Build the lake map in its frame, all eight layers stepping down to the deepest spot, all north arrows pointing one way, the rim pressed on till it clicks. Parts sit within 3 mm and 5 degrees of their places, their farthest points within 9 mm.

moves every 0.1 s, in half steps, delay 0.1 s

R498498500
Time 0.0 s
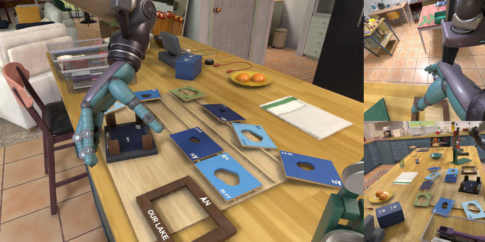C530 R474558334543570443410529467096t515488623i521606624m504606625r487607622l472604602e420473325

B505499500
B518496500
B533492501
R508504501 B544489501
B547488501
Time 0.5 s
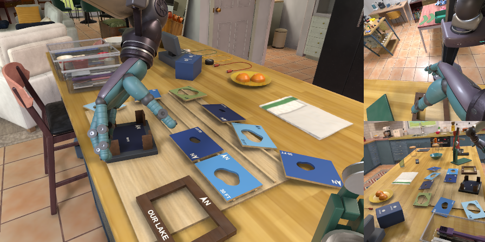C530 R485558339544570443410529467096t515488623i521606624m504606625r487607622l472604602e432473329

B542489500
B529492500
B512497500
hold
hold
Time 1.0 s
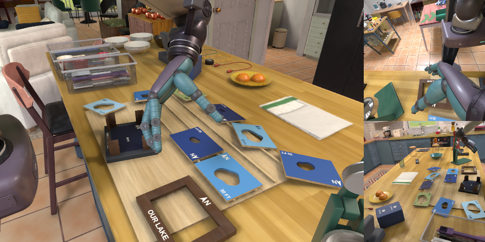C530 R499558343543570443410529467096t515488623i521606624m504606625r487607622l472604602e444473333

hold
hold
hold
hold
hold
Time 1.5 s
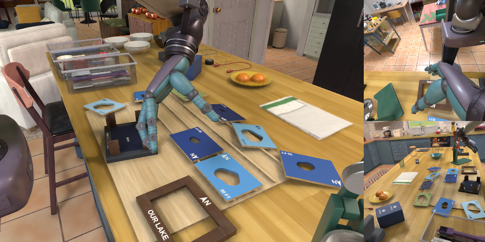C530 R498558343543570443410529467096t515488623i521606624m504606625r487607622l472604602e445473333

hold
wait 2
Ri499500500m500493500r500499500
Ri497500500m500467494r500480501l501492504
Ri495500500m501444473r501448487l503463506
Ri495500500m502448456r502437457l507439486
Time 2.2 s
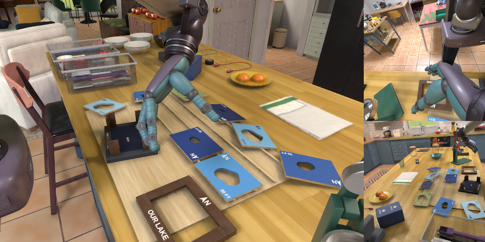C530 R498558343544570443410529467093t515488623i519606624m504585623r487595623l472600605e445473333

Rm501471460r502456447l507445457
Rm501491478r502484459l505472452
Rm501498493r501498486l501496471
Rm501499494r500500498l500501493
Rm500500495r500500498l500500498
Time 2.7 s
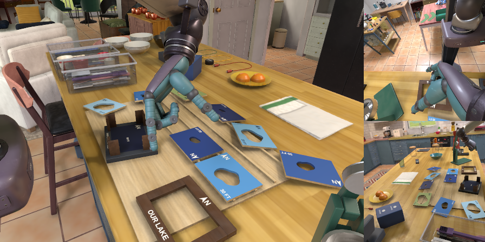C530 R498558343544570443410529467072t515488623i515605624m506544579r490540569l479539562e445473333

R499500504502502498500t500511501i500484500r500501496l500500498
R502504512505506495500t500512501i500483498
R506510525510514489500t500513501i500485495
R510516538514520486500t500510497i500493493
R512520551519526483500t500511491i500495493
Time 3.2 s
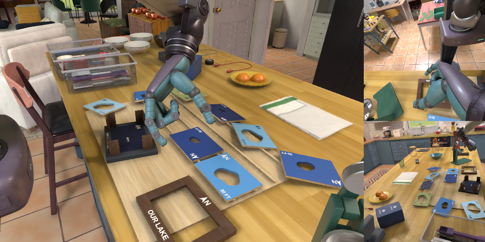C530 R499559345543570443410533472050t515501624i515587621m506544574r490540566l479539560e446474334

R515524561523530481500t500506492i500496493
R516524565527534480500t500502494
R518526568531536481500t500502497i500499500
R520526568533536483500t500505498i500496500m500500499r500500499l500500499
R520526568535536485500t500502496i500500499m501500500r500500501l501500500
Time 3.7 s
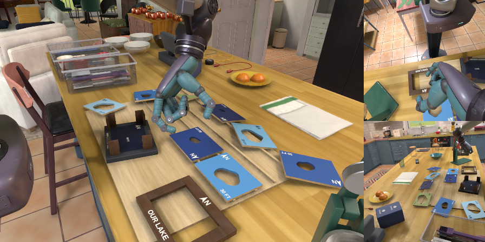C530 R502564357541573446411546495038t515509616i515582613m506544574r490540566l479539560e449476335

R518526566536536488500t500502500i500498499m500500499r500500499l500500499
R518524564536538490500t500504500i500496499m500500497r500500497l500500498
R519524562536538491500t500499499i500501500m500500501r499500500l500500501
R519524562535538495500i500503500m500500501r500500501l500500501
R518524564535538495500m500500502
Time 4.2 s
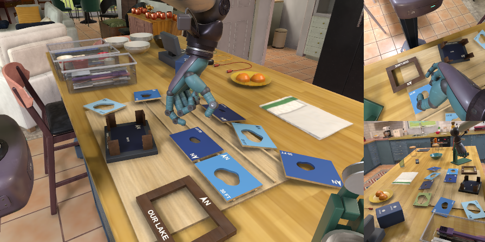C530 R506570372533583456420550533032t515514613i515579613m506544573r490540565l479539559e454480334

R519524562535538497500
R519524562535540499500
R519524560533540499500
R519524560532542501500e525528482
R519524560532542501500
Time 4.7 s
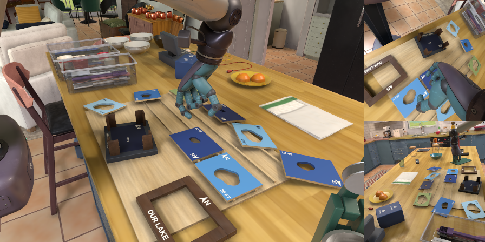C530 R510576385524592468434539564036t515511612i515582613m506544574r490540566l478539560e459485331

R519524560530542503500
R519524562530542505500
R518526564527544506500
R518526564527544506500
R518526564525546506500
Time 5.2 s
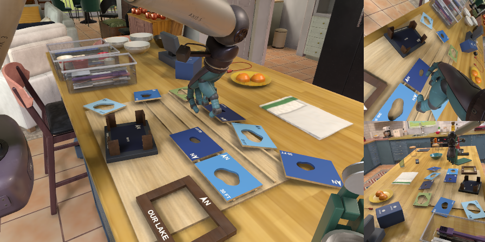C530 R514581398513597482456522587036t515511612i515582613m506544574r490540566l478539560e464490330

R518526564523546506500
R518526564521548507500
R518528566519548507500
R518528568515548506500
R517528570514548504500
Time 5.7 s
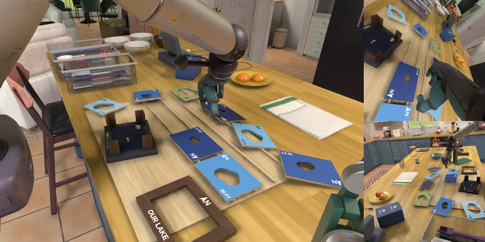C530 R517586410505600493483508598036t515511612i515582613m506544574r490540566l478539560e467494331

R519528572512550504500
R519528572508552503500
R519528572506552503500
R519528574504552501500
R519528574500552500500
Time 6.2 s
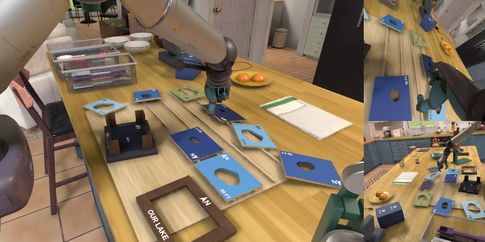C530 R521593427499600499521501598036t515511612i515582613m506544574r490540566l478539560e469495344

R519528574498552502500
R519528574495550503500
R519528574495550505500
R521526572493550507500
R521526572493552507500
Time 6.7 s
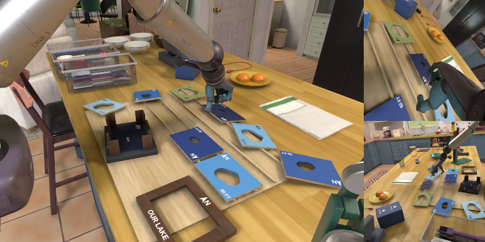C530 R525599440496600498551504586036t515511612i515582613m506544574r490540566l478539560e465495363

R521526572491552507500
R521526574491552507500
R519526572491548505500
R518524568491544503500
R513520557492538501500
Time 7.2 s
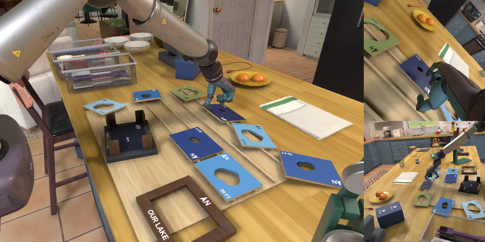C530 R529605456489599495579512560036t515511612i515582613m506544574r490540566l478539560e456506394

R511514544494532499500
R507510530496522497500
hold
hold
R500498498500502500500
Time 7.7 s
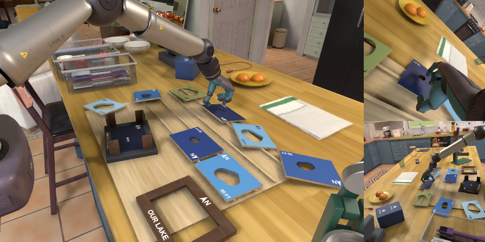C530 R531608464488599493588514545036t515511612i515582613m506544574r490540566l478539560e452514402

hold
R498498498
R499500496
R497504495
R495510493
R495516491
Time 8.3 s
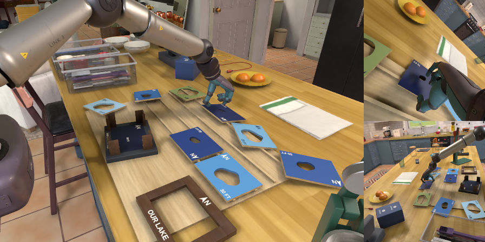C530 R531609464488599493588514545036t515511612i515582613m506544574r490540566l478539560e452514403

R493520491
R495522491
R493524491500502500500
R495524493
R495524493
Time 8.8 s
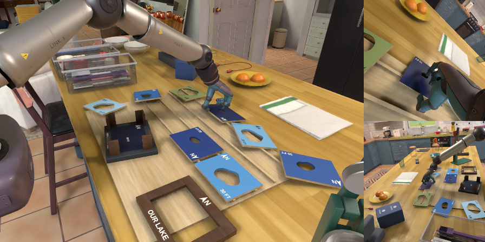C530 R530613463488599493589514544036t515511612i515582613m506544574r490540566l478539560e452515403

R497522495
R497518495
hold
R497508495
hold
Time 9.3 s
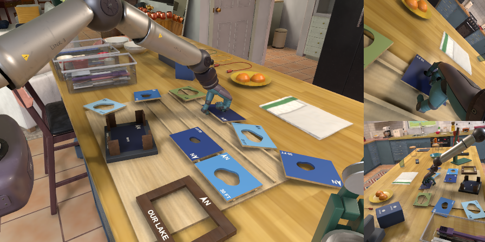C530 R530616463488599494589513544036t515511612i515582613m506544574r490540566l478539560e452517404

hold
Rt501505494
hold
Rt500505495
Rt500504498
Rt500502500i501496500
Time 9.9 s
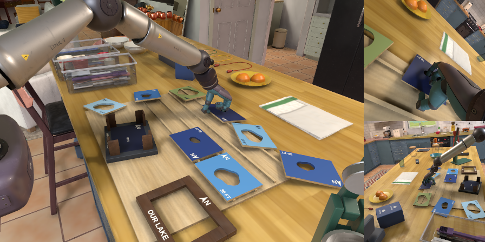C530 R530616463489599494589513544030t516517606i515582612m506544574r490540566l478539560e452517404

Rt500506500i501491499m500500497r500500498l500500498
Rt501509499i502487498r500500497l501500497
Ri502487497m500500497
R495502495t501509498i502487496m500500497r500500497l501501497
R495492495i501487496m500500497r500500497
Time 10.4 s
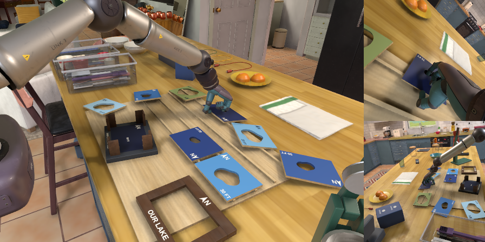C530 R530616463489599494589513544027t516520607i516581612m506544571r490540563l479539557e452517404

R493478495500498502500m500500497l501500498
R489458492502494502500t500507498m500500497r500500497l500500498
R485438490502486502500m500500497l500500498
R480418485504478501500
R477404480504468501500m500500497r500501498l500501498
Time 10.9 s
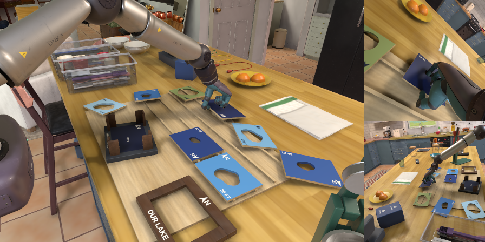C530 R528609462488599493586514549027t516520606i515579611m506544566r490540559l479540553e452510400

R467398477506460501500
R464400474508454501500
R460420471508450503500m500501498r499501499l500501499
R458440471508448503500
R458460471508448503500
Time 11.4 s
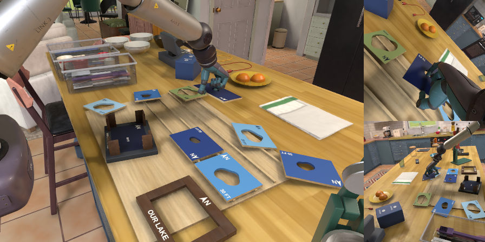C530 R521591457489599494567512574028t516519606i515579611m506545563r490541557l478541551e454494384

R458472471508448501500r500501499
R458482471508448501500
R458488471508448501500
R458494471508448501500
R458496471508448501500
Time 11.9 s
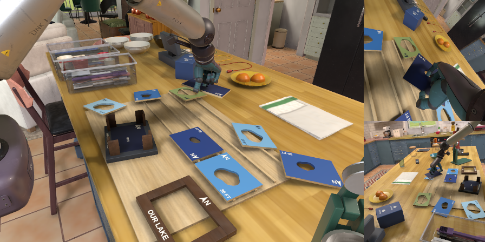C530 R513588451490599495536509593028t516519606i515579611m506545562r490542556l478542551e460492369

R458498471508448501500
R458498471508448501500
R458498469506448503500
R458498469506448503500
R458498471506448501500
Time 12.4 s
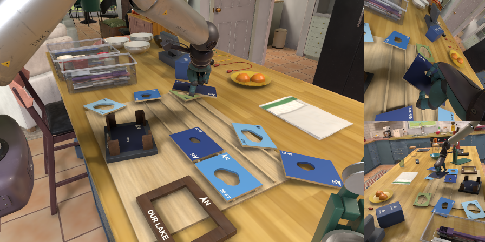C530 R506588446491599495504505600028t516519606i515579611m506545562r490542556l478542551e465493360

R458498471506448501500
R458498471506448501500
R458498471506448501500
R458498471506448501500
R458498471506448501500
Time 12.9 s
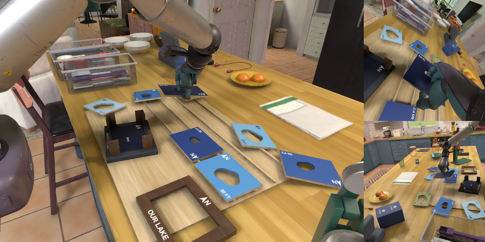C530 R497588441492600496465501594028t516519606i515579611m506545562r490542556l478542551e469497352

R458498471506448501500
R456498473506448501500
R458498471506450501500
R458498471506450501500
R458498471504448501500
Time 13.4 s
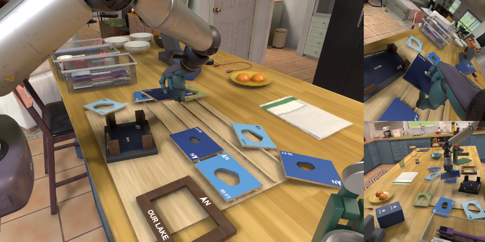C530 R489588435493600498434497575028t516519606i515579611m506545562r490542556l478542551e471500349

R456498471504448501500
R458498471504448501500
R456498471504448501500
R458498471504448501500
R458500473504448501500
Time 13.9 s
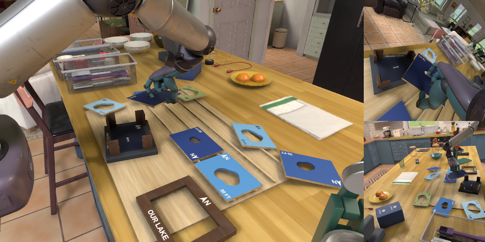C530 R481588430494600498414496550028t516519606i515579611m506545562r490542556l478542551e472501349

R458500473504448501500
R458502471504448499500
R458504471504448499500
R458506471504448499500
R458508471504448501500
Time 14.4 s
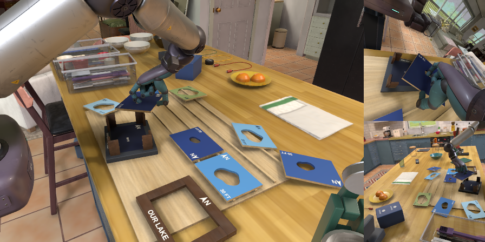C530 R473588425495600499401495516028t516519606i515579611m506545562r490542556l478542551e472502351

R458510471504450501500
R460510473502452500500
R463510476502456498500
R471506479502464498500
R478504484502474500500
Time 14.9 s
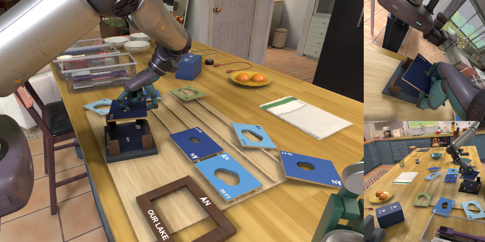C530 R465591419496600500402496480028t516519606i515579611m506545562r490542556l478542551e472501353

R486502488500484500500t500509497i501489498r500501499
hold
hold
hold
hold
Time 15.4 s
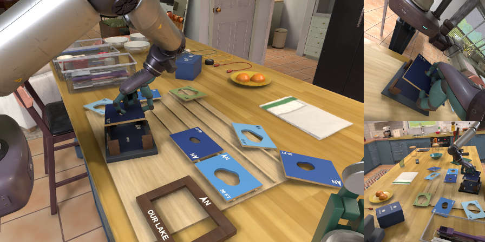C530 R463591418496600499404496473027t517521605i515580612m506545562r490543556l478542551e472501354

hold
hold
R498498498
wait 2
R500508498506498503500
R504518499507496507500
R506532501511496510500
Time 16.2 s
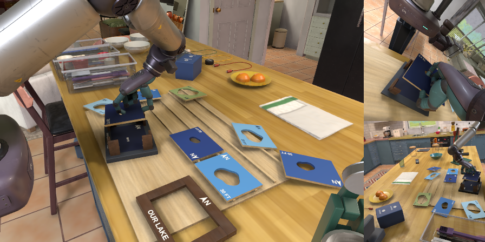C530 R463592418494600501404495472027t517521605i515580612m506545562r490543556l478542551e472502353

R508542501511496510500
R504544501
R502540498505498505500
R500534500
R498528500t500507499i502487497
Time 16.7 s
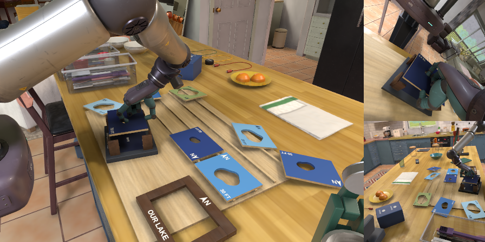C530 R464601419489599506405492470027t517521605i515580612m506545562r490543556l478542551e476509353

R498524500
R498524498500500498500
R498528498501500496500
R498534498
R498536498501500496500
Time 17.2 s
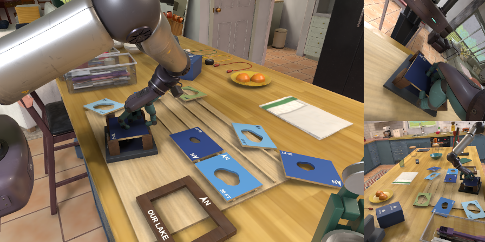C530 R464606419490599506405492470027t516520606i515580612m506545562r490543556l478542551e477511354

R498536498
R498532498503500496500
R498528498
R498518498
hold
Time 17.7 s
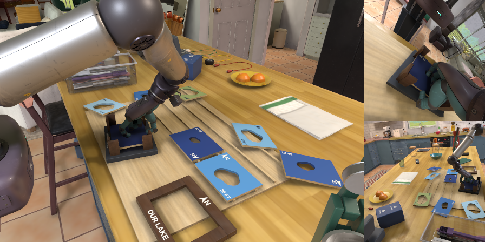C530 R464613419492599507405495470027t516520606i515579612m506545562r490543556l478542551e478515355

hold
hold
hold
Rt500505499i501494499
R500496498t500501500i500499500
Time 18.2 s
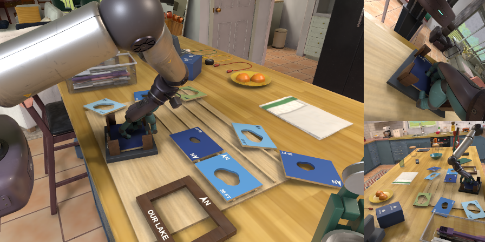C530 R464613419493599507405495470028t516520606i515579612m506545562r490543556l478542551e478515355

Rt500498501i500502504
R498490498t500497501i500502504
R498472498i500501504
R498452498i500501502
R498430498t499497503i500499498m500499503r500499502l500499501
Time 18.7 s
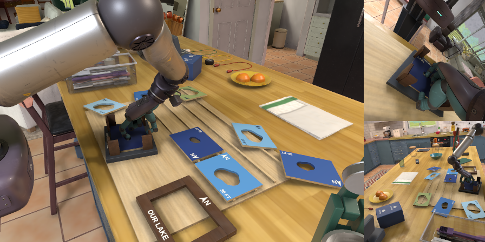C530 R464610419492599507405495470032t516516607i515582616m506545562r490543556l478542551e477513355

R498420498i500498496m500498507r500498506l501497503
R500416498t499497503i500499496m500499509r500499504l501498505
R500416498t499498502m500499507r500497504l500499503
R498416498m500501505r500499505l500500502
R498414498i500501500l500500502
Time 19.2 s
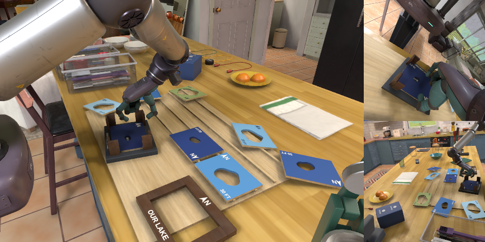C530 R464595419493599507405495470034t515513611i515581612m506543572r490540561l478539555e474505352

R498414498m500501502
R498414498m500500501r500500502
R498416498l500500502
R498418498r500500501
R498442498
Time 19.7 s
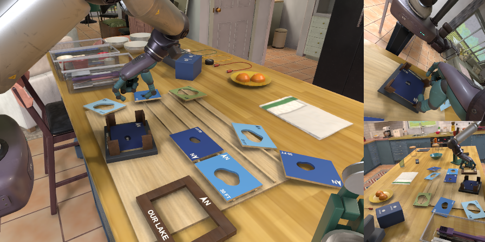C530 R464577419493599507405495470035t515513611i515581612m506544574r490540566l478539558e468495349

R498466498l501500501
hold
hold
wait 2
R498500498498500500500
R498502498496502499500
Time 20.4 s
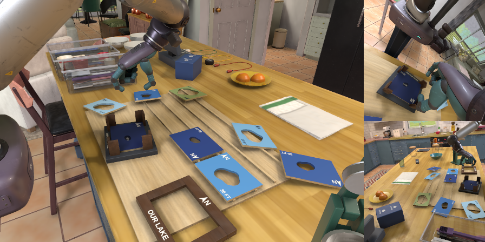C530 R464572419492599507405495470035t515513611i515581612m506544574r490540566l479539559e467494348

R496504499494506499500
R494508499490512498500
R492512501484516497500
R492518501477522494500e491494529
R492522501473530494500e488490537
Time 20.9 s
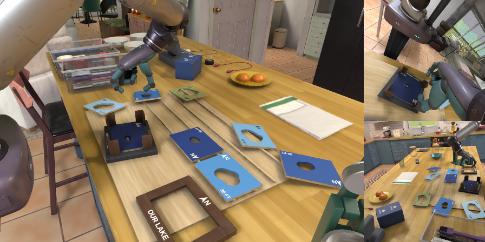C530 R463575419494600499403494478035t515513611i515581612m506544574r490540566l479539559e467494351

R490524500467536491500e483486542
R490524500461542488500e481486546
R488526502457548487500e476486551
R489526502454554483500e473486554
R489526502451560480500e469484558
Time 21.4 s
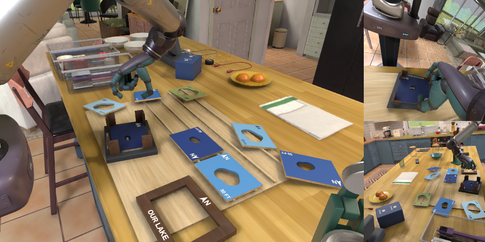C530 R462579418497597476400499505035t515513611i515581612m506544574r490540566l479539559e464491358

R491524503449566478500e462482561
R493520505448572473500e456480562
R496518510448578470500e452480563
R500512512447582465500e445478564
R503510517449586462500e441478564
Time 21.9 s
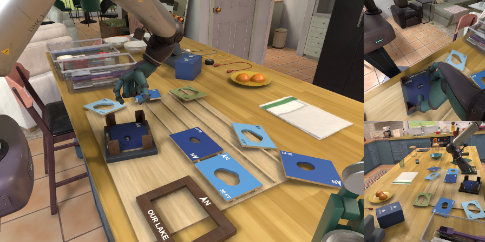C530 R460583419494583445415524547035t515513611i515582612m506544574r490540566l479539559e456488370

R505506519450590460500e435480565
R504504523450594456500e429482566
R502504525453594454500e423484567
R500504524453592450500e416488568
R499506522456590448500e410492569
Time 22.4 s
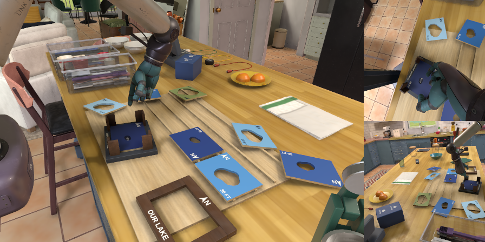C530 R460584423471563428474567569035t515513611i515582612m506544574r490540566l479539559e440483386

R497506520458586447500e406498568
R497504520462584445500e403500564
R499500518467582442500e400504559
R505496519472584437500e396506554
R514492516478586434500e395510548
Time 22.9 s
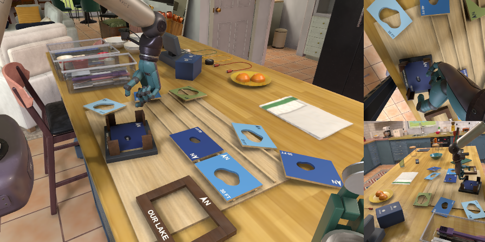C530 R459585428453560435539580545035t515513611i515582612m506544574r490540566l479539559e420483398

R524490514486588433500e400514543
R533490507492590434500e409520540
R544492501498592437500e419524538
R556492495504594438500e432530536
R565490486508594438500e442534533
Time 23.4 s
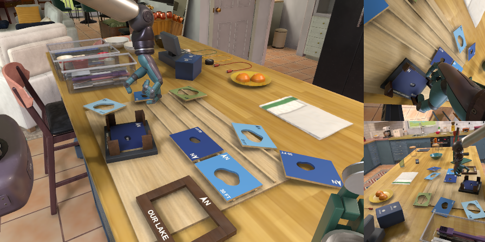C530 R466585431451579463585553499035t515513611i515582612m506544574r490540566l479539559e402487406

R570488481512592439500e448536532
R573484475515588442500e455538531
R571480473517582444500
R569476471519576446500
R566472470520570449500
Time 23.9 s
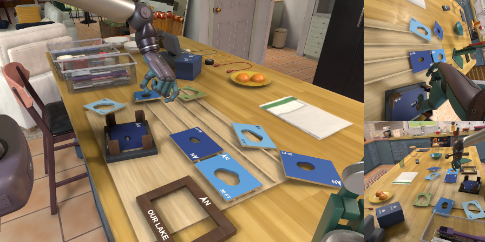C530 R481582428474596496584521449035t515513611i515582612m506544574r490540566l479539559e393494412

R564466470522566451500
R555464472522558453500
R551462474521552457500
R542464476520544463500
R536464479517538466500
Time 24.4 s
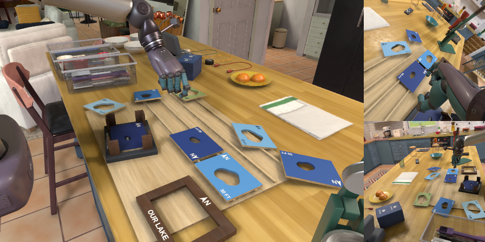C530 R494576424508599515561507421035t515513611i515582612m506544574r490540566l479539559e388499415

R529468482515530472500
R523472485514524478500
R516478488511518483500
R509484491508512489500
hold
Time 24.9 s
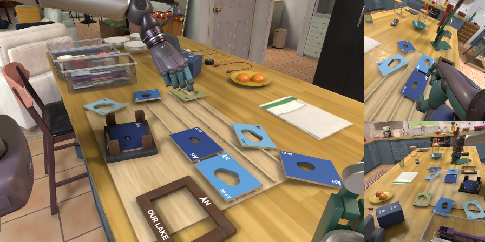C530 R499571422525594521548506413035t515513611i515582612m506544574r490540566l479539559e386502416

hold
R501498496
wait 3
R499516496t500502497i500498497
R499536496t500502500i500497500
R499564496t500501498i500499498
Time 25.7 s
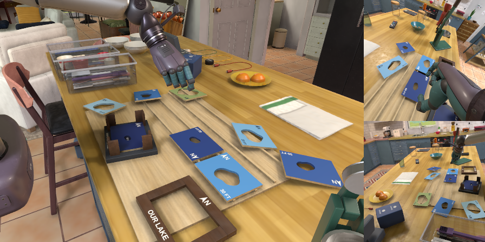C530 R500571422527594521547506412034t515513611i515581612m506544574r490540566l479539559e386502417

R500586498500502498500t500502500i500498500
R501608496t501505499i501495498m500500497r500500497l500500498
R501622496t501500499i500500499m500500501r500501500l500500501e513570534
R499622494m500500501r500500501l500500501
R499614496500500500500
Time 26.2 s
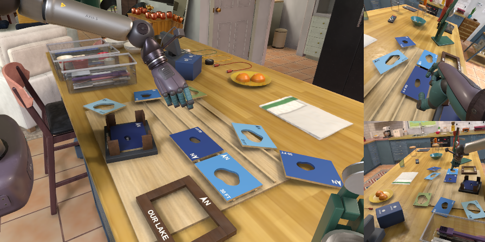C530 R500588422527594521547506412028t515517609i516576609m506544573r490540565l479539558e388511421

R499594496
R499572496
R499544496
hold
hold
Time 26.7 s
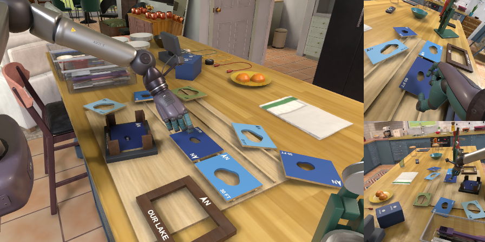C530 R500607422527594521547506412032t516515608i516579609m506544574r490540566l479539560e390521426

hold
hold
R504504503493500509500
R507510505485500520500
R513514510479500529500
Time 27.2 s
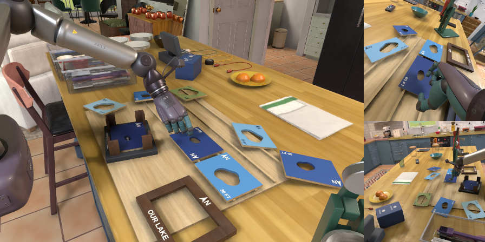C530 R500608422524596518547505412032t516515608i516579609m506544574r490540566l479539560e393522426

R517516511476500535500
R517518511476498535500
R513520508477498531500
R507522505484498522500
R504524503492500513500
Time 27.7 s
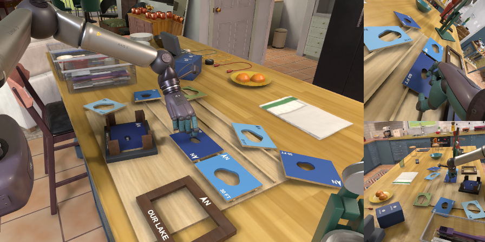C530 R502613424503600502547501412032t516515608i516579609m506544574r490540566l479539560e406526427

R500522500
R500518498
R500510498500500500500
hold
hold
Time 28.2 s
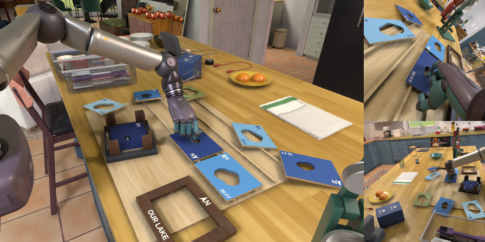C530 R502616424500600500546500411032t516515608i516579609m506544574r490540566l479539560e408528427

hold
Rt501504498i501495498
Rt500503500i500499500
Rt500505499i501496499m500500498r500500498l500500499
Rt501505499i501494499m499500500r500500499l500500499
Rt500502499i500498499m500500501l501500500
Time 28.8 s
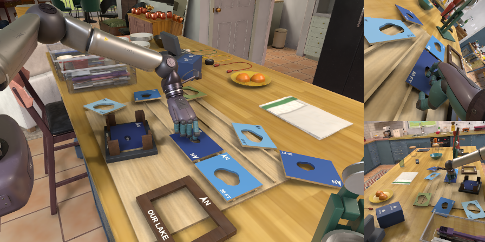C530 R502616424500600500546500411026t516518608i516576608m506544573r490540566l479539559e408528427

Rt500501499i500498499m500500501l500500501
Rt500506498i501494498m500500498r500501498l500500499
Rt501510497i502489496m500500497r500500497l500500497
Rt501511497i502489496m500500497
R498490498i502489496m500500497r500500497l501501497
R498480498t500511498m500500497r500500497
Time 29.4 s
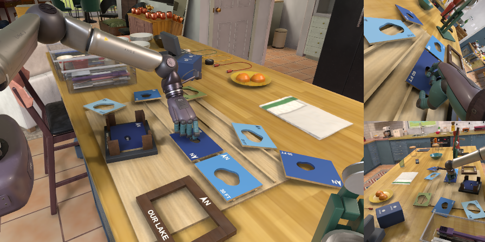C530 R502616424500600500546500411024t517520606i517574607m506544572r490540563l479539557e408528427

R495462495500494500500m500500497l501501498
R493444495500486500500m500500497r500500497l500500498
R487422492500476500500
R483406489500468500500t501511497m500500497r500501497l500500498e450430482
R478398488500460500500
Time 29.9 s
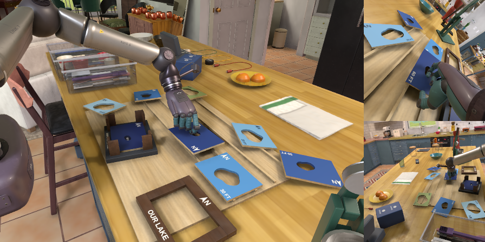C530 R501609424500600501552500414023t516520607i517574607m506544567r491540559l479540554e405522426

R476400488500454500500m500500497r499501498l500501498
R474420488500450500500
R474440486500450498500
R472460485498448498500t502511497m500501498r500502499l500501499
R472472485498448498500
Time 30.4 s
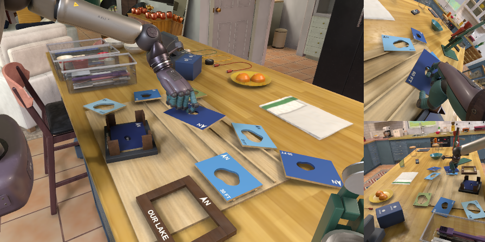C530 R497591422500600501575501434023t516520607i517574607m506544564r490541557l478541552e394506419

R472484485498448500500
R472492485500448500500
R472496487500448500500
R472498487500448500500
R472498487500450498500
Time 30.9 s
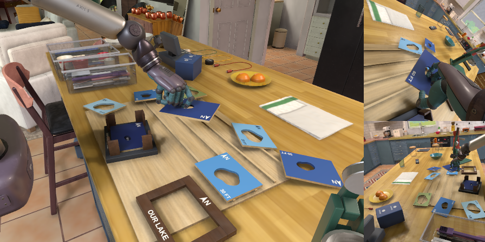C530 R492588420500600500594500466024t517520607i517574607m506545562r490543556l478542551e389492410

R472498487500450498500
R472498485500448500500
R472498485500448500500
R474498486500448500500
R472500485502448500500
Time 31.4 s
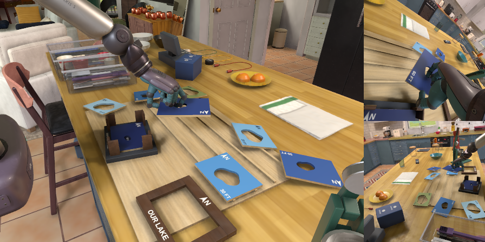C530 R486588417500600500600500505024t517520607i517574607m506545562r490543556l478542551e395476395

R472498487502448500500
R472498487502448500500
R474496488500448500500
R474496488500450500500
R474496488500452498500
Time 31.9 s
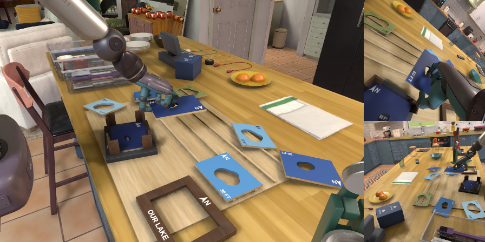C530 R480588415500600500592500540024t517520607i517574607m506545562r490543556l478542551e408467376

R476496488502454498500
R476496488502456500500
R477496490502458500500
R479496491502460500500
R479496491502460500500
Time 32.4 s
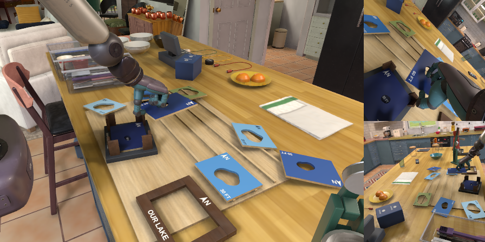C530 R476588413500600500575500566024t517520607i517574607m506545562r490543556l478542551e420463358

R479496491500460500500
R477498490500460500500
R477498490502458500500
R476498488502456500500
R476496488502452500500
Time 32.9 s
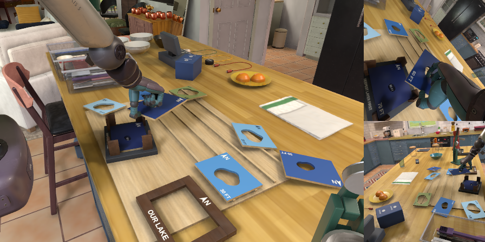C530 R471588411500600499554501584024t517520607i517574607m506545562r490543556l478542551e432466340

R474494488502450500500
R473496490502450500500
R475498490502448500500
R476500488502448500500e577598383
R474504488502448500500e574606392
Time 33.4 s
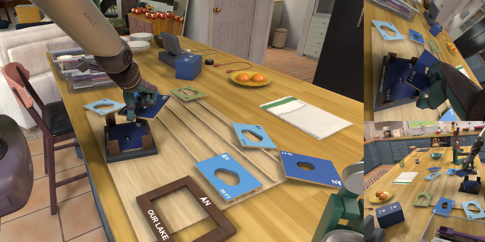C530 R466588409500600499521501598024t517520607i517574607m506545562r490543556l478542551e447479316

R474506488502448500500e565606409
R474508488502450500500e558602428
R473510490500452500500e549592445
R475510490500458500500
R479508493500466500500
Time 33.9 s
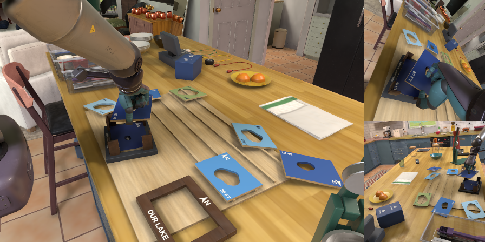C530 R461590407501600500486500599024t517520607i517574607m506545562r490543556l478542551e459499302

R485504494500474500500
hold
R494500497500492500500
hold
hold
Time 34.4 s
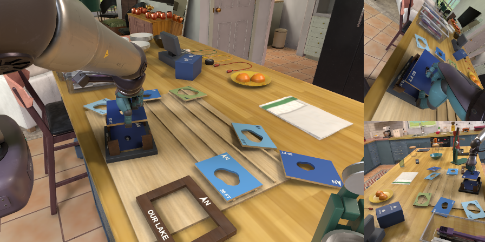C530 R459591406501600500473500596024t517520607i517574607m506545562r490543556l478542551e461504300

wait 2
R496500499
R496508499500498500500
R496520499498498502500
R498534502
R498544502498498500500
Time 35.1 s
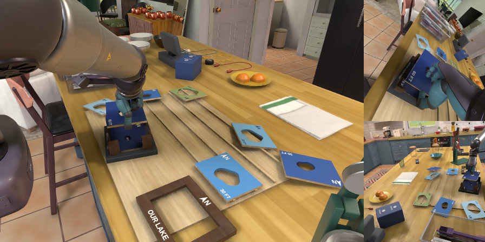C530 R459593406500600499471501596024t517520607i517574607m506545562r490543556l478542551e462505300

R498546502498498500500
R498542500
R498534498
R498528498
R498528498
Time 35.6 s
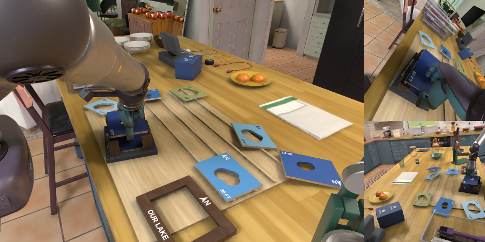C530 R459601406500600498471502596024t517520607i517574607m506545562r490543556l478542551e466507304

R498530500
R498536500
R498540500498500500500
R498540500
R498536500
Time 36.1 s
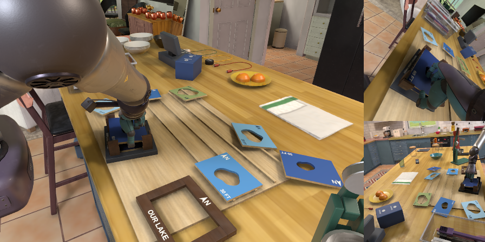C530 R459609406500600497471503596024t517520607i517574607m506545562r490543556l478542551e469510308

R498524500
hold
hold
hold
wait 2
Rt500508497i501492498
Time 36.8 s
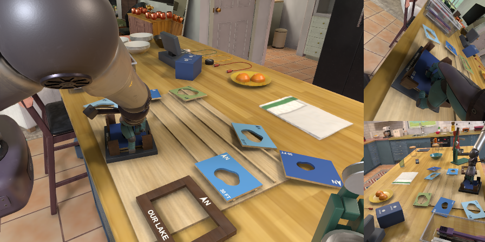C530 R459613406500600497471503596024t517520607i517574607m506545562r490543556l478542551e470511309

R498496500t500503499i500497499
R498494500t500499500i500501500
R498492500t499497501i500503500
R498486500t498495501i499504501
R498476498
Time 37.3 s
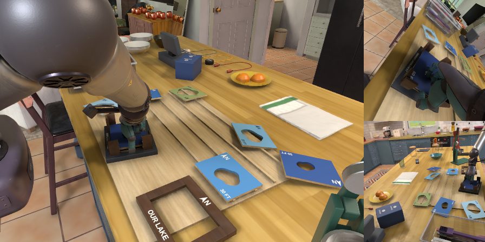C530 R459611406500600497471503596028t516517607i517577608m506545562r490543556l478542551e470510309

R498454498t500497501m500499504r500499504l500499503e483486481
R500436498m500499506e476480474
R511424498500506498500r500498507l501498506e469472469
R523424494500512498500m500500506l500499503
R542436490500524500500m500500506r500500504l500500503
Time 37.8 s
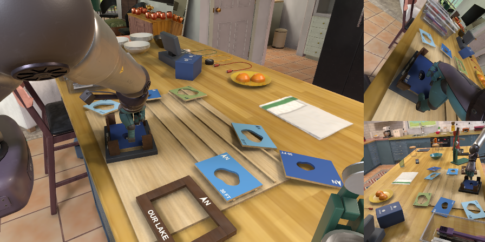C530 R460601406501600497472503596032t516514608i516579608m506544568r490541561l478540555e467507305

R561452487502532500500m500500505r500500502l500500502
R577468484502540500500m500500503r500500502
R588480482504546501500
R594488480504550501500r500500502l500500501
R596494481504552501500r500499501
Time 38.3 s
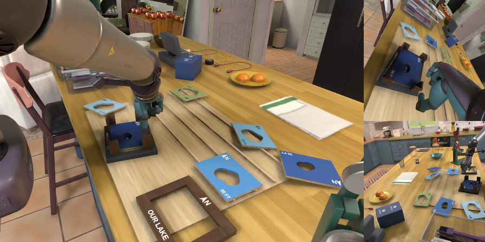C530 R476593403500600499500501600032t516514608i516579608m506544574r490541565l478540558e459500301

R598496481502552498500
R598498481502550498500
R598498481500550498500l501499501
R598498479500552498500
R596498479500552498500
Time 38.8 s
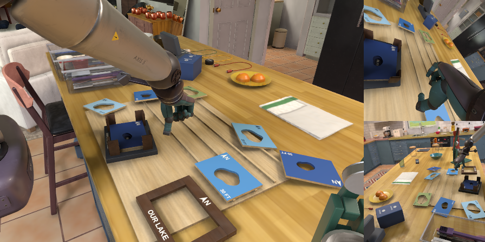C530 R496593400499600500535500594032t516514608i516579608m506544574r490540566l479539559e456492307

R596498481500552500500
R596498481500552500500
R598498481498552500500
R598498481498552498500
R598498481498552498500
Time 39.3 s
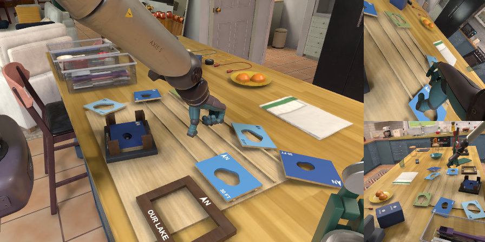C530 R516593396498600500566501575032t516514608i516579608m506544574r490540566l479539560e456485321

R598498481500552498500
R598496479500552498500
R598496479500552498500e513500585
R598498481498550498500e517508584
R598504481498550500500
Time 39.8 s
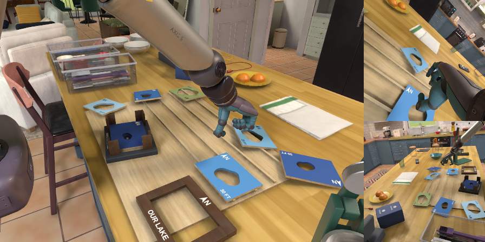C530 R536593392499600501588501547032t516514608i516579608m506544574r490540566l479539560e458484338

R598512481499550504500
R596524481499550508500
R596532481500550512500
R594542480498550514500
R594548480498548514500
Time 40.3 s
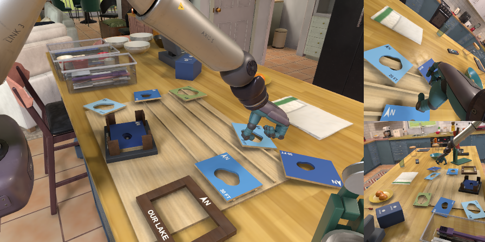C530 R556598389493600502599507514032t516514608i516579608m506544574r490540566l479539560e467494349

R588548484498546514500
R579546484498542510500
R563536488497534508500
R546528489497526504500
R528516492498516502500
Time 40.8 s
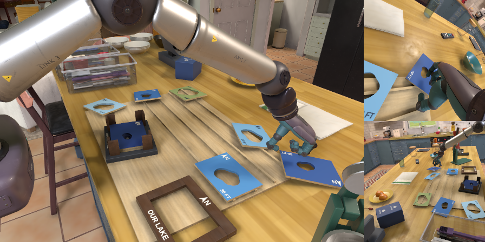C530 R571607386486599503598515487032t516514608i516579608m506544574r490540566l479539560e476511357

hold
R504500499
hold
hold
hold
R498504500
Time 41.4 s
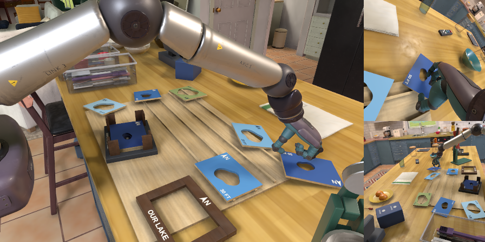C530 R573608386486599503597515483032t516514608i516579608m506544574r490540566l479539560e477514358

R496508499
R496514499498500498500
R494516497
R494518497
R494520497
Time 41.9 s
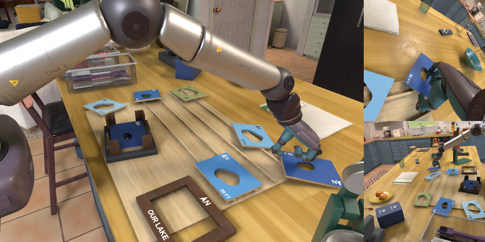C530 R573610385486599502598514483032t516514608i516579608m506544574r490540566l479539560e477515359

R494522499
R496524499
R496522499
R496518499
R496510499
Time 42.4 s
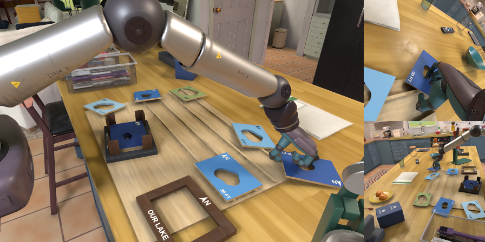C530 R572615385486599502598514483032t516514608i516579608m506544574r490540566l479539560e478517359

hold
hold
hold
Rt500504498i501495499
Rt501512498i501489499
hold
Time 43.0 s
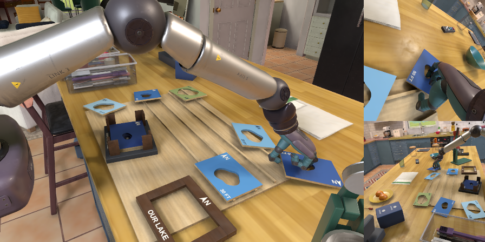C530 R572616385486599502598514483029t516516607i516576608m506544574r490540566l479539560e478517360

Rt500502499i500499499
Rt500504499i501496498m500500498r500501498l500500498
Rt500508497i501492496m500500497r500500497
Rt501510497i502491496m500500497l501500497
R498490500t501511497i502489496m500500497r500500497
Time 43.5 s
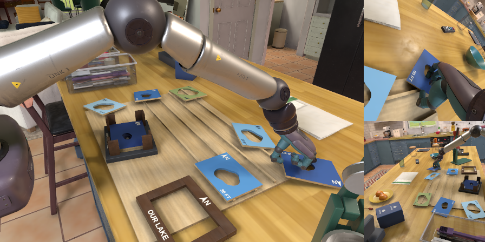C530 R572616385486599502598514483021t517522606i517572607m506544571r490540564l479539558e478517360

R496480499m500500497r500500497l501501497
R486462502502494498500m500500497r500500497
R473444504502488498500m500500497r500500497l500500498
R452422507503478496500m500500497r500500497l500500498
R436404510503470496500e457402455
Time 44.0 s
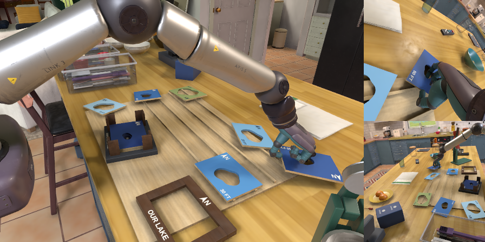C530 R570610386487599502598513487021t517522606i517572608m506544567r491540560l479540554e477513358

R419398513505460497500m500500497r500501498l500501498e447394441
R408400516505454497500e442398432
R402420517505452497500
R400440519505450497500m500501498r499501499l500501499
R398460518505450497500
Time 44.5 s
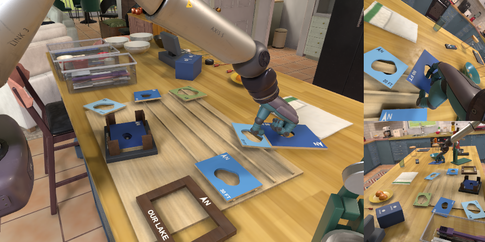C530 R551591389489599501598510518021t517522606i517572608m506544564r490541557l479541552e464489345

R400472519505448497500
R400482519505448497500r500501499l500501499
R400490517505450497500
R400496517505450497500
R398498516505450497500
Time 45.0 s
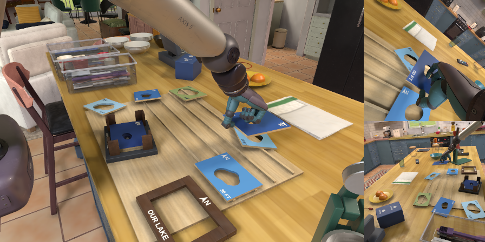C530 R532587392492600500586507551021t517522606i517572608m506545562r490542556l478542551e457482332

R398498518505450497500
R400498519505450497500
R400500517505448497500
R400500517505448497500
R400498517505448497500e495530426
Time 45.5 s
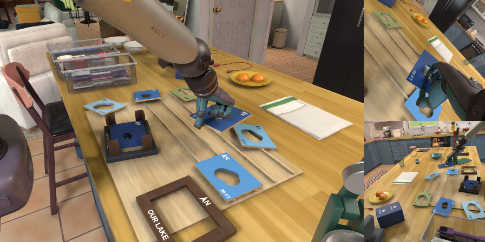C530 R512588396494600500562503578021t517522606i517572608m506545562r490542556l478542551e454484318

R400498517503450496500e496532433
R400498517503450496500e500532439
R400498517503450496500e503532446
R400500517503450496500e506534452
R398504516503450496500
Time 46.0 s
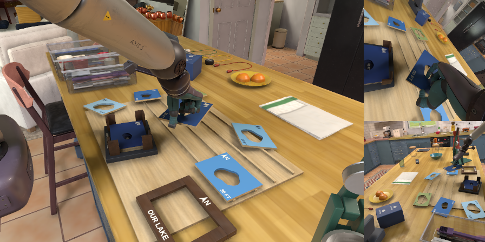C530 R492588400497600500532501595021t517522606i517572608m506545562r490542556l478542551e453489306

R400506517501450496500
R398508516500448498500
R400508517500448498500
R400510517500450498500
R406510516500454498500
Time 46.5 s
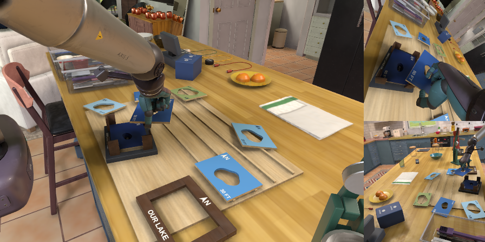C530 R473590403499600500497500600021t517522606i517572608m506545562r490542556l478542551e456496301

R415510515500458498500
R431508511500466498500
R446506508500474498500
R467502505500484500500
hold
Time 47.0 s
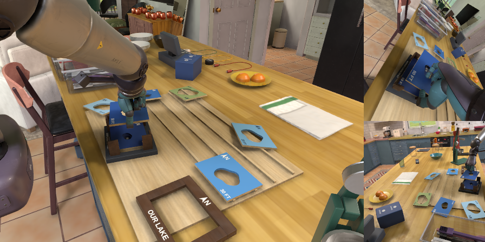C530 R459591405501600500474501597021t517522606i517572608m506545562r490542556l478542551e459499302

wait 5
R498500500
hold
hold
hold
R498508500502498500500
R498518500502496502500
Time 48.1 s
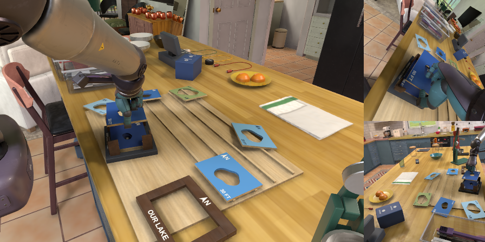C530 R459591406500600499473501596021t517522606i517572608m506545562r490542556l478542551e460499302

R500532500504496503500
R500540500504496503500
R500542500
R498540498
R498534498
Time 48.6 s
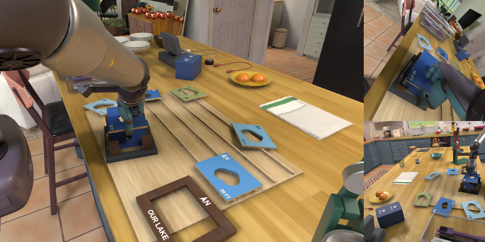C530 R459598406499600501471498596021t517522606i517572608m506545562r490542556l478542551e464505303

R498528498500498500500
R498526500
R498526500
R498532500
R498536500
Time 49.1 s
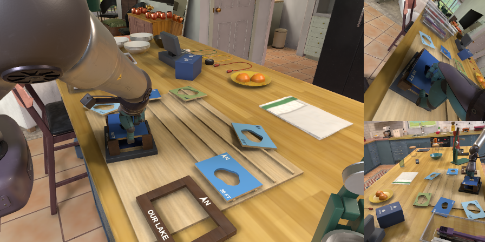C530 R459605406499600501470498595021t517522606i517572608m506545562r490542556l478542551e467508305

R498536500
R498530500
hold
R496510499
hold
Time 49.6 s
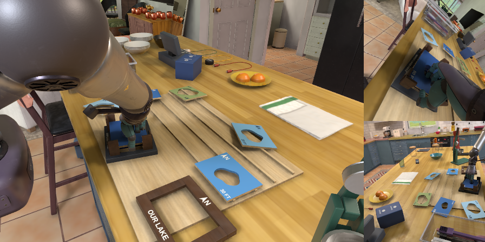C530 R459611406499600501470498595021t517522607i517572608m506545562r490542556l478542551e469510307

hold
R498498498
hold
hold
R498498500t500505499i501494498
R498496500t501500500i500499500
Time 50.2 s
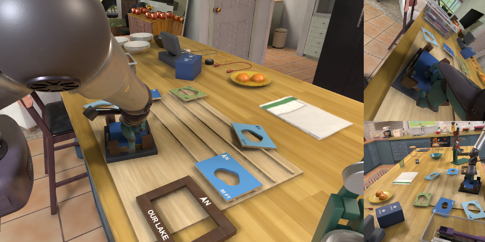C530 R459611406499600501470499595021t517522607i517572608m506545562r490542556l478542551e469510307

Rt500498500i500502500
R498492500t499496500i500504500
R498486500t499496500i500504500
R498474500t499497500i499503500m500499504r500500503l500498503
R498454498m500499506r500499504e482486483
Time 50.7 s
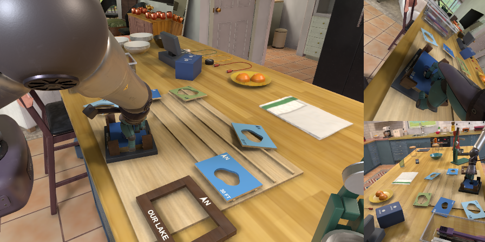C530 R459610406499600501470498595027t517518607i517576608m506545562r490542556l478542551e469510307

R500436502m500501507r500498508l501498506e475478478
R499428516t500499500m500500506l500500504e479472493
R500430536502502498500m500500506l500500502e488468514
R500442565507502495500r500500502l500500502e501466543
R498458587512504490500r500500502e510466564
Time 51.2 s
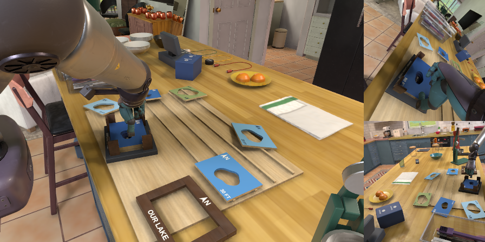C530 R459598409499600502470498595028t516517607i516577608m506544572r490540564l478540557e465505305

R498472601521504483500e512464577
R498482605532504477500l500500501
R497490607539504474500
R497496609543504472500
R498504617544504477500l501500501
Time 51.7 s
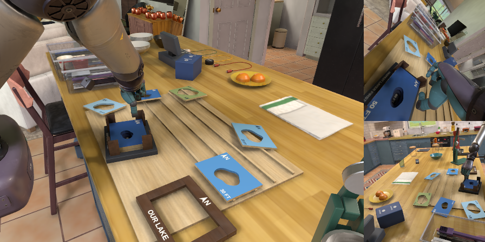C530 R460593432514597522472483594029t516517607i516577608m506544574r490540566l478540559e466495325

R500508626544504481500l501499501
R503510634534502487500
R504508638525502494500
R504506642512502502500
R504508642501504508500
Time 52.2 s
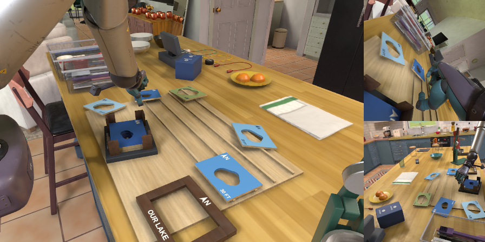C530 R461594457522589541471466589029t516517607i516577608m506544574r490540566l479539559e466493348

R505516636490504513500
R505526624481504515500
R504546600482502511500
R502562575487502508500
R501554543
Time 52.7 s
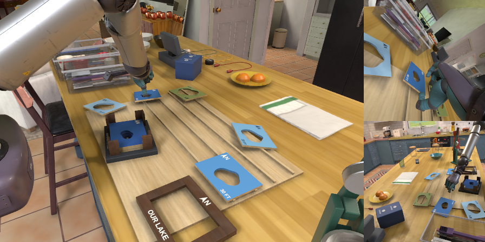C530 R462600483515593533476471593029t516517607i516577608m506544574r490540566l479539559e468502370

R499532520
hold
hold
hold
hold
hold
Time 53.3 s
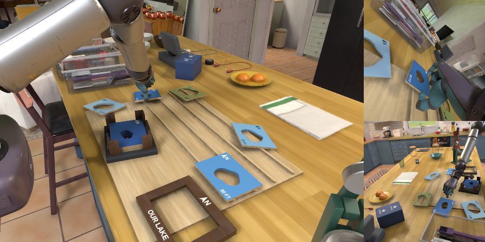C530 R461606487514594531476473593029t516517607i516577608m506544574r490540566l479539559e468508377

R501496496
hold
hold
R501498496
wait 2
R500502500489502502500
R501504506477502504500
R504508513465502507500
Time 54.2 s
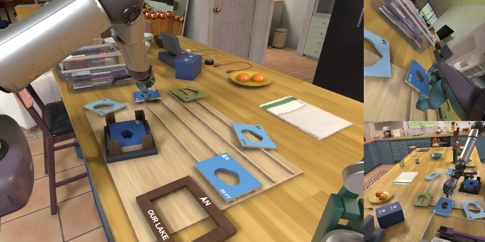C530 R462606487514595529477475594029t516517607i516577608m506544574r490540566l479539559e467508378

R506510515459502506500
R506514515455502505500
R504514515454504507500
R504514515456504507500
R504514511461504506500
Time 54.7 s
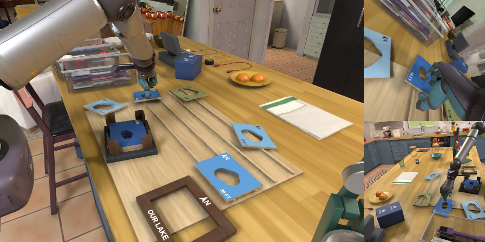C530 R463609489510599503479499598029t516517607i516577608m506544574r490540566l479539559e463509386

R503518505473502504500
R502520498
R501520496
R501518494
hold
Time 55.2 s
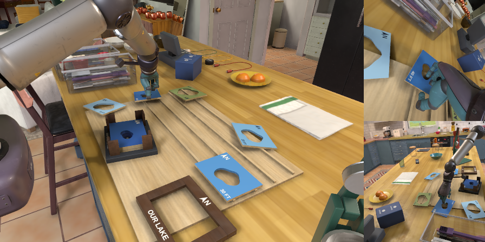C530 R463613490507599485480516597029t516517607i516577608m506544574r490540566l479539559e460514394

hold
hold
hold
Rt501512500i502488500
Rt500503499i501497499
Rt500502500i500497500
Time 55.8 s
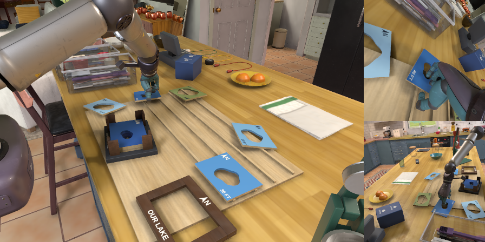C530 R463614489507599485480516597021t517522607i517572608m506544574r490540566l479539559e460515394

Rt500501500i500499500
Rt500502499i501493498m500500499r500501498l500500499
Rt500506498i502489497m500500497r500500497l500500497
Rt500500499i500499500m500500501r499500500l500500501
Rt500506499i500497499m500499500r499500500l500501500
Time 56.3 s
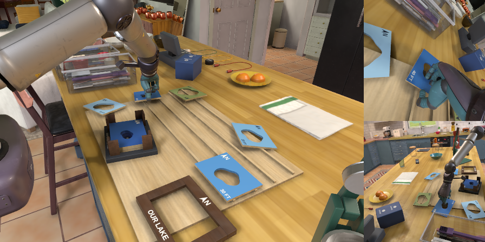C530 R463614489507599485480516597019t517522606i518568607m506544572r490540564l479539558e460515394

Rt501510497i501493497m500500497r500501498l500501498
Rt501512497i501491496m500500497r500500497l501500497
R498494498i502489496m500500497r500500497l501501497
R498486498m500500497r500500497l501501498
R498470489t501512496l500501498
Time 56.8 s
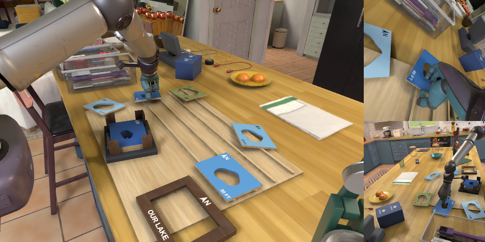C530 R463614489507599485480516597018t517523607i517569608m506544569r490540561l479540555e460514394

R498452473m500500497r500501497l500500498
R498432451502498500500m500500497l500500498
R497412429504498503500
R497402406506498503500i502488495m500500497r500501497l500501498
R495400390506498503500
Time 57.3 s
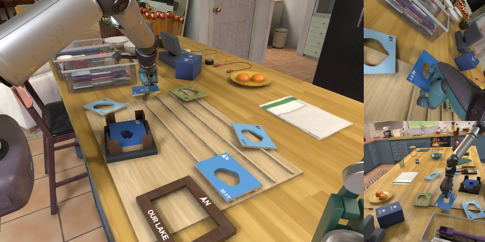C530 R463601480507599487479514597018t517524606i517569608m506544565r490541558l478541553e461502384

R493414377505498505500
R492436371505496505500m500501499r500501499l500501499
R490456369505496505500
R492470369505496505500
R492480371505498505500
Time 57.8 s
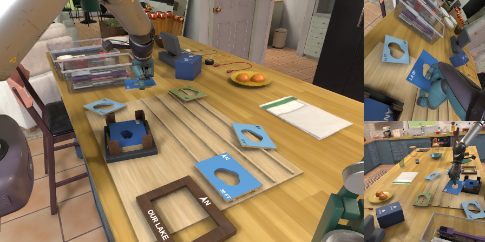C530 R462588456505599491477510597018t517524606i518569608m506545563r490543556l478542551e461488359

R492490369505498505500
R492500369508496503500
R492506369508496503500
R492508371507496505500
R492510371
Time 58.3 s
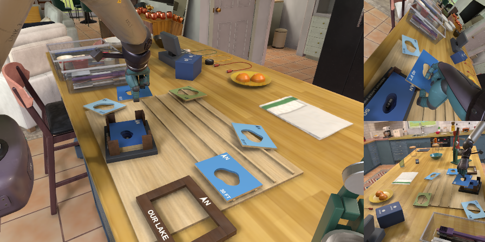C530 R461588430503600496475504597018t517524606i518569608m506545563r490543556l478542551e460485334

R491510377505498505500
R492510385506498503500
R491508403506498503500
R494506422
R494504446502498502500
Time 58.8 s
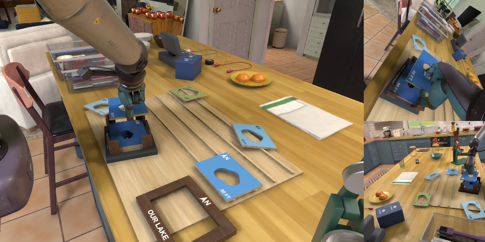C530 R460590408500600500473500596018t517524606i518569608m506545563r490543556l478542551e456489311

R497502469
hold
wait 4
R498500500
R496500499
hold
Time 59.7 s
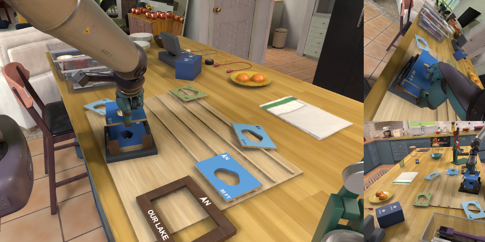C530 R459590405500600500473500596018t517524606i518569608m506545563r490543556l478542551e454490307

R496500499
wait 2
R500508500502500500500t501511497i501488494
R500520500504500503500
R500536500506500503500
R500544500506500503500
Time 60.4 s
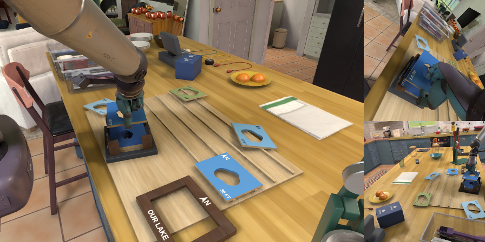C530 R459592405499600501473499596018t517524607i517569608m506545563r490543556l478542551e456491307

R500546502
R500542502
R498536500
R498530500
R498524498
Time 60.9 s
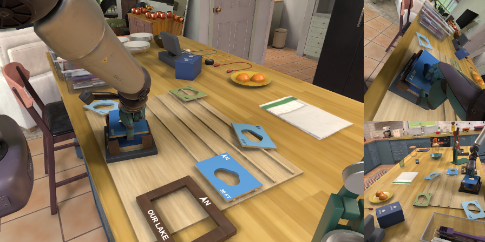C530 R459601405498600503473497596018t517524607i517569608m506545563r490543556l478542551e461497308

R498524498
R498526500
R498530500
R498530500
R498526498
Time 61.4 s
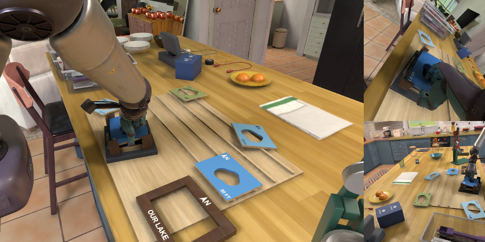C530 R459607405498600503473497596018t517523607i517569608m506545563r490543556l478542551e464500310

R498518498
hold
hold
hold
R500500500t501506499i501494498
R500498500t500500501i500499500
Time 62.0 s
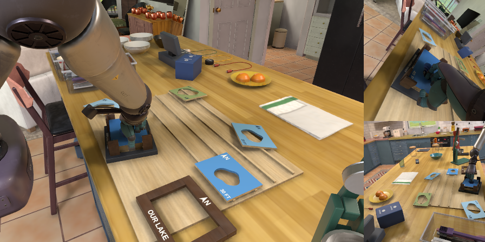C530 R459609405498600503472497596018t517523607i517569608m506545563r490543556l478542551e466502311

R500496500t500498500i500502500
R500494500t499495500i499504500
R498486500i499505500
R496474497m500499503r500499502l500499502
R496454497m500499507r500499504
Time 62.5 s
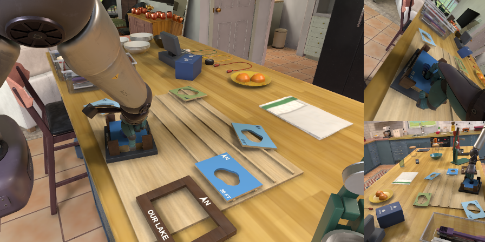C530 R460608405498600503473497596025t516519607i516573608m506545563r490543556l478542551e465501310

R498436498i500501500m500498507r500497505l501498505
R509432495500506500500m500500506r500499506l501497504
R522436491500512500500m500500505l501498505
R539452484500522498500t501501500r500501503l501499504
R554466476503530496500r500500502l500500503
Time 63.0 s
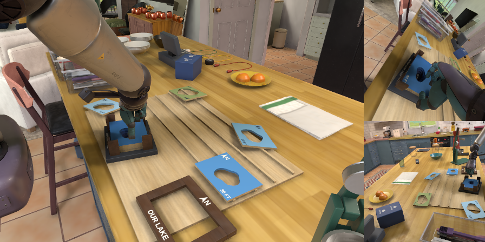C530 R462597405498600503477497597025t516518607i516574608m506543572r490540563l479539557e458494306

R567478472505536493500r500500502
R576484469508542487500l500500501
R580490468509544483500m500500501
R580496466511544481500
R578498466511544481500
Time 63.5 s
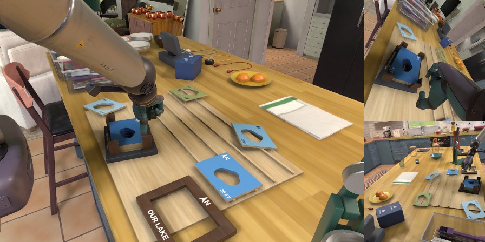C530 R476593399506600507502493600024t517519607i516574608m506543574r490541566l479539560e450489302

R580500466513544482500
R582500466512546486500
R587500465510546489500
R590498466509548493500
R592500466509548497500
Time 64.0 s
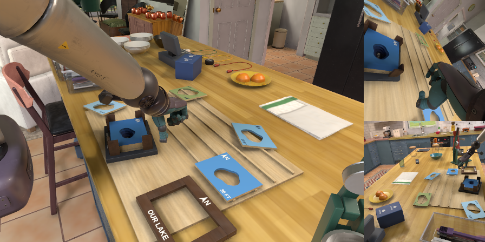C530 R494593393519598511532484593024t517519607i516574608m506543574r490541566l479539560e448486303

R592504466508548499500
R593514464508548499500
R593524464506548501500
R593534464506550503500
R592542466503548507500
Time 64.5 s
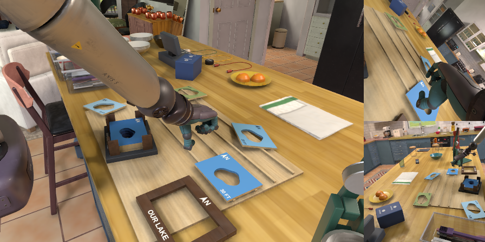C530 R513595386522597509561479577024t517519607i516574608m506543574r490541566l479539560e453486311

R592548468503548509500
R586548469503544509500
R577544472503540509500
R560536477503534507500
R548526481501526504500
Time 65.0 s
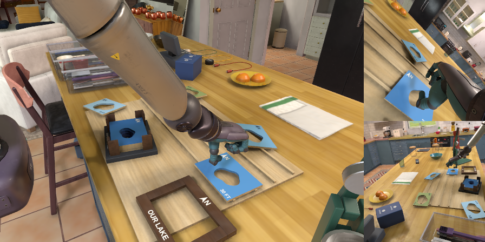C530 R531605380518598506583482554024t517519607i516574608m506543575r490541566l479539560e461490323

R528516488
R513506494500508500500
hold
hold
hold
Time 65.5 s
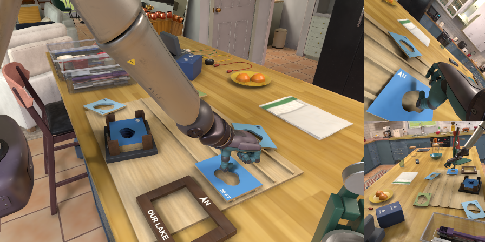C530 R536608378517598505587483546024t517519607i516574608m506543575r490541566l479539560e463491327

hold
R502504500499500506500
R504510501496500512500
R506516501495500517500
R508518503495498519500
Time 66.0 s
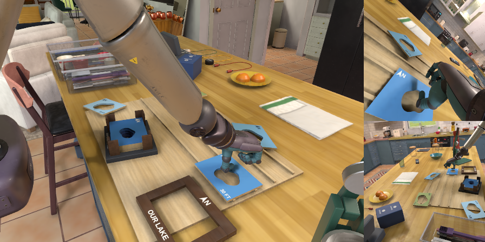C530 R536609378512599503588488546024t517519607i516574608m506543575r490541566l479539560e464491330

R508520501495498519500
R508522501495500519500
R504524501496500514500
R500524500
R498522500
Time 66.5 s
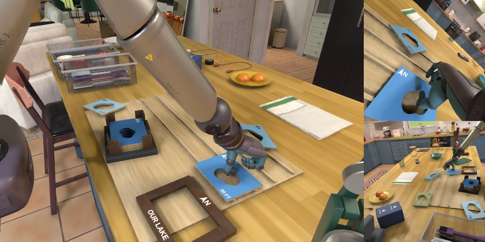C530 R537614378501600500589499546024t517519607i516574608m506543575r490541566l479539560e466493337

R498516498
R498510500
hold
hold
hold
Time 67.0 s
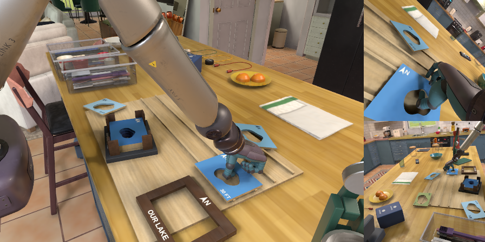C530 R537616378500600500589500546024t517519607i516574608m506543575r490541566l479539560e468494337

hold
Rt501511500i501488500
hold
Ri501493500
Rt500499499i501499499
Rt500501497i501494496m500500498r500500498l500501498
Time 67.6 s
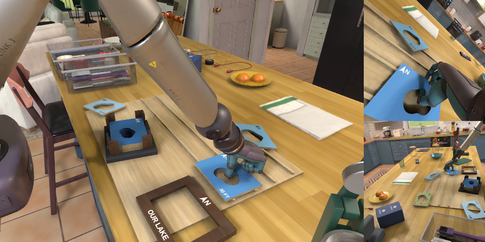C530 R537616378500600500589500546015t517526608i517568609m506543575r490541566l479539560e468494337

Rt500505496i502490495m500500497r500500497l501500497
R498494500t500508496i501490495m500500497
R498486500t501511497i502489497m500500497r500500497l501501497
R491472503t501509497i502491497m500500497r500500497l501501497
R480456509500502500500t501505499i501494499m500500497
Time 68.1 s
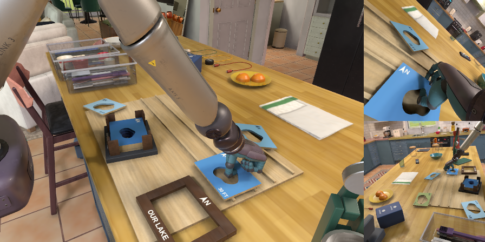C530 R537615378500600500589500546013t517526607i518565607m506543570r490541561l479540555e467493337

R460434520t500504498i500495498m500500497r500500497l500500498
R440412533500504500500m500500497l500500498
R422402544500506500500m500500497r500501497l500500498
R407404552500508500500t500505498i501493498m500500497l500501498
R398420557500508500500t500506497i501492497m500500497
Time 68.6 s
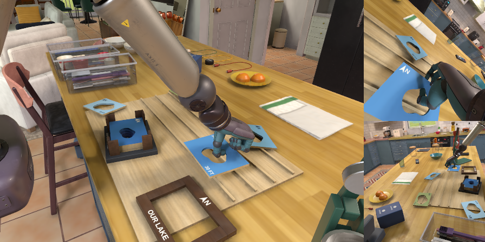C530 R526599385501600500590499544014t518526607i517566608m506543565r490541558l479540552e452478346

R394440558500510500500t500507497i502491496m500501498r499501499
R392460558500510502500t500508497i502490496r499501499l500501499
R391472560500508502500t500509496i502489495m500501499
R391482560500508500500t501510496m500501499r500501499
R393490560500508500500
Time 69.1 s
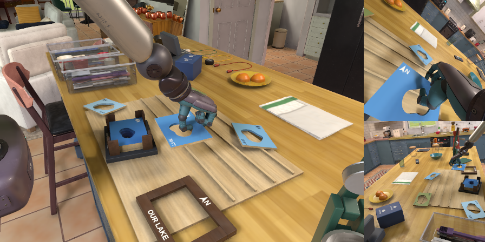C530 R504590397501600500592499538014t517526607i517566607m506545563r490542556l478542551e431468362

R394498558500508500500
R394504558500508500500
R396508558500508500500
R396510556500508500500
R400510555500508500500
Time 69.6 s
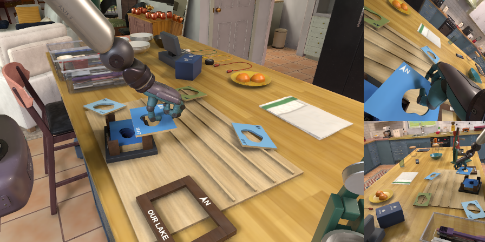C530 R485591408501600500594499533014t518526607i517566607m506545563r490543556l478542551e415467375

R405510552498508500500
R416508547500506500500
R431504540500504500500
R449502526
R472500514500502500500
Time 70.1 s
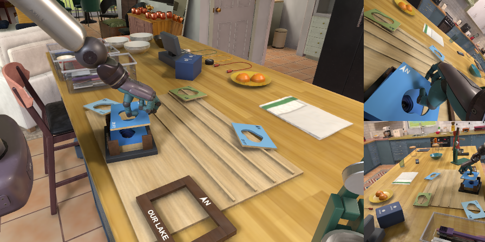C530 R467593418501600500596500528014t518526607i517566607m506545563r490543556l478542551e387475391

hold
hold
hold
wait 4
R501500496
hold
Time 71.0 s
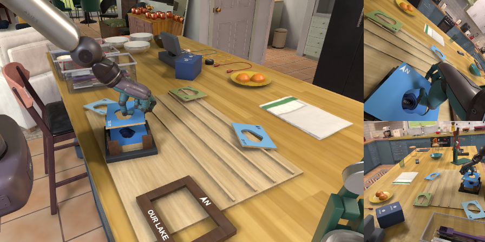C530 R466593419501600500596499527014t518526607i517566607m506545563r490543556l478542551e383476392

hold
hold
R501516496499492504500
R501530496499486506500
R503540496499486506500
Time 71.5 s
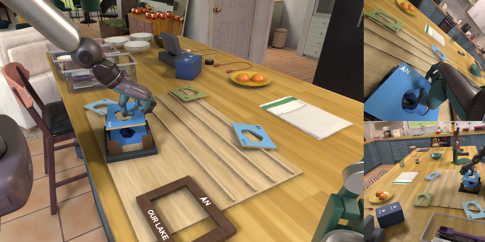C530 R465595419500600499596500529014t518526607i517566607m506545563r490543556l478542551e385475392

R502540498e587490489
R500534500
R498530500t499508496i501490496
R498528498t499504497i501494498
R499528496t499503498i501495499
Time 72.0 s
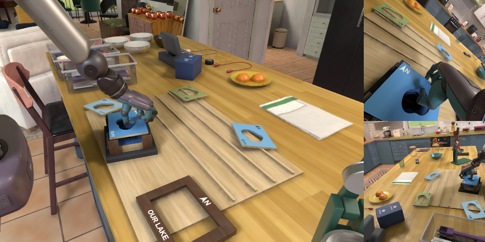C530 R466603419498600499594502534014t518526607i517566608m506545563r490543556l478542551e403474390

R499528496
R500526498500500498500i501494498
R498520498
hold
hold
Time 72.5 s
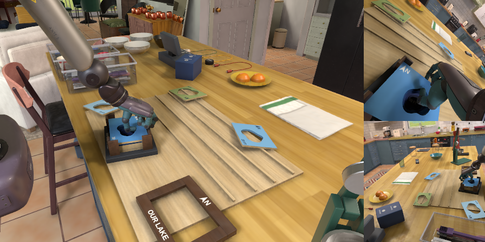C530 R466608419499600499594501534014t517526607i517566608m506545563r490543556l478542551e409476392

hold
hold
Rt500502499i501497499
R501498496t499500500i500499500
R501496496t500498500i500502500
R500492498t499495501i499504500
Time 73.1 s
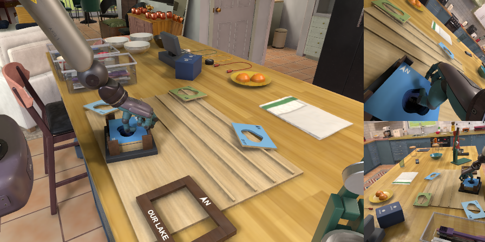C530 R466608419499600499594501534015t517526607i517567608m506545563r490543556l478542551e409476392

R500486498t499494500i499506500m500499503r500499502l500499501
R502474498502500500500t499496500m500499507r500497503l501497503
R517454497t500499499i500502500m500498507r500498506l501498505
R535436495502502498500t500501499m500499507r500499504l500499503
R563434498505506495500m500500505l500500502
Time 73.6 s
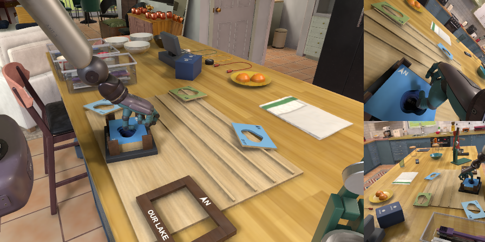C530 R467603419499600499594501534023t517520607i517573608m506543569r490540560l479539555e404473389

R583442497507508491500r500500502l500500502
R596458495515510482500m500501502
R600468494522510473500m500500501r500500502
R594480493528510466500m500500501r500500502l500500502
R590486496533508461500r500500502
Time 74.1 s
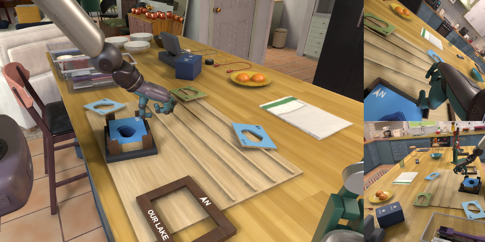C530 R485594419509599507595489528022t517521606i517573608m506544574r490540563l478539557e415471383

R591494498533508461500r500500502
R599498500531508460500r500500502l501500501
R614500498526510466500
R624502497519512473500
R634506497513514482500
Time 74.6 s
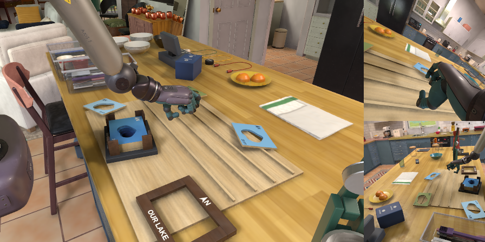C530 R506593420535590525590460517022t517521606i517573608m506544574r490540566l479539559e433478384

R638512498508514489500
R640522496503514492500e564564528
R640530498501514496500
R642538498497514506500
R642542500492514515500
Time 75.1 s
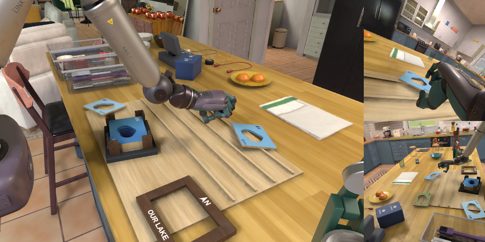C530 R535597420543587525589454507022t517521606i517573608m506544574r490540566l479539559e447491389

R634540499488512522500
R621536501488510524500
R597530501491508519500
R572522503496506514500
R542512503
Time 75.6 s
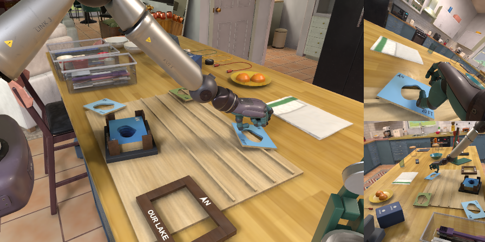C530 R559605420532593515594467502022t517521606i517573608m506544574r490540566l479539559e454507395

R520504501
hold
hold
hold
hold
hold
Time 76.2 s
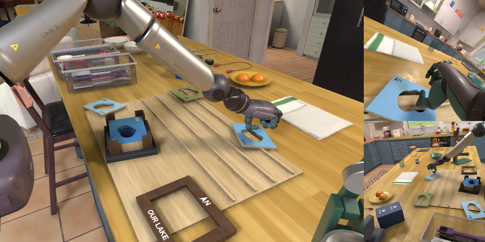C530 R563606420531594515595469501022t517521606i517573608m506544574r490540566l479539559e455509397

hold
hold
R498498498
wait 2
R502504500494500511500
R508510501488500522500
R513518506484500534500
R515522506481500542500
R517524509479500543500
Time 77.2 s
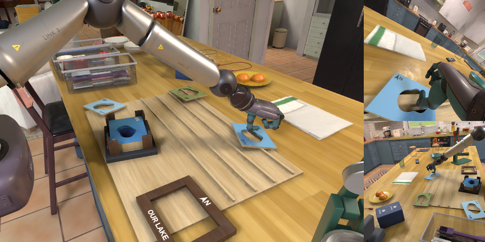C530 R565609421516598508599484503022t517521606i517573608m506544574r490540566l479539559e454518403

R517526509477500545500
R515528506477500543500
R512530502480500539500
R504530499488500526500
R499528496
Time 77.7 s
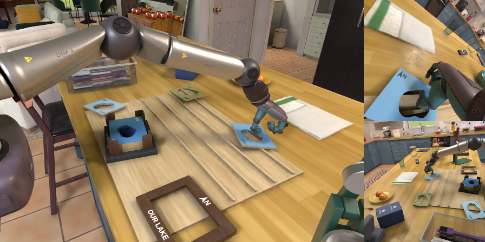C530 R567614422490599494599511504022t517521606i517573608m506544574r490540566l479539559e461532400

R495522495
R495518495500500502500
hold
hold
hold
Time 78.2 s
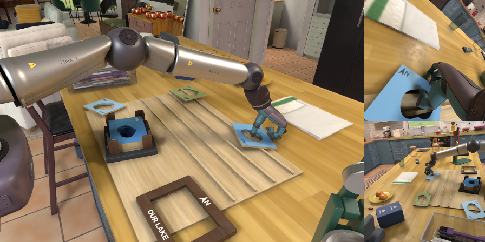C530 R566619422486599492599515503022t517521606i517573608m506544574r490540566l479539559e464538398

hold
Rt501506500i501494500
Rt501509501i501495500
Rt500503499i500496498m500500499r500500499
Rt499497500i500496500m500500501r499500500
Rt500496500i500499500m500500501
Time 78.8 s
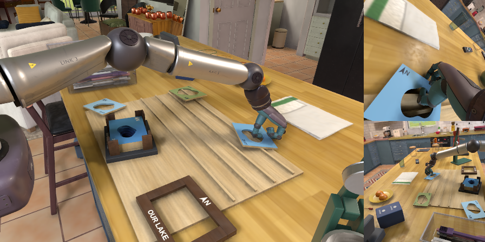C530 R566619422486599493599515503014t517527606i517568607m506544574r490540566l479539559e464538398

Rt500502499i501495499m500500499r500500499l500500499
Rt501509497i502491496m500500497r500500497l500500497
Rt501511496i502489495l501500497
Rt501510497m500500497r500500497
Rt501507498i501493498m500500497r500500497l501501498
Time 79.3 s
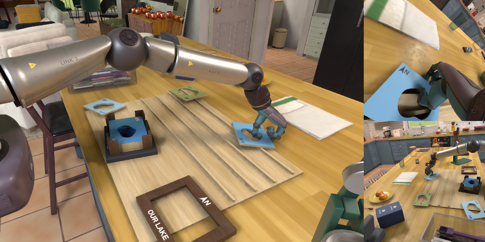C530 R566618422486599493599515503012t517527606i518564607m506543572r490540563l479539557e464538398

Rt500504499i500496499m500500497l500500498
R498490498m500500497r500500497l500500498
R496480499m500500497r500501497l500500498
R486462498i501495498m500500497l500501498
R472444498500498498500
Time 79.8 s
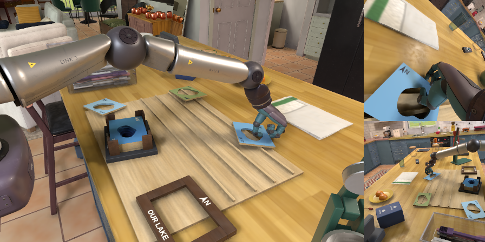C530 R566616422485599493599515503011t517528607i518564607m506544567r490541559l478540553e464536398

R452422498m500500497r500501498l500501498
R434404498502496498500
R417392497503494496500
R406392495503494496500m500501499r500501499l500501499e407378524
R399406496503492496500e404388517
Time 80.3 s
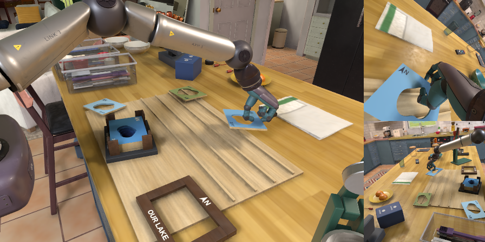C530 R554598421488599494599512506011t518528607i518564607m506544564r490542557l478541551e450514404

R395428496502492498500t500505497i501494498m500501499r500501499
R395450496502492498500t500506496i501493497
R398468494502494498500t500503497i501495498r499501499
R397478496503494496500
R397486496503494496500t499503498
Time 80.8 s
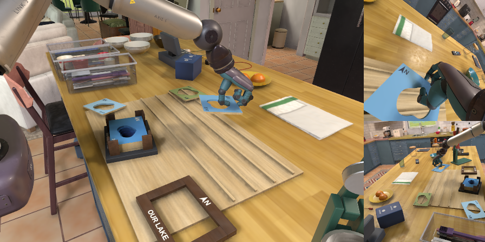C530 R533588421491599495599510511011t518528607i518564607m506545563r490543556l478542551e432495404

R397490496503492496500
R398496494502492498500
R398498494502492498500
R397498496502494498500
R397498496503494496500
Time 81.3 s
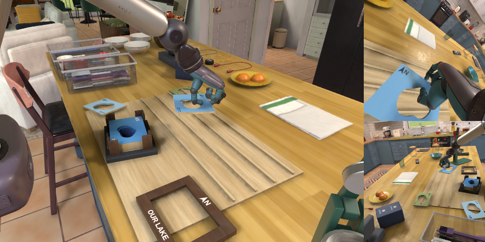C530 R513587421494600497598507517011t517528607i518564607m506545563r489543556l478542551e417484401

R397498496503494496500
R396502494503492496500
R398502494503492496500
R398506494503492496500
R397506496503494496500
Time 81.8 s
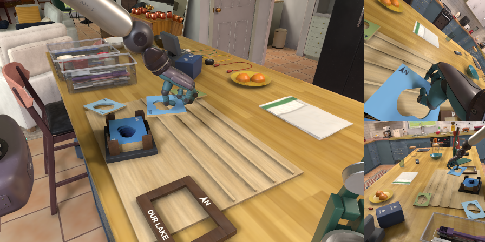C530 R492587420497600498598503521011t517528607i518564607m506545563r489543556l478542551e402477395

R397510496503494496500
R399510496503494496500
R406510495503494496500
R416510495502494498500
R430508495500494498500
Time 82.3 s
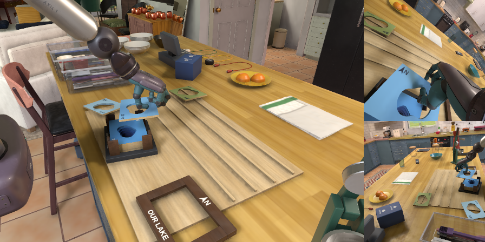C530 R473589420500600500597500526011t517528607i518564607m506545563r489543556l478542551e388474391

R448506496
R466504497
hold
hold
hold
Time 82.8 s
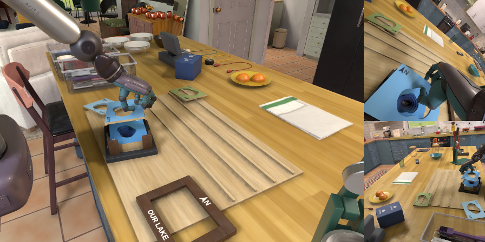C530 R466590420500600500596500527011t517528607i518564607m506545563r489543556l478542551e382475390

hold
R501512494503496505500
R503522494507492507500
R505534493509488509500
R505540495509488509500t499503497
R503540496507490507500
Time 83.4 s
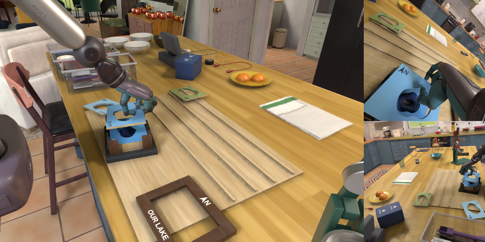C530 R466594419497600502595503531011t517528607i518564607m506545563r489543556l478542551e392472387

R500538498505494505500t500505497i501494498
R498532498504496503500t499503497
R498528498i500495498
R498524498
R498524498
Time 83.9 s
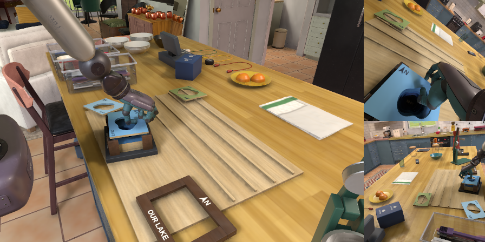C530 R466602420494600505593504535011t517528607i518564608m506545563r489543556l478542551e408471385

R498522498e531510507
R501522496e529510507
R501514496
hold
hold
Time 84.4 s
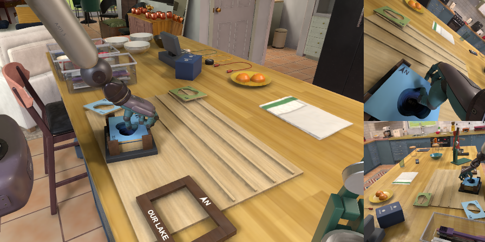C530 R467606420494600505594504535011t517528607i518565608m506545563r489543556l478542551e413473387

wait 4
R501500496
hold
hold
hold
Rt500502499i501496499
R498496498t500501500i500499500
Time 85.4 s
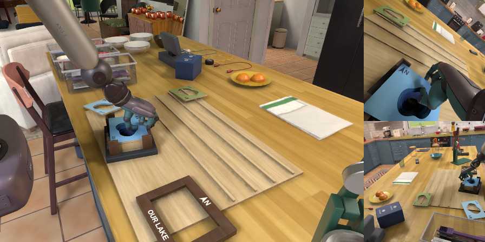C530 R467606419494600505594504535011t517528607i518565608m506545563r489543556l478542551e414473387

R498494498t500499500i500501500
R499490496t500497500i500503500
R499484496t499494500i499505500
R498474498i499506500m500499505r500498504l501498504
R493454505500494500500m500499506r500499504l500499503
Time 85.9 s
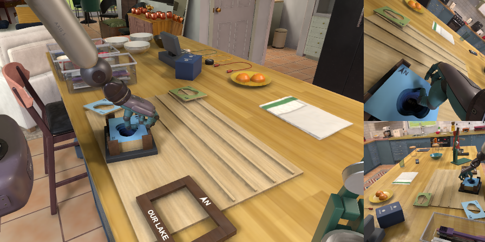C530 R466605419494600505594504535018t517524607i517568608m506545563r489543556l478542551e412472386

R488438512502488498500m500501507r501498507l501498506
R476438521503478496500m500500506r500500504
R469450530503470492500t501500499m500500505r500500504l500500503
R462466538504462488500m500499504r500500502l500500502
R456476546504458485500r500500502
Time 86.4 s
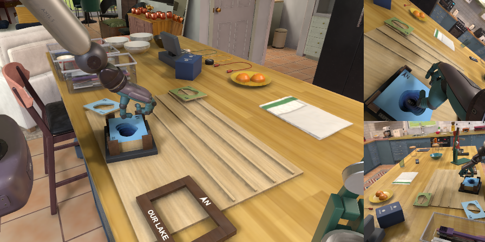C530 R464595422495600506590502544021t516522607i517571608m506544572r490541563l478540557e406468379

R454484549507456483500
R452492549509456481500r500500502l501500501
R452496547511454481500r500499501
R450498547513454484500r500499501
R450498549512452486500
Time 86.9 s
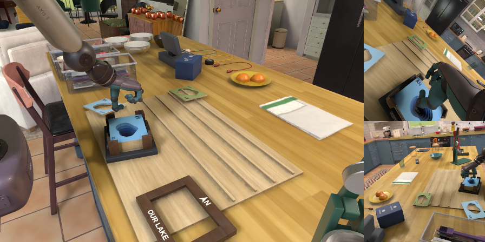C530 R454593433506599510570489571020t517522606i517572608m506544574r490541566l479539559e409466375

R450498549512452488500
R452498549514454488500
R452500547516454486500
R454500545519456485500
R455500543521456483500
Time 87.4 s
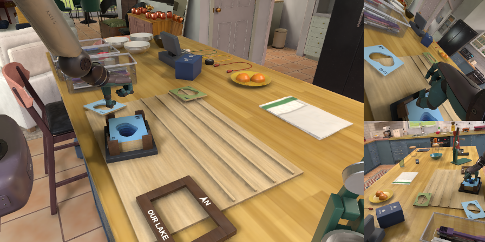C530 R445592444510597522542476588020t517522606i517572608m506544574r490540566l479540559e416468377

R455500541521458483500
R455500541521458483500
R455498543519458483500
R452500547515456482500
R452500549513454482500
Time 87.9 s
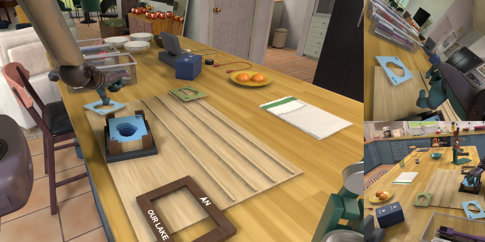C530 R436592454513592538511461591020t517522606i517572608m506544574r490540566l479540559e420473383

R452500549509454481500
R451498551507454483500
R451498553503454482500
R451506555499452484500
R451514555494452485500
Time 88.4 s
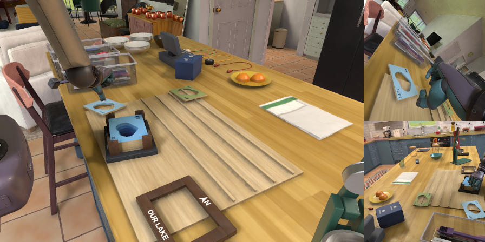C530 R426592465511588546477457587020t517522606i517572608m506544574r490540566l479540559e422476388

R453526555490454488500e511528534
R453536555485454490500
R453546553483454489500
R455552554484456487500
R458554548486458488500
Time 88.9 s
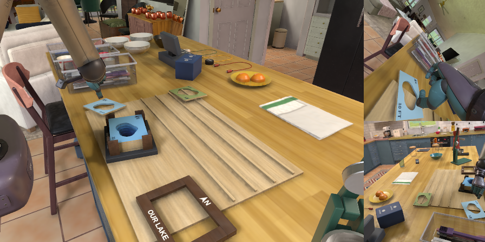C530 R416599477504591541446468578020t517522606i517572608m506544574r490540566l479540559e425484396

R461550544488462488500
R466540535492468489500
R474530526495476491500
R486518514
R493510505498492498500
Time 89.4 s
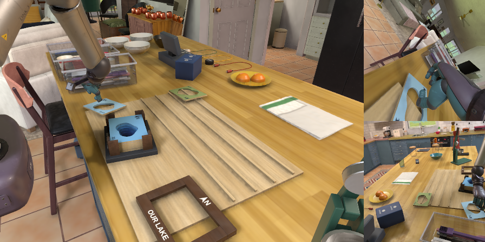C530 R409608485503594535428478566020t517522606i517572608m506544574r490540566l479540559e426491403

hold
R498500498
hold
hold
R498502502490500500500t499495501i499506500
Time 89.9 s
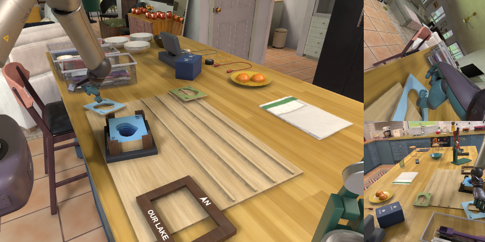C530 R408609485502594534426479563020t517522606i517572608m506544574r490540566l479540559e425492405

R499506508478502499500
R498512512468502499500
R497516516462502498500
R499518516460502498500
R499518516458502497500
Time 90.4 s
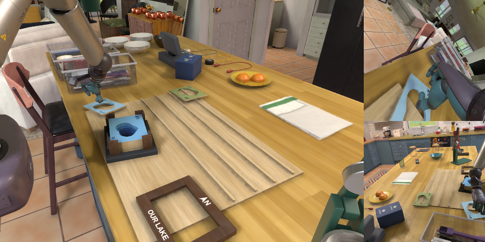C530 R408612487503598520426488566028t516517607i516577608m506544574r490540566l479540559e419493408

R500520514458502497500
R500520512462502498500
R499524506474502498500
R500524500
R501522496
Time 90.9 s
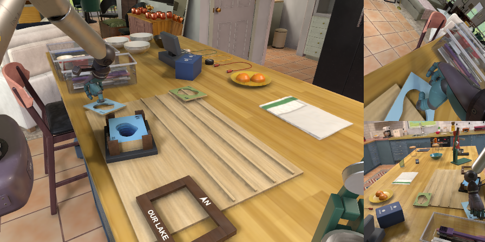C530 R408617489504600493427508567028t516517607i516577608m506544574r490540566l479540559e407503417

R501516496
hold
hold
R498500498
hold
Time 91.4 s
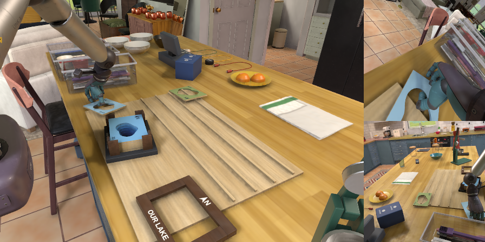C530 R408620489504600491427509568028t516517607i516577608m506544574r490540566l479540559e407504418

hold
Rt501511499i501488500
Rt500504499i500497499
Rt501507498i501494498m500500497r500500498l500500498
Rt501509497i501493496r500500497
R501494496t501510497i501491497m500500497l501500497
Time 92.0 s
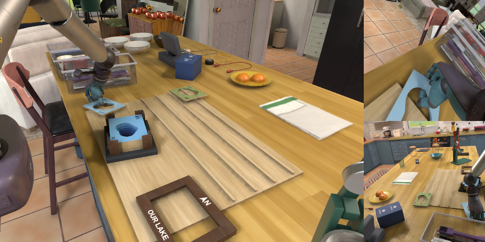C530 R408620489504600491427509567018t517524606i517571606m506544572r490540564l479540558e407504418

R501484496m500500497r500500497
R504470490t501509497i502491497m500500497r500500497l501501498
R509452481500504500500t501510497m500500497l500500498
R521432467502508500500i502490498m500500497r500500497l500500498
R532412452502512500500t501511496m500500497l500500498
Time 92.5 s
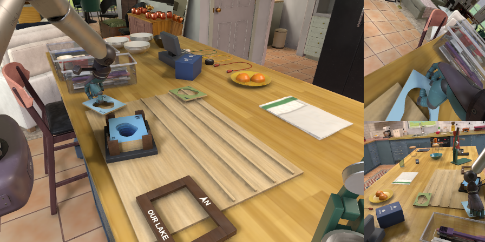C530 R409615488504600492427509568017t517525606i518570606m506544568r490540561l479540555e407501416

R544396438504516499500
R552390425504520499500m500500497r500501498l500501498e505406418
R558396416504522501500
R560412412504524501500
R561434410504524501500m500501499r500501498l500501499
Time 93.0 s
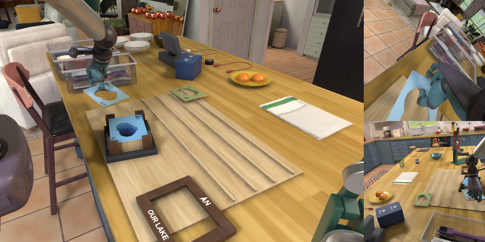C530 R419595475504600494436507577017t517525607i518569607m506544564r490541558l478541552e407484402

R560454412504524501500
R560472412502524500500
R563482411502524500500m500501499r499502499
R561492410504524501500
R561500410504522501500
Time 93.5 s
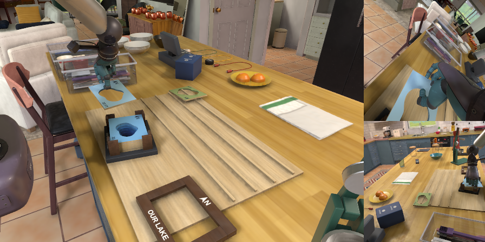C530 R433587456502600497452504588018t517525607i518569607m506545563r490543556l478542551e410472386

R561506410504522501500
R562508413504524501500
R558510416504524503500
R555510422504522503500
R545508432502518500500
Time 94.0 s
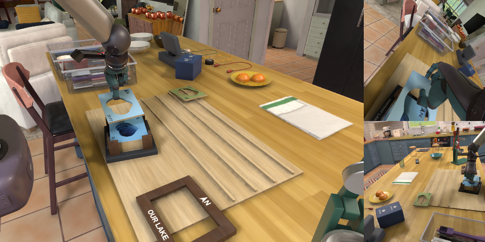C530 R445589440500600500466501594018t517525607i518569607m506545562r490543556l478542551e415469379

R537506445502514500500
R524504461500510500500
R514502476
hold
hold
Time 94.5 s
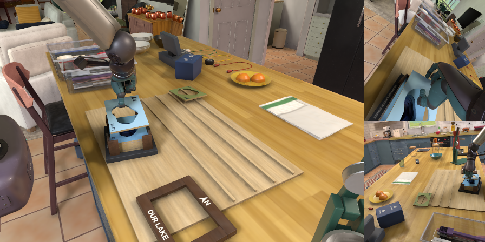C530 R450590432500600500473500596018t517525607i518569607m506545562r490543556l478542551e417469377

hold
hold
R500506498494502499500t501512494i500492498
R500514498488506498500
R502526500482508497500
R502532498483510495500
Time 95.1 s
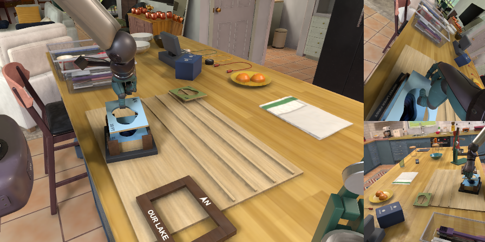C530 R450592432501600496475504597018t517525607i517570607m506545562r490543556l478542551e416469378

R502534498486506496500
R500530498492504497500
R500526498496502499500
R498524498
R501526496
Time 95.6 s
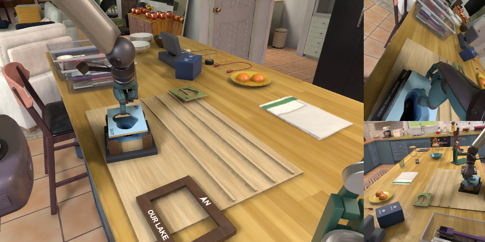C530 R451598432502599489478512597018t517525607i517570607m506545562r490543556l478542551e416472383

R499528496
R498530498
R498528498
R500520498
R500510498
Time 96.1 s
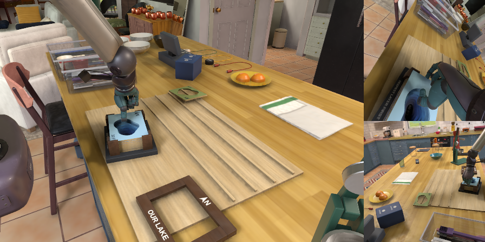C530 R451604432502599488479512597018t516525606i517570607m506545562r490543556l478542551e420475387

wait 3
R498498498t501506498i501495499
Rt500500501i500499500
R498496498t500498500i500502500
R501492496t499496500i499504500
R501482496t498493500i499507499m500499503r500499502l500499501
R501468494t499494500i499505500m500498507r501497503l500500503
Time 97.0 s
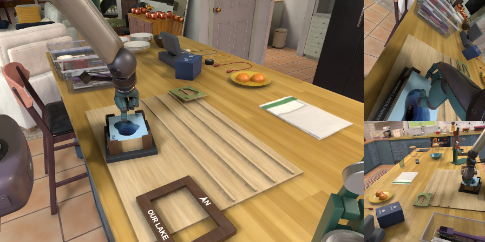C530 R451604432502599488479512597022t516522606i516573608m506545562r490543556l478542551e420475387

R509448481t501497500m500498507r500499505l500499504
R520432465t501499500m500499507r500499503
R536436439m500500505r500501505l501498505
R549450419m500500504r500499505l501498503
R557466406r500499505l501499503
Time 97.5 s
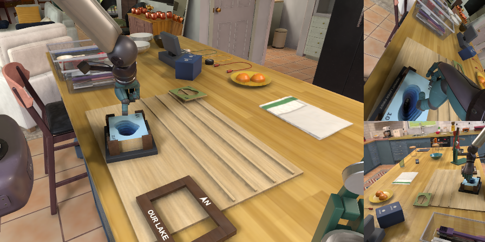C530 R453595428502599489479512597028t516517607i516577608m506543572r490541561l478540556e416470380

R560476404r500500502l500500502
R552486415r500500501
R541492432
R525496455
Rl501500500
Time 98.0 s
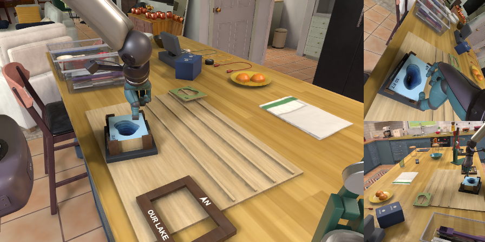C530 R465590410502599489479512597028t516517607i516577608m506543574r490540566l478539559e420468374

hold
hold
hold
hold
B500505500
B501514500
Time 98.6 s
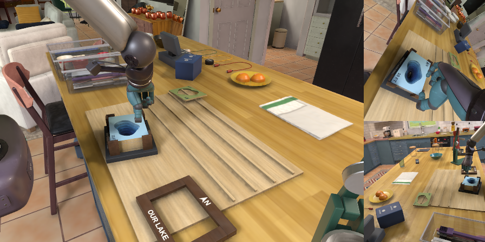C530 R466590408502599488479512597028t516517607i516577608m506543574r490540566l479539559e420468374

B502526500
B503536500
B503544500
B504551500
B505558500
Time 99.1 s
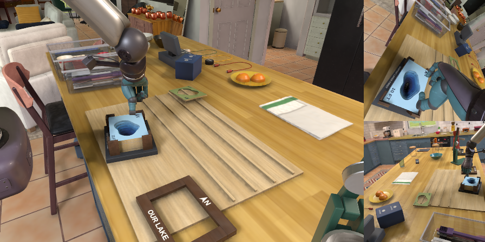C530 R458590424502599488479512597028t516517607i516577608m506543574r490540566l479539559e410468392

B505563500
B505566500
B505567501
B505567501
B505566500
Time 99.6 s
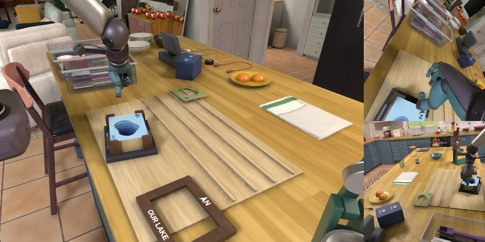C530 R441590455502599488478512597028t516517607i516577608m506543574r490540566l479539559e393468423

B505563500
B505558500
B504551500
B503544500
B502535500
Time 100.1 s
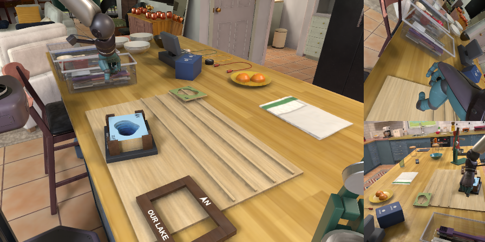C530 R427590480502599488478512597028t516517607i516577608m506543574r490540566l479539559e381468445

B502526500
B501516500
R501500496
hold
hold
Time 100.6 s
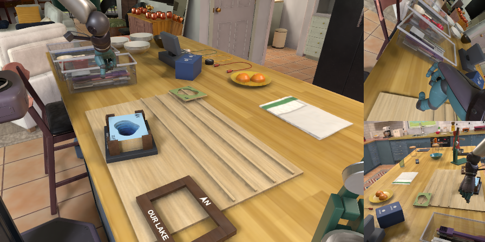C530 R421590491502599488478512597028t516517607i516577608m506543574r490540566l479539559e375468456

hold
hold
hold
hold
hold
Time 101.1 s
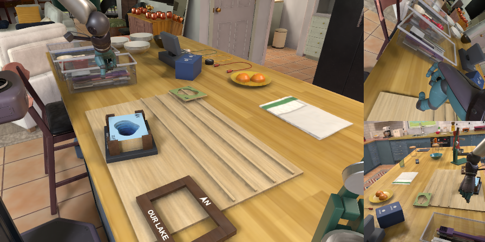C530 R421590491502599488478512597028t516517607i516577608m506543574r490540566l479539559e375468456

R507500497500506498500t500502500
R514502498502512498500t500503499i500497499
R523504498507522495500t500502500i500498500
R531506499511528494500t500502500i500497500
R537506498518534491500t500499500i500500501
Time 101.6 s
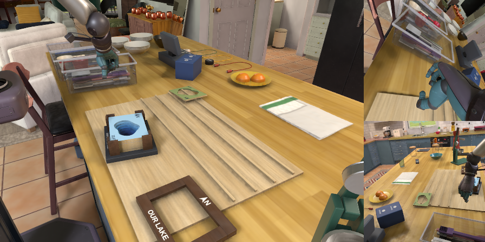C530 R423591491502599490486510598025t516519606i516575607m506543574r490540566l479539559e376468456

R541508496522538487500t501500500
R543508495526540488500
R543510495526542488500i500500499
R545510495526544488500
R547510495524544490500
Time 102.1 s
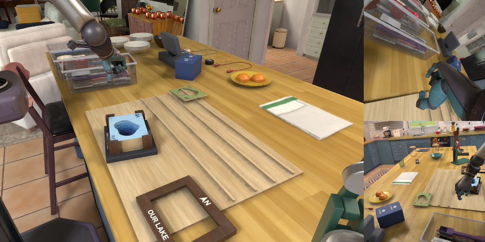C530 R432592492509600504513495599024t517520606i516575608m506543574r490540566l479539559e379469454

R549510496520546491500
R553510496515548494500
R555508499512550498500
R555508501510550500500
R554508503510550500500
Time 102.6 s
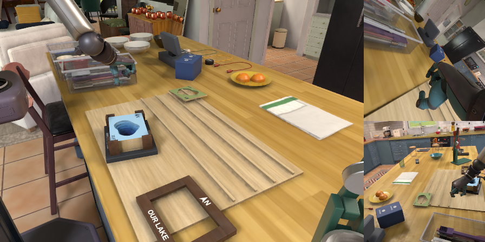C530 R443595492516598512543482588024t517520606i516575607m506543574r490540566l479539559e384471456

R555510501510550500500
R555510501512552502500
R555510501512552502500
R555508501512550502500
R554508503510550502500e494528552
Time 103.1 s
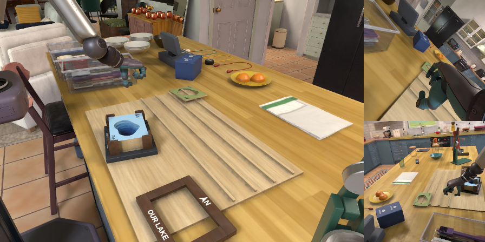C530 R455597493519597514573477564024t517520606i516575607m506543574r490540566l479539559e386476464

R555508501510550504500e492530553
R554510503510550504500
R555510501510550504500
R554510503510550504500
R557508501510550504500
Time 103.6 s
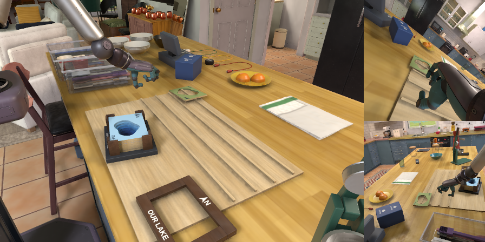C530 R467599494521597513591476533024t517520606i516575607m506543574r490540566l479539559e384482474

R556508503512550504500
R557508501512550504500
R557508501511550506500
R555508501509550506500
R555508501510550504500
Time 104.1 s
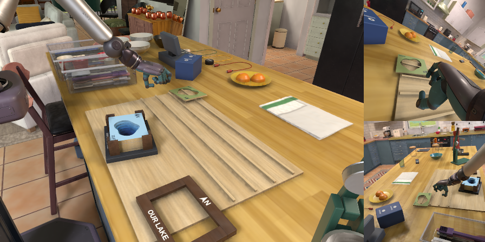C530 R478601494522597513598479498024t517520606i516575607m506543574r490540566l479539559e382491486

R554508503510550504500
R556508503512550504500
R556508503512550504500
R556510503512550504500
R554510503510550504500
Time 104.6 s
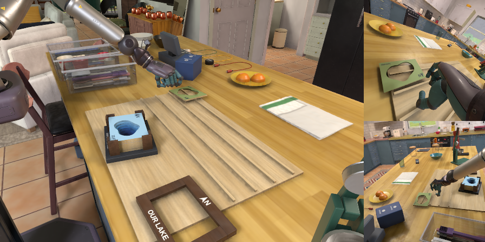C530 R488603495523597512593483466024t517520606i516575607m506543574r490540566l479539559e379505497

R554510504509550506500
R554508503509550506500
R557508501509550506500
R557508501509550506500
R555510501509548506500
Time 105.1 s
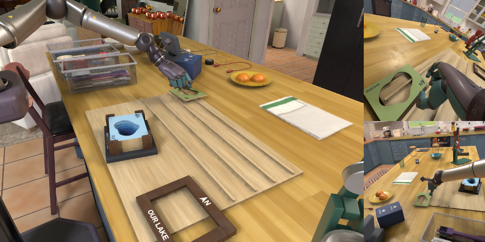C530 R501605496523597511573490433024t517520606i516575607m506543574r490540566l479539559e384527504

R553510500509546506500
R547508499507542505500
R539506498507534505500
R527504498506526503500
R517500497
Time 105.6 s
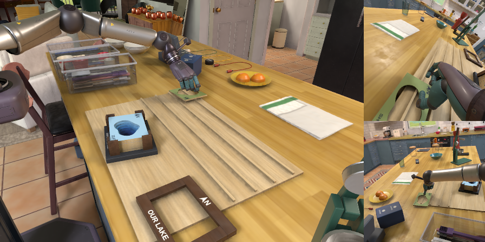C530 R510607497522597509554496416024t517520606i516575607m506543574r490540566l479539559e395536500

R507500497502508500500
hold
hold
hold
R502504498499500504500
R505510497497500506500
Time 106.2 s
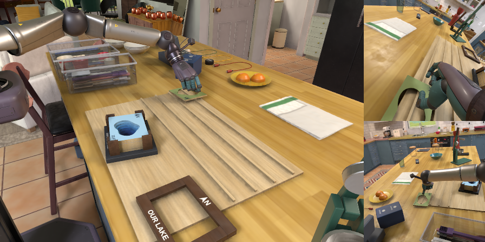C530 R511607497522597509549497413024t517520606i516575607m506543574r490540566l479539559e399538498

R507516497494500509500
R509518497494500511500
R509520497494500511500
R507522497494500511500
R505524497
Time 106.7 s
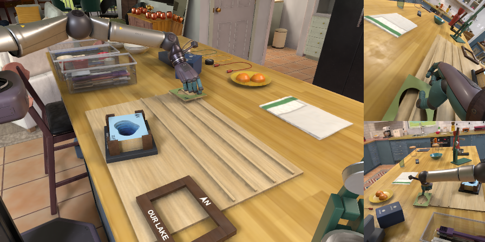C530 R512611497516599506550497413024t517520606i516575607m506543574r490540566l479539559e404542495

R502524498
R502522498
R502516498
R500510498
hold
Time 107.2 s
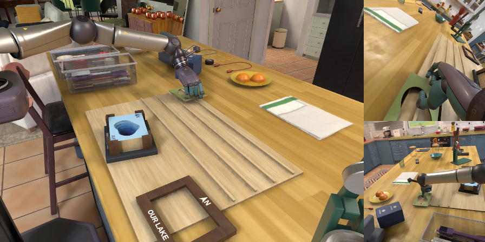C530 R513615497513599504550497413024t517520606i516575607m506543574r490540566l479539559e407545493

hold
hold
hold
Rt501511500i501489501
hold
Ri501490500
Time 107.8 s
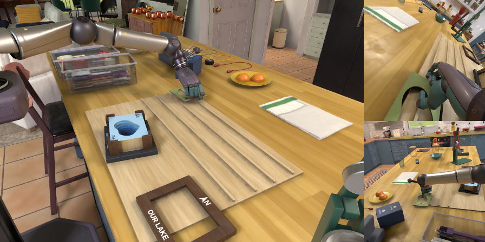C530 R513616497514599504550497413022t517521606i517573607m506543574r490540566l479539559e407545493

Rt499500500i500499499
Rt500499498i501496497m500500499r500500499l500500499
Rt500503497i502492495m500500497r500500497l500500497
Rt501507497i502490496
Ri501492497m500500497r500500497
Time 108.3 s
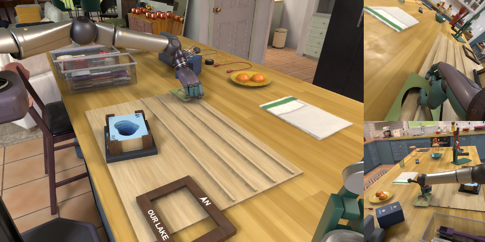C530 R513616497513599504550497413014t517526606i518566607m506543572r490540564l479539558e407545493

R501494496t500509497i501490497m500500497r500500497l501501498
R501486496m500500497l501501498
R497472493500496500500t501509496i502489496m500500497r500500497l501501498
R491454491498490500500m500500497r500500497l500500498
R484434485496482499500
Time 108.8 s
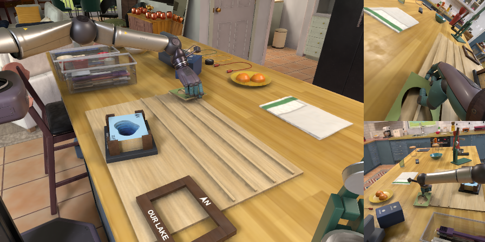C530 R513614496513599504550497414013t517526607i518565607m506543567r490540560l479540554e406542494

R477414478496474501500m500500497r500501497l500500498
R472398469494466501500
R467390464493458503500t498510495i501492498m500501498l500501498
R462396462491452503500
R460412459491450503500t500510494m500501499r499501499
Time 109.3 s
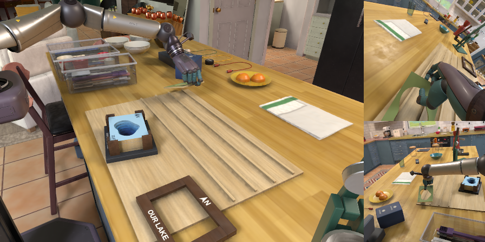C530 R509596492512599504567495426013t518526608i518564607m506544564r490541557l479541552e394523497

R460434457491450503500
R460456457491450503500
R460470457493450503500
R460480459493448505500
R460486459493448505500
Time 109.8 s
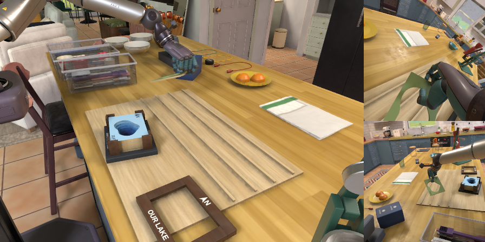C530 R501584484509600502589493454013t518526608i518564607m506544563r490542556l478541551e387502491

R460492459493448505500
R460496457495450505500
R460498459495450503500i501493498r500501500
R462498460497450504500
R462498460495448503500
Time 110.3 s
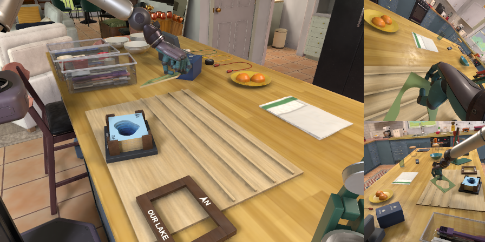C530 R494583477505600500599495485013t518526608i518564607m506544563r490542556l478541551e388487477

R462496460497448506500
R460496461497448506500
R460496461497448506500
R460494461497448506500
R462494462497448504500
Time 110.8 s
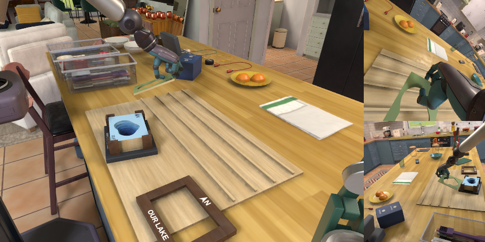C530 R485584468502600498597499524013t518526608i518564607m506544563r490542556l478541551e394472444

R462494462499448504500
R462496462499448506500
R462496462499448506500
R462496462499448506500
R462496462501448506500e501510405
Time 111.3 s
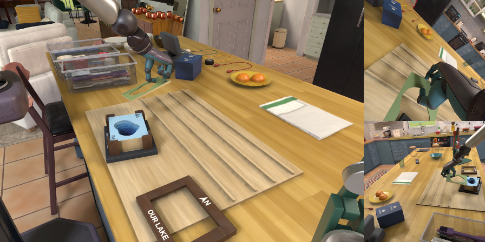C530 R477583460499600496583503556013t518526608i518564607m506544563r490542556l478541551e397471418

R462496460501448506500e497512415
R460496459501450506500e498514425
R460498459501450506500
R460498461501450506500t501509493i501493499
R460498461501448508500
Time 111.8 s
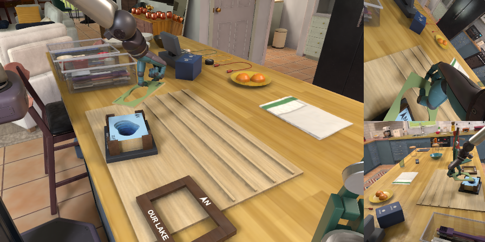C530 R471583453497600495561506579013t518526608i518564607m506544563r490542556l478541551e396473405

R462498462501448508500
R462500460501448508500t500509494
R460502459501450508500
R460504461501450508500t499508495
R460506461503450509500
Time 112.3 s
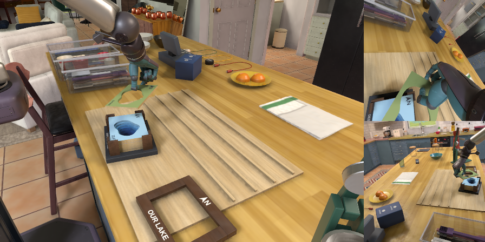C530 R463583445494600494528508596013t518527607i517566609m506544563r490542556l478541551e397477395

R460508461503450509500
R460510461503450509500
R462510462503452509500
R463510464503454509500
R468508471501460506500
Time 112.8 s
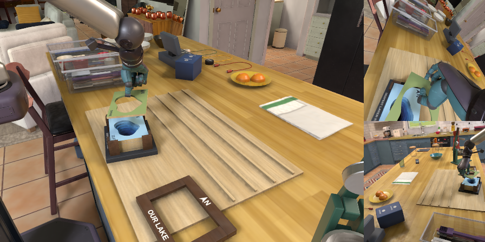C530 R455585437490599493494507600013t517527607i517566609m506544563r490542556l478541551e399481389

R475506476501468506500
R482504485501478504500
hold
hold
R496498497
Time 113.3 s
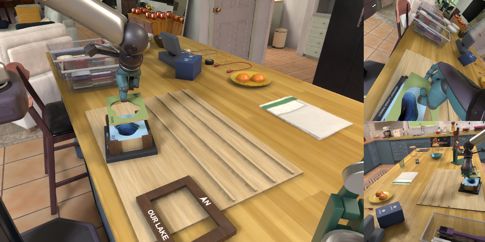C530 R451587433488599492472505596013t517527607i517566609m506544563r490542556l478541551e401484386

hold
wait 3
R495498503
hold
hold
Rt501508495i501490496
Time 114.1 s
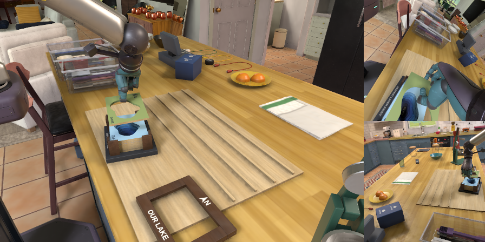C530 R451587433488599492472505596013t517527607i517566609m506544563r490542556l478541551e401484387

hold
hold
R496512499494502499500
R496528499488502498500
R496548501484504497500
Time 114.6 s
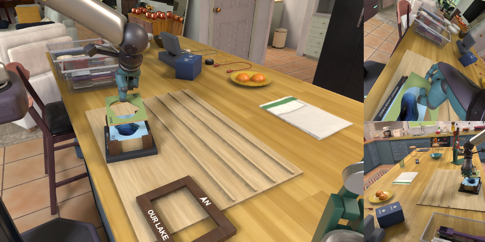C530 R450588433488599490473506596013t518527607i517566609m506544563r490542556l478541551e401484387

R496560501484504497500
R496564501
R498556502492502497500
R498546500
R498534500
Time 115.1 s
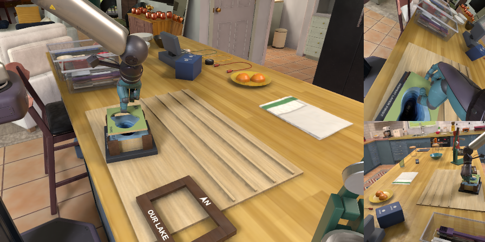C530 R450599433489598483475514596013t518527607i517566609m506544563r490542556l478541551e407487389

R496522499
R496514499
R498508500
hold
R498500500
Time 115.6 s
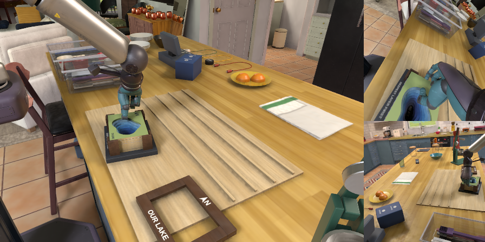C530 R450603432490598482475515596013t517527607i517566608m506544563r490542556l478541551e408489389

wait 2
Rt501505498i501495498
R498498500t500499500i500499500
R498496500t500498500i500502500
R498494500t499496500i499504500
R498486500t499493500i499509500m500499503r500499502l500499501
R498474500i499508499m500500506r500499504l501497503
R496454499i500504499m500499507l500498505
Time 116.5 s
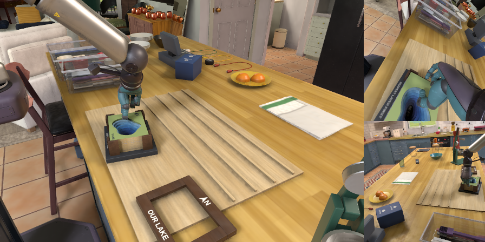C530 R450601433490598482475515596024t516520607i516574608m506544566r490542558l478540552e407488389

R496438499m500500506r500499507l500499503
R496438499m500500505r500499505l500500502
R498446502m500500504r500499505l501500502
R498466502r500500502
R498482500
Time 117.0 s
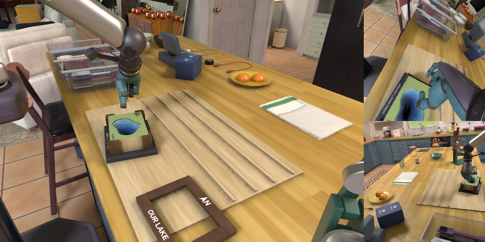C530 R450591433490598482475515596025t516519607i517574608m506543574r490540565l479539557e402482391

Rl500500502
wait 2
Rl500500501
Rt500499503i500503505m500500504
Rt502491512i501513514m499502520
Rt501480516i502524516m498523542
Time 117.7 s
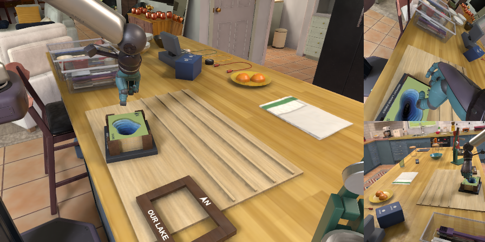C530 R450590433490598482475515596027t516518609i517576611m506543576r490540566l478539559e402482391

Rt497473512i504526510m500555545
Rt500479505i505514504m501554530
Rt499488500i505504501m502537511
Rt500495500i504502500m501519500
hold
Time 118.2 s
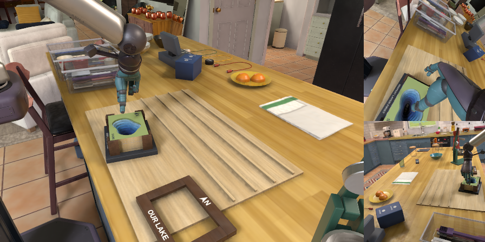C530 R450590433490598482475515596096t516490623i522603625m506599626r490540566l478539559e402482391

Rt499499500
R501500492500502500500t499513502i500489501m500489500
R511500481501508496500t499513501
R521504467502514490500t500514501i500488500m500488500
R530506454503520482500t500509500i500490500m500488500
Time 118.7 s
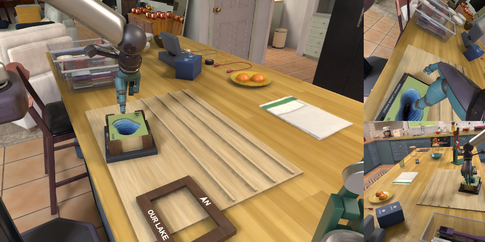C530 R451590431490598482477515596080t515500625i524594626m506595626r490540566l478539559e401482390

R533508444504524472500t500511500i500489500m500488500
R534510439508526465500t500511500i500489500m500488500
R534510439511524459500t500510500i500489500m500488500
R532510440511524457500t500509500i500495500m500495500
R531508442511522455500t500502500i500495500m500495500
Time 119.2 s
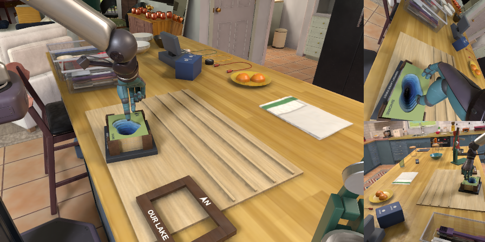C530 R459592420508599487496513599049t515514625i524578626m506578626r490540566l478539559e393482381

R531504442511524455500t500502500i500496500m500497500
R534502441511524455500t500500499i500498499m500498499
R536502437511526455500t501508499i500496499m500496499r500500499l501501499
R543502430512530459500t500503500i500498500m500498500r500500501l501500500
R556502418512534465500t500507499i500496500m500496500r500500499l501500499
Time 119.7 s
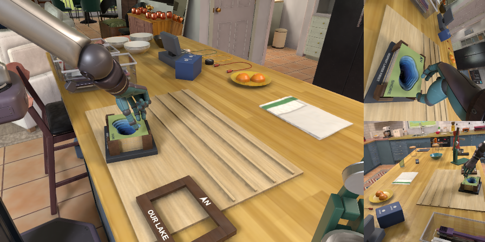C530 R467593410533594491513504599041t515519624i524574625m506574625r490540566l478539559e384486369

R565502407512540476500t500498500i500501500m500501500r500500501l500500501
R573506396513546482500t500498500i500502500m500502500
R578512393514548488500
R580522391514548488500
R580532389515548492500
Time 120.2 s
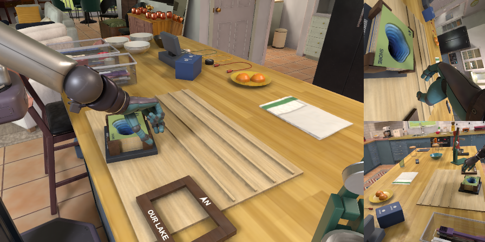C530 R480594391546588488540491591038t515520624i524574625m506574625r490540566l479539560e379498356

R580538391515548494500
R577538395516548501500
R574530400519546509500
R569520410520542513500e570510529
R564512417520538515500
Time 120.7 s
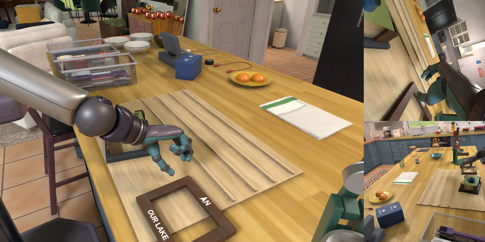C530 R497601369543589483567481572039t515520624i524574625m506574625r490540566l479539560e385510351

R556506428516532513500
R544504442513526508500
R531502458508520503500
hold
hold
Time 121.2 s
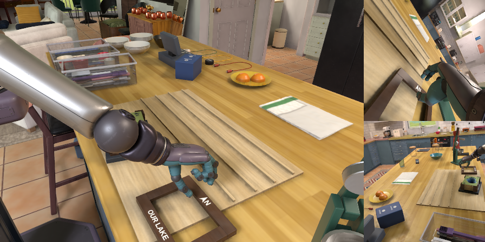C530 R508604354531594486583480552039t515520624i524574625m506574625r490540566l479539560e398512358

hold
R498498500
hold
R498500500502500502500
R502504498506500511500
R509510497511500522500
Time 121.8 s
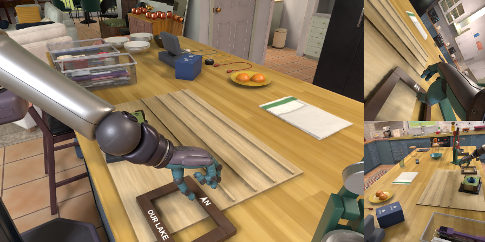C530 R508604353530594486584481551039t515520624i524574625m506574625r490540566l479539560e399512358

R515514496515500531500
R517518493516500537500
R517520493516500539500
R513522494514500537500
R509522497510500526500
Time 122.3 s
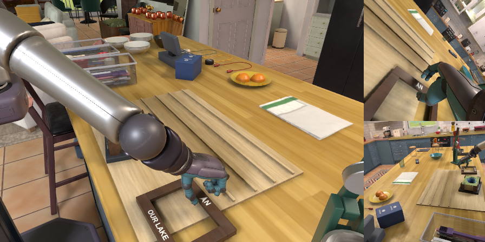C530 R511608352507600497587495550039t515520624i524574625m506574625r490540566l479539560e413517368

R502522500506500515500
R498520500
R498516502
R498510500
hold
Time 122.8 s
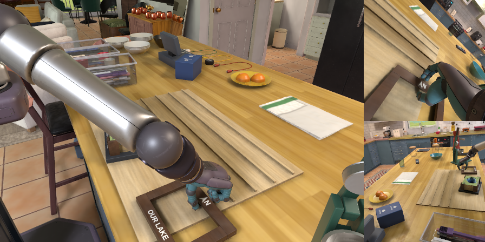C530 R511613352500600500587500550039t515520624i524574625m506574625r490540566l479539560e417523369

hold
hold
Rt500506500i500495500m500495500
Rt500512500i500488500m500488500
hold
Rt500503500i500499500m500499500
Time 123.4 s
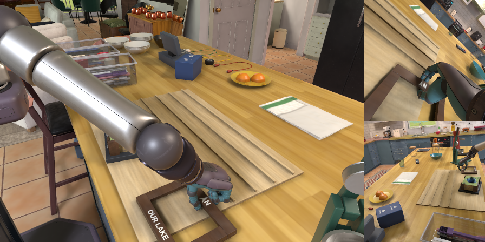C530 R511613352500600500587500550022t515528625i524565626m506565625r490540566l479539560e417523369

Rt501508498i499498499m500498499r500500498l500500498
Rt502516495i499494498m500495497r500500497
Rt502518494i499491497m500491496l501500497
R498490502t501518494i499489497m499490496r500500497
R495480503r500500497l501501497
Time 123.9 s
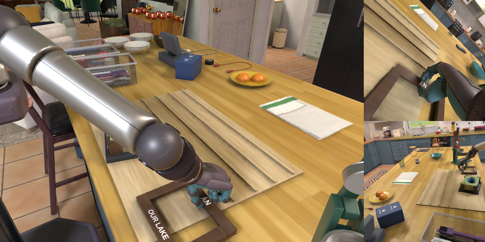C530 R511613352500600500587500550020t516531624i524566625m507566625r490540564l479539557e417523369

R490460515
R481442527500502500500i499491497m500491497r500500497l500500498
R470420548500504500500l500500498
R459404566500506500500r500501497l500500498
R448404583500508500500
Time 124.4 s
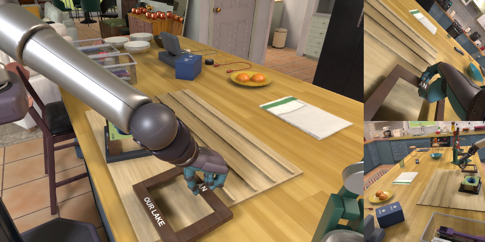C530 R509604357500600500587500548020t515530624i524565625m506565625r490540560l479540554e414514370

R441416594500510500500r500501498l500501498
R437438601500510500500
R435456605500510500500r500501498
R434470607502510500500
R435480605502510502500
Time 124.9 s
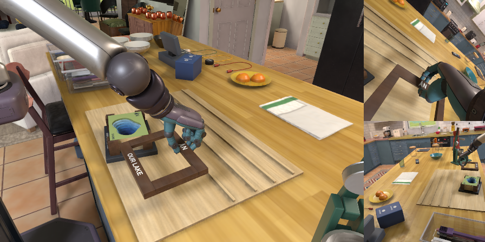C530 R496589378501600500591499542020t515530624i524565625m506565625r490542556l478541551e401488381

R435488605500510502500
R437496605500510502500
R436502607500510500500
R434506607500510500500
R434508607500510500500
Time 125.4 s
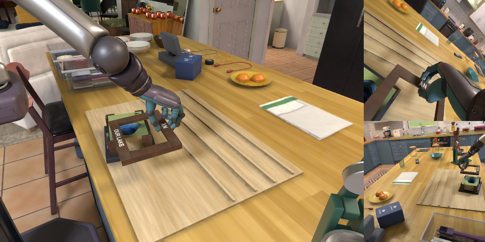C530 R484588400501600500594499535020t515530624i524565625m506565625r490542556l478541551e393478390

R435510603500510502500
R440510598500510502500
R446510587500508502500
R457508570500508500500
R465506553
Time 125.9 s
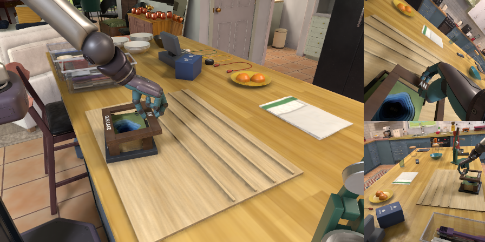C530 R473590417500600500596500529020t515530624i524565625m506565625r490542556l478541551e390473397

R476502535
R487500516
hold
hold
hold
R500508500499502506500
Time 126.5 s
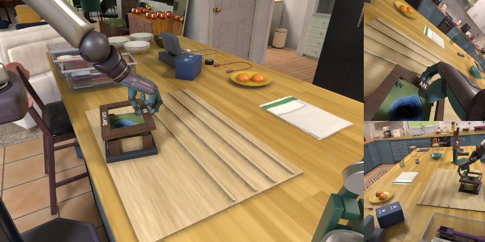C530 R470591423501600500596499528020t515530624i524565625m506565625r490542556l478541551e390471400

R502516500497504508500
R502522500497504508500
R500524500
R498520500
R498518500498500502500
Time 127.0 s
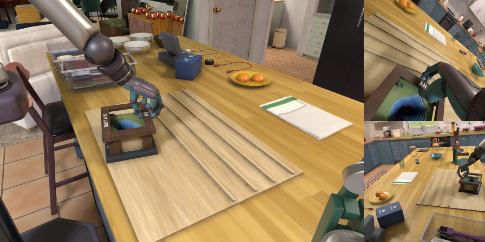C530 R470595423497600499597503526020t515530624i524565625m506565625r490542556l478541551e394472403

R498514500
R498510500
hold
hold
hold
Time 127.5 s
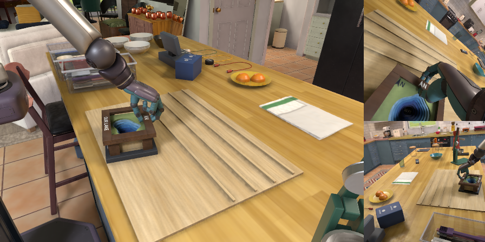C530 R470597423496600498596504526020t515530624i524565625m506565625r490542556l478541551e395473403

hold
Rt501510497i499496499m500496499
Rt501500500i500499500m500499500
R498494500t500498500i500502500m500502500
R498490500t500496500i500504500m500504500
R498478500t500489500i500511500m500511500r500499502l500499502
R496470499500500498500t500477500i500523500m500522500l501498503
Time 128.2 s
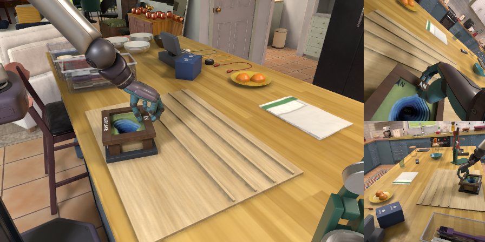C530 R470597423496600498596504526026t515526624i524568625m506568625r490542556l478541551e395473404

R486470496t500468500i500532501m500530501r500499506l500499505
R473478494503500496500t500470499i500527500m500530500r500499504
R459486489l500500502
R450492486503498496500i500506498r500500502l500500502
R444494485503498494500
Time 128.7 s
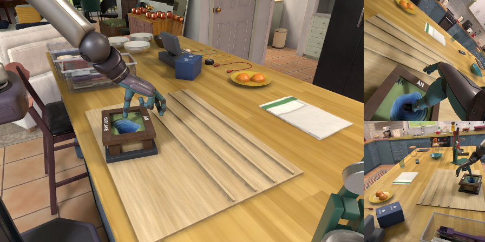C530 R466592422498600499597502526096t515489623i524603625m507605625r490540562l478540556e388470401

R442494483503498494500r500500502
R448496486i500503499r500500502l501500502
R455496489503498496500
R471498493r500500502
hold
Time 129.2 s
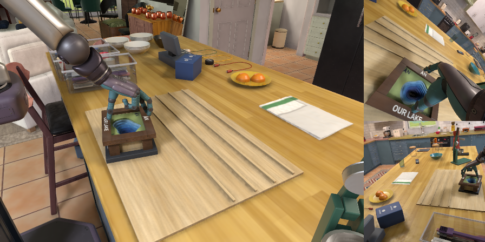C530 R456591419501600500596499527096t515488623i524605625m507606625r490540565l479539559e379470391

hold
hold
hold
R498508502
R500516502
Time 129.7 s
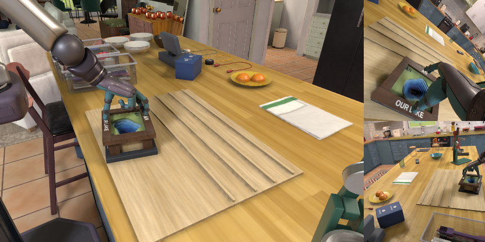C530 R455592419501600501596499527096t515488623i524605625m507606625r491540566l479539559e378471390

R500520502
R500518500
R498516500
R498518500e513518472
R498518500e513520472
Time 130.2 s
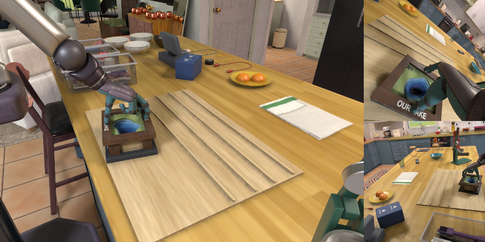C530 R456595419502600501596498527096t515488623i524605625m506607625r491540566l479539559e381473386

R498522500500500500500e515520472
R498524500
R498526500
Rm499500502
R496526499
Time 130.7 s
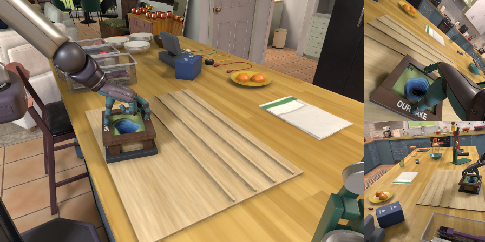C530 R456596419503600500596497527096t515486623i524605625m507606624r491540566l479539559e382475384

hold
Rt500502501
hold
Rm499500503
R496520499t500513502i500488501m500486502
R496508499t500514502m500486501
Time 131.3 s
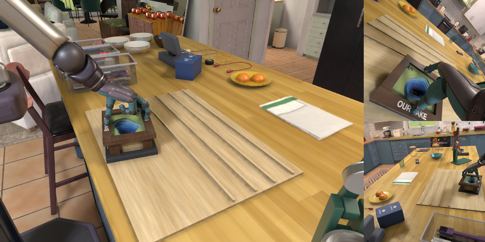C530 R456595419504600500596496527096t515487623i524603625m507606625r491540566l479539559e382475383

R502494500t500515502i500488500m500487501
R508480503t500514502i500489500m500486501
R517476507i500488500m500486501
R531480511i500488500m500488500
R537488512t500502498i500488500m500488500
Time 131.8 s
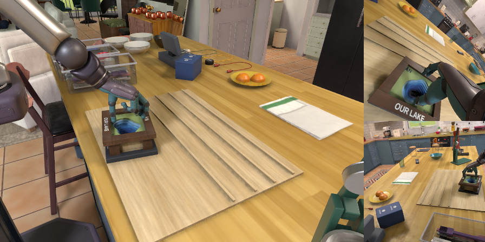C530 R458593420502600501596498528067t515504625i524583625m507588626r491540566l479539559e382472389

R541496511500500502500t500510500i500489500m500488500
R543498511t500512500i500495500m500488500
R543498511t500511500i500497500m500494500
R539498512t500510500m500495500
R533498511t500502499i499496499m500498499
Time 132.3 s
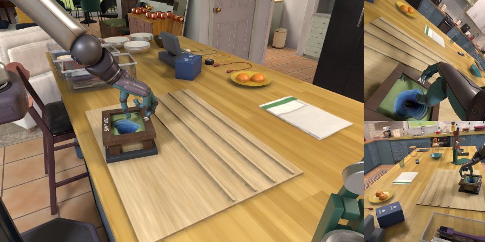C530 R467592422501600501596499528042t515517625i524573625m507574626r491540566l479539559e388472396

R525504508t500502500i500499500m500498500
R514516504t500502500i500498500m500498500
R506524501t500507499i500498500m500497499r500500498l500500498
R500526500t500502500i500499500m500499500r499500500l500499500
R498520500i500502500m500501500l500500501
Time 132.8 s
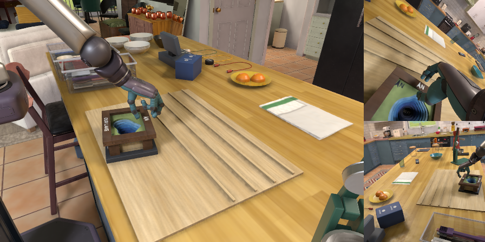C530 R470595423501600501596499528033t515522624i524570625m507571625r491540565l479539558e392473397

hold
R498504500r500500501
hold
hold
R498500500t500505500i500495500m500495500
R498502500
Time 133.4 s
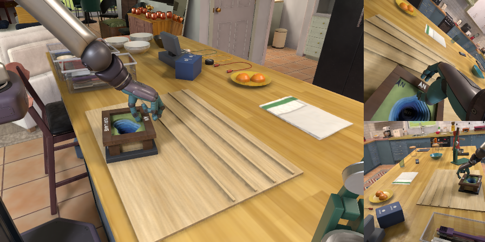C530 R470597423501600501596499528036t515521624i524573625m507572625r490540566l479539560e394475394

Rt500505500i500495500m500495500
R498504500t500504500i500495500m500496500
Rt500501500i500499500m500499500
Rt500506499i499497499m500497499r500500498l500500498
Rt500506498r500500497
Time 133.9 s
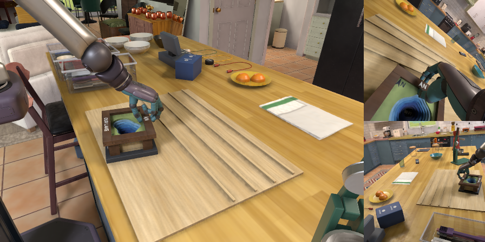C530 R470597423501600501596499528024t515527624i524566625m507566625r490540566l479539560e394476394

R498496500t500507498i500497499m500496499l501500497
Rt500505499r500500497
R498494500r500500497l501501498
Rl500500498
Rt500506499i499497500r500500497l500500498
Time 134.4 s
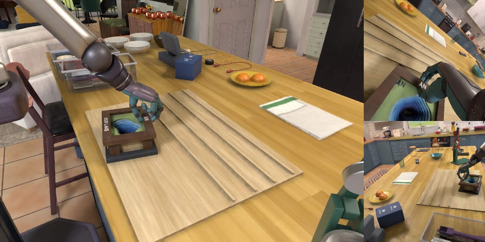C530 R470597423501600501596499528022t515528624i524565625m507565625r490540562l479540556e394476394

Rm499496499l500500498
hold
Ri500496499r500501498l500501498
hold
Rt500503499i500498499m500498499r500501500
R498494500t500501500i499500500m501500500r500499501l500499501
Rt500498500i499503500m500502500
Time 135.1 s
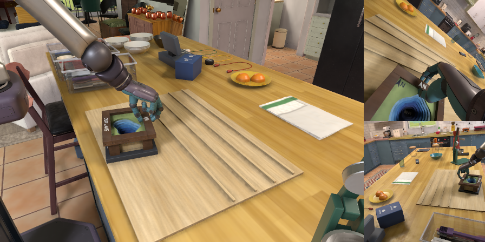C530 R470597423501600501596499528022t515528624i524565625m506565626r490541558l478541553e394476394

R496490499t500496500i500505500m500505500
R496484499t500489500i500511500m499511500r500500502l500500502
R496472499t500487500i500512500m500513500r500501503l501499502
R498458500498500498500t500490500i500509500m500509500r500500504l501499503
R500442500499500492500r500501503l501499503
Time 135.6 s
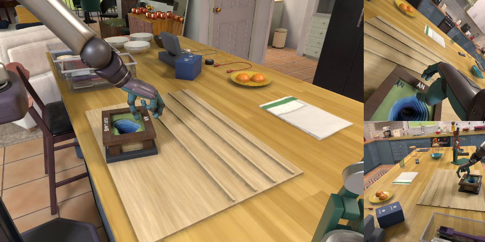C530 R470594423501600500596499527045t515517625i523577625m506577626r490540561l478539555e392474396

R502434500499500482500t500499500r500500502
R504428501500500474500r500500502l500500502
R506426499499500467500r500500502
R508426499499500465500
R508426499499500465500l500501501
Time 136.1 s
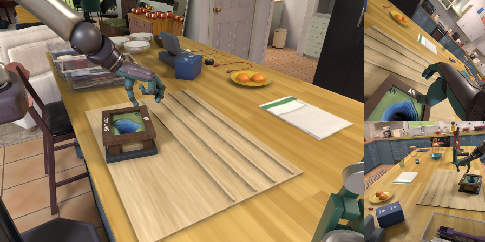C530 R472579423518598500595483528050t515514624i523579625m506579626r490540565l479539559e379470391

R508426499499500465500e445518428
R508428499499500465500e450522433
R506436499501500470500
R504452499502500476500
R502472500500500486500
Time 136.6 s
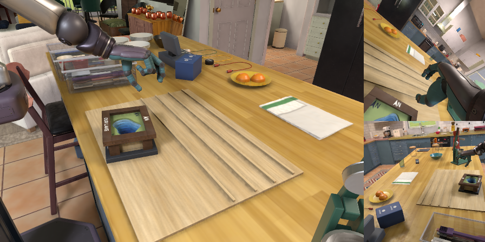C530 R475566423539592499589463528050t515514624i523579625m506579626r490540566l478539560e370474379

hold
hold
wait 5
R500502500
hold
hold
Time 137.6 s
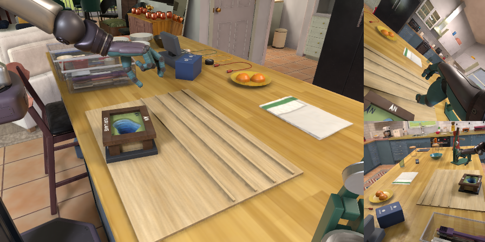C530 R475565423541591499588460528050t515514624i523579625m506579626r490540566l478539560e369475378

hold
hold
hold
hold
hold
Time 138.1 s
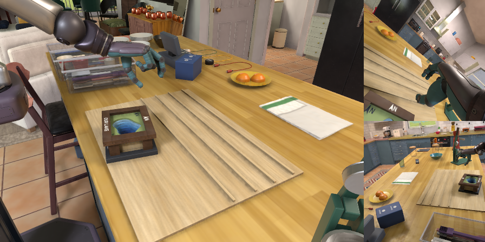C530 R475565423541591499588460528050t515514624i523579625m506579626r490540566l478539560e370475377

hold
hold
hold
hold
hold
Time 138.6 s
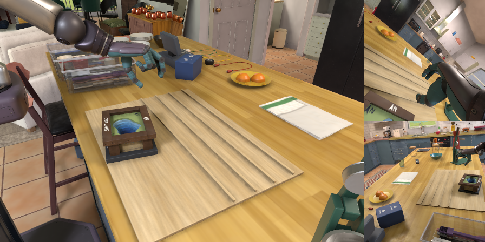C530 R475565423541591499588460528050t515514624i523579625m506579626r490540566l478539560e370475377

done
